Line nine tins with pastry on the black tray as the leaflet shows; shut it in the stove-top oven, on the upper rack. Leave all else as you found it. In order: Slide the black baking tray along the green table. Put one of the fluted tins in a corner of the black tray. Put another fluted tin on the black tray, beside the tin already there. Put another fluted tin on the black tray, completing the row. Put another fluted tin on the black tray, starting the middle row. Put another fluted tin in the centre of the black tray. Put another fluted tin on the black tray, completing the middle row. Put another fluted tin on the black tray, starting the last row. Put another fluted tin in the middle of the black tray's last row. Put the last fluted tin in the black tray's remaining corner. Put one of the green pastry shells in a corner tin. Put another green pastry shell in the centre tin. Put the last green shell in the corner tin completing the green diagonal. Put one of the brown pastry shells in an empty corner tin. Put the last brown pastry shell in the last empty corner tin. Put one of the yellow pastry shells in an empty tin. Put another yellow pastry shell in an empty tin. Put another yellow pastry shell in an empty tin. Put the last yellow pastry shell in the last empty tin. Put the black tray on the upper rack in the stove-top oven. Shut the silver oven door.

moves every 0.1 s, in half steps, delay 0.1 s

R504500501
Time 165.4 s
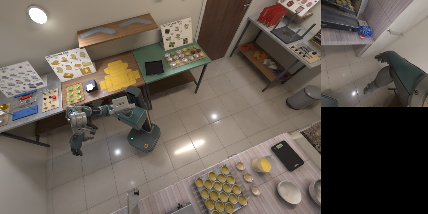C563 R381719288500600500456500410096t515488623i521606624m504606625r487607622l472604602e341721351

E494501
E479502
E455505
E428508
E400512
E376515
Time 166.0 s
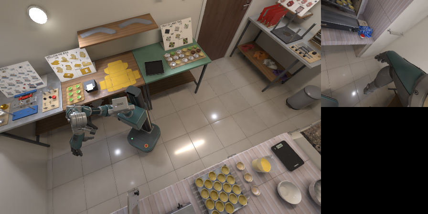C563 R381719288501600500456501410096t515488623i521606624m504606625r487607622l472604602e340722351

E354517
E337519
E325520
E318521
E317522
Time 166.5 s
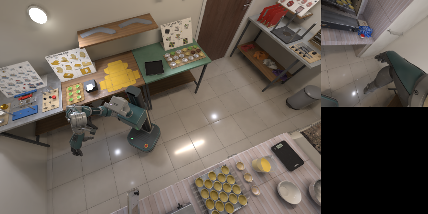C563 R381719288501600500456501410096t515488623i521606624m504606625r487607622l472604602e341722351

E321521
E330520
E344518
E362516
E385514
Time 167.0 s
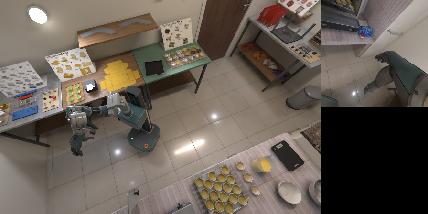C563 R381719288501600500456500410096t515488623i521606624m504606625r487607622l472604602e341721351

E412511
E441507
hold
hold
hold
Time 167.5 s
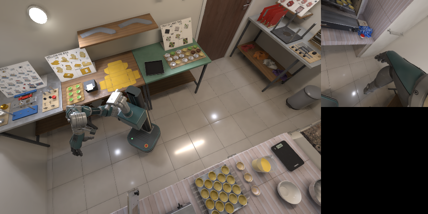C563 R381719288501600500456500410096t515488623i521606624m504606625r487607622l472604602e341721351

hold
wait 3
R503496501
R503490501e498492501
R503480501e498482501
R504470500e498470501
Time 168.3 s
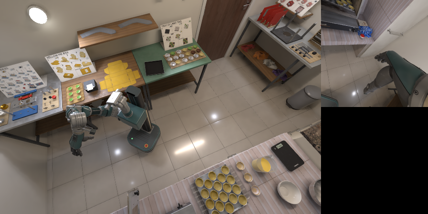C563 R381718288501600500456501410096t515488623i521606624m504606625r487607622l472604602e341721351

R504460500e500462500
R505450502e502456499
R503444503e504454499
R503448501e502456499
R503456501e498458501
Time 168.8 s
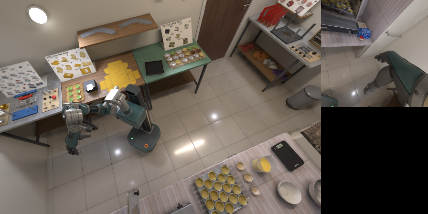C563 R381706288501600500456500410096t515488623i521606624m504606625r487607622l472604602e342708350

R503458501e498458501
R503460501e496460501
R503458501e498460501
R503458501e497460499
R504456500e499458498
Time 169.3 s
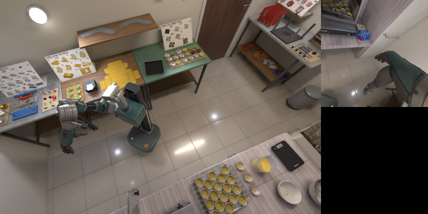C563 R381696288501600500456500410096t515488623i521606624m504606625r487607622l472604602e342700351

R504458500e497458499
R504456500e498458501
R503456501e498458501
R503458501e498458501
R503458503e496460501
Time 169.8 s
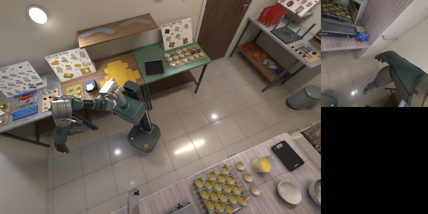C563 R381684288501600500456501410096t515488623i521606624m504606625r487607622l472604602e342686350

R503458503e497460499
R504456500e497460499
R504456500e500458500
R504458500e498458501
R503458503e496458501
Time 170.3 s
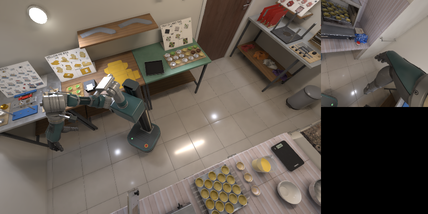C563 R381674288501600500456501410096t515488623i521606624m504606625r487607622l472604602e342678350

R503462501e494460500
R503468501e491464499
R504480500e494476500
Re496490501
hold
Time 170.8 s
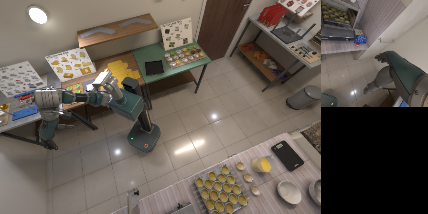C563 R381666288501600500456501410096t515488623i521606624m504606625r487607622l472604602e340668351

hold
B500501497
B498505488
B496510475
B494516462
R508496503 B493521450
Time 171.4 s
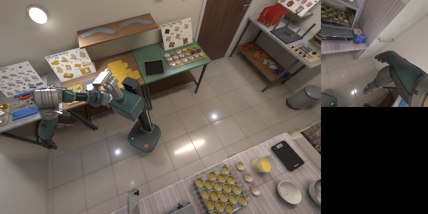C563 R380666289501600500453501412096t515488623i521606624m504606625r487607622l472604602e342668353

B492525440
B491528431
B490531425
B490532421
B490533420
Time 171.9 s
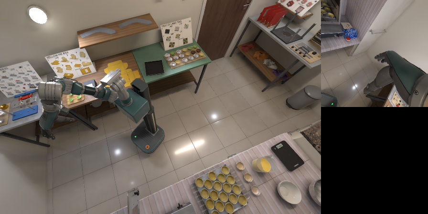C563 R375665301501600500435501424096t515488623i521606624m504606625r487607622l472604602e352668371

B490533420
B490532423
B491529429
B492525437
B493521447
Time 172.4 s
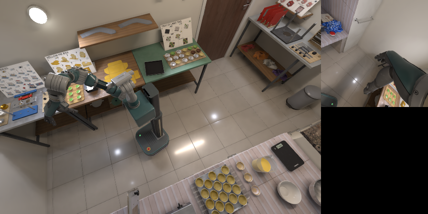C563 R373665315501600500417500445096t515488623i521606624m504606625r487607622l472604602e370668390

B495517458
B496512471
B498506484
B498501492
B495497488
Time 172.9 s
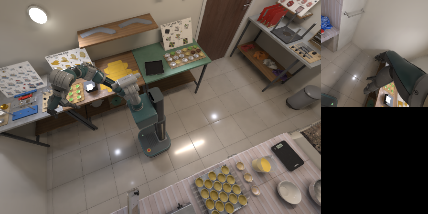C563 R373665323501600500410500457096t515488623i521606624m504606625r487607622l472604602e380668398

B490493475
B484490459
B479487446
B474485436
B471483429
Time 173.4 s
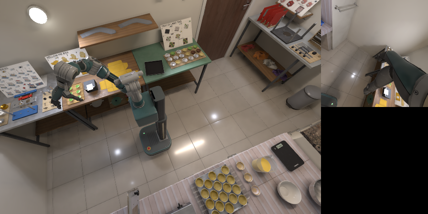C563 R373665339501600500406501467096t515488623i521606624m504606625r487607622l472604602e388668413

B469482424
B469482421
B469483421
B470483424
B472484429
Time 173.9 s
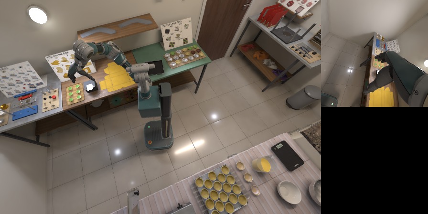C563 R383665384501600499400501496096t515488623i521606624m504606625r487607622l472604602e422668452

B475485438
B480488448
B485491461
B490494474
B495497488
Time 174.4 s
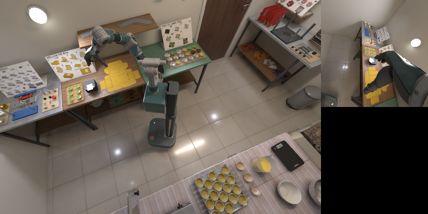C563 R397665410500600499401500515096t515488623i521606624m504606625r487607622l472604602e444668468

hold
hold
hold
hold
hold
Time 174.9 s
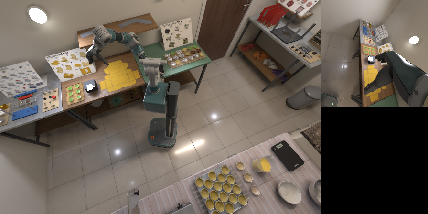C563 R397665411501600500401501516096t515488623i521606624m504606625r487607622l472604602e445668468

hold
hold
hold
E505502
E522506
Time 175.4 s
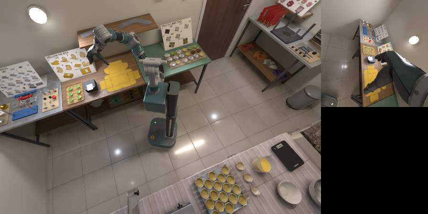C563 R397665412500600499401500516096t515488623i521606624m504606625r487607622l472604602e445668469

E550513
E582522
E613530
E639537
E656542
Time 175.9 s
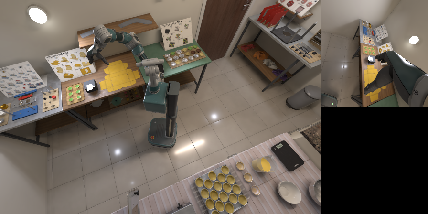C563 R397665412500600499401500516096t515488623i521606624m504606625r487607622l472604602e445668469

E665544
E664544
E653541
E633535
E606528
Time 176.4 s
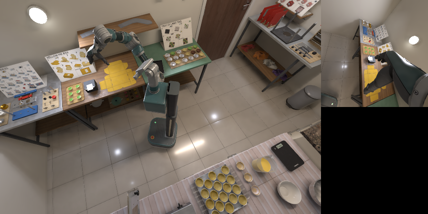C563 R397665412500600499401500516096t515488623i521606624m504606625r487607622l472604602e445668469

E573519
hold
hold
hold
hold
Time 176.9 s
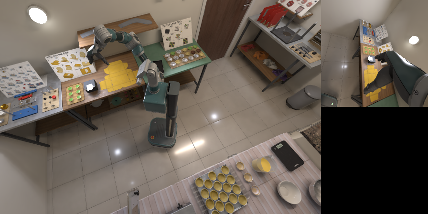C563 R397665412500600499401500516096t515488623i521606624m504606625r487607622l472604602e445668469

hold
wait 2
B499499497
B494495486
B485488469
B476481451
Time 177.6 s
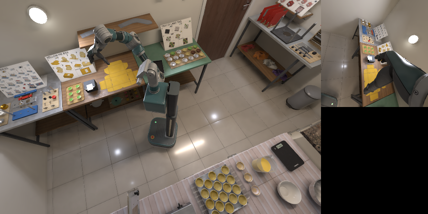C563 R398666414501600500402501518096t515488623i521606624m504606625r487607622l472604602e447668470

B470477438
B467474430
B466474428
B467475432
B471479440
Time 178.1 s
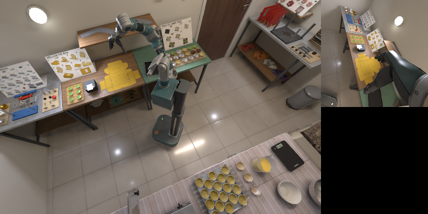C563 R427665446500600499409500540096t515488623i521606624m504606625r487607622l472604602e483668487

B477483453
B486489469
B494494485
B497493488
B494485475
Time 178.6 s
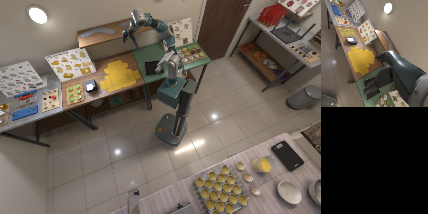C563 R444665459500600499415500552096t515488623i521606624m504606625r487607622l472604602e510668494

B488474456
B483465441
B480460434
B480461434
B483466443
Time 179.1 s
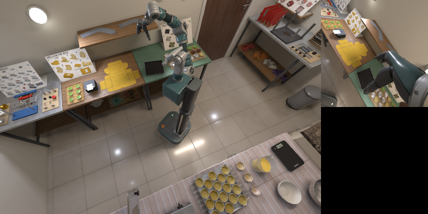C563 R471665483500600499425500566096t515488623i521606624m504606625r487607622l472604602e537668504

B487475457
B493486476
B498493488
B500490483
R500500500 B498479465
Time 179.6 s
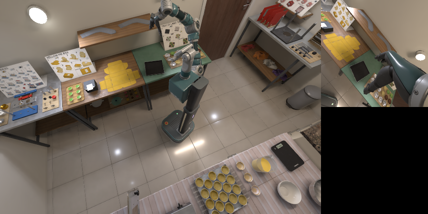C563 R488665494500600499433500574096t515488623i521606624m504606625r487607622l472604602e561667509

B496467447
B494460438
B495461439
B496468449
B497479466
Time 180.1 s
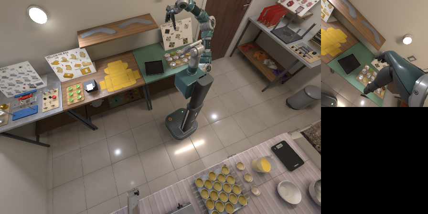C563 R521665515499600499448500586096t515488623i521606624m504606625r487607622l472604602e591668515

B499490485
B506492491
B517483483
B526469470
B531460463
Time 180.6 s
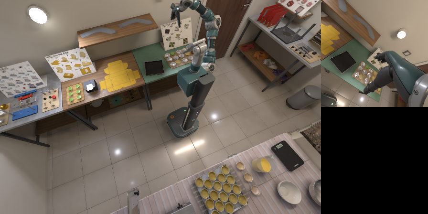C563 R532665526500600500456500590096t515488623i521606624m504606625r487607622l472604602e608668522

B530459463
B525466469
B516479480
hold
hold
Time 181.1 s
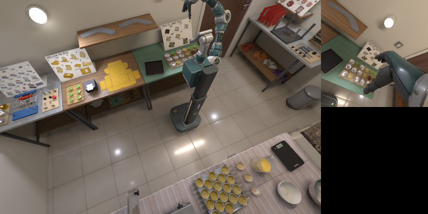C563 R553665548499600499464501593096t515488623i521606624m504606625r487607622l472604602e624668534

hold
hold
hold
hold
hold
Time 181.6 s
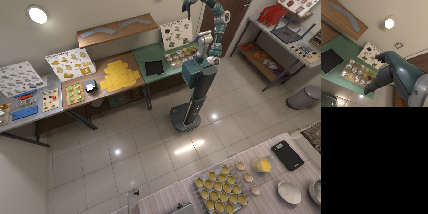C563 R551665547500600499464501593096t515488623i521606624m504606625r487607622l472604602e625668534

hold
hold
hold
hold
R499500497
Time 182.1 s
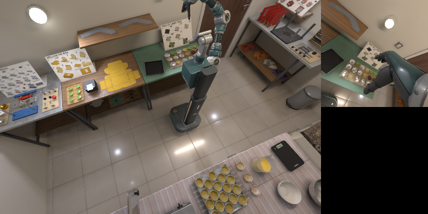C563 R551665547500600499464500593096t515488623i521606624m504606625r487607622l472604602e624668534

R499502497500498500500
R498506499498496499500
R497510501498494499500
R499514504496494499500
R499518504497492497500e500522522
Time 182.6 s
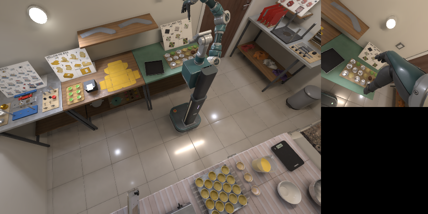C563 R551667547500600498461502592096t515488623i521606624m504606625r487607622l472604602e625669535

R500522504497488497500e500528528
R500528506494486498500e502532529
R501530509494486498500e506534528
R503532510494484498500e505538530
R505536510494482498500e507544533
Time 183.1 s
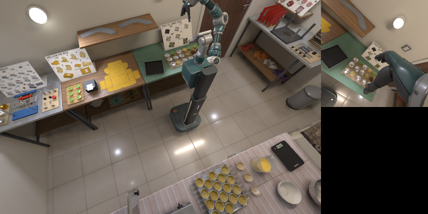C563 R552674550503600494450507586096t515488623i521606624m504606625r487607622l472604602e625677543

R506540513492480499500e508550535
R508544514494480500500e510554536
R508546512494478500500e510558534
R512548513493478502500e513564533
R514550514493478502500e513570533
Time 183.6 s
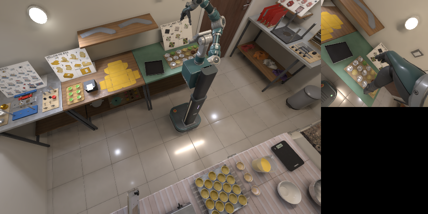C563 R554685553505599489436512576096t515488623i521606624m504606625r487607622l472604602e627688550

R518554515495478502500e516572530
R520558514494478504500e520578527
R525558514494478504500e521582523
R527560513496480505500e521582519
R529564513498480506500e529590513
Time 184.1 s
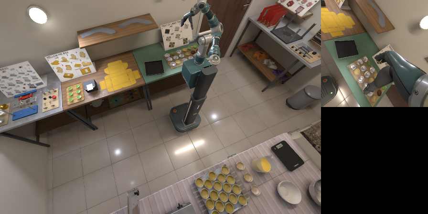C563 R560701558504599484421512560096t515488623i521606624m504606625r487607622l472604602e632711558

R532566512498480506500e531590508
R539566511498482506500e532588502
R541568510500484504500
R543570506502486505500e537590489
R544570502504486506500e537590482
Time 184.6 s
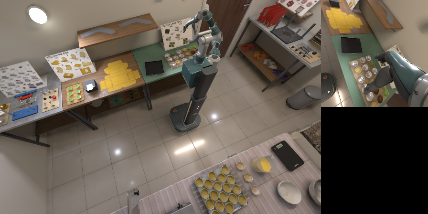C563 R569717561501599484413509548096t515488623i521606624m504606625r487607622l472604602e640729558

R545570500502488505500e542590475
R545566496502490505500e542582469
R541562488499494508500e544580464
R533556483495498513500e547574456
R526546478486502520500e547568452
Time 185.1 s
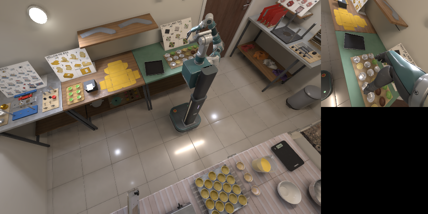C563 R580734561495599485409501541096t515488623i521606624m504606625r487607622l472604602e650751551

R517532472479508526500
R510518468470512533500
R505504465463516539500e542554441
R504492467456518541500e544548438
R506480468452520541500e544540436
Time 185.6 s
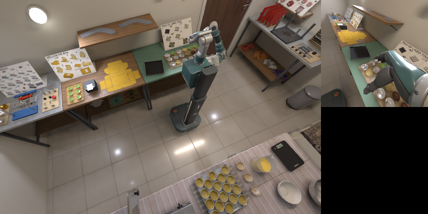C563 R583739552461584461416486553096t515488623i521606624m504606625r487607622l472604602e663769535

R511470472449522542500e541536434
R516464476450522541500e541530432
R521460480451520539500e541524432
R524456483451520539500e540518432
R527454487449518536500e540512432
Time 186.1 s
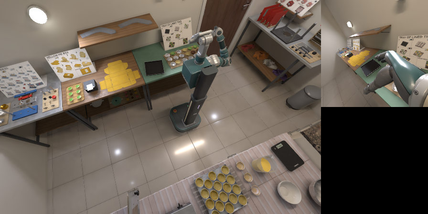C563 R586729547431546444432486572096t515488623i521606624m504606625r487607622l472604602e672775522

R530454490453518533500e536506435
R530460495461516530500e534502436
R531470497471516525500e529502436
R532486502482518519500e527502436
R533504502496520509500e521504435
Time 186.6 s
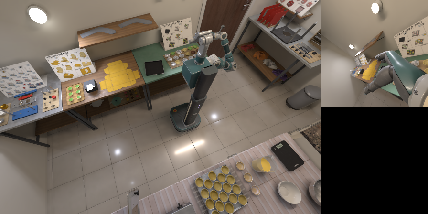C563 R594718546415506448447497585096t515488623i521606624m504606625r487607622l472604602e681776505

R533522504513522499500e517504434
R533540502528522487500e514504432
R535556503540522475500e512506432
R539568504546522464500e507506432
R543576504549520457500e505502431
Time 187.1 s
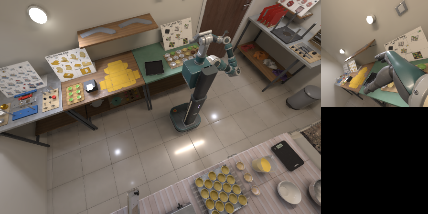C563 R604730549408527471466480592096t515488623i521606624m504606625r487607622l472604602e686776485

R546576503546518454500e505500433
R549572502543514450500e505496438
R549566500539510451500e503494443
R552562499534508451500e501492447
R553556497530506451500e503488449
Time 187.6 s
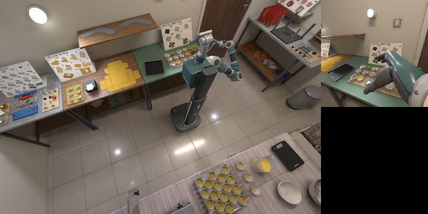C563 R617748550424565497465463586096t515488623i521606624m504606625r487607622l472604602e687776472

R552550494527504453500e501486453
R550544492522502455500e500486457
R549538491519500458500e500486461
R544532491515500463500e500486466
R540526492513500466500e499488470
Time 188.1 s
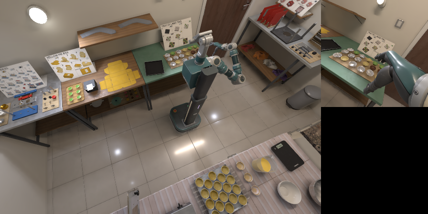C563 R633762549458589516450462578096t515488623i521606624m504606625r487607622l472604602e687772458

R536520490510500469500e499488474
R531516491508498473500e500488478
R526514493507498477500e500488483
R521510495505498483500e501490487
R514506497502500488500
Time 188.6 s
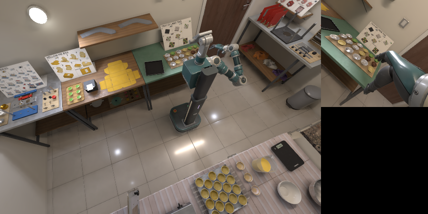C563 R642766547477595523442468575096t515488623i521606624m504606625r487607622l472604602e687769453

R507504498501500492500
R503502499
hold
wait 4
R496500500
R494500500
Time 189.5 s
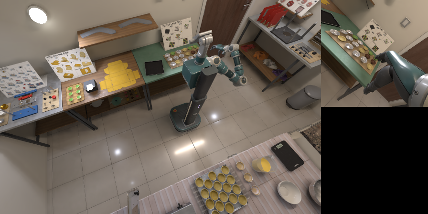C563 R644767547481595523441470575096t515488623i521606624m504606625r487607622l472604602e687769452

hold
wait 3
Rr500497501
Ri501500500m501500500r500476499l501488505
Ri502500500m502500500r501442481l504457504
Rr502440455l507437481
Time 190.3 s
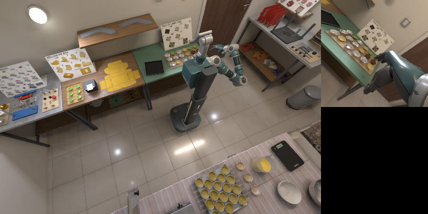C563 R643767547481595523441470575096t515488623i521606624m504606625r488600623l472602604e687769452

Ri502500500r503461449l506450456
Rl503477457
Rr501499488l500498475
Rr500500497l500500494
Rr500501496l500501496
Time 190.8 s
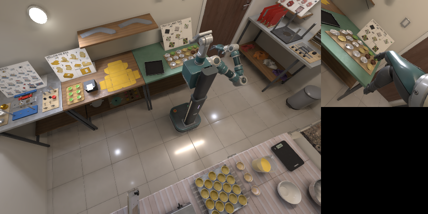C563 R643767547481595523441470575096t515488623i524605624m506606625r490539570l478538562e687769452

Re488530515
Rr500500498l501500498e479550531
Rl501500500e474560539
Re473556541
R500498500e469554541
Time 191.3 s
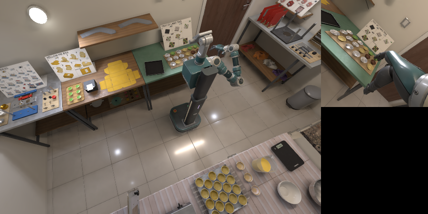C563 R643767547481595523441470575096t515488623i524605624m506606625r490540566l479539560e684777457

Re467550545
Re467548547
Re466546549
R496500500t500501500m500499500e468540548
R482502508499498497500e483520538
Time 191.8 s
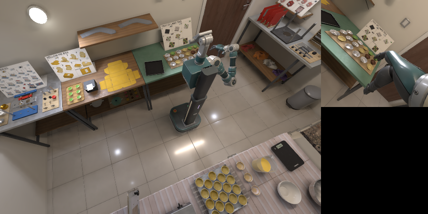C563 R643767547481595523440470574096t515488623i524605624m506606625r490540566l479539560e675790468

R465502519499494497500
R439502534498490495500
R420502546498486495500
R406502554498482495500
R400504553500480496500
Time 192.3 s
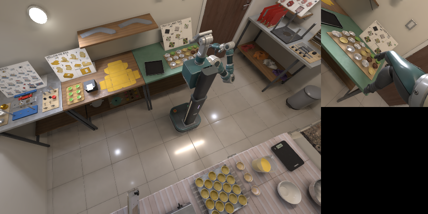C563 R630768555483596520433474570096t515489623i524605624m506606625r490540566l479539560e678787483

R395504549500480496500
R391506543500482496500
R390508534500480496500e515440589
R387510525500480496500e505438592
R388510517499480497500e490446591
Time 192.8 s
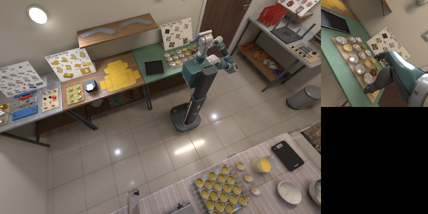C563 R603770566485598515421479557096t515489623i524605624m506605625r490540566l479539560e684770507

R390512507499482497500e468474588
R389514498499482497500e436514587
R385516487499482497500e414540582
R384518478499480497500e403544572
R389520470498482495500e404540559
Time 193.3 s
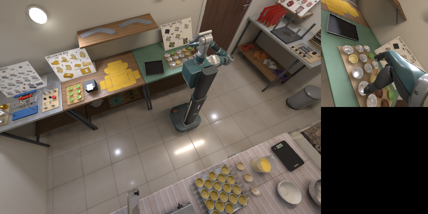C563 R575774566487599510412484544096t515489623i524605624m506605625r490540566l479539560e667773529

R392520462498482495500e404536548
R395520457499482497500
R396520457499484497500
R397520456500484496500
R397522456498484495500
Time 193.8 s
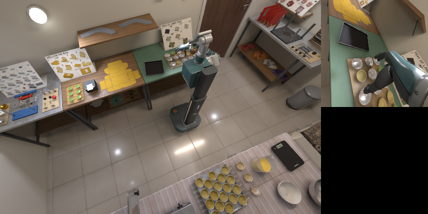C563 R551779558490599507406488531096t515489623i524605624m506605625r490540566l479539560e646779539

R395522455497482497500
R397522456497482497500
R397520456500484496500
R397522456500484496500
R395522455497484497500
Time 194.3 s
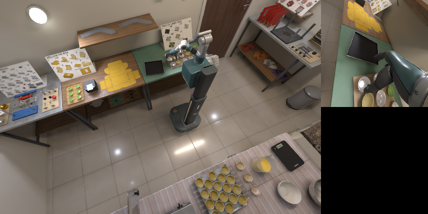C563 R524785546494600504402494516096t515489623i524605624m506605625r490540566l479539560e620782543

R395522455497482497500
R397522456497482497500e411486497
R397524456499484497500
R401528457499486497500
R412532461499488497500
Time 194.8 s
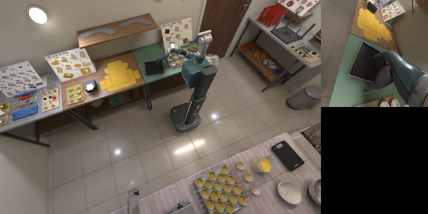C563 R495792534498600501400498500096t515489623i524605624m506605625r490540566l479539560e591779541

R427538467499490497500e443486486
R442542473500494500500e465476501
R454544480499496502500e479470511
R467542485e487474512
R478536489e490480509
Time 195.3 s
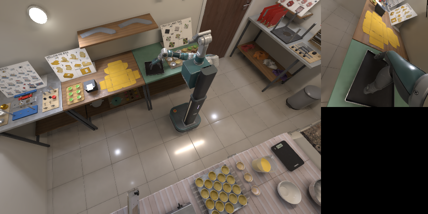C563 R479803527501600500400501493096t515489623i524605624m506605625r490540566l479539560e581774541

R490520494
R496506499
R500500500500500500500
hold
hold
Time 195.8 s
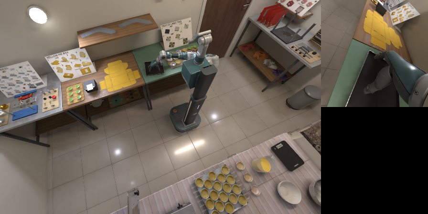C563 R477806526500600500400500493096t515489623i524605624m506605625r490540566l479539560e581772542

R504514495e506494507
R507528492e513492511
R507538492e512500507
R505540491
R504532484
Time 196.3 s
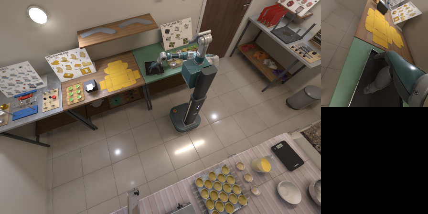C563 R478811525500600500400500493096t515489623i524605624m506605625r490540566l479539560e582772543

R508520473500498500500
R518508460500492500500
R529502453500486500500
R536500445500482500500
R537500444500482500500i500499500
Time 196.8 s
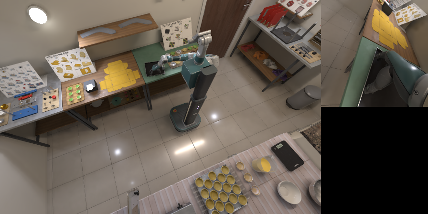C563 R481816518500600500401500488096t515489623i523606624m506605625r490540566l479539560e585775542

R537500444500484500500
R536500445500484500500
R535500443500486500500t501500500i501499501
R533500444500488500500
R526500450500492500500
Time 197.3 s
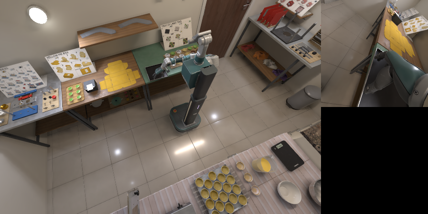C563 R491816505500600500403500474096t515489623i523605624m506605625r490540566l479539560e590778542

R520502460501494498500i501499500
R510502474
R502500488
hold
hold
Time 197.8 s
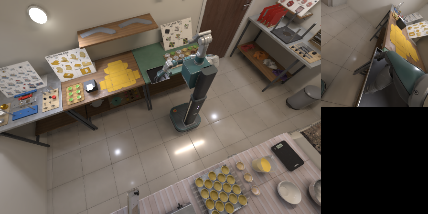C563 R495816496500600500405500470096t515489623i524604625m506605625r490540566l479539560e591780541

hold
Ri500501500
R501500496
hold
hold
R501500498
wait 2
R499488504
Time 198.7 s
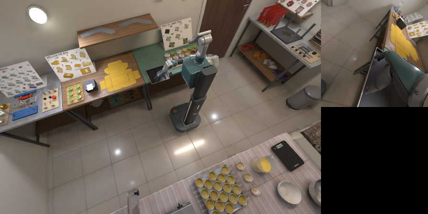C563 R495816496500600500405500470096t515489623i524605624m506605625r490540566l479539560e591780541

R496474511e495480513
R495446513e490468520
R501424513500502500500t500505501i500496501m500498500e491462522
R519424533500512500500t500510502i500490501m500493500e515466527
R542442564500524500500m500488500
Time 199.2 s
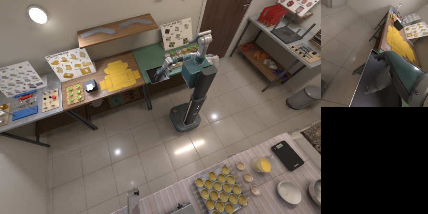C563 R495806499500600500405500470096t515490623i524604625m506605625r490540566l479539560e589775544

R556468586500532500500t500507501i500495500m500489500
R562486593500534500500i500496500m500495500
R564498594500536500500t499503500m500498500
R565500592500536500500t500505500i500497500m500496500r500501499l500500499
R565498592500536500500t500499500i500500499m500499500
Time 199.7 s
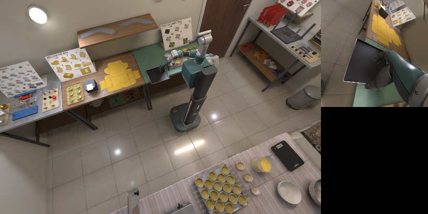C563 R508798520500600500400500496078t515500625i524593626m506593625r490540566l479539560e607771550

R562496593501536498500t500504500i500498500m500497500
R562500593501534498500t500499500i500501500m501502500
R561502590500534500500l500500501
R555508579500528500500i500501500m500502500r500500501
R547516568501520498500
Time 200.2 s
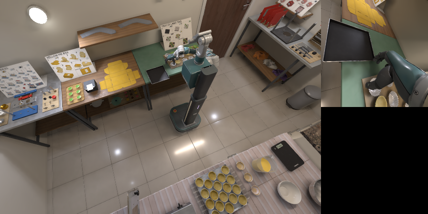C563 R525798544499600499404500527075t515502625i524592625m506592625r490541566l479539559e628770551

R534524550501510498500e539492494
R523524535
R511516517502502501500
hold
R499500497
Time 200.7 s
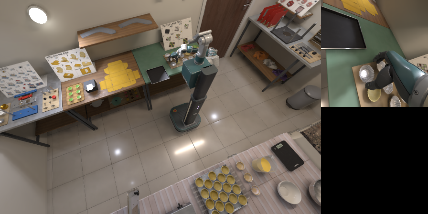C563 R533803557500600500407500537076t515502625i524592625m506592625r490541566l479539560e638769549

hold
R501500498
R501510496
R502520494
R501534492
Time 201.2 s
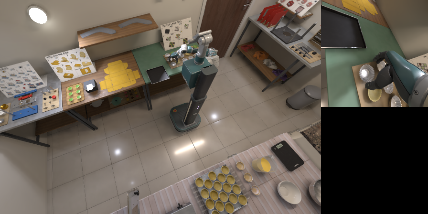C563 R533804557499600500407500537076t515502625i524592625m506592625r490541566l479539560e638769549

R500544494i500498500m500498500
R500542494t500505500i500493500m500493500
R501534496t500509499i500488500m500488500
R501520498t500509499i500495500m500495500
Rt500503500i500495500m500495500
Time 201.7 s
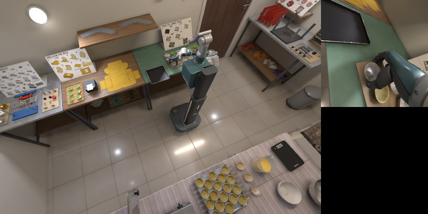C563 R534814556500600500407500537059t515509624i524583625m506583625r490541566l479539560e639774545

Rt500504500
Rt500502500r500500499l500500499
R499498497r500500497l500500498
R499488497t500502500i500498500m500497500
R497472497t500503500l500501498
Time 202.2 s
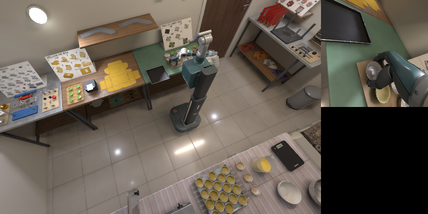C563 R534814556500600500407500537056t515510624i524581625m506582625r490541565l479539559e639774545

R496450494r500500498
R494432489
R483432467l501500499
R468448440
R455472418501502498500
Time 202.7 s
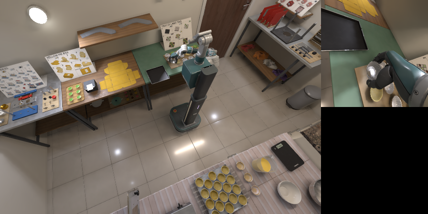C563 R532800552499600500407499537055t515510624i524580625m506581626r490541562l479540557e637770549

R449490409e429514507
R447500404
R450502403500502500500
R450504403
R449506405
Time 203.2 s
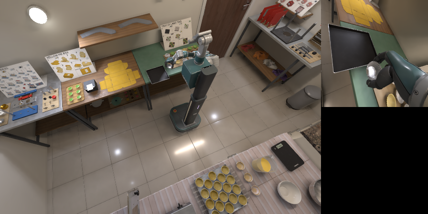C563 R519798529500600500408500539055t515510624i524580625m506581626r490540562l479540556e618774549

R455514416
R463522430
R475524449498502499500
R482522465
R490516481500500500500
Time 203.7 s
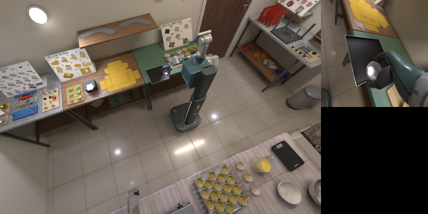C563 R510803511501600500408501539055t515510624i524580625m506581626r490540562l479540556e600780543

R495506492
hold
hold
R498514493
R497530490
R495542490e509512493
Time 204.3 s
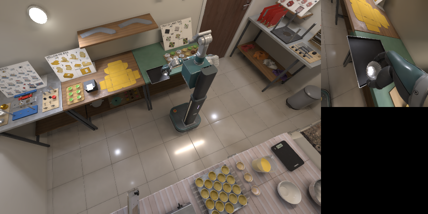C563 R509805509500600500408500539055t515510624i524580625m506581626r490540562l479540556e599782542

R496542494t499502500
R498540495t500501500m500499500
R499534497t500499500i500501500m500501500
R501520498t500498500i500502500m500502500
Rt500498500i500503500m500502500
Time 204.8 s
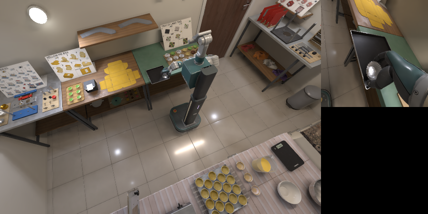C563 R508815508501600500408501539056t515510624i524580625m506582626r490540562l479540556e601785539

Rt500497500i500504500m500503500
Rt500496500i500507500m500506500r500500502l500500502
Rt500496500i500505500m500505500
R499488497t500496500
R499472497r500500502l500499501
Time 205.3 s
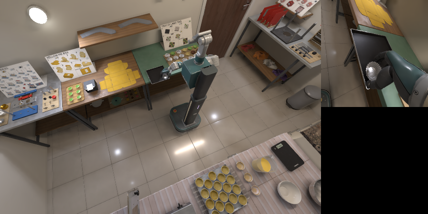C563 R508816508500600500408500539066t515507624i524587626m506588626r490540564l479540558e602786539

R499448497
R504434501t500498500i500502500m500502500
R523438524t500497500i500504500m500504500l500500501
R551454550e557468535
R571474571e597470538
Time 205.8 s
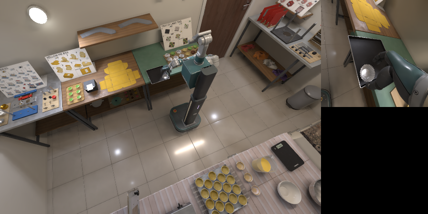C563 R511803511500600500408500539073t515502624i524591626m506591626r491540566l479539559e604780544

R577488577e611472528
R577494577500498500500
R575494577
R575496577
R577496577
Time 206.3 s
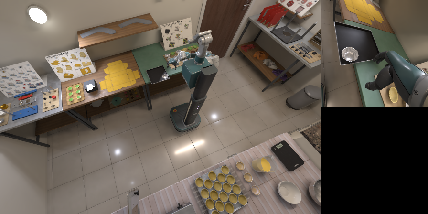C563 R529800530500600500408500538075t515502624i524592626m506592626r490540566l479539560e627774548

R577496577
R577496577502498501500
R575496577
R575494577e587450474
R575496577
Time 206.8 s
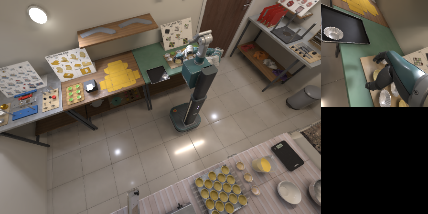C563 R551799552499600500407499537076t515502624i524592626m506592626r490540566l479539560e658762543

R575498577
R566508567
R555516556500498500500
R538522541
R526522527
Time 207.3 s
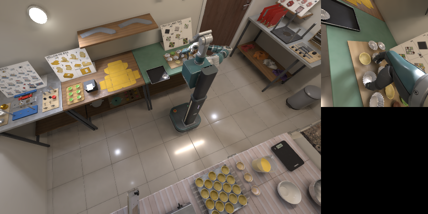C563 R567800569499600500407499537076t515502624i524592626m506592626r490540566l479539560e669755537

R515516512
hold
hold
hold
hold
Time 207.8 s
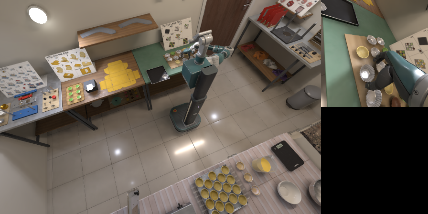C563 R571803573499600500407499537076t515502624i524592626m506592626r490540566l479539560e671755536

hold
R497498497
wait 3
R499512497
R499524497
R500538496
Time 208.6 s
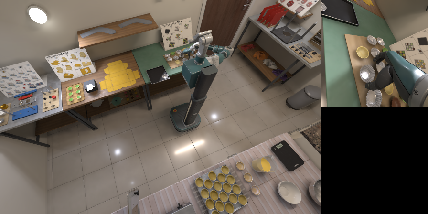C563 R571805573499600500407499537076t515502624i524592626m506592626r490540566l479539560e671756536

R500544496t500503500i500498500m500498500
R499542497t500508500i500492500m500492500
R499532497t500504500i499500500m500496500
R499516497t500503500i500499500r500500499l500500499
Rt500501500i500498500m500498500r499500500l501500500
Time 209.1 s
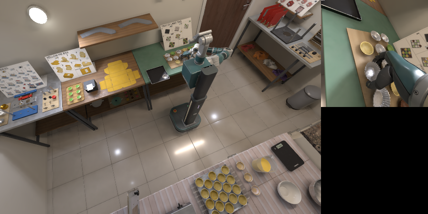C563 R571814572499600500407499537065t515507624i524587626m506587626r490540566l479539560e670759535

Rt500504500m500495500
Rt500504500i500496500r500500501
Rt500504500i500496500m500495500
R499486497t500503500i500496500
R499468497i500499500m500499499r500500499l500500499
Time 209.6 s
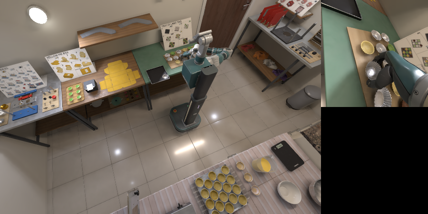C563 R571815572499600500407499537058t515510624i524584626m506583626r490540566l479539560e670759535

R494442493i500501500r500500498l500500498
R486426486r500500497
R464434467t500503500i500499500m500498500l500501498
R439456446e465504529
R420478430501502498500
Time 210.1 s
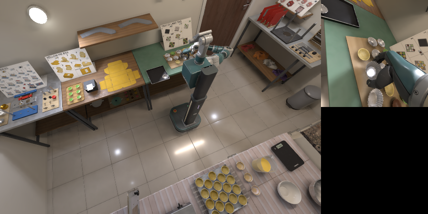C563 R566800568499600500407499537057t515511624i524584626m506582625r490540563l479540557e667756539

R416492424
R413500421
R413502421
R413500421
R412500423498502499500
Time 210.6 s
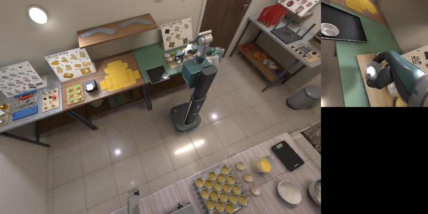C563 R547799551500600500407500538057t515511624i524583626m506582625r490540563l479540557e651764546

R412500423
R413502421
R415500422e389524504
R415500422e387520497
R412500423501502503500e385518487
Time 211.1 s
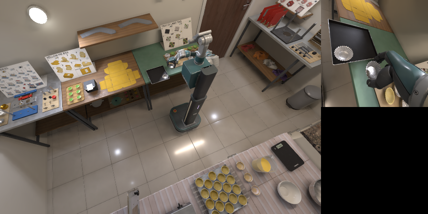C563 R524799531501600500408501538057t515511624i524583626m506582625r490540563l479540557e622773549

R413502421e386516479
R415502422500502500500
R416504424
R424512432
R437522441
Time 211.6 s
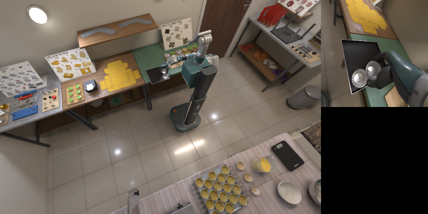C563 R502800512500600500408500540057t515511624i524583626m506582625r490540563l479540557e593777544

R457524457e455496483
R470522471e470480499
R484514485e484480507
hold
hold
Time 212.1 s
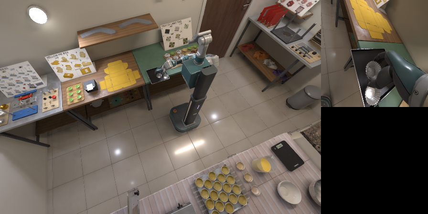C563 R491805502501600500408500540057t515511624i524583626m506582625r490540563l479540557e581775539

hold
hold
hold
R502502501
hold
R503500499
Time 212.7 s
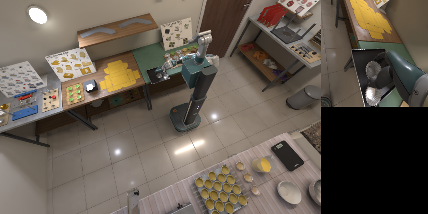C563 R491805502500600500408500540057t515511624i524583626m506582625r490540563l479540557e581775540

hold
hold
R501512496e502494505
R502524494e506496507
R504534495
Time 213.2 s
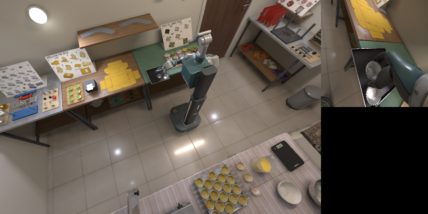C563 R492807502500600500408500540057t515511624i524583626m506582625r490540563l479540557e581775540

R503538497t500502500
R501536496t500501500m500499500
R501530498t500499500i500501500m500501500
R499516497t500498500i500502500m500502500
R501506498t500498500i500503500m500502500
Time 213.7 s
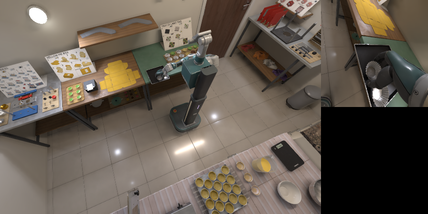C563 R492815502500600500408500540058t515510624i524584626m506583625r490540563l479540557e583778539

Rt500497500i500503500m500503500
Rt500496500i500503500m500505500r500500501l500500501
R501498498m500504500r500500502
R500486500t500497500
R500468500l500500501
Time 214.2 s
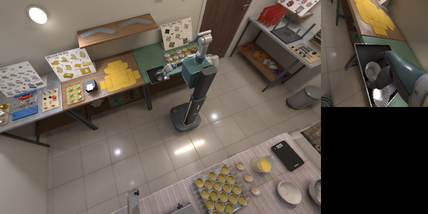C563 R492815502500600500408500540066t515507624i524588626m506588625r490540564l478540558e584778539

R500444500r500500501
R502430505t500497500i500503500m500502500e487456523
R515438538t500496500i500504500m500504500e514448540
R531458574l500499501e550458547
R543478598
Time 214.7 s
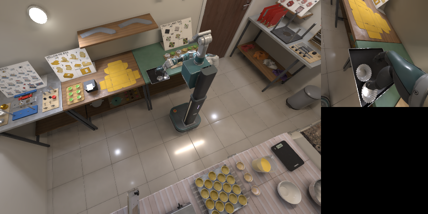C563 R495801510500600500408500540074t515502625i524591626m506591625r490540565l478540559e586769546

R545488604500498500500l501499501
R544494603
R542496602500498500500
R542496602500498500500
R543496605e576474519
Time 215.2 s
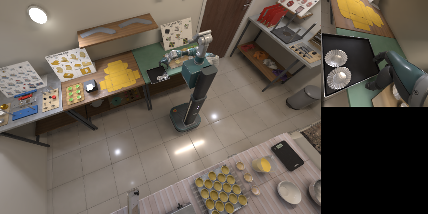C563 R505799534500600500408500538075t515501624i524592626m506592625r490540566l479539560e603765553

R543494605
R543496605500498500500
R542496602
R541498600
R537508587
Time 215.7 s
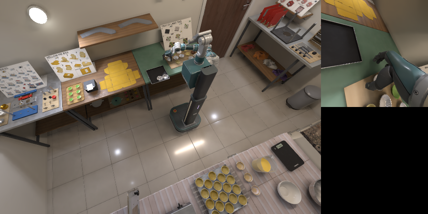C563 R517798561500600499407500537075t515501624i524592626m506592625r490540566l479539560e621759556

R531518574
R522524554
R514522536
R507514516
hold
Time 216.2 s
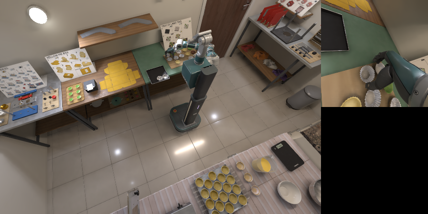C563 R523803577500600499407500537075t515501624i524592626m506592625r490540566l479539560e627759556

hold
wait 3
R497498497
hold
hold
hold
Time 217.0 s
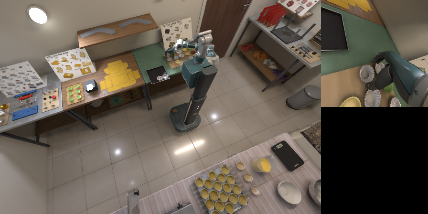C563 R523803577500600500407500537075t515501624i524592626m506592625r490540566l479539560e627759555

R499512497
R500526496
R500540494
R500544494t500502500i500498500m500497500
R498542495t500508500i500493500m500492500e500512496
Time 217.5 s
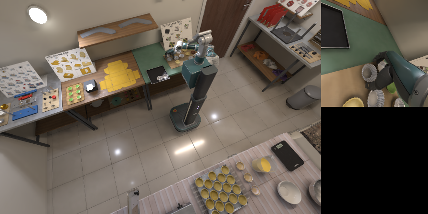C563 R523809577500600500407500538075t515501624i524592626m506592625r490540566l479539560e627761555

R497532497t500505500i500501500m500497500
R499516497i499500500m500499500r500500499l500501499
Ri500499500m500498500r500500501l500501500
R501500498t500504500i500492500m500495500
Ri500496500
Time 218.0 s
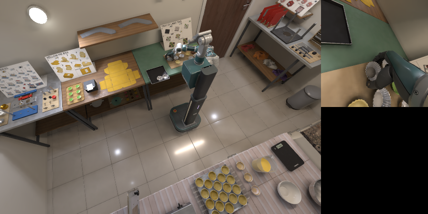C563 R523815577500600500407500537065t515507625i524588626m506586625r490540566l479540559e627764554

R499498497t500504500i500496500m500495500l500499500
R499484497t501500500i500501500m500499500
R497466497t500502500i500499500m500499500r500500498l500500499
R495442492r500500497l500500498
R489428483
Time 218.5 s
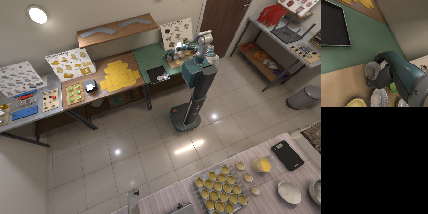C563 R523810577500600500407500537058t515510625i524584626m506583625r490540566l479539559e627762554

R475434458t500502500i500498500m500498500r500500498l500500498
R459456428501502498500
R448480409t500503500
R442494400500504500500
R443502398500504500500
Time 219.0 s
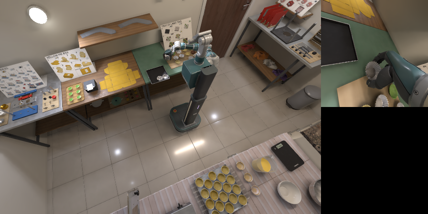C563 R514799562500600500408500538057t515510624i524583626m506582626r491540563l478539557e621759556

R441502398500504500500e429510494
R440500399e423510489
R440500399500504500500e419514483
R441502398e414516477
R443502398500504500500
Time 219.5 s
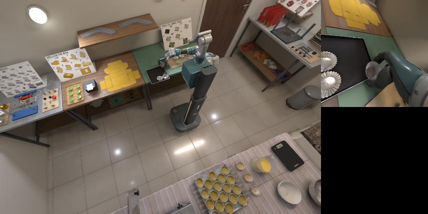C563 R499799536500600500409500542057t515511624i524583626m506582626r491540563l478539557e602763554

R443502398
R443502398500504500500
R441502398e408482466
R442504400500504500500e411472465
R450512414
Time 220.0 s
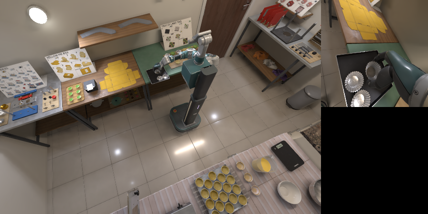C563 R483800508501600500411500545057t515511624i524583626m506582626r491540563l478539557e574762543

R460522426
R471524448e465526458
R480522464e480526469
R491514479
hold
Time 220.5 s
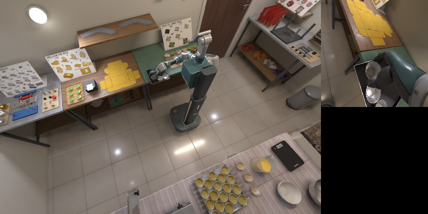C563 R476805496501600500411501545057t515511624i524583626m506582626r491540563l478539557e565766535

hold
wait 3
R502500501
hold
R503500499
hold
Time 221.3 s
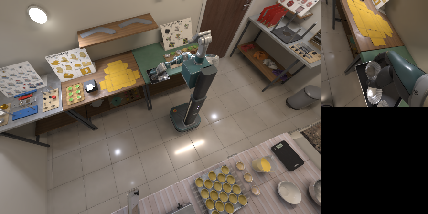C563 R476805495500600500411500545057t515511624i524583626m506582626r491540563l478539557e565767534

R503500499500502500500
hold
R503510499
R502522501
R502534501502502501500
R500538500
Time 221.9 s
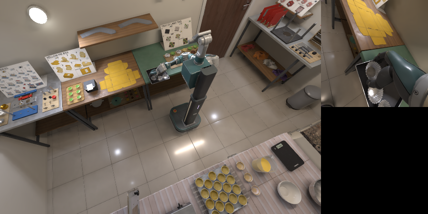C563 R476807495500600500411500546057t515511624i524583626m506582626r491540563l478539557e565768534

R501538498t500501500m500499500
R503530499t500499500i500501500m500501500e510524491
R503518499e509520493
R501506498t500498500i500503500m500502500
Rt500497500i500503500m500503500
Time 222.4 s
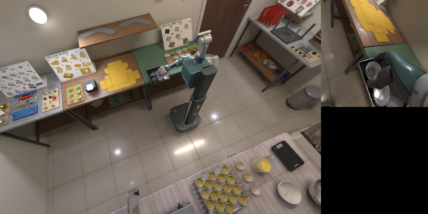C563 R476815496500600500411500546059t515510624i524584626m506583626r491540563l478539557e567773532

Rt500496500i500504500m500504500
Rt500496500m500504500
R501488498t500496500i500501500
R501470496t501496500
R504446500t501494500i500504500m500505500r500500502l500500501
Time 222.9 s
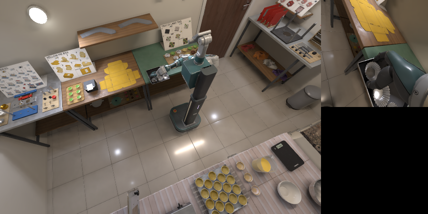C563 R476814496500600500411500546067t515505625i524588626m506588626r491540563l478539557e567772532

R509428505t500496500l500500502
R526434532500498500500t500498500
R550458565r500500501e554458566
R568480589500496500500l501500501e582454581
R574488596r500500501e596466572
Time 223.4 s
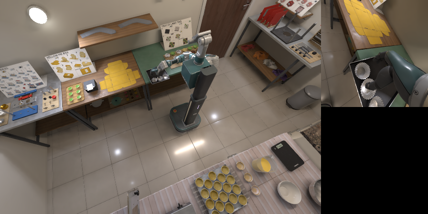C563 R483801504500600501411500546076t515501625i524592626m506592626r491540565l478539559e575764544

R573494593500496500500e603486555
R571496592500496500500e605488545
R571498592e607496535
R573496593500496500500e606500524
R573496593
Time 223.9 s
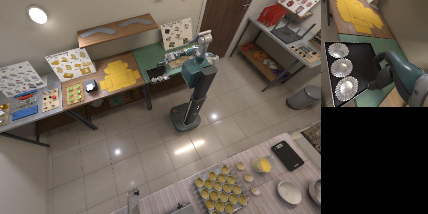C563 R502799529499600500410499543076t515501625i524592626m506592626r491540566l479539559e603762554

R571496592501496498500
R571498592
R569496593500496500500
R571496594500496500500
R571496592500496500500e581472495
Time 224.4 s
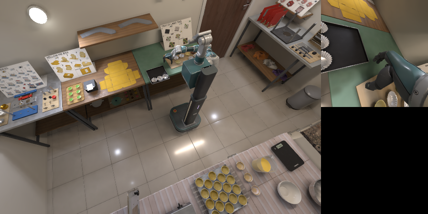C563 R519799551500600500408500540076t515501625i524592626m506592626r491540566l479539559e623759556

R571498592e574472492
R570498592500498500500
R562506582500496500500
R554514570
R540524552
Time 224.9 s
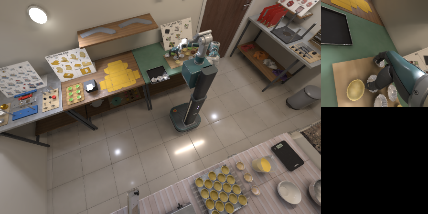C563 R538799577499600500407499537076t515501625i524592626m506592626r491540566l479539559e643753554

R529526537501500498500
R514518518
hold
hold
hold
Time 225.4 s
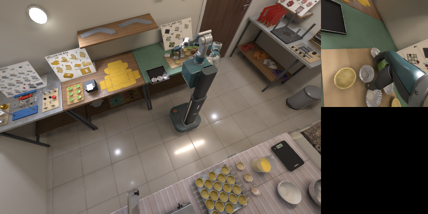C563 R543803584500600500407500537076t515501625i524592626m506592626r491540566l479539559e645754553

hold
hold
hold
R497498497
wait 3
R500512496
R502524494
R502538494
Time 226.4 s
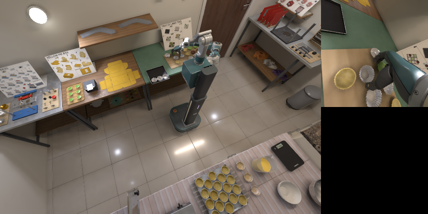C563 R543805584500600500407500537076t515501625i524592626m506592626r491540566l479539559e645755552

R502544494t500502500i500499500m500498500
R500542496t500508500i500493500m500492500
R500532496t500511500i500490500m500488500
R499516497t500501500i500501500m500500499
Rt500502500i500500499m500499500r499500499l500500499
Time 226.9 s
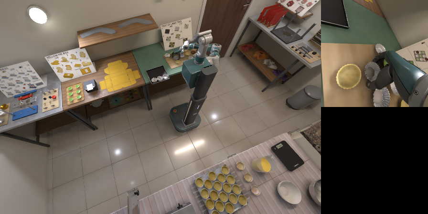C563 R544814583500600500407500537060t515509625i524584626m506584626r491540566l479539559e645759551

Rt500503500i500500499m500499500r499500498l500500498
Rt500504500i500497500r500500497
Rt500501500i500498500r500500501l500500501
R499484497
R499466497t500502500i500498500m500498500r500500501l500500501e504480506
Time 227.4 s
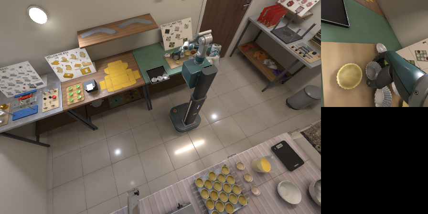C563 R544815583500600500407500537058t515511625i524585625m506583626r490540564l479539558e645759551

R496440494r500501498l500500499
R489426483l500500498
R471434459t500503500i500498500
R451456432r500500499
R436480411500502500500r500500499l501500499
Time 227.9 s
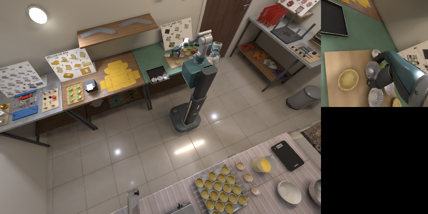C563 R540800578500600500407500537057t515511625i524583625m506583626r490541563l478539557e643753554

R432494405m500498499
R431500402e437516512
R432500405500502500500e429514511
R430500404
R431502402500502500500
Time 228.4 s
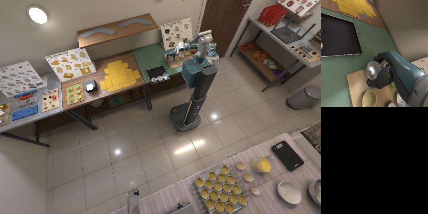C563 R524798557500600500407500538056t515511625i524582625m506582625r490541563l479539557e630756556

R431502402
R434504405500502500500
R441512415
R450520429e431520484
R465526448e450516485
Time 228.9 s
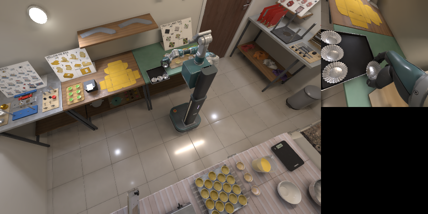C563 R506800531500600500408500539056t515511625i524582625m506582625r490541563l479539557e604763554

R473524464
R486516480
hold
hold
hold
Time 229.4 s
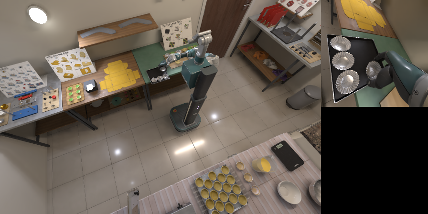C563 R502804525500600500408500539056t515511625i524582625m506582625r490541563l479539557e599766552

hold
R500514496
R500528494
R500538494
R500540496500502500500m500499500
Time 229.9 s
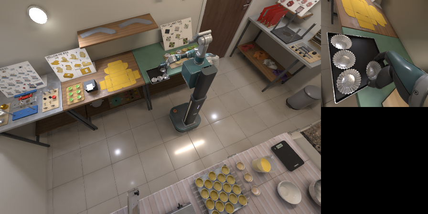C563 R502809524500600500408500539056t515511625i524582625m506582625r490541563l479539557e600768551

R501540496t500501500
R501532498t500499500i500501500m500501500
R501520498t500498500i500502500
R499506497t500498500i500503500m500502500
Rt500497500i500503500m500503500
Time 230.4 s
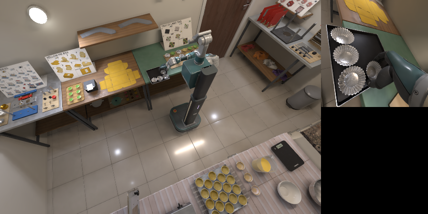C563 R502816524500600500408500540058t515510625i524583625m506583625r490541563l479539557e601772549

Rt500496500i500505500m500505500r500500501
R499498497r500500502l500500502
R499486497
R499470497r500500502
R499450497t500499500l500500501e492470514
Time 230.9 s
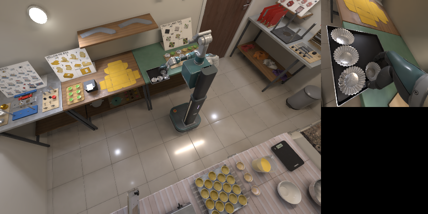C563 R502814524500600500408500540067t515506625i524588625m506588625r490541564l479539558e601771549

R502434501t500498500i500501500m500502500r500500501l500500501
R521438523t500495500i500504500m500504500
R548454553501498498500
R567474576
R574486580500498500500
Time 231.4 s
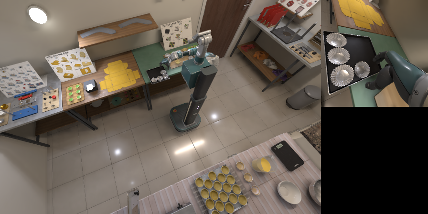C563 R510800534500600500408500539075t515502625i524592625m506592625r490541566l479539559e610762555

R574494580e601474510
R573496582
R571496581500498500500
R571496581
R573496582501498498500
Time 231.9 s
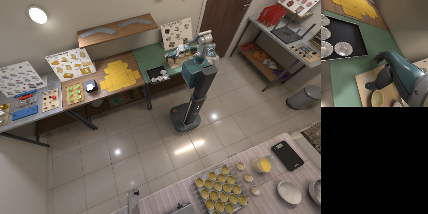C563 R528799553500600500408500538076t515501625i524592625m506592625r490541566l479539559e630757556

R573494582
R571494581
R571494581500498500500
R571496581e554474482
R572500580
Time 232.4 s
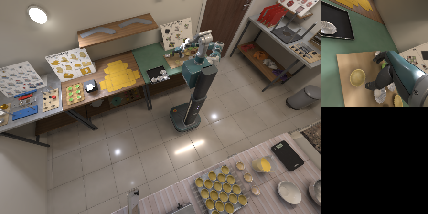C563 R548798577500600500407500537076t515501625i524592625m506592625r490541566l479539559e652750551

R563508570
R553516557
R537522542
R525522529
R514514514
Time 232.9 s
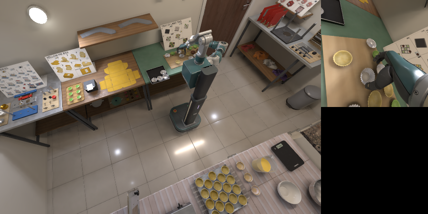C563 R560802591500600500407500537076t515501625i524592625m506592625r490541566l479539559e657749548

hold
R501500498
hold
hold
R500510496
R502522494
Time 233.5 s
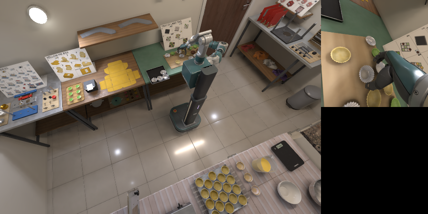C563 R562803593500600500407500537076t515501625i524592625m506592625r490541566l479539559e658750547

R504536495
R504544495500498500500i500498500m500498500
R503544497t500506500i500493500m500493500
R501536498500500500500t500511500i500489500m500489500
R499520497i500495500m500495500
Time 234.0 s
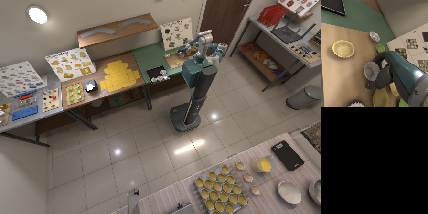C563 R563813592500600500407500536069t515504625i524588625m506588625r490541566l479539559e658753546

Rt500503500i500495500m500495500
Rt500502500
Rt500501500i500498500m500499500
Rr500500499l500500498
R499486497t500503500m500499500r500500498
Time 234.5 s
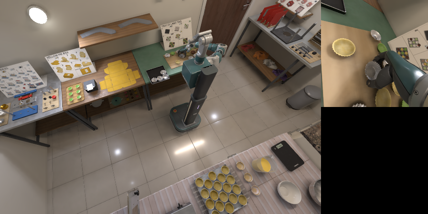C563 R563815592500600500407500537057t515510625i524582625m506582625r490541566l479539559e658754546

R499468497
R496444494r500500498l501500499
R490428487i499498500e503468508
R467432468
R443452443l500501499
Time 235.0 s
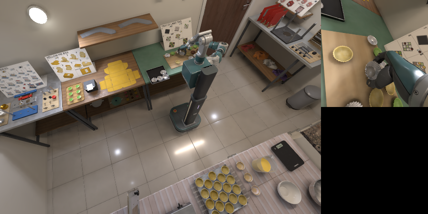C563 R562803591500600500407500537057t515510625i524582625m506582625r490541563l479539557e658750547

R424476425i500498500m500498500
R417492421500502500500
R416500418
R416502418t500502500i500498500
R416500418
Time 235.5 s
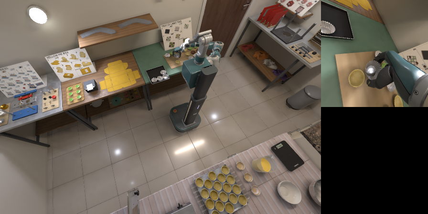C563 R542799572500600500407500537054t515511625i524581625m506580625r490541563l479540556e648751552

R416500418500502500500t500503500e421516521
R416500418e414514518
R415500420
R414502417
R414502417
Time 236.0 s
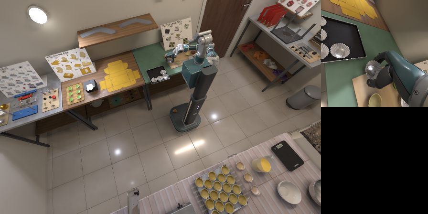C563 R518799549500600500408500538054t515511625i524581625m506580625r490541563l479540556e622757557

R416500418500502500500
R415500420
R416502418502502501500e395510483
R418504419e397506477
R425510428e408510471
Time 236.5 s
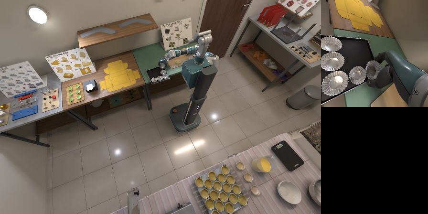C563 R497800529500600500408500539054t515511625i524581625m506580625r490541563l479540556e595761553

R438520439e426514469
R454524454
R469524469
R483516483
R494506493
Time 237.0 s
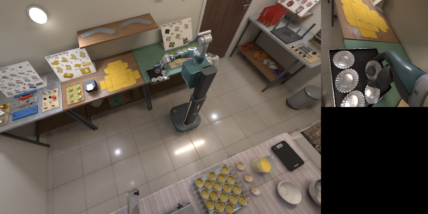C563 R486805518501600500408500539054t515512625i524581625m506580625r490541563l479540556e583764548

hold
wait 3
R501500498
R503500499
hold
hold
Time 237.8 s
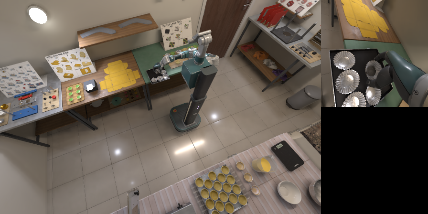C563 R486805518500600500408500539054t515511625i524581625m506580625r490541563l479540556e583765547

hold
R501514498
R503528499498502499500
R503538499
R502538501t501502500
R500536500t500501500i500499500
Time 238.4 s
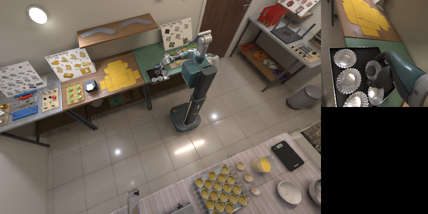C563 R486811518501600500408501540054t515511625i524581625m506580625r490541563l479540556e584768546

R501532498t500499500i500501500m500501500
R501520498t500498500i500502500m500502500
Rt500498500i500503500m500503500
Rt500497500i500503500m500503500
Rt500495500i500506500m500506500r500500501l500500501
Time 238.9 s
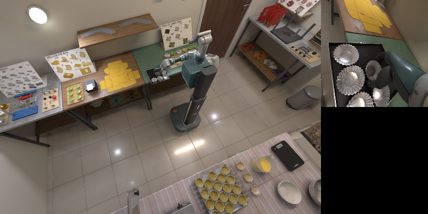C563 R486816519500600500408501540057t515510625i524583625m506582625r490541563l479540556e585770545

Rt500496500r500500502l500500502
R501486498i500503500m500504500
R501468498r500500502
R501446498l500499501e494470515
R503430503t500498500i500502500m500503500e495460519
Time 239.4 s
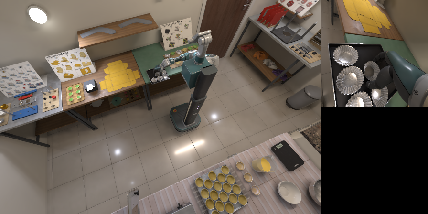C563 R487812519500600499408501540068t515505625i524588625m506588625r490541565l478540558e584768546

R513436533t500496500i500504500m500504500r500500501
R528456571500498500500l501500501
R539476597m500502500
R543486605500498500500
R543492605
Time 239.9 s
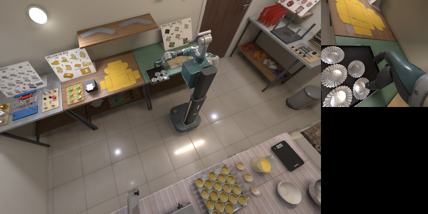C563 R491801531500600500408500539075t515502625i524592625m506592625r490541566l479539560e592761552

R541494604500498500500e565478521
R541494604
R540494606502498501500
R541494604
R541496604
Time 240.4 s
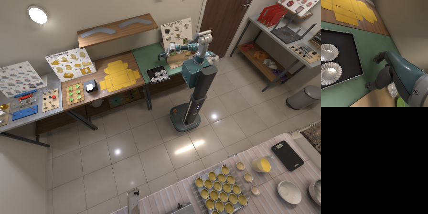C563 R502799559500600500407500538076t515501625i524592625m506592625r490541566l479539560e608756557

R541494604500498500500
R542498602
R537504592
R530516576
R521522556e504500500
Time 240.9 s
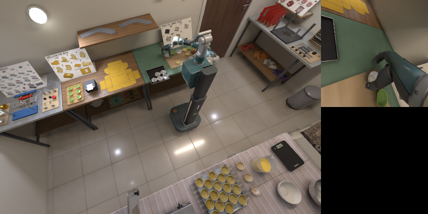C563 R513799586500600500407500537076t515501625i524592625m506592625r490541566l479539560e616754558

R513524537
R507514520
hold
hold
hold
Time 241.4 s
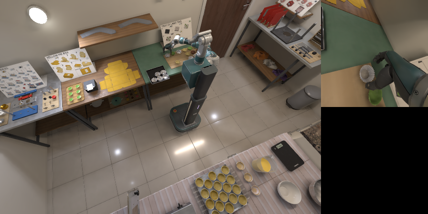C563 R516803595500600500407500537076t515501625i524592625m506592625r490541566l479539560e616754558

R499500497
hold
R497500497
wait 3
R501512496
R501526496
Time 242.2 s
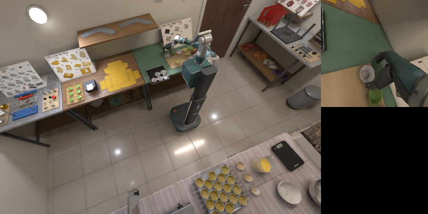C563 R516803595500600500407500537076t515501625i524592625m506592625r490541566l479539560e616754558

R503540497
R501544496t500501500i500498500m500497500
R500540496t500506500i500492500m500492500
R500532496t500510500i500489500m500489500
R499518497t500510500i500495500m500495500
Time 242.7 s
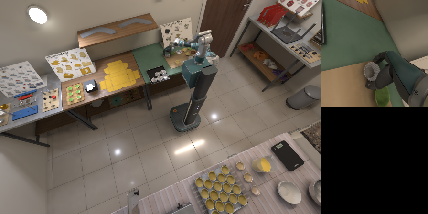C563 R517814595500600500407500537064t515506625i524585625m506585625r490541566l479539560e616760556

Rt500502500i500496500m500496500
Rt500502500m500498500
Rt500499500i500499500m500499500
Rt500502500i500499500m500499500r500500498l500500499
Rl500500498
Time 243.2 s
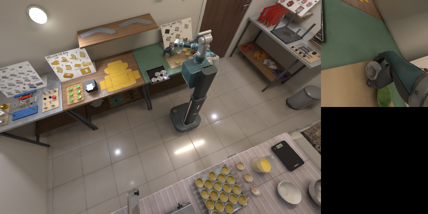C563 R517815595500600500407500537057t515510625i524582625m506582625r490541566l479539560e616760556

Rr500500497
R499496497m500499500l500500498
Rt500502500i500499500m500498500
hold
hold
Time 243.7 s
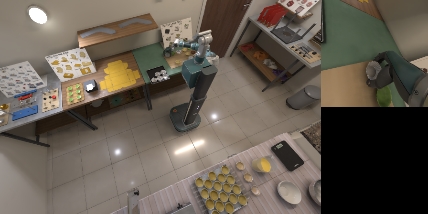C563 R517815595500600500407500537056t515511625i524581626m506581625r490540563l479539557e616760556

R501484496t500503500i500499500
R500464496
R497438490
R491426479i500499500m500498500e502464511
R473436453500502500500
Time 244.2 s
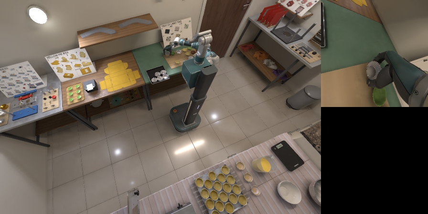C563 R516804593500600500407500537055t515511625i524581626m506581626r490540563l479539557e617755558

R456460425500506500500
R445484404500506500500
R443494398500506500500
R444500396500506500500
R442502396500508500500
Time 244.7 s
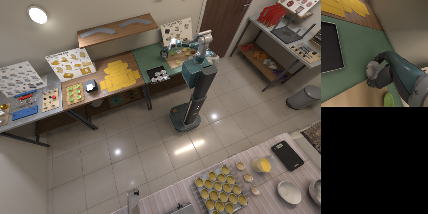C563 R503799571499600500409499542054t515511625i524580626m506581626r490540563l479539557e609755557

R442502396501508498500e437506491
R441500398501506498500
R443500398500506500500
R442502396500506500500
R442502396500506500500
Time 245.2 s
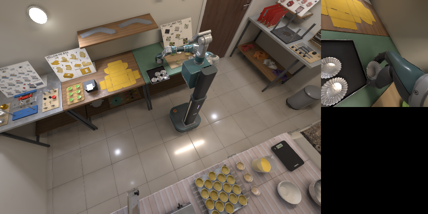C563 R489799545500600500412500547054t515511625i524580626m506581626r490540563l479539557e592758553

R441500398500506500500e418502468
R443502398500508500500e417480470
R444504401500508500500e417476465
R451512412
R462522427500502500500
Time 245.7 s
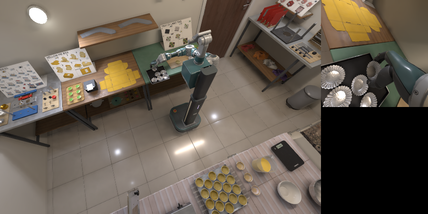C563 R476800522500600500415500552054t515511625i524580626m506581626r490540563l479539557e574756546

R474526447
R482522463e477526472
R490514481
hold
hold
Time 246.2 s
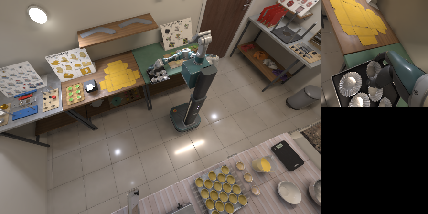C563 R470805511500600500415500553054t515511625i524580626m506581626r490540563l479539557e565760538

hold
hold
R503498499500502500500
R504500501
hold
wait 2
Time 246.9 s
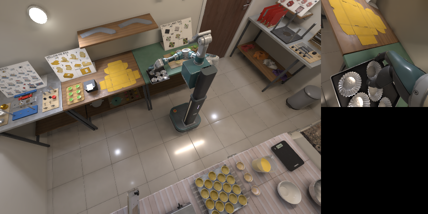C563 R470805512500600500415500553054t515511625i524580626m506581626r490540563l479539557e565761538

R499510497
R495524496
R495536496
R497540497t500502500i500499500
R501538498t500501500m500499500
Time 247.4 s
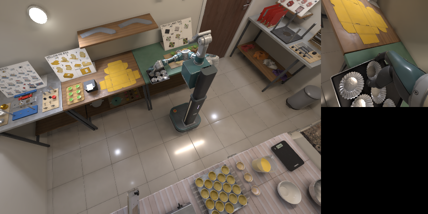C563 R469811511500600500415500553054t515511625i524580626m506581626r490540563l479539557e565763537

R501530498t500499500i500501500m500501500
R501516498t500498500i500502500m500502500
R503506499t500498500i500503500m500502500
Rt500497500i500503500m500503500
Rt500495500i500507500m500506500
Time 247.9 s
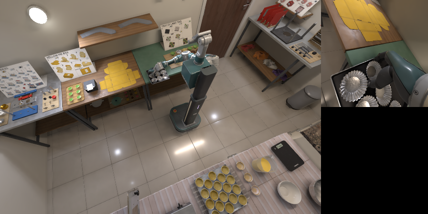C563 R469816511500600500415500553058t515510625i524582626m506583626r490540563l479539557e566766536

R501498498t500496500r500500502l500500502
R501486498i500504500
R500468500
R502444501r500500501l500500501
R507428505t500497500i500503500m500503500e501462520
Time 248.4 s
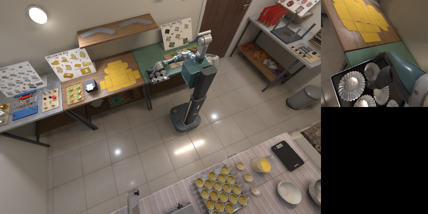C563 R469812512500600500415500553068t515505625i524588626m506589626r490540565l479539559e566765536

R527436530500498500500t500496500i500504500m500504500r500500501
R553458562500496500500
R571480581500496500500
R577490588500494500500
R576494586500494500500e597490549
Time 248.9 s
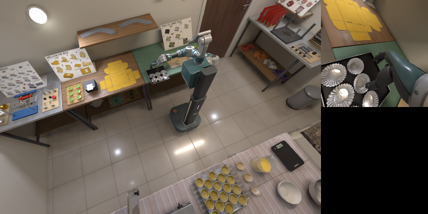C563 R482800527500600500414500551076t515502625i524592626m506592626r490540566l478539559e580759548

R576496586500494500500e597486542
R574496585e596486535
R574498587500496500500
R574496587500494500500
R575496587501494498500
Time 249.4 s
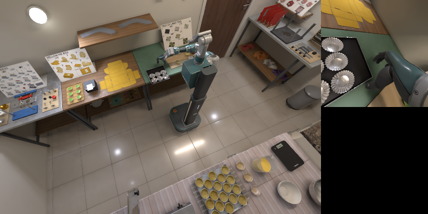C563 R500800547499600500412499547076t515501625i524592626m506592626r490540566l478539559e600756556

R574496585501496498500
R572496584500496500500e581480506
R572498586500494500500
R574498587500494500500
R574498587500496500500
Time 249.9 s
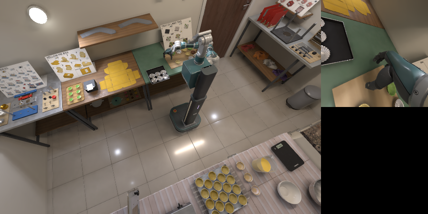C563 R519799570500600500410500543076t515501625i524592626m506592626r490540566l478539559e623752558

R574496585500496500500
R574496585500496500500
R574496585501494498500
R572498584501494498500e537484493
R572498584500496500500
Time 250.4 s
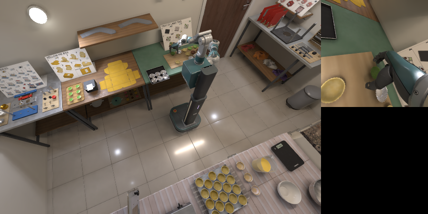C563 R540798595500600500408500538076t515501625i524592626m506592626r490540566l478539559e639749556

R565506577500496500500
R555516562
R538524545
R527522530
R514516514
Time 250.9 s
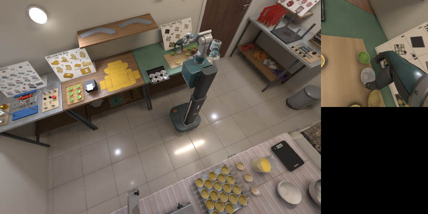C563 R553802610500600500407500537076t515501625i524592626m506592626r490540566l478539559e642749555

hold
hold
R499498497
hold
R501508498
R501520498
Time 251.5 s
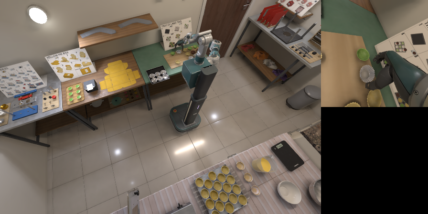C563 R554803612500600500407500537076t515501625i524592626m506592626r490540566l478539559e642750555

R501534496
R501544496i500499500m500499500
R501542496t500505500i500494500m500493500
R499534497t500510500i500489500m500488500
R499518497i500490500
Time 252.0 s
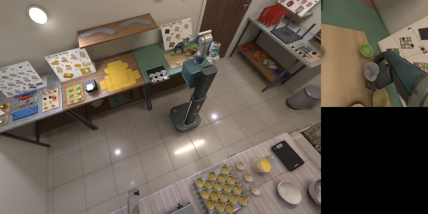C563 R555813612500600500407500537070t515504625i524589626m506589626r490540566l478539559e642754554

R499508497t500507500i500496500m500495500
Rt500498500
Rt500500499i500499500m500498500r500500499l500500499
Ri500498500r500500498
Rr500500497l501500498
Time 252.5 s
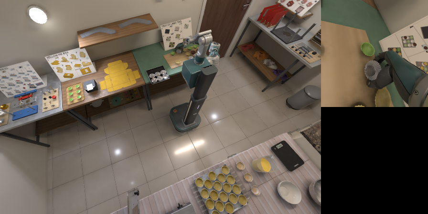C563 R555815612500600500407500537056t515510624i524582626m506580626r491540565l478539559e641755553

Rt500503500i500497499m500497499
R497496497
Ri500497500
R497498497t500503500m500498500
Rl500501499
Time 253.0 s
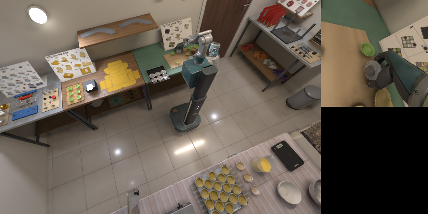C563 R554814612500600500407500537054t515510624i524580625m506578625r491540563l479539557e641755554

hold
R499492497t500502500
R500478496i499499500m500499500l500500501
R500458496e507478505
R495436490r499500501l500499501
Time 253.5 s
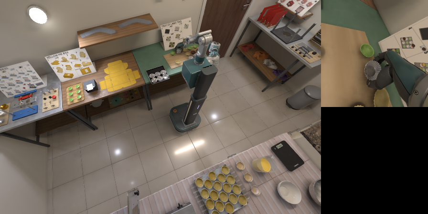C563 R554812611500600500407500537054t515510624i524580626m506578625r491540563l479540557e641755554

R483428476t501502500i500499500
R464442454500498500500
R445464431t500501500r500500501l500500501
R431484417
R426496413500498500500e473498509
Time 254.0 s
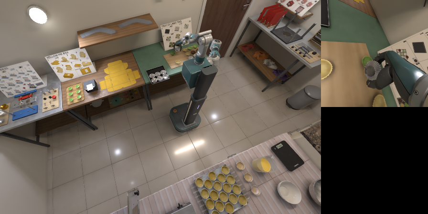C563 R546799601500600500407500536054t515510624i524580626m506578625r490540564l478539558e642749555

R427500411
R427500411500498500500
R427502411
R426502413500498500500
R427500411
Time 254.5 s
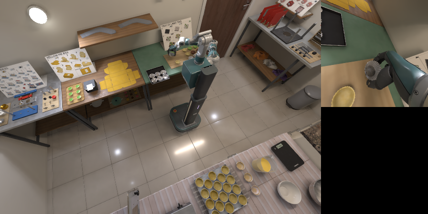C563 R526799577500600500406500535054t515509624i524580626m506578625r490540564l478539558e631751558

R427500411
R427500411500498500500e429508505
R426502413e428508502
R426502413502498501500e423510498
R431508417
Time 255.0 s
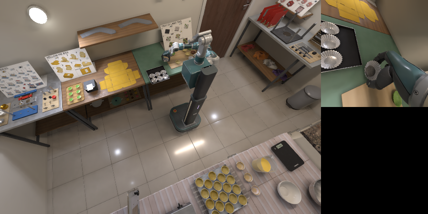C563 R509799557500600500406500533054t515509624i524580626m506578625r490540564l478539558e617753558

R442516428
R455522444
R468524460
R480520475
R490512487
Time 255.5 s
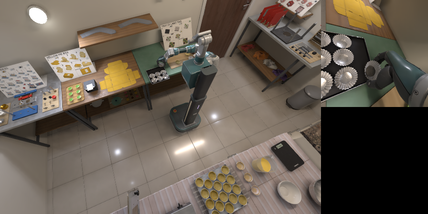C563 R496804542500600500406500533054t515509624i524580626m506578625r490540564l478539558e600758555

hold
hold
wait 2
R500512500
R500526500
R500538500499500497500
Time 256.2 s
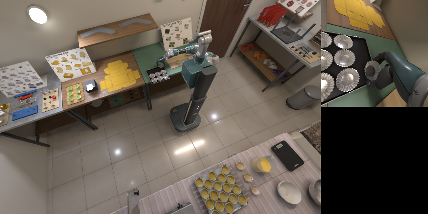C563 R496806542499600500406499533054t515509624i524580626m506578625r490540564l478539558e600759555

R498540499
R499540497t500501500i500499500m500499500
R501532498t500499500i500501500m500501500
R499518497t500498500i500502500m500502500
R499506497t500498500i500503500m500503500
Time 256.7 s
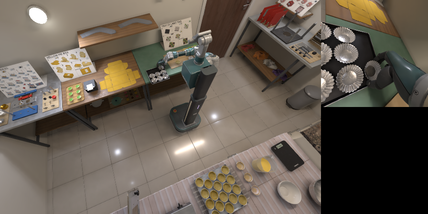C563 R496815542501600500406501533055t515509624i524580626m506578626r490540564l478539558e600764553

Rt500497500i500503500m500503500
R501500498t500493500i500507500m500507500
Rt500492500m500508500r500500501l500500501
Rt499493500
Rt499494500m500505500r500500501
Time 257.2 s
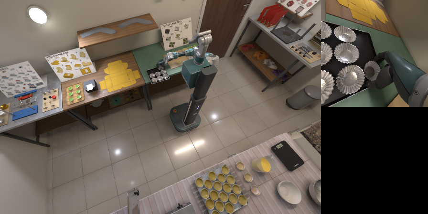C563 R496816542500600500406501533068t516504624i524588626m506586625r490540565l478539559e600764553

R502502501m500504500r500500501
Rt499500500m500502500l501500500
Rt499503500i500499500m500499500
R499500497r500500498l501500498
Rt500503500
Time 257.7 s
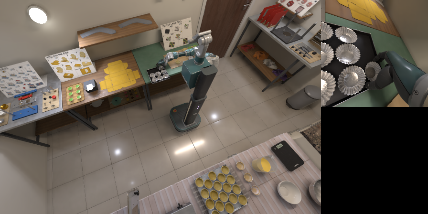C563 R496816542501600500406501533069t515503625i524588626m506587625r490540566l479539559e601764553

R499490497t500502500r500500497l500500498e499488504
R497474497i500501500m500501500r500500502l500500502
R499450497t500497500i500505500m500505500r500500502l500500502
R504432500t500496500
R528430511500498500500m500504500
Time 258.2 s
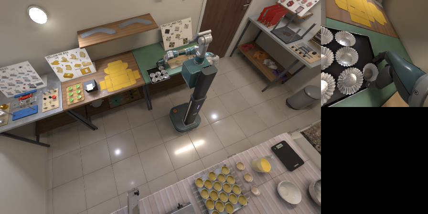C563 R496810542500600500406500533071t515504625i524590626m506590625r490540566l479539559e600761554

R566452528
R595476542500498500500e601478516
R608490547e615480508
R609494545500498500500e616478500
R607496544
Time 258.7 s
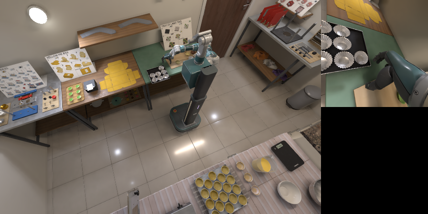C563 R516801551500600500405500532076t515501625i524592626m506592625r490540566l479539559e619754558

R605496545501498498500
R605496545501498498500
R607496546
R607496546500498500500
R607496546
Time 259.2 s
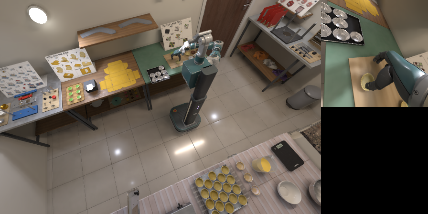C563 R547799565500600500405500530076t515501625i524592626m506592625r490540566l479539559e653748551

R607498544498498499500e587470454
R607498544499498497500e581468452
R607496546501498498500
R607496546500498500500
R607496546500498500500
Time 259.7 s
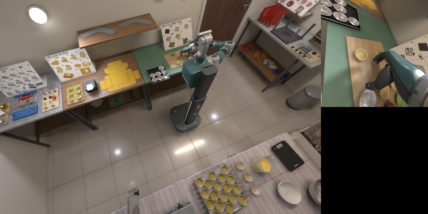C563 R572799576500600500404500529076t515501625i524592626m506592625r490540566l479539559e670743541

R607496546500498500500
R605496545
R597502542500498500500
R585512535
R565522525
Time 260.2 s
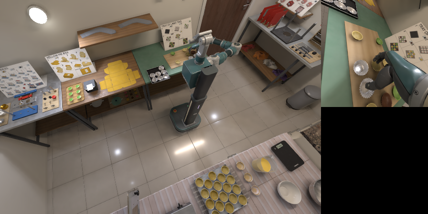C563 R599799588499600500404499528076t515501625i524592626m506592625r490540566l479539559e682739529

R547524518
R526520510
hold
R501502498
hold
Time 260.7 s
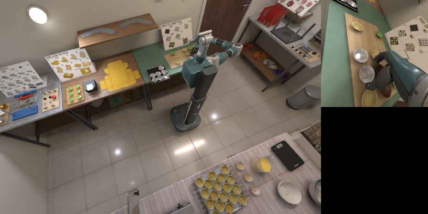C563 R608804592499600500404499528076t515501625i524592626m506592625r490540566l479539559e684739526

hold
hold
hold
R497496497
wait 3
R499512497
R501524496
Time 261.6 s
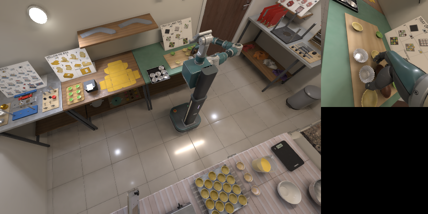C563 R608803592499600500404499528076t515501625i524592626m506592625r490540566l479539559e684739526

R502538494
R503544497t500502500i500498500m500497500
R501542496t500507500i500492500m500492500
R501532498t500511500i500489500m500489500e496502505
R499516497t500501500i500500499m500499500
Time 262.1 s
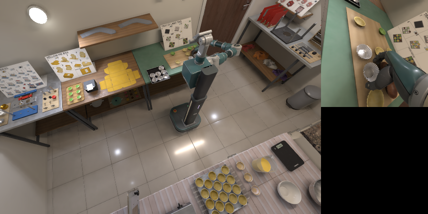C563 R609813591500600500404500527071t515503625i524590626m506589625r490540566l479539559e683741527

Rt500502500i500500499m500499500r500500499l500500499
Rt500502500i500497500m500497500r500500501l500499500
Rt500503500
Rt500503500r500500501l501500501
R499486497t500501500i500499500m500499500
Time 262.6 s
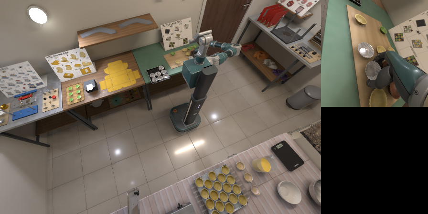C563 R609815591500600500404500528057t515509625i524582625m506582626r490540566l478539559e682741528

R499468497t500502500r500500498l500501499
R493444495t500503500i500499500r500500497l500500498
R486428492
R460432480501498498500m500498500r500501498l500500498
R430452466i500498500
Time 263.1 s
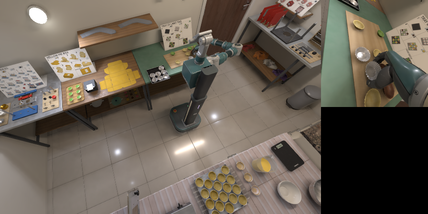C563 R607805591499600500404499528057t515510625i524582625m506582626r490540564l479539558e684739526

R405476457r500501499
R398492454t500503500
R394500452
R395500450e457514543
R395500450e450512547
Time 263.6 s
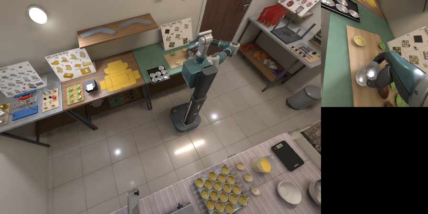C563 R582799580500600500404500527056t515510625i524581625m506581626r490541563l478539557e675741536

R394498452e442516548
R392500452e435516550
R395500450
R395500450
R395500450500498500500
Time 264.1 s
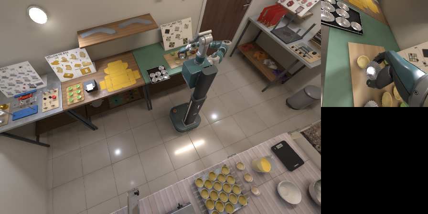C563 R558799569500600500404500526056t515510625i524581625m506581626r490541563l478539557e662744546

R394500452
R394500452
R395500450
R395500450e399516523
R395500450e395510517
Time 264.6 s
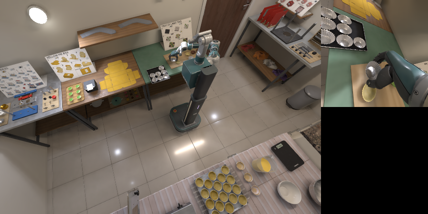C563 R531799557501600500403501525056t515510625i524581625m506581626r490541563l478539557e637751556

R394500452e393510510
R394500452501498503500e392512501
R395500450e393510495
R397500451
R397502451
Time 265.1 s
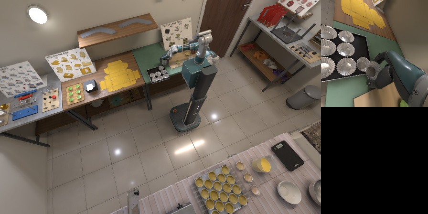C563 R501800544500600500403500524056t515510625i524581625m506581626r490541563l478539557e603753557

R407512457500500500500
R422520463
R444524474
R462524481
R480516490
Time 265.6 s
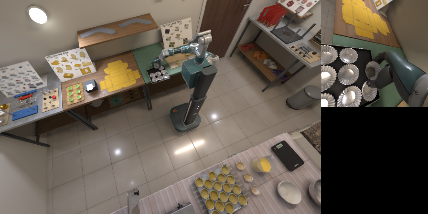C563 R481804535501600500403501524056t515510625i524581625m506581626r490541563l478539557e584757551

hold
hold
hold
hold
hold
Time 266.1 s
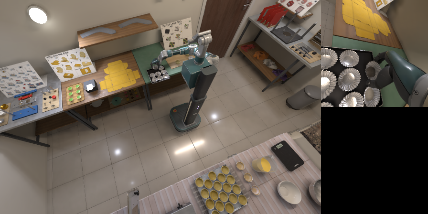C563 R479805534500600500403500524056t515510625i524581625m506581626r490541563l478539557e584757551

R501500498t501503500m500498499
hold
hold
R506512502
R510524508500502500500e510506502
R509536510
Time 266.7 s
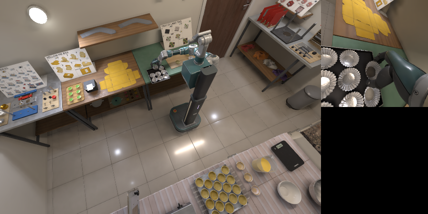C563 R480806535500600500403500524056t516510625i524581625m506581625r490541563l478539557e584758551

R506538507t500502500m500499500
R504538501t500501500i500499500
R502530501t500499500i500501500m500501500
R501518498t500498500i500502500
Rt500498500i500503500m500502500
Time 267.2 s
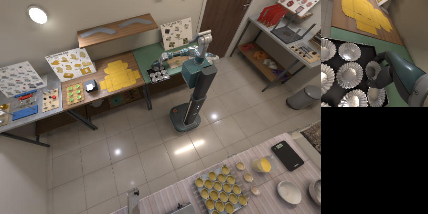C563 R481816536500600500403500525057t516509625i524582625m506581625r490541563l478539557e586762550

R499500497t500497500i500503500m500503500
Rt500496500i500505500m500506500r500500501
Rt500497500r500500502l500500502
R501486498i500503500
R499468497r500500502
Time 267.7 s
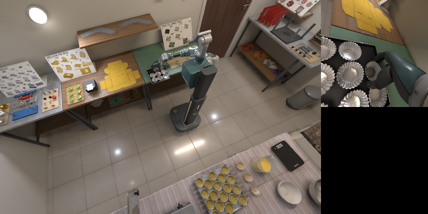C563 R481816536500600500403500525067t515505625i524587625m506587625r490541564l478539558e586762550

R501446498m500501500l501500501
R507430498t500498500i500502500m500502500r500499501
R538436513500502500500t500496500i500504500m500504500e533464526
R575456529500504500500m500504500e571472532
R600478541500504500500
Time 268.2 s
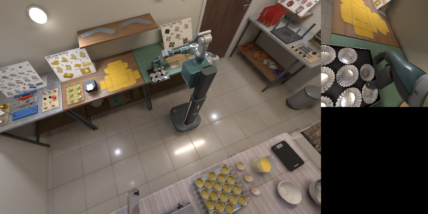C563 R484803537500600500403500525071t515504625i524590625m506590625r490540566l479539559e588756553

R606490541500504500500
R607496540
R607498540501504498500
R607498540e611484502
R606498541501504498500
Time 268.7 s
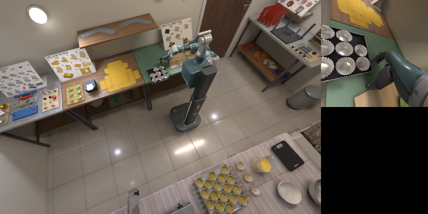C563 R511800548499600500404499529076t515501625i524592625m506592625r490540566l479539559e616754558

R604496541
R605496539498504499500
R604496541
R606496541501504498500e604476465
R604496541501504498500e599470461
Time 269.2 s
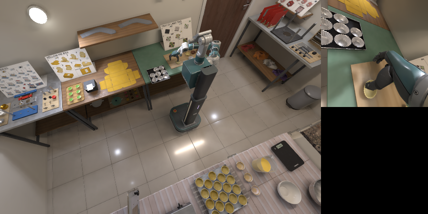C563 R538799559499600500405500532076t515501625i524592625m506592625r490540566l479539559e645750554

R604496541e593472455
R604496541500502500500e589474449
R607496540500504500500e582474444
R605498539e574476443
R602500540501504498500e564474446
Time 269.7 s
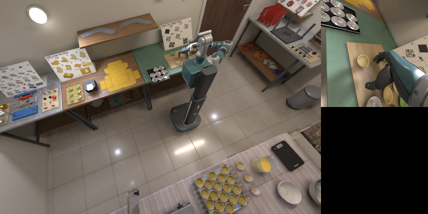C563 R566798570499600500406499535076t515501625i524592625m506592625r490540566l479539559e668743542

R591508536e551484451
R578516531e539488460
R558522521
R539522515
R519516505
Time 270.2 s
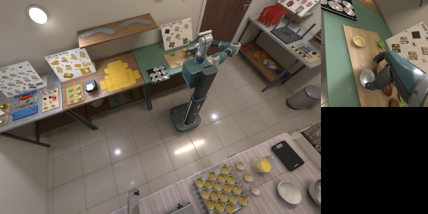C563 R588801580500600501407499537076t515501625i524592625m506592625r490540566l479539559e681739530

R506508500498502499500
hold
hold
R499498497
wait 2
R497496497
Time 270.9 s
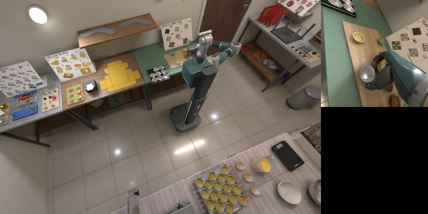C563 R591803581500600500407500537076t515501625i524592625m506592625r490540566l479539559e681739529

hold
R497498497
hold
hold
R501512498
R501526498
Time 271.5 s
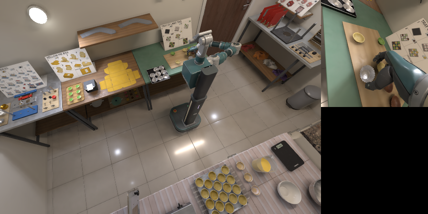C563 R591803581500600500407500537076t515501625i524592625m506592625r490540566l479539559e681739530

R500540500
R500546500t500502500i500497500m500497500
R501542498t500507500i500492500m500492500
R499534497t500511500i500489500m500489500
R499518497i500495500m500495500
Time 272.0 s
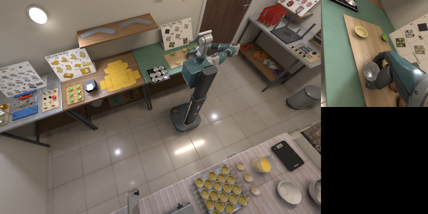C563 R591813581500600500407500537067t515505625i524586625m506587625r490540566l479539559e680741530

Rt500503500i500496500m500495500
Rt500503500
Rt500501500m500498500r500500499
R499496497r500500498l500500499
R499480497t500502500i500498500m500499500l500500498
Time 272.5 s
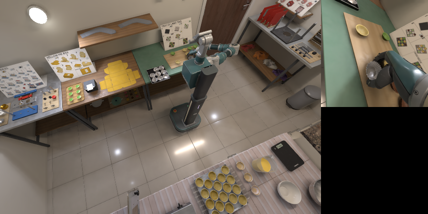C563 R591815581500600500407500537055t516511625i524581625m506581625r490540565l479539559e680742531

R497462497r500501498
R490438494m500498500
R477424487r500501499l500500499
R447434477t500503500
R417460465i499498500
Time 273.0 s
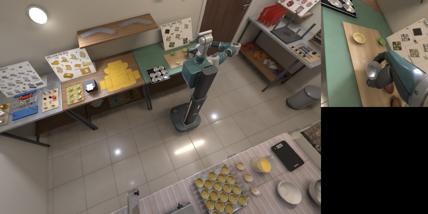C563 R587801579500600500407500538054t515511625i524580625m506581625r490541563l479539557e680740531

R395484457500500500500e450512551
R389494455m500498500
R388498452i500499500
R388500452502502501500
R388500452
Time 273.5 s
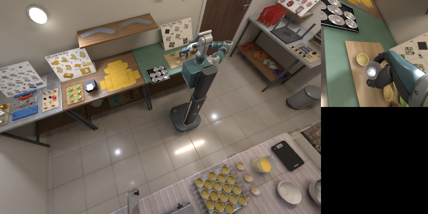C563 R562799569500600500407500537053t515512625i523579626m506580626r490541563l479539557e667743543

R388500452
R387498454e396518545
R387500454500502500500
R389498455
R390500453
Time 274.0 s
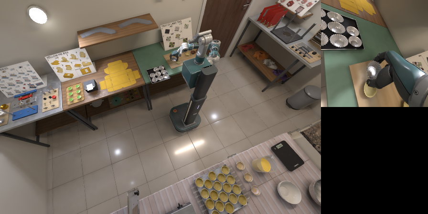C563 R533799557501600500408500539053t515512625i524579626m506580626r490541563l479539557e641750555

R390500453
R388502452499502502500e382512505
R388500452t499502500
R390498453
R390500453
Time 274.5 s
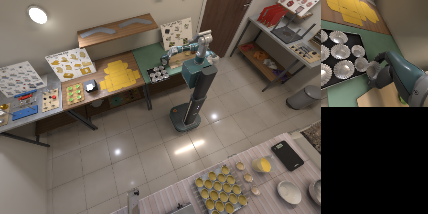C563 R504799546500600500408500540053t515512625i524579626m506580626r490541563l479539557e610754558

R390500453
R388502452e389500465
R392504453e391494460
R405512458502502501500t500502500
R421520467
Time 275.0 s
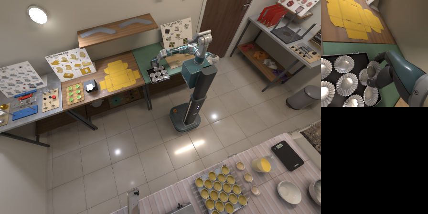C563 R474800533501600500408501540053t515512625i524579626m506580626r490541563l479539557e576754548

R443524476
R462524483
R482516491t501502500
hold
hold
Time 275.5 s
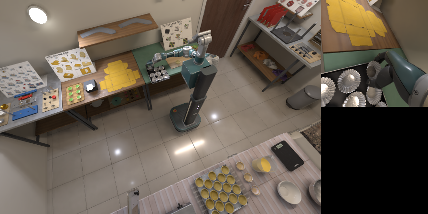C563 R464805529500600501408500540053t515511625i524579626m506580626r490541563l479539557e568756542

hold
Rt500503500
hold
hold
R502500501
Rt500502500
R503500499
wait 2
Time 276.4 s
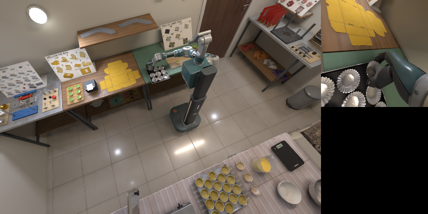C563 R465805530500600501408500540053t516512625i524579626m506580626r490541563l479539557e568756542

R501512498t499502500
R500524500
R501536498498500499500
R501538498t500501500m500499500
R501536498
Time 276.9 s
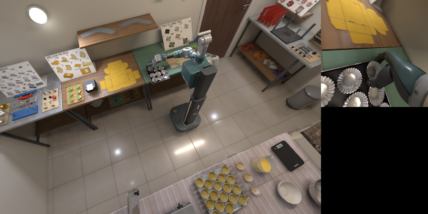C563 R465811530501600500409501540053t515511625i524579626m506580626r490541563l479539557e568759541

R501528498t500499500i500501500m500501500
R503516499t500499500i500502500
Rt500498500i500503500m500502500
R501500498t500497500i500503500m500503500
Rt500495500i500506500m500506500
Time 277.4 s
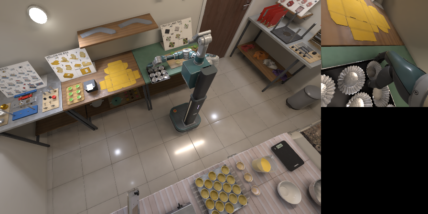C563 R465816530500600500408500540057t515510625i524582626m506582626r490541563l479539557e569762540

Rt500497500r500500502l500500502
hold
Ri500503500
R501492498r500499501l500500501
R500478500r500499501e502484507
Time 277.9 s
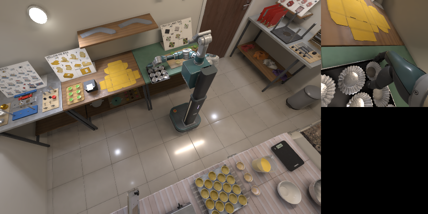C563 R465816530500600500408500540065t515506625i523586626m506587626r490541565l478539559e568762540

R502458501e500476511
R504438501e501466515
R518434515500498500500t500498500i500502500m500502500
R542446542
R564468568i500501500
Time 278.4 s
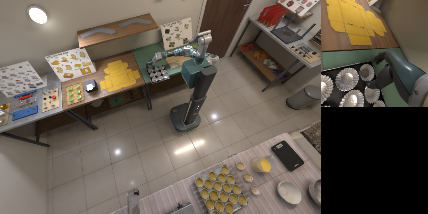C563 R467803532500600500408500540068t515506625i524589626m506588626r490540566l478539559e569756543

R575484578
R578492582500498500500e583492541
R576496581e585490535
R576496579e581492529
R575498578e579496522
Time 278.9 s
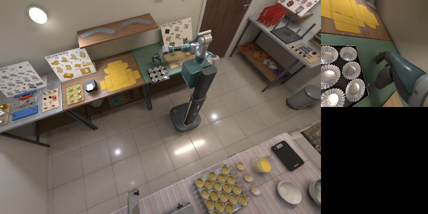C563 R486800553500600500408500539070t515505625i524589626m506589626r490540566l478539559e589753554

R576498581500498500500e581494519
R574496580
R576496579
R575498578
R575498578
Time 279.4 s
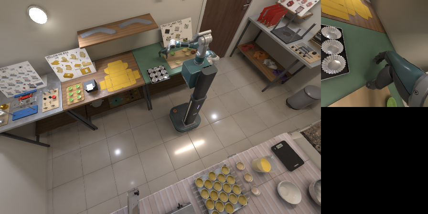C563 R505799574499600500407500538070t515505625i524589626m506589626r490540566l478539559e609752558

R574498580500498500500
R574498580e551488501
R575500578
R569502572
R558514561500498500500
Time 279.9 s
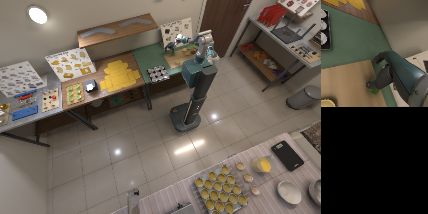C563 R525799595499600500407499537070t515505625i524589626m506589626r490540566l478539559e624750559

R544522547
R532524534
R519518518
hold
hold
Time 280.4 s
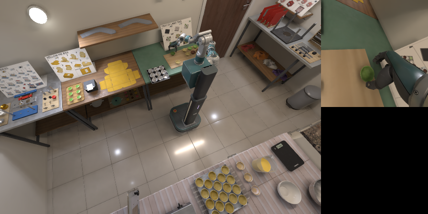C563 R534804605499600500407499536070t515505625i524589626m506589626r490540566l478539559e629752558

R499498497
hold
R499504497
R500514496
R501528496
R501540496
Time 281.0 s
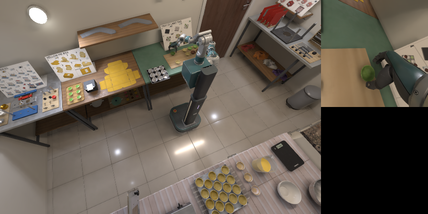C563 R534806605499600500407499536070t515505625i524589626m506589626r490540566l478539559e629753557

R501542496t500503500i500496500m500495500
R500536496t500509500i500490500m500489500
R500524496t500510500i500489500m500488500
R499512497t500510500i500495500m500495500
Rt500502500i500495500m500496500
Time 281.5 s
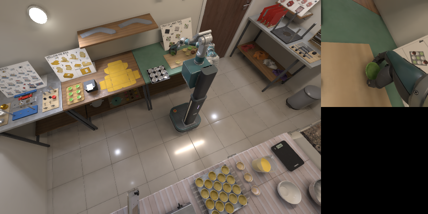C563 R534815605499600500407499536052t515512625i524579626m506579626r490540566l478539559e628757556

R499498497i500499499m500498499l501500500
Rt500498500i500499500m500497499r500500499l501500499
R499490497t500502499i500498500m500497499r500501498l501500498
R499474497e500484506
R498452493r500501498e505472508
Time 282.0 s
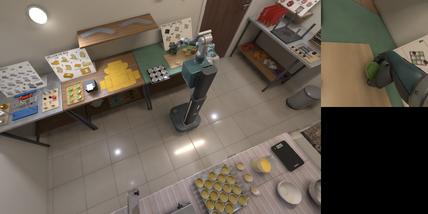C563 R534814605499600500407499536048t515513624i524577625m506576625r490540564l479539558e628757556

R496430483i500498500m500497500l500500499
R491428462t500502500
R481444433501502498500t500503500m500497500
R473468404
R470486390
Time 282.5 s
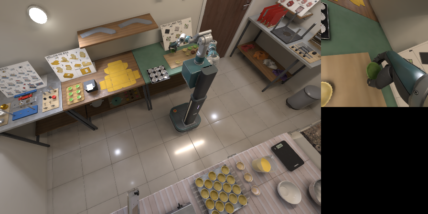C563 R532799595500600500407500537047t515514624i524575626m506575625r491541563l479539557e631750557

R470496385
R470500383500502500500
R469500383e482508502
R469500383
R468500384
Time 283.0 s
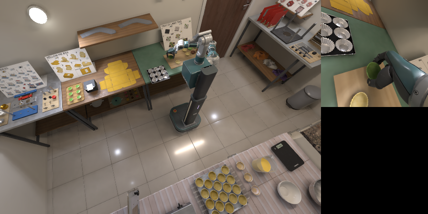C563 R524798566500600500408499538046t515514624i524575626m506575625r491541563l479539557e631752557

R470500383499502497500
R470500383
R469500383500502500500
R468500384
R468500384e424518492
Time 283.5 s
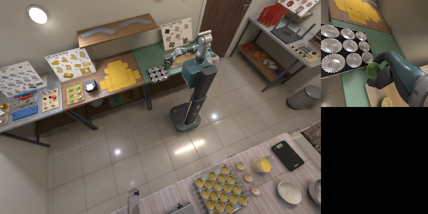C563 R516798534500600500408500539046t515514624i524575626m506575625r491541563l479539557e615758557

R471506392e422518487
R475516404500502500500e429522483
R482524424e445526481
R487524446e462524483
R492520467e478520485
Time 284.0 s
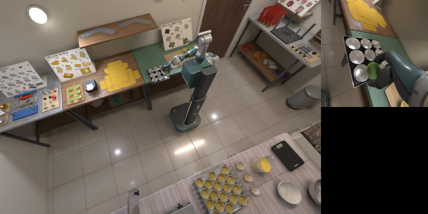C563 R510802512500600500408500540046t515514624i524575626m506575625r491541563l479539557e599764553

hold
R498502495
R499500497
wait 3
R499500497
hold
hold
R500516496
R500530494t500502500
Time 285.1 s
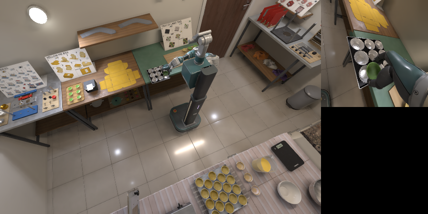C563 R510804510500600500408500540046t515514624i524575626m506575625r491541563l479539557e598766552

R500538496t500501500i500499500m500499500
R499534497t500499500i500501500m500501500
R499524497t500499500i500502500m500502500
Rt500498500i500503500m500502500
Rt500497500i500503500m500503500
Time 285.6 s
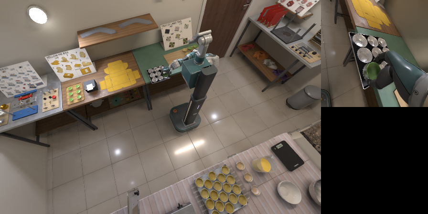C563 R510812510500600500408500540049t515513624i524576626m506576626r491541563l479539557e599770550

Rt500494500i500507500m500507500r500500501
R501498498t500494500i500508500m500508500r500500502l500500502
R501486498i500506500
R501470498t500499500
R502446501t500501500r500499501l500500501e490468513
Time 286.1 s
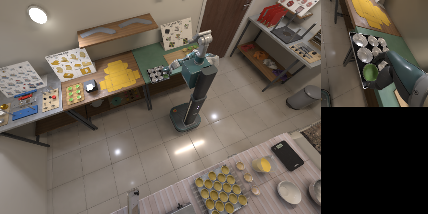C563 R510811510500600500408500540064t515506624i524585626m507585626r491541564l479539558e599769550

R505430504t501500500i500502500m500502500
R523436530t500498501i500504500m500504500l500500501
R546460563501498498500i500503500r499500501
R562482589t500498500
R566494595
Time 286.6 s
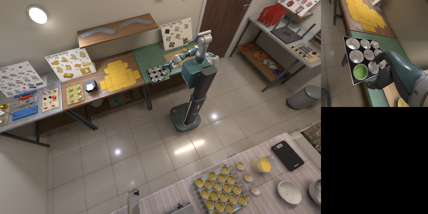C563 R516797519500600500408500540069t515505625i524589626m507589626r490540566l479539559e611760556

R566500595e620472506
R567500593e617468498
R567502593e609470491
R566502595500498500500
R564500594
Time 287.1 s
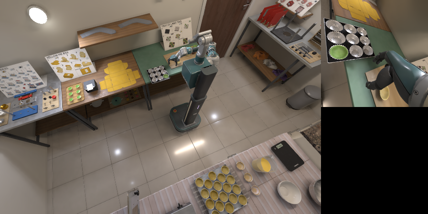C563 R532797541500600500408500539070t515504624i524589626m507589626r490540566l478539560e634754556

R564500594
R565502592501500498500
R567500593
R565500592500498500500
R565500592e542478480
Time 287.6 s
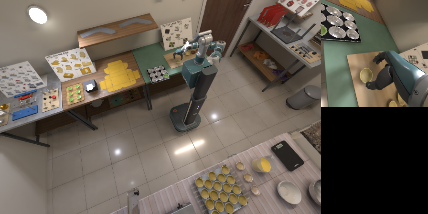C563 R549797566500600500408500539070t515504624i524589626m507589626r490540566l478539560e654748550

R564500594e534480483
R564500594e527488485
R565500592e517494489
R567500593501498498500e511496494
R567500593e503498499
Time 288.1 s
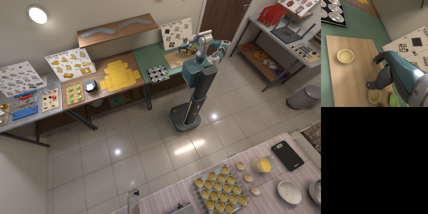C563 R566797591500600500408500538070t515504624i524589626m507589626r490540566l478539560e662744546

R565500592e494502504
R565500592e486502509
R563502591500498500500
R556510582
R549518568
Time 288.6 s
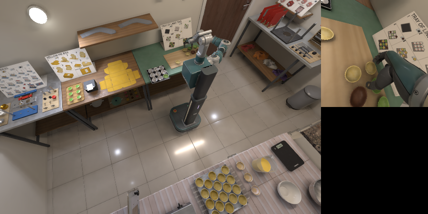C563 R585798618500600499407500537070t515504624i524589626m507589626r490540566l478539560e659745548

R537524549
R524522533
R511516515
hold
R501498498
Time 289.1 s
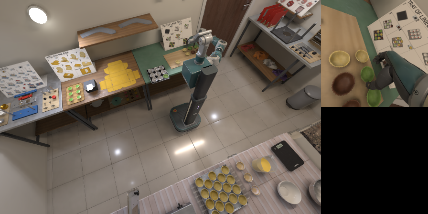C563 R592803628500600500407501537070t515504624i524589626m507589626r490540566l478539560e654747550

hold
R499498497
hold
hold
R497498497
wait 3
R501510498
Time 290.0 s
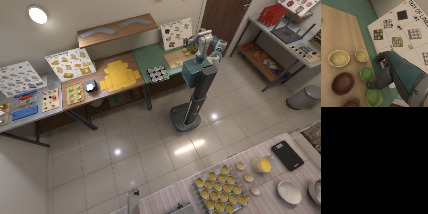C563 R592803628501600500407501537070t515504624i524589626m507589626r490540566l478539560e654747550

R501524498
R501538496
R501542496t500503500i500498500m500497500
R501542496t500509500i500493500m500492500
R499532497t500512500i500489500m500488500
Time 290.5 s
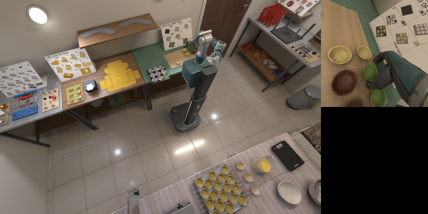C563 R593812628501600500407501537064t515507624i524587626m507586626r490540566l478539560e653752550

R499518497t500506500i500494500m500493500
Rt500503500i500499500m500499500r500500499l500500499
Rr500500498l501500498
Rt500503500i500499500m500499500r500500497
Ri500499500l501500498
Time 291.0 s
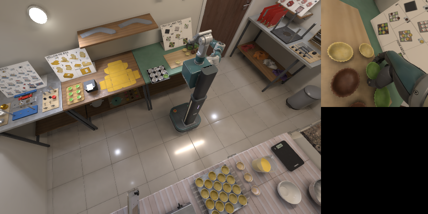C563 R593815628501600500407501537052t515514624i524581626m507581626r490540564l479539558e652753550

hold
R499488497t500503500i500498500m500498499r500501499l500500499
R499474497
R496452494e511474500
R494430489m500498500
R478428474
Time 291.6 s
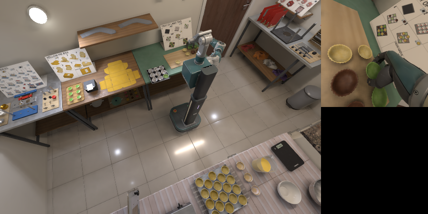C563 R593809628501600500407501537050t515515625i524580626m507580625r490541563l479539557e655748550

R453444450
R433468429
R424484421500502500500
R421494417
R419498417e500496500
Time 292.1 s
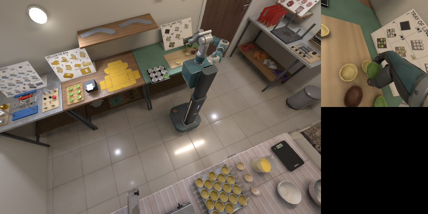C563 R579798613501600500407501537050t515515625i524580626m507580625r490541563l479539557e659745548

R419498417e492498505
R419500415e486496509
R419500415e481506510
R421498417499502502500e473506513
R421500417
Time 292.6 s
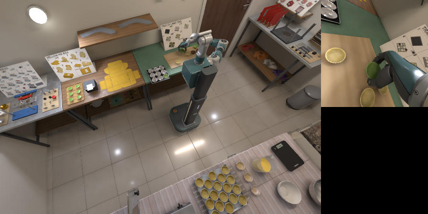C563 R560798594501600500407500537050t515515625i524580626m507580626r490541563l479539557e656745550

R419498417
R419498415
R419498417
R419500417502502501500
R419500417e428514519
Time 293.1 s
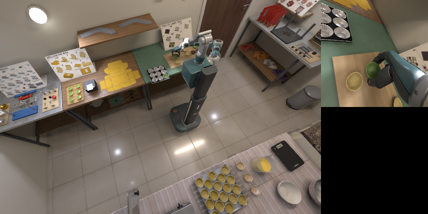C563 R537798571500600500408500538050t515515625i524580626m507580626r490541563l479539557e641749555

R421498416
R421496417
R419498415
R419500417500502500500
R419500417e402514498
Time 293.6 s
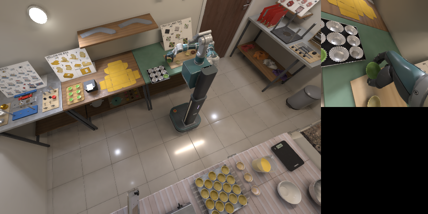C563 R519798552500600500408500539050t515515625i524580626m507580626r490541563l479539557e624752558

R421500417e400510493
R421500416e400510487
R421502416e398510480
R427508422
R437516435
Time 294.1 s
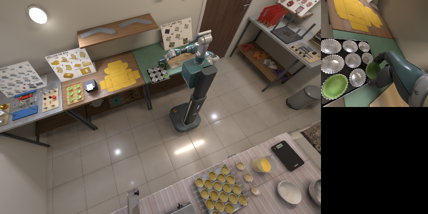C563 R497798529500600500408500540050t515515625i524580626m507580626r490541563l479539557e593756554

R453522450499502502500
R467522464
R480518479
R491510490
hold
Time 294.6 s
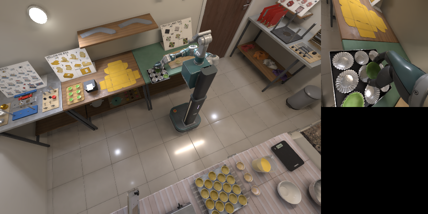C563 R487803520500600500409500540050t515515625i524580626m507580626r490541563l479539557e584760550

hold
hold
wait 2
R503500499
hold
hold
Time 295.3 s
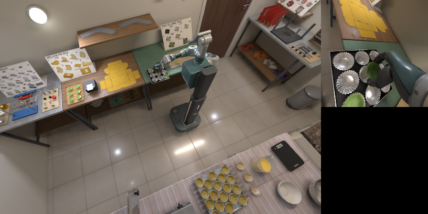C563 R487804520499600500409499540050t515515625i524580626m507580626r490541563l479539557e584760550

hold
R501514498501500498500
R503530499t500502500m500499500
R503540499t500501500i500499500
R503536499t500499500i500501500m500501500
R503522499t500499500i500502500
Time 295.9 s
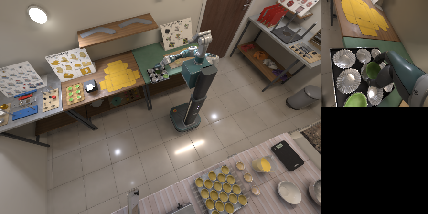C563 R488809520500600500408500540050t515514625i524580626m507580626r490541563l479539557e584763549

Rt500498500i500503500m500502500
Rt500497500i500503500m500503500
Rt500494500i500505500m500505500r500500501
R499498497r500500502l500500502
R499486497t500497500i500502500e496486505
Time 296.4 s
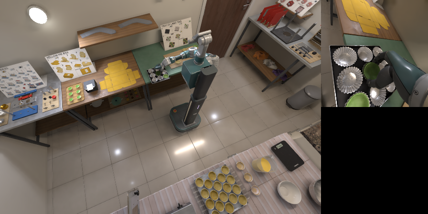C563 R488811520500600500408500540060t515510625i524585626m507584626r490541563l479539557e585764548

R498470499r500500502
R500446500l501500501
R507428505t500498500i500502500m500502500
R530436527t500496500i500503500m500504500
R562462556501498498500
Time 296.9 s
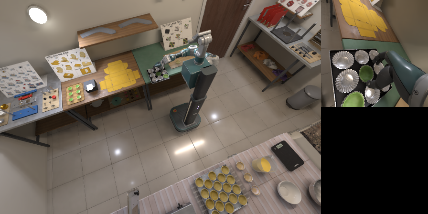C563 R489800521500600500408500540065t515507625i524587626m507587626r490541565l479539559e586757552

R582484575e599478537
R587494579r500499501
R585500578
R584502578
R584500578
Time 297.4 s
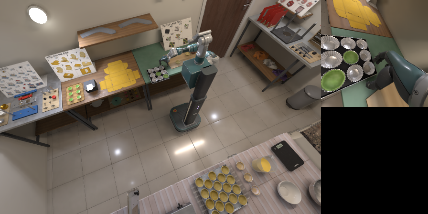C563 R509797540500600500408500540070t515504625i524589626m507589626r490540566l479539559e613754558

R584502578500498500500e606482498
R583502578
R585500578
R585500578
R583500578
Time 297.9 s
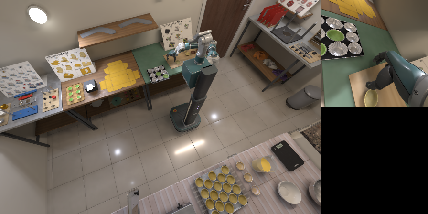C563 R529797559500600500408500539070t515504625i524589626m507589626r490540566l479539559e635750557

R583500578499498497500
R583500578e567480477
R583500578e561478476
R583500578
R583500578
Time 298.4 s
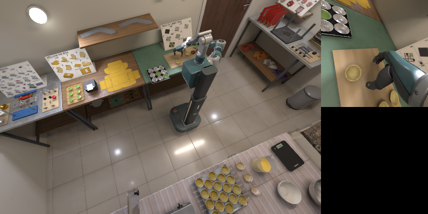C563 R551797580501600500408501538070t515504625i524589626m507589626r490540566l479539559e653746551

R583500578500498500500
R583500578
R583500578
R582500577
R582500577
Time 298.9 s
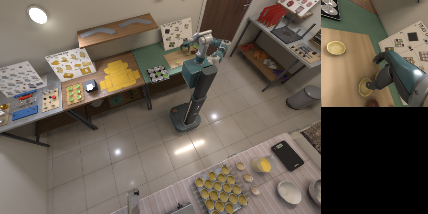C563 R573797601500600500407501537070t515504625i524589626m507589626r490540566l479539559e662744546

R583500578e499496502
R583500578500498500500
R583500578
R582502577
R573510567
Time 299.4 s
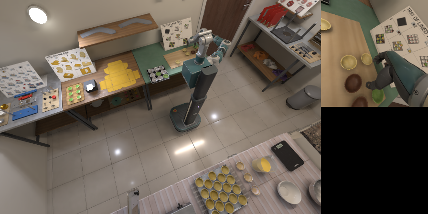C563 R597798624500600499407501537070t515504625i524589626m507589626r490540566l479539559e660745547

R562518556
R544522541
R530522527
R515514512502500501500
R506506502
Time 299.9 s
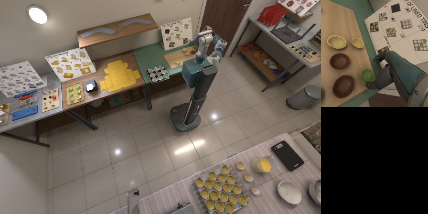C563 R610802636500600499407501537070t515504625i524589626m507589626r490540566l479539559e653747551

hold
R499498497501500498500
hold
hold
R501508496
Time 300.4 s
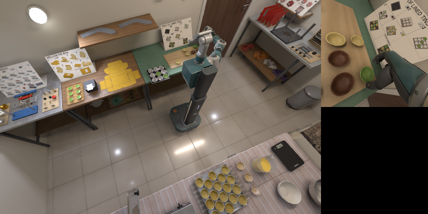C563 R610804637500600500407500537070t515504625i524589626m507589626r490540566l479539559e652747551

R504520495
R504534495
R504542495t500501500m500498500
R501542496t500506500i500494500m500493500
R499534497t500511500i500490500m500488500
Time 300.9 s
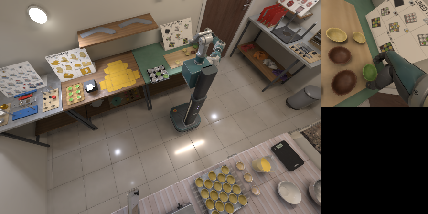C563 R612810636500600500407501537070t515504625i524589626m507589626r490540566l479539559e651750551

R499520497t500511500i500490500m500489500
R500506496t500508500i500496500m500495500
Rt500498500
Rt500499499i500499499m500499499r500501498l500500499
hold
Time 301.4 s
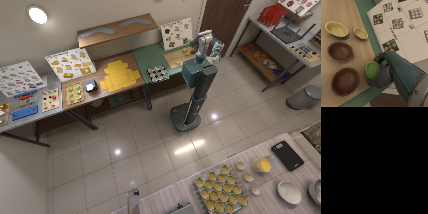C563 R612815636500600500407501537050t515514625i524580626m507578626r490540566l479539559e649752551

Rt500503500i500497500m500498500r500500497l500500498
Rm500498500r500500498
R498496495e497494503
Rt500503500i499498500m500498500
hold
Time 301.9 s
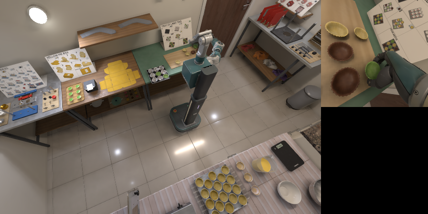C563 R612815636501600500407501537048t515513625i524578626m507576625r490540563l479539557e650751551

Ri500498500r500500499l500500499
hold
R499490497
R500474496
R496454494
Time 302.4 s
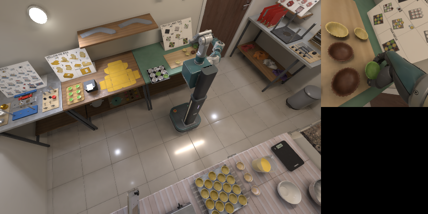C563 R612815636501600500407501537048t515514624i524577626m507576625r490540562l478539556e650751551

R491432490
R474426479
R448440458
R424466440e532484484
R410484433
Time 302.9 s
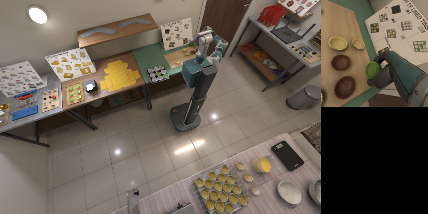C563 R606800632500600500407500537048t515514624i524577626m507576625r490540562l478539556e657746549

R405494431500502500500
R404500428
R404498428
R404498428e488498508
R404498428e482496512
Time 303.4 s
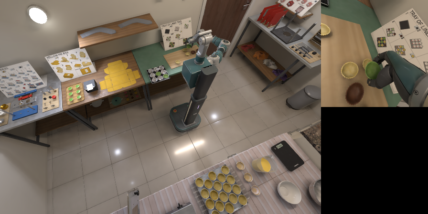C563 R580798613501600500407501537048t515514624i524577626m507576625r490540562l478539556e659744548

R403498430e475498516
R405498431
R404498428500502500500
R405498429
R403498430
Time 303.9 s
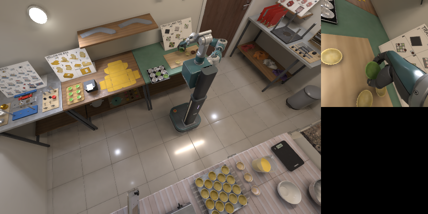C563 R558798597501600500407501538048t515514624i524577626m507576625r490540562l478539556e653744551

R405498431
R404498428501502503500e438506521
R405498429e432504521
R405498429
R405500431t501503500
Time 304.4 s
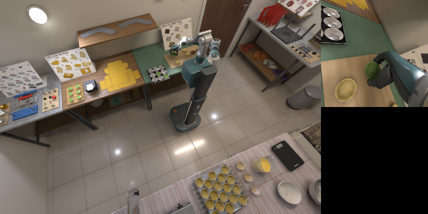C563 R533798580500600500408500539048t515514624i524577626m507576625r490540562l478539556e638746557

R403498430
R403498430
R404498428500502500500e405508502
R405500429e403504496
R405498431e399504490
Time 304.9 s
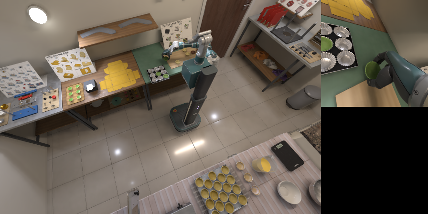C563 R506798560500600500408500539048t515514625i524577626m507576625r490540562l478539556e609749559

R405500429e399504484
R404498428
R405498429
R405500429
R410506433500502500500
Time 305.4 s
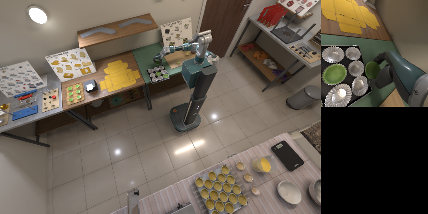C563 R484798544500600500408500539048t515514625i524577626m507576625r490540562l478539556e588750555

R422514442
R438522454
R457524468501500503500e458508471
R474520479
R489510489
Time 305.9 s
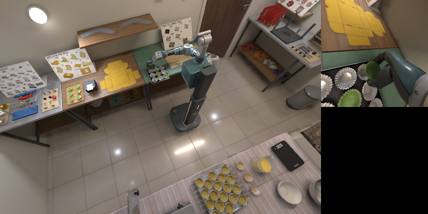C563 R466802531500600500408500540048t515514625i524577626m507576625r490540562l478539556e569752544

hold
hold
hold
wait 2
R502500501
hold
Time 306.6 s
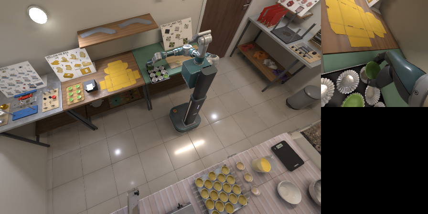C563 R464803530499600500408499540048t515514625i524577626m507576625r490540562l478539556e568753543

R503500499
hold
hold
R504508501
R505518504501500498500
R505528504
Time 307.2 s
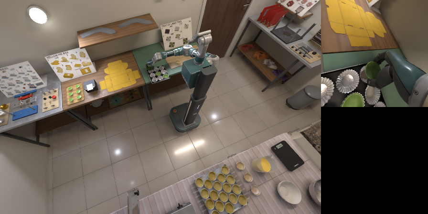C563 R465804530500600500408500540048t515514625i524577626m507576625r490540562l478539556e568753543

R503530503t500502500m500499500
R502528501t500501500i500499500
R503522499t500499500i500501500m500501500
R501512498t500499500i500502500m500502500
R501504498t500498500i500503500m500503500
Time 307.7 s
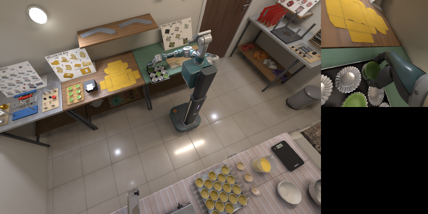C563 R465811531500600500408500540050t515513625i524578626m507576626r490540562l478539556e569757542

Rt500497500i500503500m500503500
Rt500494500i500507500m500507500r500500501l500500501
Rt500494500m500507500r500500502l500500502
R501488498t500497500
R501470498t500500499r500500502l500500502
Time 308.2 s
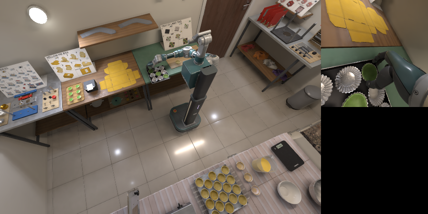C563 R465811531500600500408500540064t515506625i524586626m507585626r490540564l478539558e569757542

R503446499t500501500r500500502l501500501
R507428503t500499500i499502500m500502500l501500501e504460517
R534436518t500497501i499503500m500504500e531464531
R569458538t500497500e568480546
R596482552e592494551
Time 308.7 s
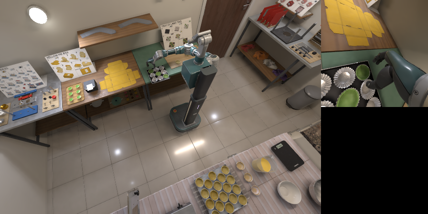C563 R469798534500600501408500540068t515505625i523588626m507588626r490540566l479539559e571751546

R604494558498498499500e604500547
R603500555e605500539
R602502557e608500531
R601502554e609500523
R600502556e606498515
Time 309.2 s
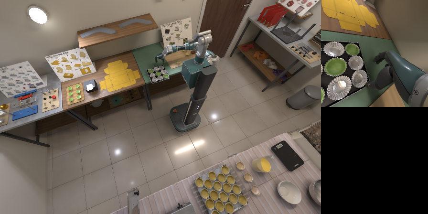C563 R498797550500600500408500540070t515504624i523589626m507589626r490540566l479539559e603750558

R601502554501498498500e606494509
R600502556e604492502
R599502556e605490496
R599502556e605488489
R599502554e601488484
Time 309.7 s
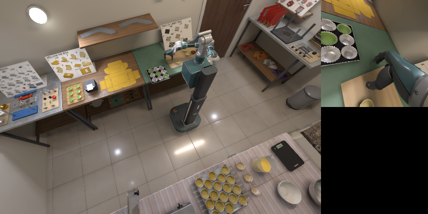C563 R522797564500600500408500539070t515504624i523589626m507589626r490540566l479539559e625748559

R601500554500498500500e597486478
R599500554e594486472
R600500556e583488470
R599502556e577486468
R599502556
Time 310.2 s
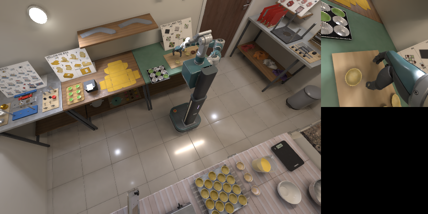C563 R551798580500600500408500538070t515504624i523589626m507589626r490540566l479539559e653744551

R599500556
R600500556500498500500
R601502554
R599502554
R599502554
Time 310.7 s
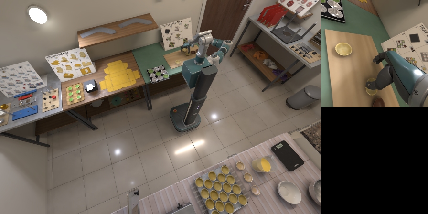C563 R574798593499600500407499537070t515504624i523589626m507589626r490540566l479539559e666742544

R599502556
R589510548e518492486
R574516542501498498500
R557522531
R540524520
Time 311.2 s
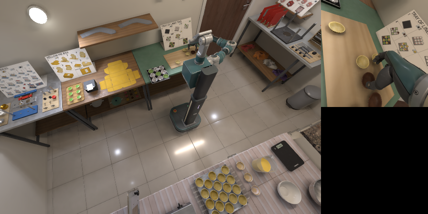C563 R597801607500600500407500537070t515504624i523589626m507589626r490540566l479539559e673741538

R520516510500500500500
R506506502
hold
hold
R499498497
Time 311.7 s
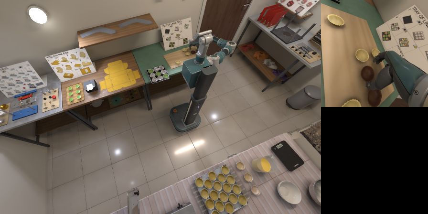C563 R601804609500600500407500537070t515504624i523589626m507589626r490540566l479539559e673742538

hold
R497498497
hold
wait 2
R499510497
R501522496
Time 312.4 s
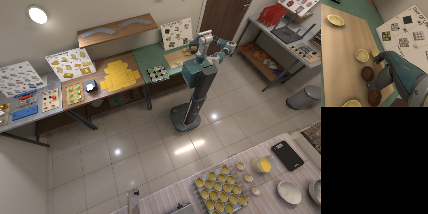C563 R601804609500600500407500537070t515504624i523589626m507589626r490540566l479539559e673742538

R501536496
R501542496t500503500i500499500m500497500
R501540498t500509500i500494500m500492500
R501530498t500512500i500490500m500488500
R499516497t500511500i500490500m500493500
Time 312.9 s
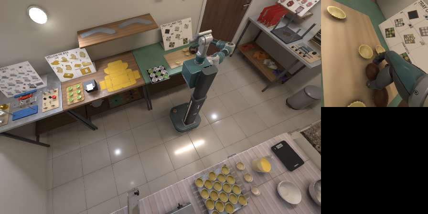C563 R601814609500600500407500537061t515509624i523585626m507584626r490540566l479539559e672745538

Rt500503500i500496500m500494500
Rt500499500m500498500
Rt500499500m500498499r500500499l500500499
R499496497r500500498
R499482497t500503500i500498500m500498500r500500497l500500498
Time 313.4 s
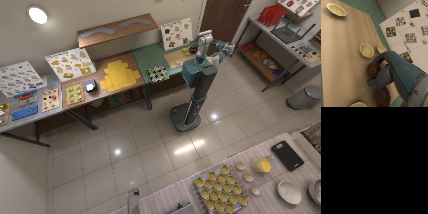C563 R601815609500600500407500537050t515514624i523579626m507578625r490540565l479539559e672746538

R499462497m500498500
R494438493
R485426483t500503499i500498499m500497499r500501499
R461434463
R438456444t500503500l500500499e504480500
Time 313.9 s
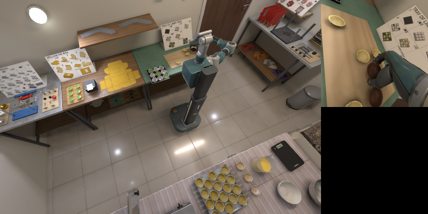C563 R599803607500600500407500537047t515515624i523577625m507577625r490541563l479539557e673743537

R421478428
R416492422500502500500
R414500419
R413500421
R411498420
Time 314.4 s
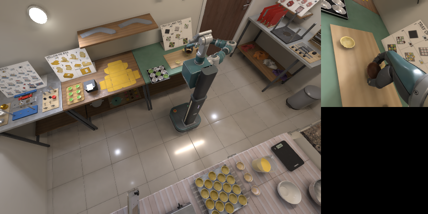C563 R579798589500600500407500537047t515515624i523577625m507577625r490541562l478539556e672741539

R413500421
R413500421500502500500e455510532
R413500421e448510535
R413496421
R413498421
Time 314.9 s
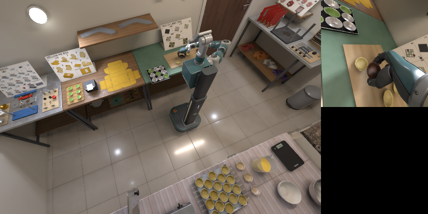C563 R557799569500600500407500538047t515515624i523577625m507577625r490541562l478539556e662744546

R413498421
R413498421500502500500
R413498421
R411500420e400524525
R411500420e393520521
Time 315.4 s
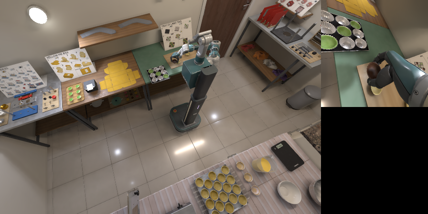C563 R534798549500600500408500539047t515515624i523577625m507577625r490541562l478539556e641750555

R413498421e390520513
R413498421e386520505
R413500421501502503500e386518496
R413500421
R415498422
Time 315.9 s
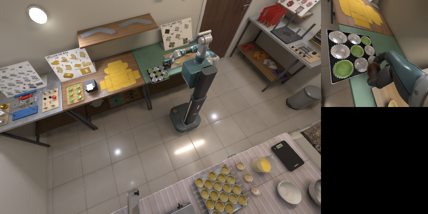C563 R512798529500600500408500539047t515515624i523577625m507577625r490541562l478539556e612755558

R413498421500500500500
R413500421
R413502419e390504457
R417504422500502500500e398498454
R426510432
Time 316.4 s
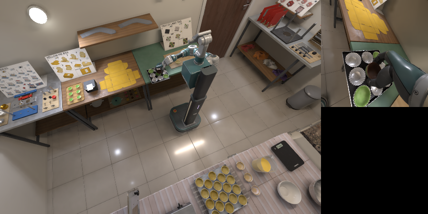C563 R490798509500600500408500539047t515515624i523577625m507577625r490541562l478539556e583759550

R440520444
R458524458
R472522472
R486514486
hold
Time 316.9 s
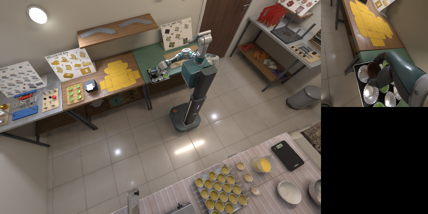C563 R477804497500600500408500540047t515515624i523577625m507577625r490541562l478539556e566761539

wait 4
R503500499
hold
hold
hold
R503508497
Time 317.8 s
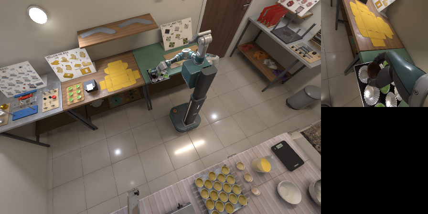C563 R477804498500600500408500540047t515515624i523577625m507577625r490541562l478539556e566761539

R506516496
R507526494e509526493
R504530495t500502500e512542485
R503530497t500501500m500499500e511536487
R503524499t500499500i500501500m500501500
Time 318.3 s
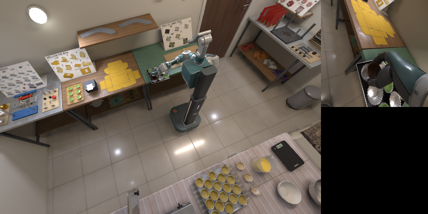C563 R478809497500600500408500540047t515515625i523577625m507577625r490541562l478539556e568766537

Rt500499500i500502500m500502500
R501504498t500498500i500503500m500502500
Rt500497500i500503500m500503500
Rt500494500i500506500m500506500r500500501l500500501
Rt500494500i500506500m500506500r500500502l500500502
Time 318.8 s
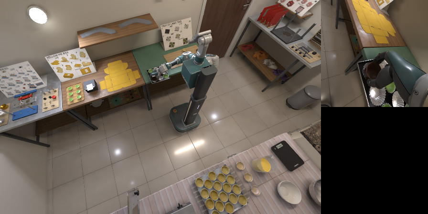C563 R478812497500600500408500540053t515512625i523580625m507580625r490541562l478539556e569768536

R501486498t500496500m500505500
R501470498t501500500i500501500m500501500r500500502l500500502
R503446499500498500500t500496500i500504500m500505500
R509428505r500499501l501500501
R533434526t500497500r500499501
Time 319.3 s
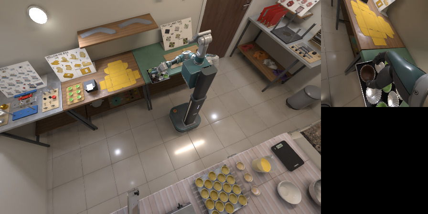C563 R478804497500600500408500539066t515506625i523587625m507587625r490541565l478539559e568766537

R563460553e561476554
R586484572e590478565
R594496579e606480563
R594500578
R591502574
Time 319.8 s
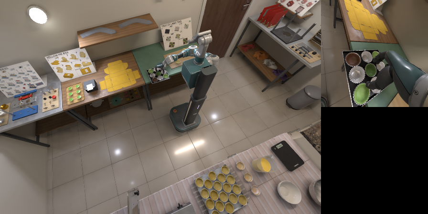C563 R496797513500600500408500540070t515505625i523589625m507590625r490540566l479539559e584760550

R589502573
R591502574501498498500
R591502576e627480515
R591502576
R589502575
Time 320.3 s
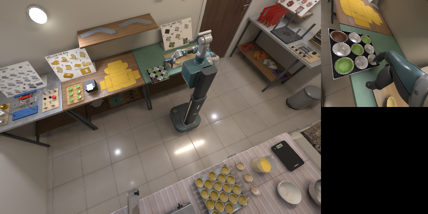C563 R522797535500600500408500539070t515505625i523589625m507590625r490540566l479539559e622757557

R589502574
R589500574
R589500575499498497500
R589500575e602464469
R589500575e596464464
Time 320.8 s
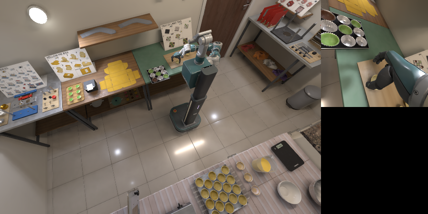C563 R543797553500600499408501538070t515505625i523589625m507590625r490540566l479539559e646752553

R589502574e589466459
R589500575
R589500575500498500500
R589500575
R589502574
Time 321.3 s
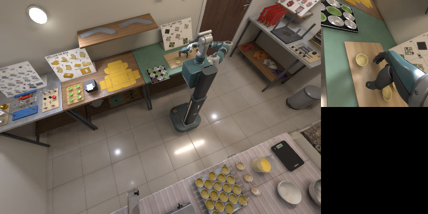C563 R569798575500600499407500537070t515505625i523589625m507590625r490540566l479539559e669743541

R589502574
R589500575
R589498575
R589500574500498500500
R589500574
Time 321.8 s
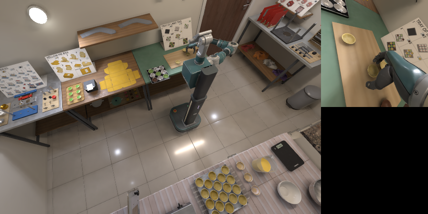C563 R590798593500600499407500538070t515505625i523589625m507590625r490540566l479539559e676741535

R589502575
R587502575e496498505
R579508567
R568514557
R550522541501498498500
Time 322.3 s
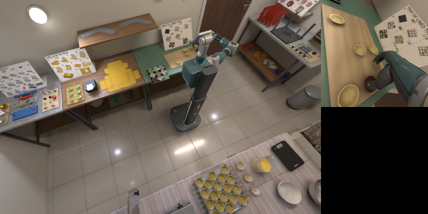C563 R614800613500600499407500537070t515505625i523589625m507590625r490540566l479539559e675742536

R536526529
R518518515
hold
hold
hold
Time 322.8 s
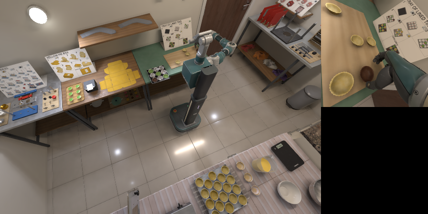C563 R619804618500600499407501536070t515505625i523589625m507590625r490540566l479539559e673744537

hold
hold
R497498497
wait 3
R500508496
R502522494
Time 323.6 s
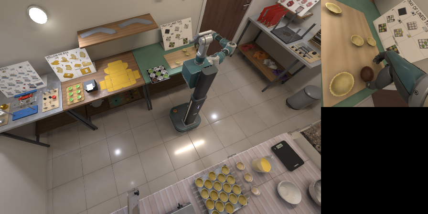C563 R619804618501600499407501536070t515505625i523589625m507590625r490540566l479539559e673744537

R505536493
R504542495t500502500i500496500m500497500
R502538494t500508500i500490500m500492500
R499530497t500511500i500488500m500488500
R499516497t500511500i500495500m500489500
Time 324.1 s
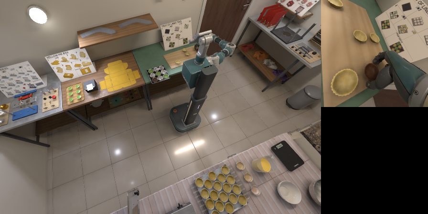C563 R620813617500600499407501536060t515509625i523582625m507585625r490540566l479539559e673747537

R499504497t500503500i500496500m500495500
Rt500499500i500499500m499500500
Rt500499500r500500499l500500499
R499496497t500502499i500498500m500499499r500501498l500500498
R499482497
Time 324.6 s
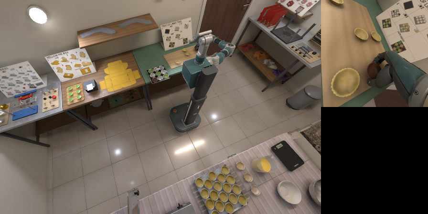C563 R620815617501600499407501536050t515513625i523577625m506579625r490540566l479539559e673748537

R497464497t500502500i500499500m500498500r500500501l500500501
R492438493t500503500m500499500e510472495
R482424485r499500500l500500501
R456434470i500499500r499500498l500500498
R428458455
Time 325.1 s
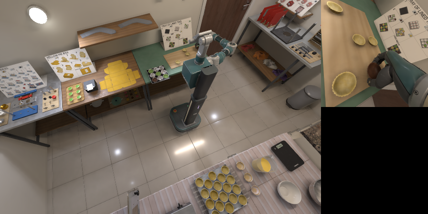C563 R618804616500600500407501536047t515515624i523576625m506578625r490540565l479539559e675743536

R409480443500502500500m500498500r500500498
R403490441
R400496437
R400498437
R398498437e477502521
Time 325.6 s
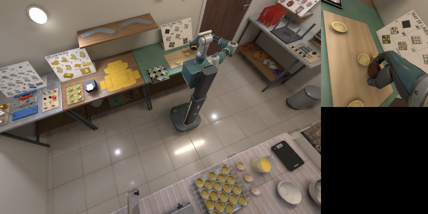C563 R596798603501600500407501537047t515515624i524576625m506578625r490540563l478539557e675742536

R400498437e471502525
R399498439499502502500e465504529
R399500439
R399498439
R400498437502502501500
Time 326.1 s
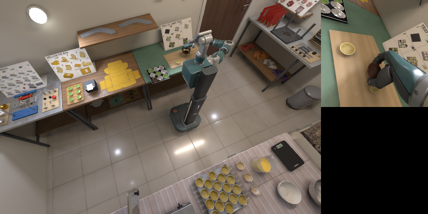C563 R571798587500600499407500538047t515515624i524576625m506578625r490540563l478539557e667743543

R400498437
R400498437
R400498437
R400498437e419514533
R400498437500502500500e409510531
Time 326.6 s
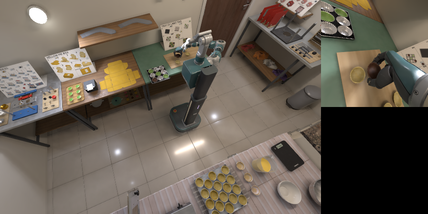C563 R542798570500600500408500538047t515515624i524576625m506578625r490540563l478539557e645748554

R399498439
R399498439
R400498437
R402500438
R404502439
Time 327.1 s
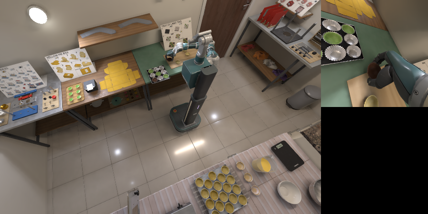C563 R517798555500600499408500539047t515515624i524576625m506578625r490540563l478539557e619752558

R413512447502502501500e408512494
R429520455
R450524468
R466522476
R481514488
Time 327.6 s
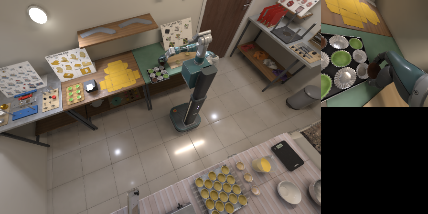C563 R498802544500600500408500540047t515515624i524576625m506578625r490540563l478539557e601756556

hold
hold
hold
hold
R500508494
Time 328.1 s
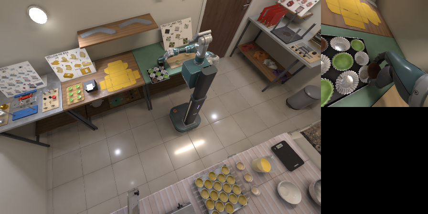C563 R497803543500600500408500540047t515515624i524576625m506578625r490540563l478539557e600757556

R502518490498500499500
R502528490
R501530492
R498530493500502500500t500501500m500499500
R498524495t500499500i500501500m500501500
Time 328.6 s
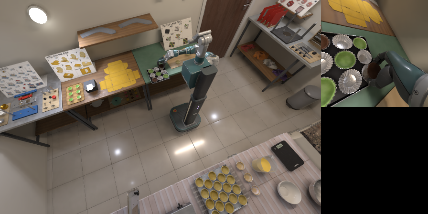C563 R497808542500600499408500540047t515515624i524576625m506578625r490540563l478539557e600760555

R499514497t500498500i500502500m500502500
Rt500498500i500503500m500502500
Rt500497500i500503500m500503500
Rt500494500i500507500m500506500r500500501
R499498497t500494500r500500502l500500501
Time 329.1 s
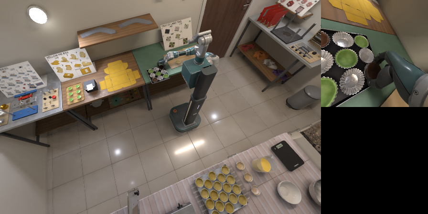C563 R497811541500600499409500541052t515513624i524579625m506580625r490540563l478539557e600762554

R499486497t500496500i500505500m500504500l500500502
R499468497r500500502
R500446500e498466512
R508434501t500499500i500502500m500501500r500500501l501500501
R537442516501498498500t500497500i500504500m500504500
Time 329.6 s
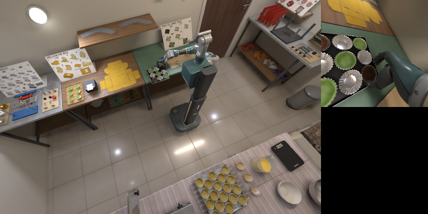C563 R497806541500600499409500541063t515508624i524585625m506586625r490540565l478539559e600758555

R571462532
R595484543500498500500
R602496546502496501500e612486505
R602504546e615484498
R600506546
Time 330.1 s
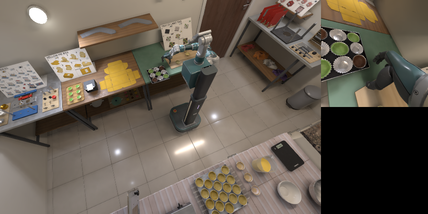C563 R518797551500600500408500539069t515505624i524589625m506589625r490540566l479539559e625751558

R598506545498498499500
R596508546501496498500
R584514539
R569522531
R550524521
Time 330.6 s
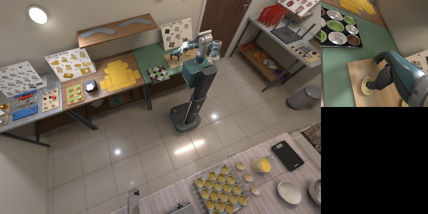C563 R542800563500600501407500537069t515505624i524589625m506589625r490540566l479539559e649750552

R535522516
R516516508
R506506502
hold
hold
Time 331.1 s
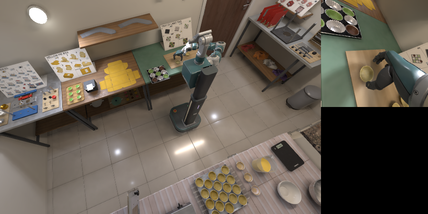C563 R548804566500600501407500537069t515505624i524589625m506589625r490540566l479539559e653750550

R501510496
R504524495e505502498
R505538493
R504542495t500504500i500496500m500497500
R502542494t500510500i500491500m500492500
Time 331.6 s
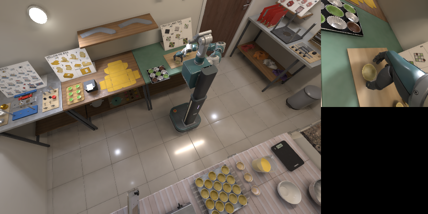C563 R549809566500600501407500537069t515505624i524589625m506589625r490540566l479539559e654751550

R499532497t500512500i500487500m500488500
R497518497t500502500i500498500m500499500
R499506497500500500500t500501500i500500501m500501500r500500499l500500499
Rt500503500i500499500m500500499r500500498l500500498
Rm500498500r500500497
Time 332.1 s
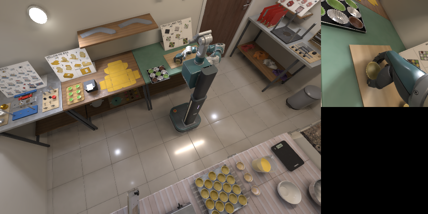C563 R549815565500600500407500537055t515513624i524582626m506583625r490540565l479539559e653754549

R499496497t500501500i500499500r500500501l500500501
R498484499m500496500
R496466499m500495500
R494442493t500503500i500498500m500499500r500501500
R489426485m500501500r500500498l501500498
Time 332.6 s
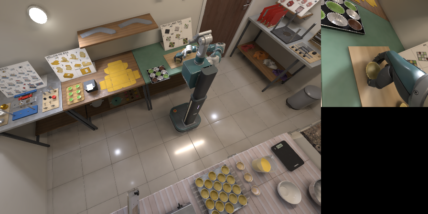C563 R549811565500600500407500537051t515514624i524580626m506579625r490540566l478539559e653753549

R468434462t500505500i500498500
R445454438t500503500m500499500r500500498
R428478420500502500500l500500499e432508527
R422490414r500501499
R421498411500502500500
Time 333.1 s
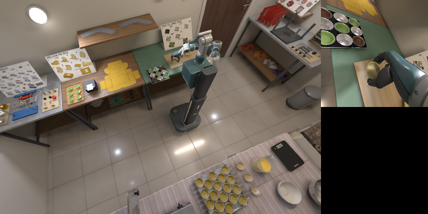C563 R535798550500600500407500538050t515515624i524580626m506580625r490541563l479539557e640751555

R423500412
R423500412500502500500
R423498412e389520504
R421498411e386516496
R421498411500502500500e383518487
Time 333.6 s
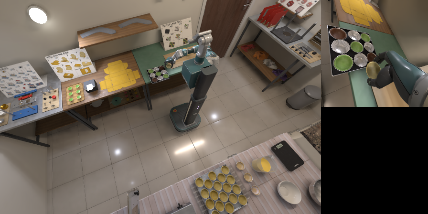C563 R517798530500600500408500539050t515515624i524580626m506580625r490541563l479539557e618757557

R421500411e386518479
R424502414499502502500e389516470
R434510423e407514468
R444520435
R459524452
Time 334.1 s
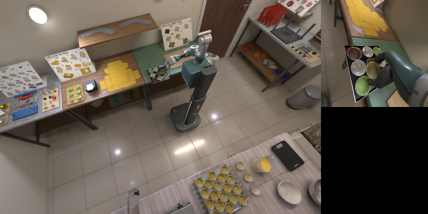C563 R497800508500600500408500540050t515515624i524580626m506580625r490541563l479539557e586762550

R472522468
R486514482
hold
hold
hold
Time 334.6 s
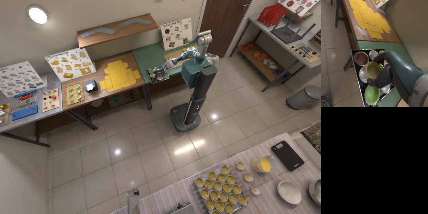C563 R493803503500600500408500540050t515515624i524580626m506580625r490541563l479539557e581764546

hold
hold
R502500501
hold
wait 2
R503516497
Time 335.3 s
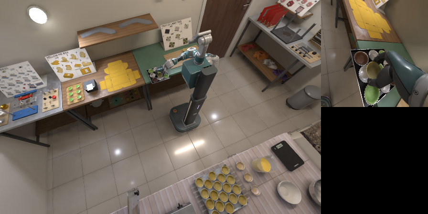C563 R494804504500600500408500540050t515515624i524580626m506580625r490541563l479539557e581764547

R503532497501502498500t501502500
R503540499t500501500i500499500m500499500
R501534498t500499500i500501500m500501500
R501522498t500499500i500502500m500502500
R501508498t500498500i500503500m500503500
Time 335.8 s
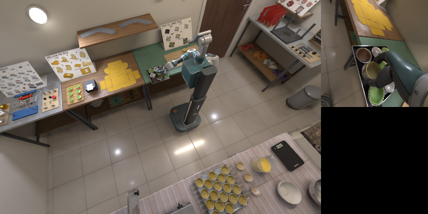C563 R494811504501600500409501541051t515514625i524580626m506580626r490541563l479539557e583768545

Rt500497500i500503500m500503500
Rt500494500i500505500m500505500
Ri500503500r500500502l500500501
R501486498m500502500l500500502
R501470498
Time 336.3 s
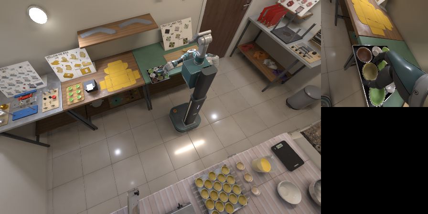C563 R494811504501600500409501541062t515509625i524586626m506586626r490541564l479539558e583768545

R501446498r500499501e491470512
R505430504t500498500i500502500m500502500r500499501e493460517
R528436528t500496500i500504500m500503500e526466527
R557462559500498500500m500503500e571476538
R575484578e604482543
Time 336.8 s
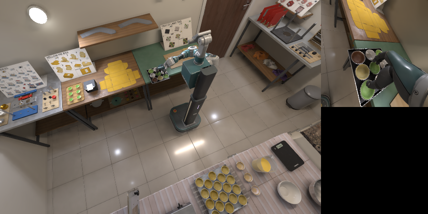C563 R498798507500600500409500541067t515506625i524588626m507588626r490540566l478539559e583761549

R579494584e617484537
R579500584
R577502584
R577502584502498501500
R577502584
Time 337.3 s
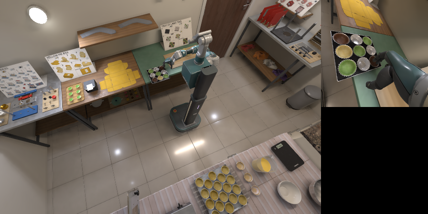C563 R518797530500600500408500540070t515505625i524589626m507589625r490540566l478539559e612758557

R577502584e614474493
R575502583e606468488
R577502584501498498500l500500501
R577502584
R577502584
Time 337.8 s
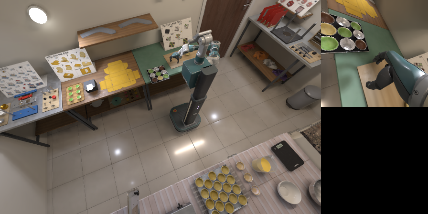C563 R540798554500600500408500538070t515504625i524589626m507589625r490540566l478539560e646750553

R575500583
R577500584
R578500582500498500500
R578502582
R575502583
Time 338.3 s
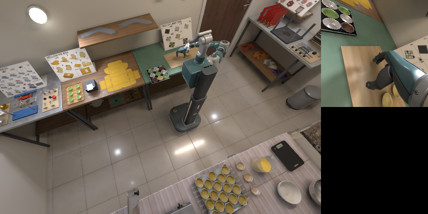C563 R560798576499600500407499537070t515504625i524589626m507589625r490540566l478539560e663745546

R575502583e531486480
R576504581500498500500e523486485
R568510574
R556518560
R541524544
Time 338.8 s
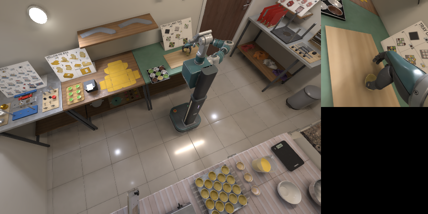C563 R577800595499600500407499537070t515504625i524589626m507589625r490540566l478539560e668743542

R529524531
R514516514
R503504503
R499498497
hold
hold
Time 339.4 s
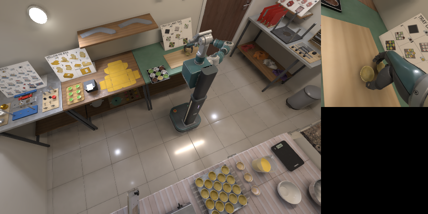C563 R582804601499600500407499537070t515504625i524589626m507589625r490540566l478539560e668744542

hold
hold
R497498497
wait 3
R500510496
R502524494
R504538495
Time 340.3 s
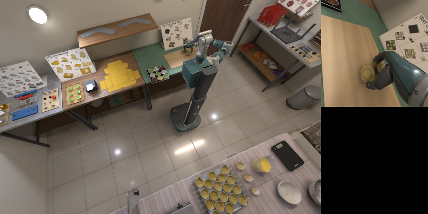C563 R582806601499600500407499537070t515504625i524589626m507589625r490540566l478539560e668745541

R501542496t500502500i500499500m500497500
R501538498t500508500i500494500m500492500
R499530497t500511500i500490500m500488500
R499516497t500511500i500490500m500494500
Rt500503500i500496500m500495500
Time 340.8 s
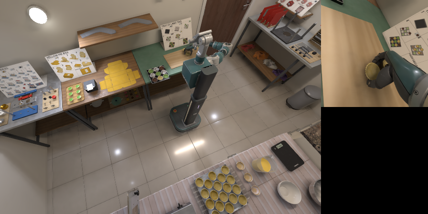C563 R583815601499600500407499537054t515512625i524582626m506580626r490540566l478539560e667748541

R499500497t500498500m500499500
Rt500499499i500500499m500497499r500500499l501500499
R499496497r500501498l501500498
R499482497t500503500i500498500
R497462497m500498500r500501498l500500498
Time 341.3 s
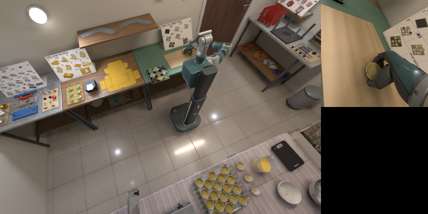C563 R583814601499600500407499537050t515513624i524579625m506577625r490541564l479539558e667748541

R492438493
R483424483t500503500i500498500m500497500e505468504
R461434461
R438458439
R420482424499500497500
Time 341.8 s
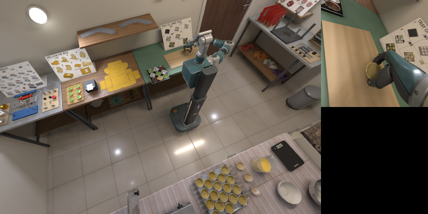C563 R576799594499600500407499537048t515514624i524577626m506577625r490541563l479539557e668743542

R413494421
R412498418500502500500
R414500417
R414498417
R414500417500502500500e441514531
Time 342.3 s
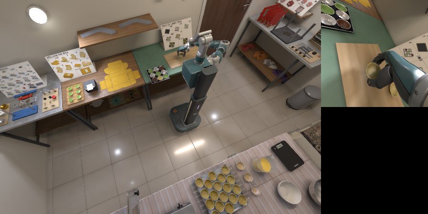C563 R554799573500600500407500538048t515514624i524577626m506577625r490541563l479539557e657746549

R414498417
R414498417
R414500417
R414500419500502500500
R414498419
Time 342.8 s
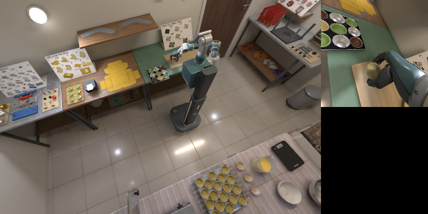C563 R534799555500600500408500538048t515514624i524577626m506577625r490541563l479539557e642750555

R414498417e394514514
R414500417
R415502420500502500500
R425512428
R439520442
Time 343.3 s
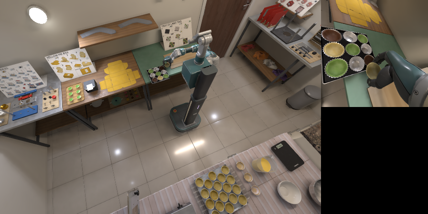C563 R510799533500600500408500540048t515514624i524577626m506577625r490541563l479539557e609757557

R457524457
R471522469
R485516483
hold
hold
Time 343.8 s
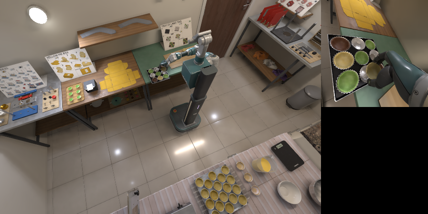C563 R504804526501600500408501540048t515514624i524577626m506577625r490541563l479539557e601761554

hold
hold
R499512497
R501528498
R501536498t500501500i500499500m500499500e506514496
R501534498t500499500i500501500m500501500e506512496
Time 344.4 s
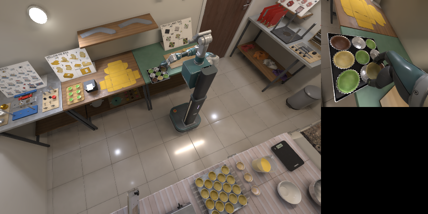C563 R504807526500600500408500540048t515514624i524577626m506577625r490541563l479539557e601762554

R499522497t500498500i500502500m500502500
Rt500498500i500503500m500502500
Rt500497500i500503500m500503500
Rt500494500i500507500m500507500
R499498497r500500502l500500501
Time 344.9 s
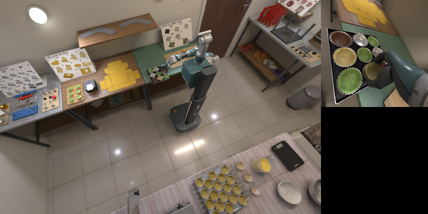C563 R504811526500600500408500540053t515512624i524580626m507579625r490541563l479539557e602764553

R499484497t500497500l500500502
R501468498
R502446501t500501500r500499501
R506432507t500498500i500502500m500503500r500499501
R526440532500500500500t500497500i500504500m500504500
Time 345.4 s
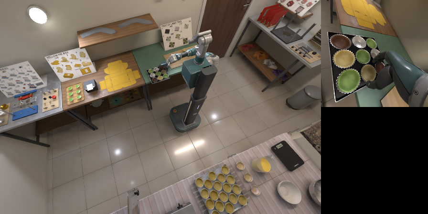C563 R504805526500600500408500540063t515507624i524586626m507585625r490541565l479539559e601761554

R549462562e571466521
R566484584e599472517
R568496589e600476509
R568502589500498500500
R567502588
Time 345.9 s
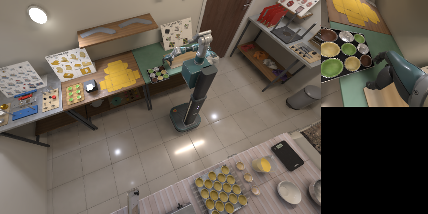C563 R516797542500600500408500540070t515504624i524590626m507589625r490540566l479539559e618754558

R568502589
R568502589
R567502588500498500500
R567502588
R566502590e555480485
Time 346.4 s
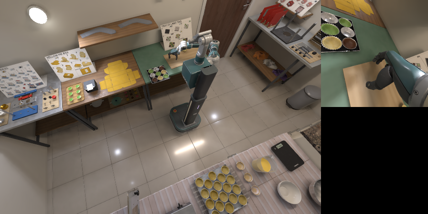C563 R536797568500600500408500538070t515504624i524590626m507589625r490540566l479539559e643749555

R568502589
R568500589
R568500589500498500500
R567500588
R567502588
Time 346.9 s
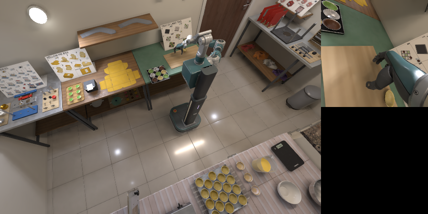C563 R554798592499600500407500538070t515504624i524590626m507589625r490540566l479539559e652746551

R567502588
R565504586
R557512574e495502502
R547522561500498500500e490504503
R534524545
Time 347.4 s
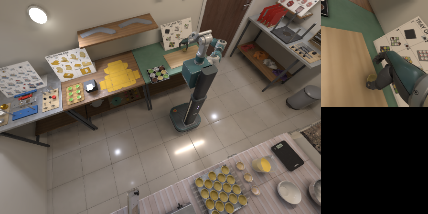C563 R569800612499600499407500538070t515504624i524590626m507589625r490540566l479539559e653746551

R523524530
R512514513
hold
hold
R499498497
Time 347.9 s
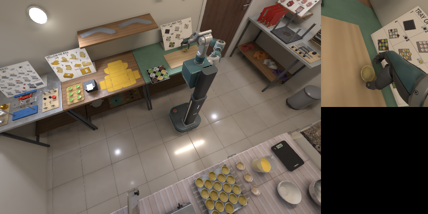C563 R574804620499600499407500537070t515504624i524590626m507589625r490540566l479539559e651748551

hold
R501508498
R501520498
R503534499
R502542501t500502500i500499500m500498500
R501538498t500508500i500493500m500492500
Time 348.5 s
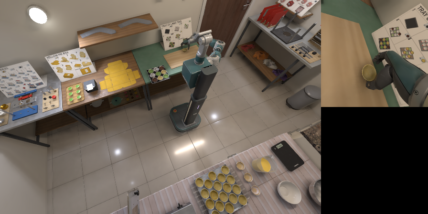C563 R575809620499600499407500537070t515504624i524590626m507589625r490540566l479539559e650751551

R499532497t500512500i500489500m500488500
R499516497t500511500i500489500m500489500
Rt500503500i500496500m500495500
Rt500499500m500499500
Rt501500500r500500499l500500499
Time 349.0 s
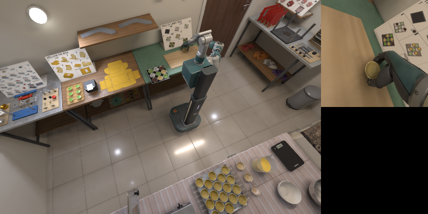C563 R575815621499600500407500537049t515514625i524579626m507577626r490540566l479539559e649753551

Rt501502500i499498500m500498500r500501498
R499484497l500500498
R498464495t500503500r500501498
R493438491i500498500
R484422481t500504499m500498499
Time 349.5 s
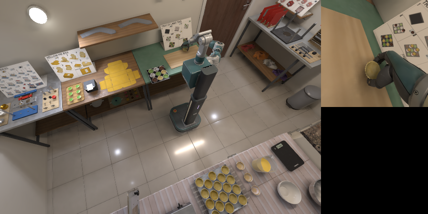C563 R575812620499600500407500537048t515514625i523578626m506576626r490541564l478539557e650752551

R462432459e509468504
R437458435t500503500
R422482418501502498500
R416492413
R415496411
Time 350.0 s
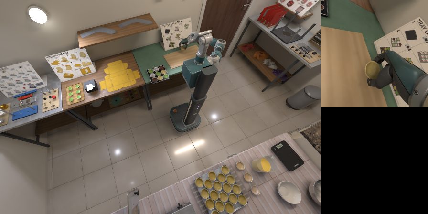C563 R564799609500600500407500538048t515514624i524578626m506576625r490541563l478539557e652746552

R415500411
R415500411e462504515
R416500413e455504517
R416498413500502500500e450504517
R416500412
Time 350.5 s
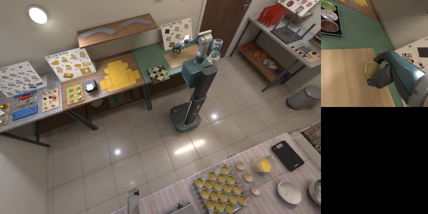C563 R542799587500600500407500538048t515514625i524578626m506576625r490541563l478539557e644747555

R415498411
R415498411
R415500411
R416500413500502500500
R416500413e409508503
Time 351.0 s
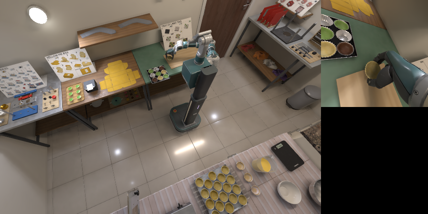C563 R520799564500600500408500538048t515514625i524578626m506576625r490541563l478539557e626750558

R416498412
R416498413
R416500412
R416500412
R415500411502502501500e397504473
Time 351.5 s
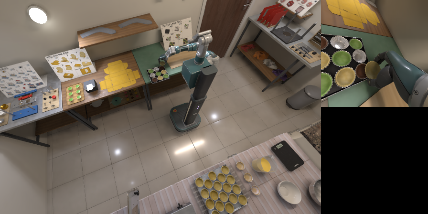C563 R497799540500600500408500539048t515514625i524578626m506576625r490541563l478539557e596754556

R414500413
R416500413
R427510422
R440518434
R456524453
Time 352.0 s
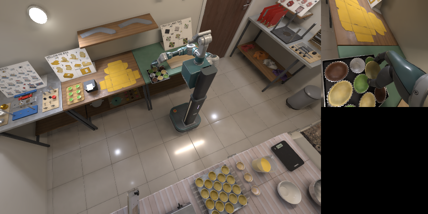C563 R478799521500600501408500540048t515514625i524578626m506576625r490541563l478539557e576755547

R470524467
R485516483
hold
R501500498
hold
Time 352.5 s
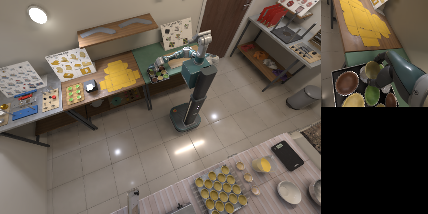C563 R470804513500600501408500540048t515514625i524578626m506576625r490541563l478539557e568758542

hold
hold
R503500499
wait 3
R506512502498500499500
R508526507m500499500e511508504
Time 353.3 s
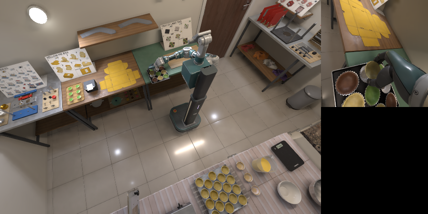C563 R471804513500600501408500540048t515514625i524578626m506576625r490541563l478539557e568758542

R508536507t500501500i500499500e512512502
R505534504t500499500i500501500m500501500e507514498
R503522499t500498500i500502500m500501500e503512497
Rt500498500i500503500m500502500e503504499
Rt500497500i500503500m500503500
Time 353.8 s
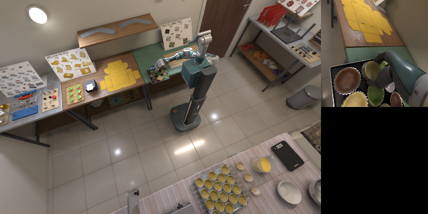C563 R472811515500600500408500540050t515513625i524579626m506577625r490541563l478539557e570761542

Rt500494500i500506500m500507500r500500501
Rm500508500r500500502l500500501
R501488498t500497500l500500502
R501472498
R503448499r500499501
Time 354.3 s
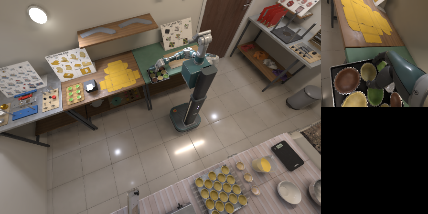C563 R472810515500600500408500540063t515507625i524586626m507586625r490541565l478539558e570761542

R506430500t500498500i500502500m500502500l501500501
R531436514t500497500i500504500m500503500r500499501
R567458532m500503500e562478546
R595480548e589490552
R604492553e603496549
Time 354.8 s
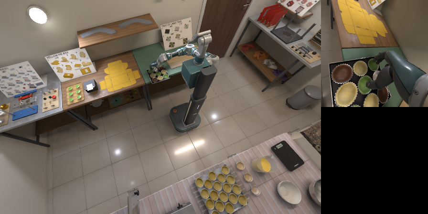C563 R481797519500600500408500540069t515505625i524589626m507589625r491540566l479539560e575755547

R604500551e611500541
R602502553e614498534
R601502550500498500500e616494526
R600502552
R600502552
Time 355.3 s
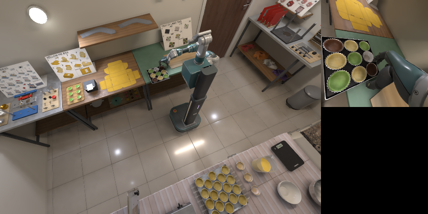C563 R510797535499600500408499539070t515505625i524590626m507589625r491540566l479539560e610753558

R601502550
R601502550
R601502550e620478484
R600502552
R600502552501498498500
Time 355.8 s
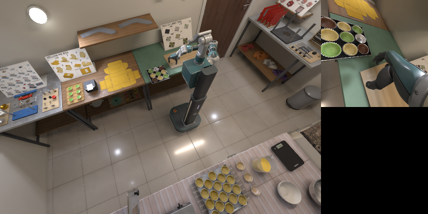C563 R533797547499600500408499539070t515505625i524590626m507589625r491540566l479539560e635751557

R601502550
R599502549
R598502551
R600502552e586468445
R600500552e580466443
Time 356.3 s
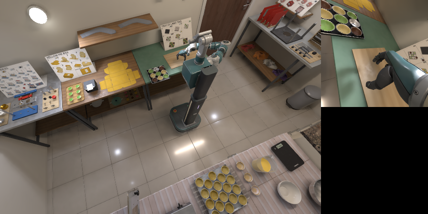C563 R560798561500600500408500539070t515505625i524590626m507589625r491540566l479539560e662745546

R601500550500498500500
R599500549
R600500552
R598500551
R601502550
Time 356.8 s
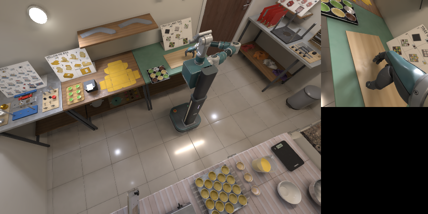C563 R588798576499600500408499538070t515505625i524590626m507589625r491540566l479539560e682737529

R599502549501498498500
R599500549
R598500551
R599504549
R590510546500498500500
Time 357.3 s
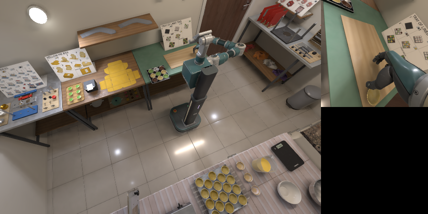C563 R615799590500600500407500538070t515505625i524590626m507589625r491540566l479539560e688735520

R573518537
R554524527
R538522519
R520516508
R507506503
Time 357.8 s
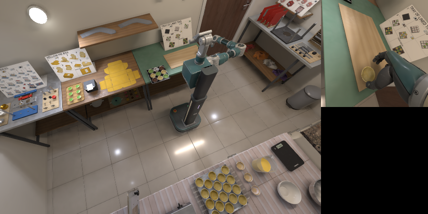C563 R628804597500600500407500537070t515505625i524590626m507589625r491540566l479539560e688735520

hold
hold
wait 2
R497498497
R495498496
hold
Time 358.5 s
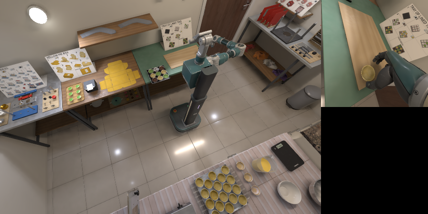C563 R628804597500600500407500537070t515505625i524590626m507589625r491540566l479539560e688736520

hold
hold
R499508497
R501522498
R501536498
R500540500t500502500i500499500m500497500e493502512
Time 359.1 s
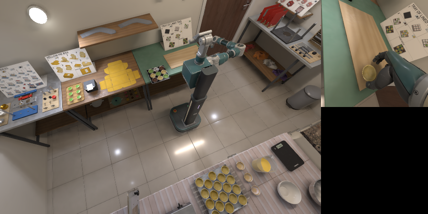C563 R628807597500600500407500537070t515505625i524590626m507589625r491540566l479539560e688736521

R498536499t500507500i500494500m500492500e490506513
R498526499t500511500i500490500m500488500
R500518496t500510500i500490500m500493500
Rt500503500i500496500m500495500
Rt500498500m500499500
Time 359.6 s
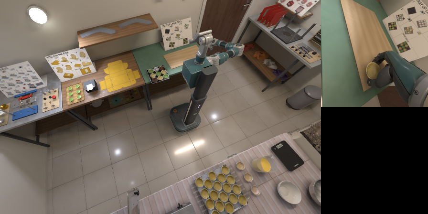C563 R628815597500600500407500537051t515514625i524580626m507580625r491540566l479539560e686738523

Rt500500499i500500499m500498500r500500499l500500499
R499494497r499501498l500500498
R499480497t500503500i500498500m500498500
R497462497m500497499r500501498l500500498
R491438495
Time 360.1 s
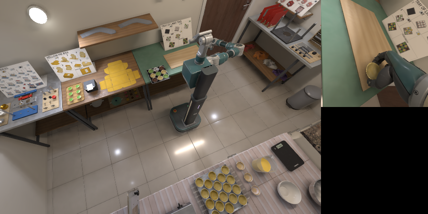C563 R628813597500600500407500537050t515513624i524579625m507578626r490541564l479539558e687737522

R478424489t500503500i500498500
R449434478m500498500r500500499
R417460465
R396482457498502499500
R390494453
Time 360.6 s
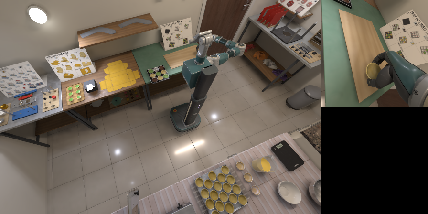C563 R616799592500600500407500537049t515514625i524578626m507577625r490541563l479539557e688735521

R390498453e479504532
R390498453
R389496455502500501500
R390500451
R390498451
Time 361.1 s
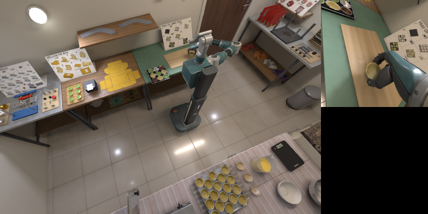C563 R588798581500600500407500538049t515514625i524578626m507577625r490541562l479539557e681737530

R390498453500502500500
R388498452
R388498452
R390498453501502503500e417518553
R390498453e409518551
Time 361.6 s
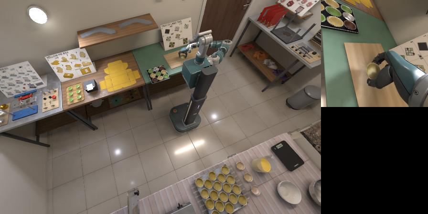C563 R556798568500600499408500539049t515514625i524578626m507577625r490541562l479539557e660743547

R390498453e405518547
R390498453
R390498453
R390498453
R390498453500502500500e384512521
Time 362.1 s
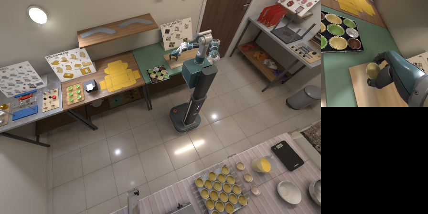C563 R528798556500600500408500539049t515514625i524578626m507577625r490541562l479539557e633749558

R390498453
R390498453
R390498453
R392498453
R394502452e390502481
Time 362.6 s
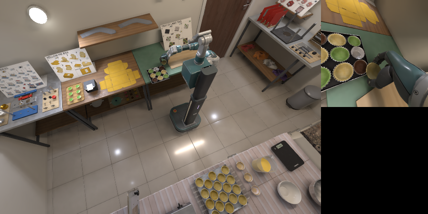C563 R500798545500600499408501539049t515514625i524578626m507577625r490541562l479539557e603751558

R405510457
R421518465
R443526476
R462524483
R482514491
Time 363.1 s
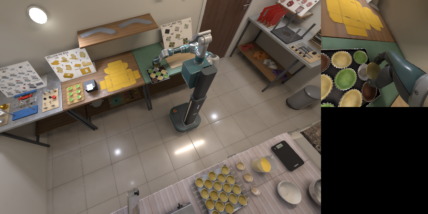C563 R481803537500600500408500539049t515514625i524578626m507577625r490541562l479539557e584754552

R495504496
hold
hold
R501500498500502500500
hold
R501508496
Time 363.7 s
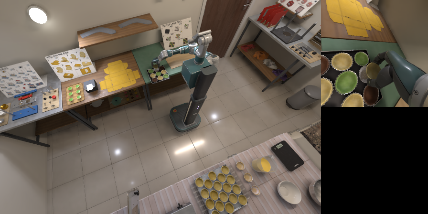C563 R481803537500600500408500540049t515514625i524578626m507577625r490541562l479539557e583754552

R501518496
R501528496
R501532496t500502500m500499500
R501530496t500501500i500499500
R501522498t500499500i500501500m500501500
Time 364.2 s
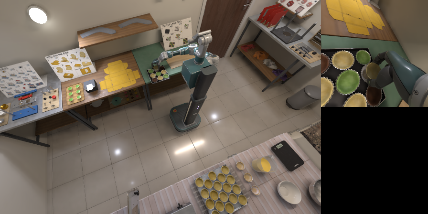C563 R481808536500600500408500540049t515514625i524578626m507577625r490541562l479539557e584757551

R501512498t500498500i500502500m500501500
Rt500498500i500503500m500502500
R501500498t500497500i500503500m500503500
Rt500494500i500507500m500507500r500500501
Rt500495500r500500502l500500502
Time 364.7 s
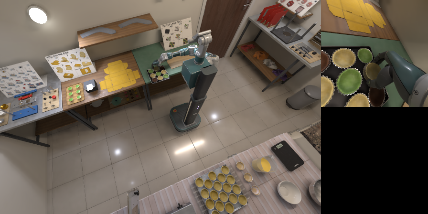C563 R481812536500600500408500540055t515511625i524581626m507580626r490541562l479539557e584759550

Rt500497500i500504500
Rt500501500r500500502
R503500499t500501500l500500501
Rr500499501
hold
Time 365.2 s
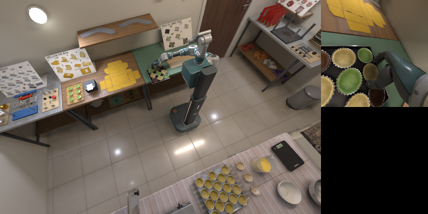C563 R481812536500600500408500540063t515508625i524586626m507586626r490541565l478539559e584759550

hold
R498486499e496486505
R498470499
R499450497
R499438497
R499426497
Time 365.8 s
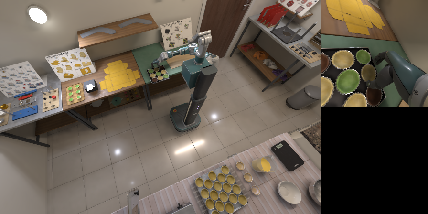C563 R481806537500600500408500540063t515508625i524586626m507586626r490540566l478539559e584755551

R499422497
R500434496
R501456496e496472505
R501478498
hold
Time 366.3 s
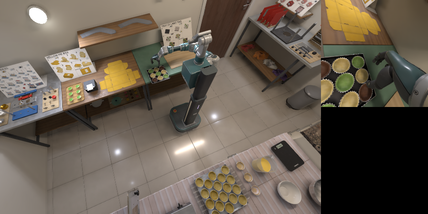C563 R481789536500600500408500540063t515508625i524586626m507586626r490540566l478539559e583746553

hold
hold
B499502500
B494506500
B488514500
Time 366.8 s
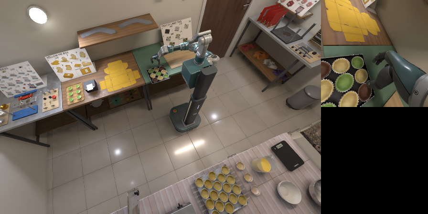C563 R481789536500600500408500540063t515508625i524586626m507586626r490540566l478539559e582746553

B481521500
B476529500
B470535500
B466541499
B461545499
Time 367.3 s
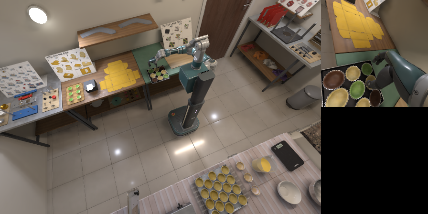C563 R473789521500600500408500540063t515508625i524586626m507586626r490540566l478539559e575746540

B458549499
B455552500
B454555500
B452556500
B452556499
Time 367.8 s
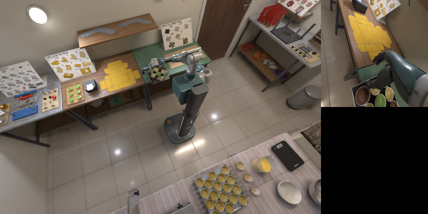C563 R456789490500600500409500540063t515508625i524586626m507586626r490540566l478539559e560746510

B453555499
B455553499
B458549500
B461545500
B465541500
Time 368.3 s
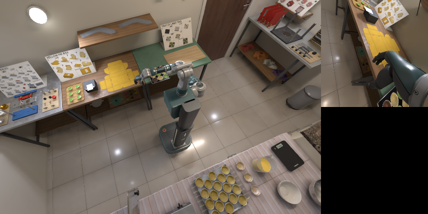C563 R438789456500600500409500541063t515508625i524586626m507586626r490540566l478539559e540746473

B469536499
B475530499
B481523500
B487515500
B493508500
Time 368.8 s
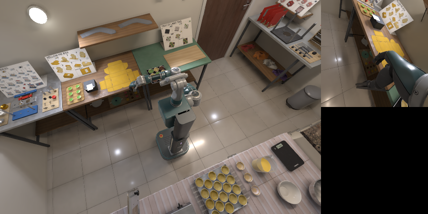C563 R429789440500600500409500541063t515508625i524586626m507586626r490540566l478539559e532746458

hold
hold
hold
hold
hold
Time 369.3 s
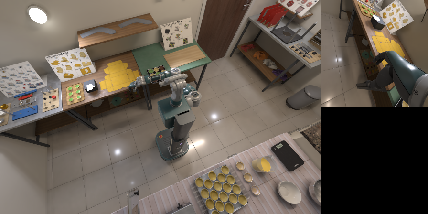C563 R429789440500600500409500541063t515508625i524586626m507586626r490540566l478539559e531746456

hold
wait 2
Rt500497500i499503500m500502500r500500502
Rt500491501i498510501m499507501r499499515l501497507
Rt500485499i498516499m498514500r497515543l501502529
Rt500484498i498515498m498517499r496548553l497528547
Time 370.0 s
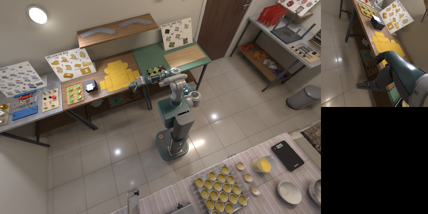C563 R429789439500600500409500541075t515502625i523593626m506590626r490538575l479537563e531746456

Rt500489498i499510498m498514499r498562539l492558538
Rr500553513l493558516
Rr501523500l497540496
Rr500510498l500515494
Rl500507496
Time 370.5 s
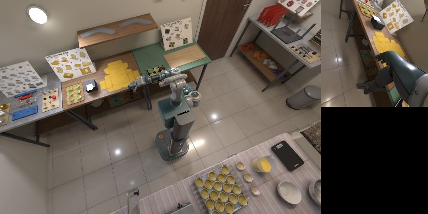C563 R429789439500600500409500541096t515488623i522606624m504606625r487605622l473600604e531746456

R501500498
R505502498503496499500
R509506499505492498500e506512500
R515510501510486497500e511522500
R518514503513482494500e514534497
R525518503515478493500e519538496
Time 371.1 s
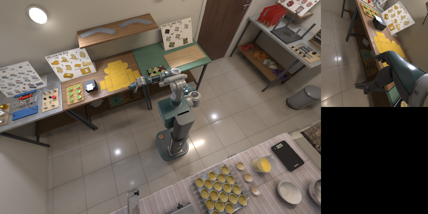C563 R430790440501600503407500536096t515488623i522606624m504606625r487607621l473602604e532748456

R528520504518476492500e521540495
R531522508521472491500e526544495
R537524510523470490500e529550492
R543526512526468488500e534554489
R546528513528464487500e537556486
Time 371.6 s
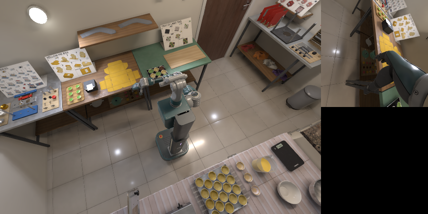C563 R439796443506597523401503511096t515488623i522606624m504606625r487607621l473602604e540762454

R549528517531462486500e541560483
R555530519534462485500e545562479
R560530521535462481500e546562475
R564528522538460478500e550560470
R566528523539460476500e551560466
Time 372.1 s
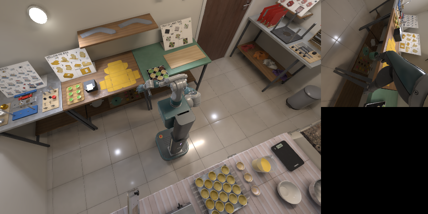C563 R453803449505586551404518480096t515488623i522606624m504606625r487607621l473602604e552778448

R571526523538460474500e554558461
R575526522539460472500e557556458
R579522522540460468500e558550456
R580520520539462466500e558546454
R582518516536464462500e557542451
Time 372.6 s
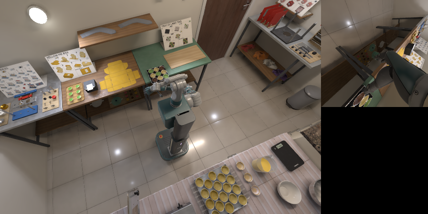C563 R470808456500565576420546461096t515488623i522606624m504606625r487607621l473602604e564789440

R582516514534464462500e558538449
R584514511532464461500e558532449
R581510507531466458500e556526449
R578508502527468457500e552522449
R575504501525470458500e548518452
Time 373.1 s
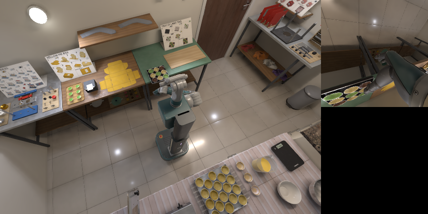C563 R491811460490542590455579459096t515488623i522606624m504606625r487607621l473602604e579798427

R572502497522472459500e549514455
R566500495519474460500e544510457
R560500493516476463500e541506460
R554500493514478465500e537504465
R548498493510480468500e533502470
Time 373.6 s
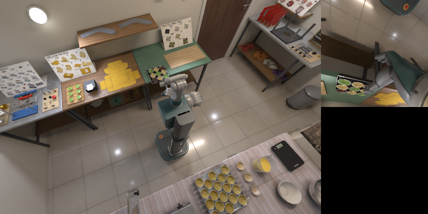C563 R511811460477529593499595470096t515488623i522606624m504606625r487607621l473602604e593801413

R541496492508482473500e527500474
R534496494507486477500e524500477
R526496493505490481500e518498481
R519498495503494486500e513498488
R510498495504496491500e509498493
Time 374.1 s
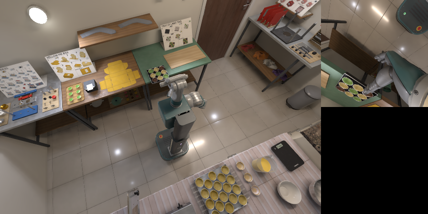C563 R519811459471529591521595476096t515488623i522606624m504606625r487607621l473602604e598801409

Re506500496
hold
R499500497500500500500
hold
Ri500499500m500499500r500499500l499500500
R495500507t500505501i499494501m500494500r500493500l500494503
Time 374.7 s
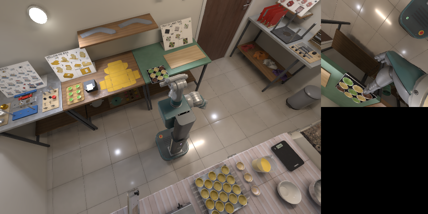C563 R521811459470529591526594478096t515488623i522606624m504606625r487607621l473602604e599801408

R490502522t500511501i499489501m500488500r500488500l500490505
R485506535t500512501i500485501m500488500r500488500l500489504
R483508545t500513500i500487500m500488500r500488500l500489502
R481506549t500512500i500488500m500488500r500488500l500489501
R479506550t500512500i500489500m500488500r500488500l500488500e479502520
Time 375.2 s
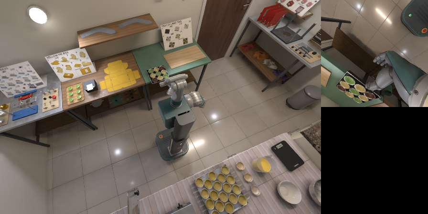C563 R518812467471529591526594478071t515503624i521588625m504591625r487590622l473586609e596801411

R480508548t500512500i500488500m500488500r500488500l500495500
R480508548t500511500i500494500m500488500r500490500l500495500
R481508549t500508500i500495500m500495500r500495500l500498500
R479506550t500503500i500497500m500496500r500497500
R480506546t500499500i500499500m500499500r500498500
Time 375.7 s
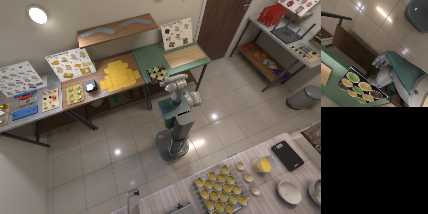C563 R513814480471529591526594478041t515519624i521576625m504575625r487576622l472576609e590801417

R483506539t501507498i500495499m500496499
R489504524t500501500i500499500m500499500
R495500509t501507499i500496499m500498499
Rt500498501i500501501m500501501
Ri500501500m500501500
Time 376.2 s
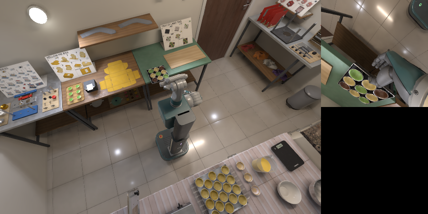C563 R510815487470529591526594478034t515523624i521571625m504572625r487574622l472576609e586800421

hold
R497504503
R491510514499498502500
R485512522e485502505
R485512528m500499500e480502507
R487510529
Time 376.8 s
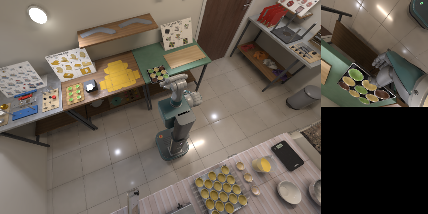C563 R508817490469529591525594478037t515521624i521573625m504574625r487574622l472576609e585800422

R487508529t500501500m500500501
R488508525t500502500m500501500r500497500l500497500
R490508520t501510498i500496499m500498499r500495500l500494500
R492506516t500503500i500498500m500497500r500498500l500498500
R491504514t500503500i500497500m500496500r500496500l500496500
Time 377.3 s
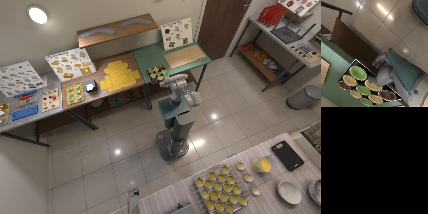C563 R505820498469529591525594478034t515524624i521572625m504573625r487571622l472573609e581799424

R491502512t499501501i500498501m500496501r500495500l500496500
R493500508t499503500i500497500m500495500l500495500
R496500505t500504500i500496500m500495500r500495500l500495500
R497498503t500504500i500495500m500495500
hold
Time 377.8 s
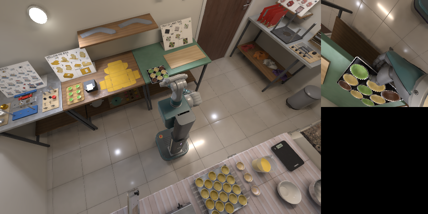C563 R504821501469529591525594478023t515529624i521568625m504566625r487565622l472567609e579799426

Rt499500500m500499500
Rt500508498i500496499m500497499r500497500l500497500
Rt500502500i500498500m500497500
R498500499t501507498i500497499m500498499r500498500
Rt502518493i500490497m500495498
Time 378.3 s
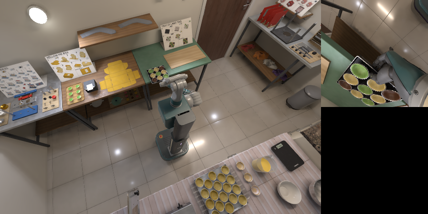C563 R504820501469529591525594478011t515535623i521562625m504561625r487561622l472563609e579799426

Rt500499500i501500500m500499500
Rt501507498i500496499m500497500
Rt501512495i499493498m500496499r500496500l500497500
R499498497t503527486i499485494m501492496r500498500l500498500
Rt504528484i499485493m501492496r500496500l501496500
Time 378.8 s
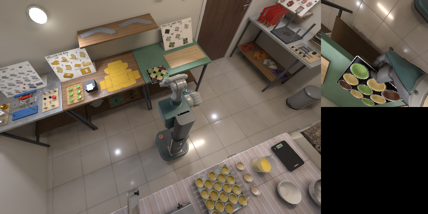C563 R503820501469529591525594478000t516544621i521557624m504556624r487559622l472561609e579798426

R499498497t504528484i499483492m500493497r500497500l501497500
R499496497i499482492
Ri500481492m500492497r500498500l500498500
R497496497t504527484i501480491m501491496r500498500l500498500
Ri500479490m501490496l500498500
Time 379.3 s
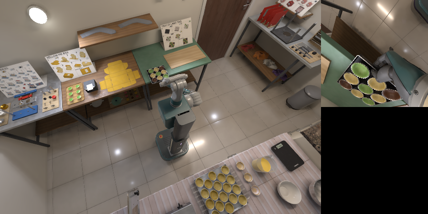C563 R503820502469529591525594478000t516547620i520557624m504555624r487555622l473557609e578798427

Rr500498500
Rt504527484i502478490r501494497
R498498499500500500500
hold
hold
R499494497504500501500
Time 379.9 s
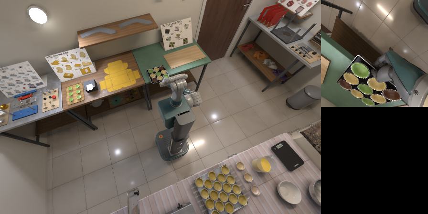C563 R503820502470530590526594477000t516547620i519557624m504555624r488553621l473555609e578798427

R499490497507500503500
R499484497509500504500m501489494l500499500
R500480496511500504500
R500474496511500504500
R499468497t503527484r501495498l501497499
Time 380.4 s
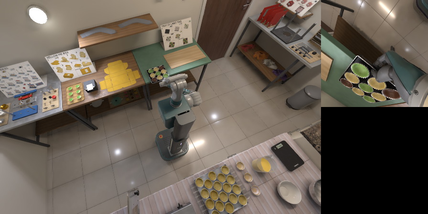C563 R503818501469525592524595482000t516547620i519557624m504555624r488554622l472555609e579798426

R499462497505500504500
R499464497505500504500e499498502
R499476497
R499486497
hold
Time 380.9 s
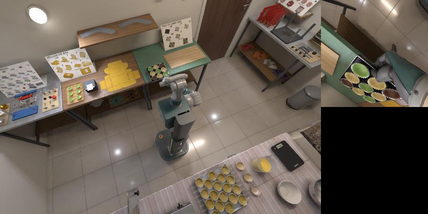C563 R503810501469522592523596485000t516547620i519557624m505555624r488554622l473554609e579798427

hold
hold
R499498497t502526485i500477489m500488494l500499500
hold
R499492497503500503500
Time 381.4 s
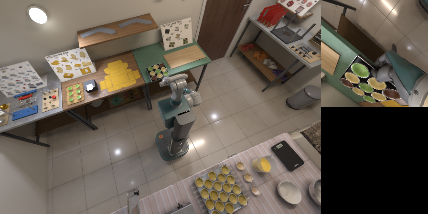C563 R503810501469522592523596485000t516547620i520557624m504555624r488554622l472554609e579798428

R499482497i498479490e501486498
R499470497e501472498
R499462497e501462498
R499456497i500477489r500495498e500458500
R499446497e499454502
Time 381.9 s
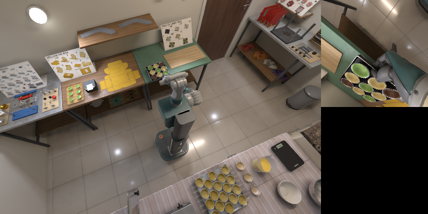C563 R503805501469522593522596485000t516546620i519557624m503555624r488554622l472555610e579793427

R499442497e499452504
R499446497e501454503
R501452498e502456501
R501456498504500501500e501458498
R500456496e501458498
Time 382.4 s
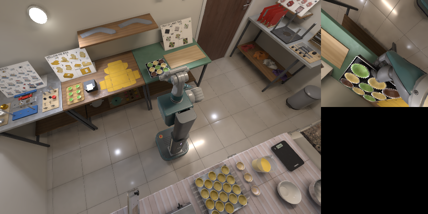C563 R503792501469522593523596485000t516546620i521557624m503555624r487554622l472555610e579781428

R498456495e501458498
R499454497e500456500
R499454497t502526486e500456500
R499452497e500456500
R499454497e500458500
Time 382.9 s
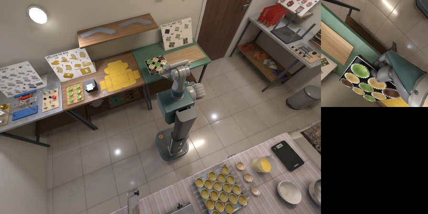C563 R503781501469521593523596486000t516546621i521557624m503555624r487554622l472555610e579770428

R499456497e500460500
R499460497e501460498
R500456496e501458498
R500454496e500456500
R499454497e500458500
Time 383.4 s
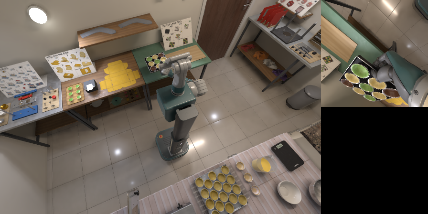C563 R503771501469521593523596486000t516546621i521556624m503555624r487554622l472555610e579760428

R499456497e500458500
R499456497e501458498
R500454496e500456500
R499456497e500458500
R499456497e500458500
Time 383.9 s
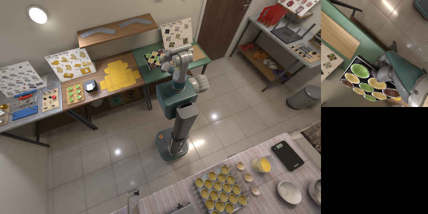C563 R503760501469521593523596486000t516546621i521556624m503555624r487554622l472555610e579749428

R499458497e501458498
R500462496e501458496
R500472496e502466494
R500482496e501480496
Re501492498
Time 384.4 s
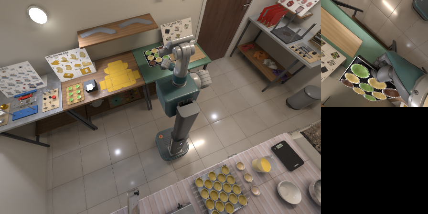C563 R503750501469521593523596486000t516546621i521556624m503555624r487554622l472555610e579738427

R499496497t501526486m502488493r501496498
hold
hold
hold
R509492488
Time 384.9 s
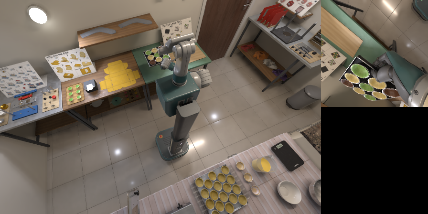C563 R503750501469521593523596486000t516546621i521556624m504555624r488554622l472555610e579737427

R519488477
R533484463502500505500
R542480456
R548478452502500505500
R548478452502500505500e549496472
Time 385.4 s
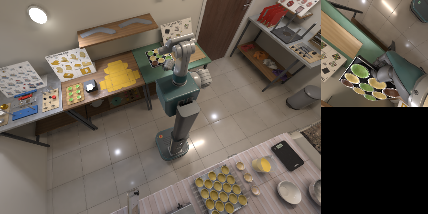C563 R511747494468521593521597485000t516546621i521556624m504555624r488554622l472555610e587737424

R546480453e550496470
R546480453500500504500e549490472
R546480453e556486472
R546480453502500505500e555484468
R546480453502500505500
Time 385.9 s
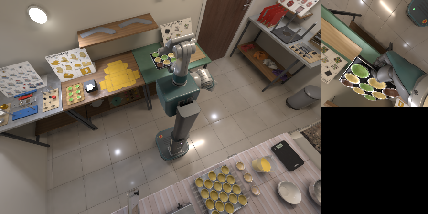C563 R525742482468521592518597484000t516546621i521556624m504555624r488554622l472555610e603735416

R545480455502502505500
R537484460t501525486r500496499l501498499
R526488471503500503500
R513490483
hold
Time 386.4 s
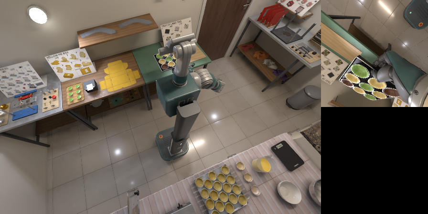C563 R533739474468521592516597484000t516546621i521556624m504555624r487554622l473555609e613731411

hold
hold
hold
hold
B501501506
Rt501524487i498477488m501487493r501495498l500497499 B503503516
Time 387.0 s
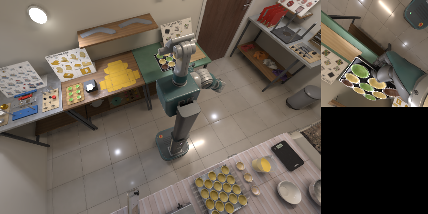C563 R533739474467520592516597484000t516546621i521556624m504555624r487554622l473555609e613730411

B506506529
B509509540
B510512551
B512514560
B513516568
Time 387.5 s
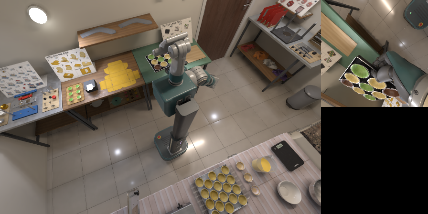C563 R508739475454521586519597487000t516545621i522556624m503555624r487554622l472555609e597730425

B514518574
R499498497 B514519579
B515519582
B516519583
B516519582
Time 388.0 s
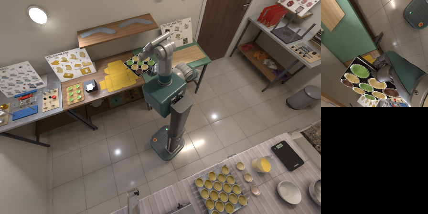C563 R467739468434521572521597492000t516545621i522556624m503555624r487554622l472555609e569730440

B515519580
B514518576
B513517570
B512515562
B510512553
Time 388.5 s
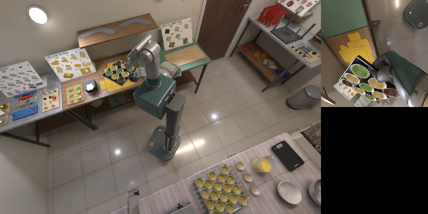C563 R426739450417521551523597498000t516545621i522556624m503555624r487554622l472555609e531730451

B508509543
B506507532
B504505521
B502502510
B502500508
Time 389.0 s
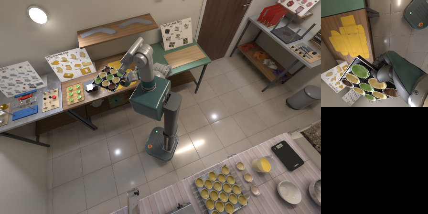C563 R409739438411521541523597501000t516545621i522556624m503555624r487554622l472555609e511730452

B505500515
B510501529
B514502542
Rt501524488m502487493l501498499 B518502554
B521503563
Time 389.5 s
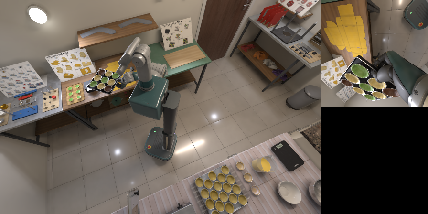C563 R395739429407520530522597503000t516545621i522556624m503555624r487554622l472555609e494730454

B523503570
B524504575
B525504580
B526505582
B527504582
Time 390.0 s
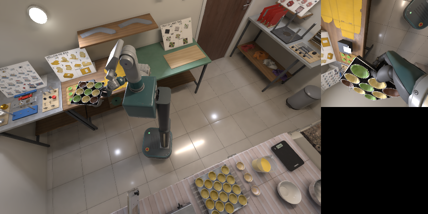C563 R364739401402521504521597509000t516545621i522556624m503554624r487554622l473555609e453730452

B526504580
B524504576
B522504570
B520503562
B517502553
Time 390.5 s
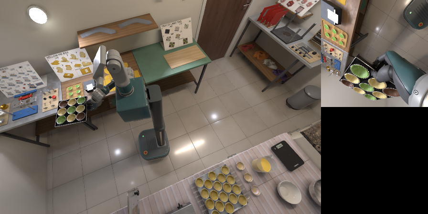C563 R343739367405521479518597514000t516545621i522555624m503554624r487554622l473555609e416730439

B514501542
Ri497477487m502487492 B510501530
B506501517
B502500508
Rm504486492 B502498509
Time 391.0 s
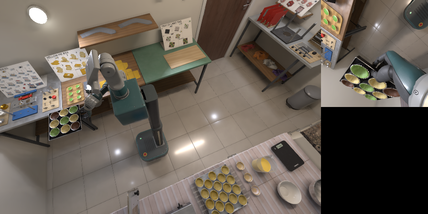C563 R338739353407521469516597516000t516545621i522555624m501554623r487554622l473555609e403730433

B505497519
B510495532
Rt499525487m498490495l500499500 B514494544
Rm497492496 B517492555
Rm497491495 B520491564
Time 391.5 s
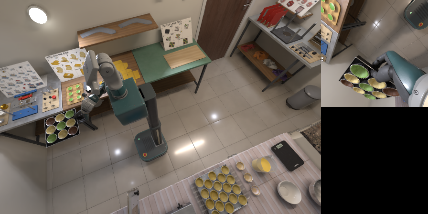C563 R333739342411520460514597517000t516544621i522555624m506555624r487554622l473555609e392730428

Rm499488494l500497499 B522490571
B523490577
B524490581
Rt501525488m501487493 B525489583
B526489582
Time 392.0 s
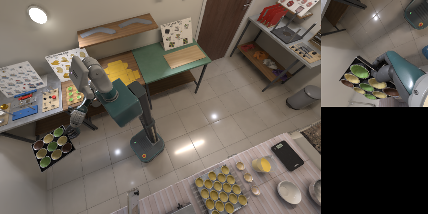C563 R326739308424521438509597521000t516545621i522555624m503554624r487554622l472555609e362730408

B525489580
Rt501526487m503486492l501498499 B524490577
B521490572
B519491564
B516492555
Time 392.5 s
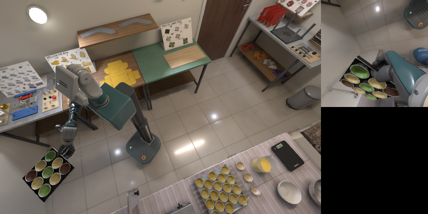C563 R330739270446521418503597523000t516544622i522555624m503554624r487554622l473555609e332730372

Rm501487493l500499500 B514494545
B510495534
B507497522
Rm504485491l500498499 B503499510
hold
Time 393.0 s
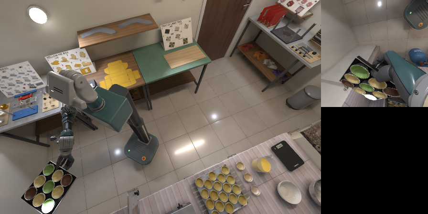C563 R334739256455521413500597523000t516544622i522555624m501554624r487554622l473555609e325730359

hold
Rm499489494
Rm498490495
hold
Rm501487492
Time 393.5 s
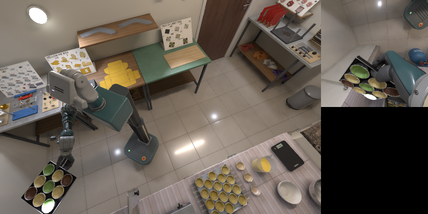C563 R334739256455521413500597523000t516544622i522555624m504554624r487554622l472555609e325730358

hold
Rm500488493l501498500
Rm499490494
hold
Rm500488493r501495498 B500499502
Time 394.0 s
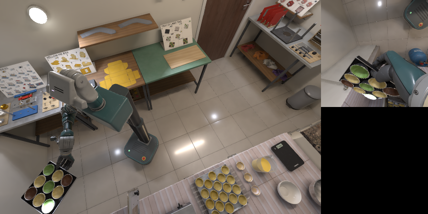C563 R334739256455520413500597523000t516544622i522555624m505555624r487554622l473556609e325730358

B502497509
B504494520
B506490532
B508487543
B510484553
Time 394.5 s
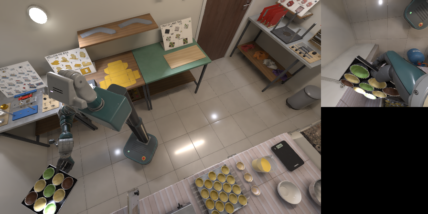C563 R337739248462520410498597523000t516544622i522555624m505555624r488554622l473556610e319730349

B512481561
B514479569
B515477575
B516476580
B516475582
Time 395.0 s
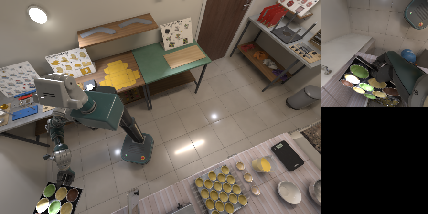C563 R347739229483521404494597522000t516544622i522555624m505555624r488554622l473556610e310730327

B517475584
B517475583
B517476581
B516477577
Rt502526486l502497499 B514478572
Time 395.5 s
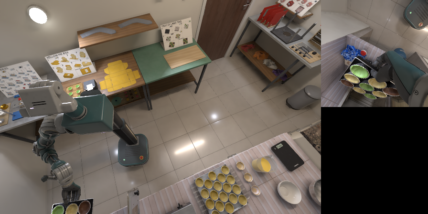C563 R370739205515521403487597519000t516544622i522555624m505555624r488554622l473556610e303730283

B512480566
B511483557
B509485548
Ri498477487l501498499 B507488537
B505492527
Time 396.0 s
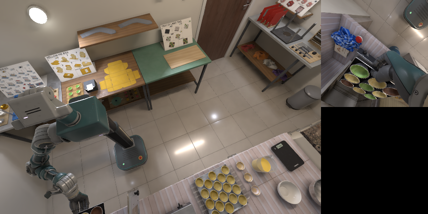C563 R387739195533521408484597516000t516545621i521555624m505555624r488554622l474555609e306730258

B503496515
Rt502525487i500477488r501494498l500499500
hold
hold
hold
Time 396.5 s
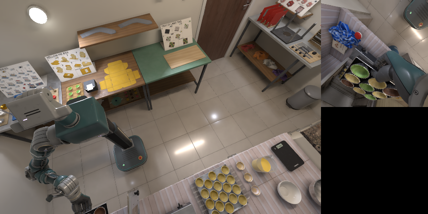C563 R389739195536520409483597515000t516545621i519555624m505555624r488554622l473555609e307730255

hold
hold
hold
hold
R509498489
R516500472
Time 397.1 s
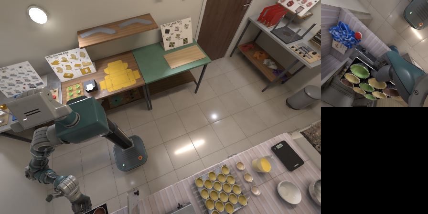C563 R389739194536521409483597515000t516545621i519555624m505555624r488554622l473555609e308730255

R523504455499502497500
R526504448500502496500
R528502444
R527502446497502497500e538508477
R527502446497502497500e542508477
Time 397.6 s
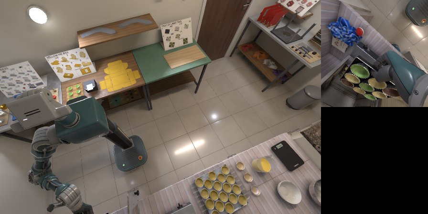C563 R395740181535521409484597516000t516545621i519555624m505555624r488554622l473555609e316732247

R529502443e540504473
R529500436499502497500e540500467
R531500433e543498466
R531498431e543494466
R531498433e543492466
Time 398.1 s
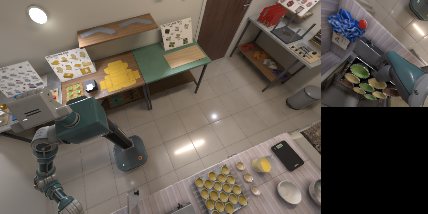C563 R403742164533521408485597517000t516545621i519555624m505555624r488554622l473555609e328733239

R529498432e543490466
R529500432e544488467
R531498431499498497500e546484467
R531498431e549482466
R531498433e551482467
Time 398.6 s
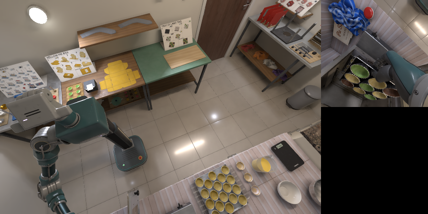C563 R410742147533521408485597517000t516545621i519555624m505555624r488554622l473555609e337730232

R531500433
R529498432
R530498430
R531498431
R532498433499500497500
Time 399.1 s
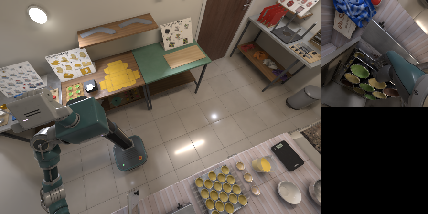C563 R417743128533521408485597517000t516545621i519555624m505555624r488554622l473555609e351724223

R529498436
R526500444
R519504460
R514508478499500497500
R507512490
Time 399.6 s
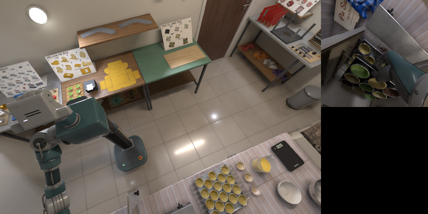C563 R424744111533522408485597517000t516545621i519555624m505555624r488554622l473555609e365714216

R505512493
R503508499498500499500i500477488l499499499
hold
hold
R501502503502500501500t502520491i499483492m500491495r500496498l500499500
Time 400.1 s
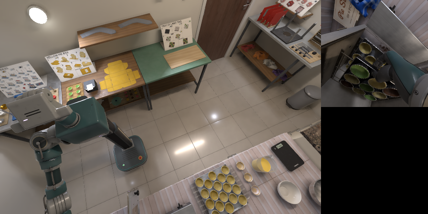C563 R425746109533522408485597518000t516544622i521555624m505554624r488553622l472555609e369712216

R500504504t500507498i499494498m500497499r500499499
R500506504t500499500i500501500m500501500r500501500l500501500
R500508504t500501500
R498508506t500501499i501501500m500501500r500501500l500502500
R497508507l500501500
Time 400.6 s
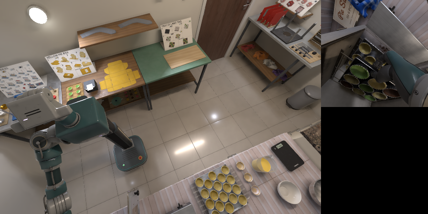C563 R425747109533523408484597519000t516541623i520556624m505555624r488554622l472556609e369711215

R496506509t500500498i500504500m500504500r500504500l500503500
R495504511t500500499r500504500l500504500
R494500515t499492500i500510501m500510501r501509499l500512500
R495496517i500505501m499505501r500508500l500508500
R494492519t499487501i500509501m499509501r500510500l500510500
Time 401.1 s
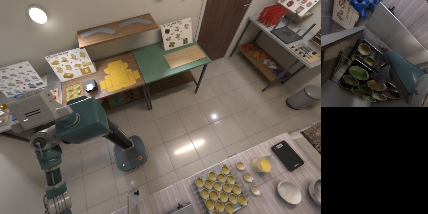C563 R424748110533523408484597519010t516535623i521561624m505560624r488559622l472562609e367713216

R494486519t500491501i500505500r499507500
R490486524t500495501i500504500
R492484529
R498486532r500501500
R508488532e496514509
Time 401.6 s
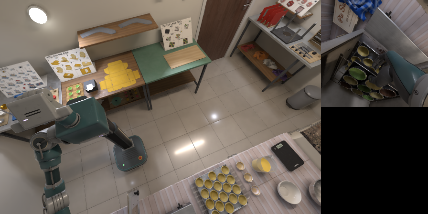C563 R422745115533523408484597519030t515524624i521569625m505569625r487569621l472572609e362717218

R518488529e505512509
R524484525
R528482512
R526482494
R521488481
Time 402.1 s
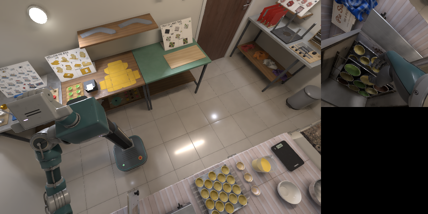C563 R426742121533523409484597519030t515524624i521569625m505569625r487570621l472572609e362719219

R516494477
R512500477
R512498477
R513498479
R512498481m499500500
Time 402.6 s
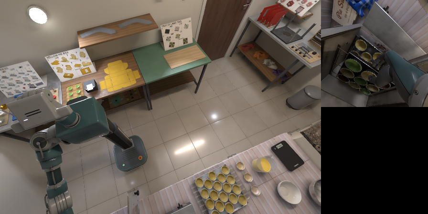C563 R431741114533523408484597519030t515524624i521569625m505569625r487570621l472572609e371712216

R507498490
Rm499500501
hold
Rm500500501
hold
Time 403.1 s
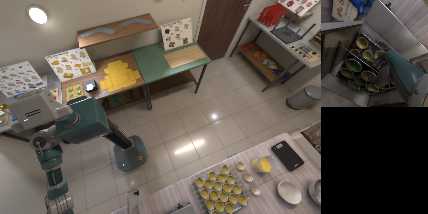C563 R432741112533523408484597519030t515524624i521569625m503569626r487570621l472572609e372710215

hold
R494496519t500505500i500496500m501494499r500495500l500494500
R486494538t500510500i500491500r500489500l500489500
R475492565t500510500i500490500m500494499l500495500
R469488589498500499500t500504500i500496500m500495500r500495500l500495500
R470488607497498497500t500503500i500497500m500496500r500498500l500497500
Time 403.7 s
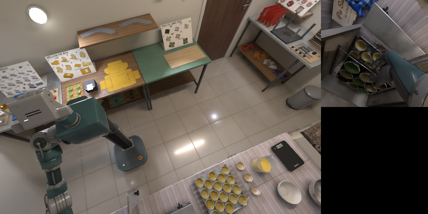C563 R428740120533523408484597519013t515533624i521560625m504563625r487560622l472564609e361719219

R477490612496498494500m500496500l500497500
R491492613493498491500t501508497i500496499m500499499
R503492616490498487500t500501500i500499500m500499500
R514494617489496485500t500508498i500497499m500498500
R516494615490496483500t501515495i500493498m500496499
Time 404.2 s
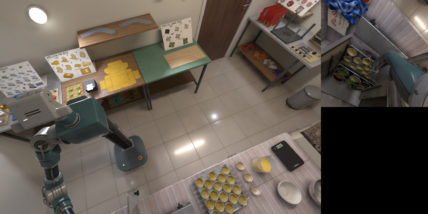C563 R425737149537515408492599513006t516538623i521558625m504559625r487559622l472561609e345731230

R518496616490496483500t500497501i500501501m500500501
R520494617488496482500m500501501
R521496615488496482500e481540561
R521494615489496480500e485538565
R521496615488496482500e486536568
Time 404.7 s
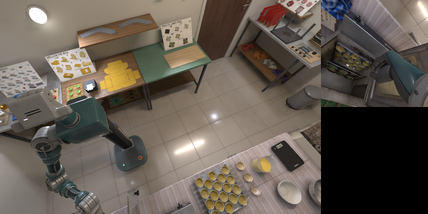C563 R429735175541502409506600505007t515536624i521558626m504558625r487559622l472561609e340739242

R521494615488496482500e489532567
R521496615488496482500e490532570
R519496614488494482500e491530572
R519496614488494482500e491526577
R520494613488496482500
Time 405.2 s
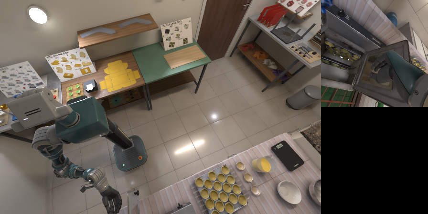C563 R434733208544485412524597495008t515535624i521558626m504558625r487559622l472561609e337749264

R522494613488496482500
R526498613490496483500
R540498606490500483500
R560498595491506485500
R585498571493514491500
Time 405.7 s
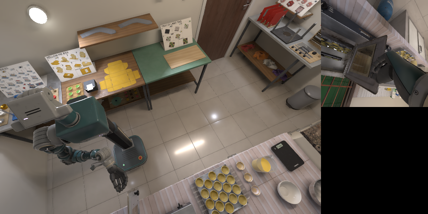C563 R441731236542470414539591488008t515535624i521558626m504558625r487559622l472561609e343753284

R605500544497518497500
R614500513498520499500e640500518
R608500487500520500500e633488463
R578500448e594482405
R544498421500504500500e550478378
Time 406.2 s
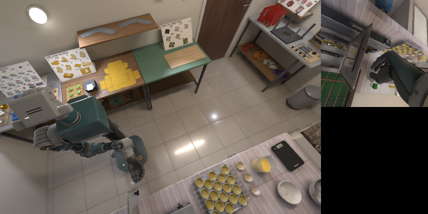C563 R467731241527466410539589478008t515535624i521558626m504558625r487559622l472561609e374753282

R517498423e519478389
R507498447503500499500e509480421
R504498476e503488458
hold
hold
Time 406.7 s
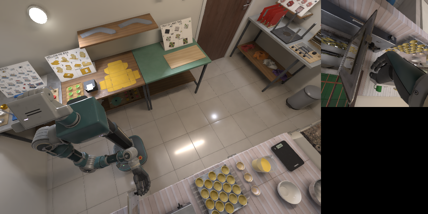C563 R471731227526467409539589479008t515535624i521558626m504558625r487559622l472561609e377749265

hold
R484500497e487496479
R465500492499502502500e472494462
R438500482499506502500e450498464
R419500477500506500500
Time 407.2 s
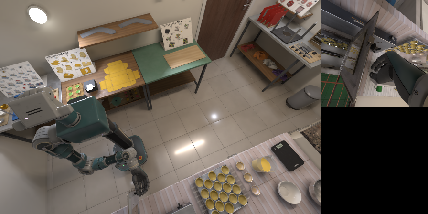C563 R468731226526467409539590479008t515535624i521558626m504558625r487559622l472561609e374748261

R405498473498508499500
R401498471498508499500
R402498470499508502500e413502500
R404500466499508502500
R408500461498510499500
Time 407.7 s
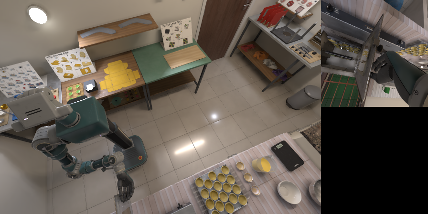C563 R444731218520467408537590476008t515535624i521558626m504558625r487559622l472561609e354749257

R413498455498510499500
R415498449500508500500
R418496443500508500500
R422498439498508499500
R428498435498506499500
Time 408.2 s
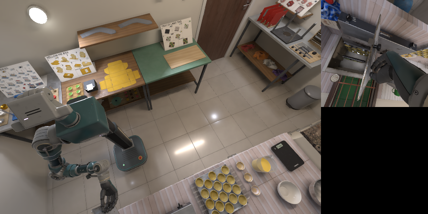C563 R421731205514467406535590474008t515535624i521558626m504558625r487559622l472561609e332743254

R433498428500506500500
R437496423500506500500
R441498419500506500500
R446498417500506500500
R452496413
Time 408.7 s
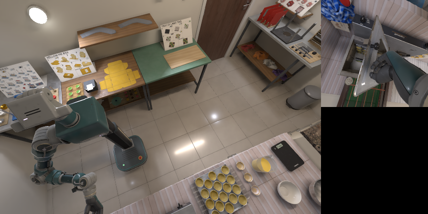C563 R403731186508467406534590472008t515535624i521558626m504558625r487559622l472561609e315732249

R459496411499504502500
R465498407
R471498405500504500500
R478496402
R486498405500502500500
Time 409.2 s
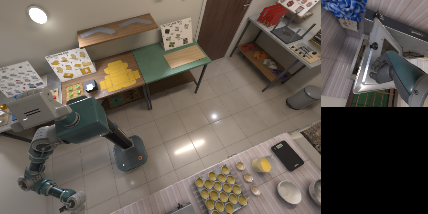C563 R392731158504467406532590470008t515535624i521558626m504558625r487559622l472561609e311723241

R490498415
R496498427
R501498435
R504498439500502500500
R507498448
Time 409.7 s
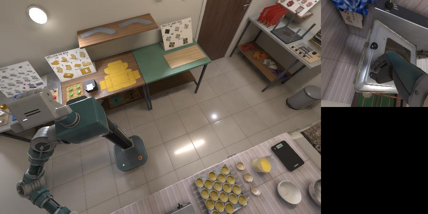C563 R390731139504467406532590469008t515535624i521558626m504558625r487559622l472561609e315721235

R508498456
R507498464
R506498470
R507498473
R508500471
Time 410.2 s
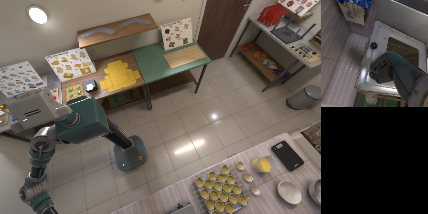C563 R391731126503467406532590469008t515535624i521558626m504558625r487559622l472561609e322720229

R508500471
R508498471
R509498473
R507498477
R505498489
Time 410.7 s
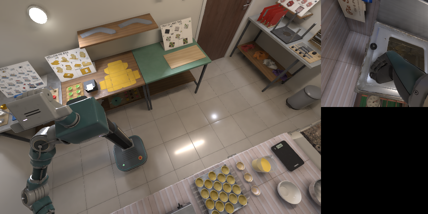C563 R393731118503466406532590469008t515535624i521558626m504558625r487559622l472561609e327720226

hold
hold
hold
R501498503
R498498510t500495500i500505500m500505500r500505500l500505500
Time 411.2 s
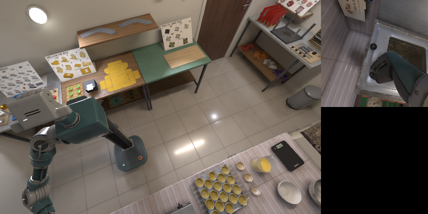C563 R394731117503467406532590469008t515535624i521558626m504558625r487559622l472561609e328719226

R492498525t500489500i500511500m500511500r500510500l500509500
R480498548t500496500i500504500m500505500r500504500l500504500
R468500571t500493500i500506500m500506500r500506500l500506500
R457502586t500491500i500509500m500509500r500509500l500510500
R448508593t500485500i500515500m500515500r500515500l500515500
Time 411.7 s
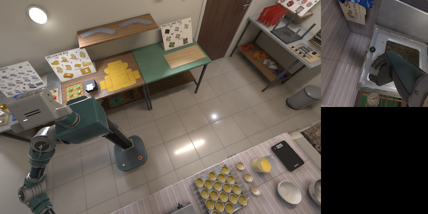C563 R388731127503467406532590470025t515527624i521566626m504567625r487567622l472569609e321720230

R441510592t500483500i500517500m500517500r500516500l500517500
R438512591t500487500i500513500m500513500r500513500l501510500
R439512587t500492500
R441510584l500502500
R450508572
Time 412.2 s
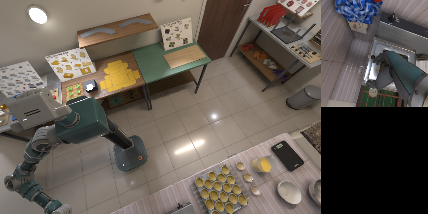C563 R371734152503467406532590470064t515507624i521587626m504587626r487587622l473588609e297713246

R465506552
R480504531
hold
hold
R501498503
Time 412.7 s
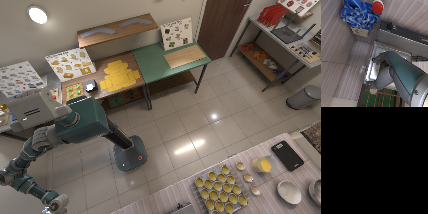C563 R366735159503467406532590470065t515507624i521587626m504587626r487587622l472589609e291708250

hold
hold
hold
hold
hold
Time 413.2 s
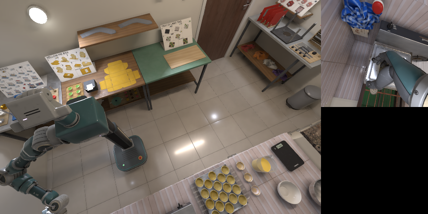C563 R366735159503467406532590470065t515507624i521587626m504587626r487587622l472589609e291708250

hold
hold
hold
hold
hold
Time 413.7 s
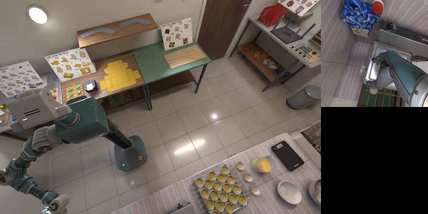C563 R366735159503467406532590470065t515507624i521587626m504587626r487587622l472589609e291708250

done
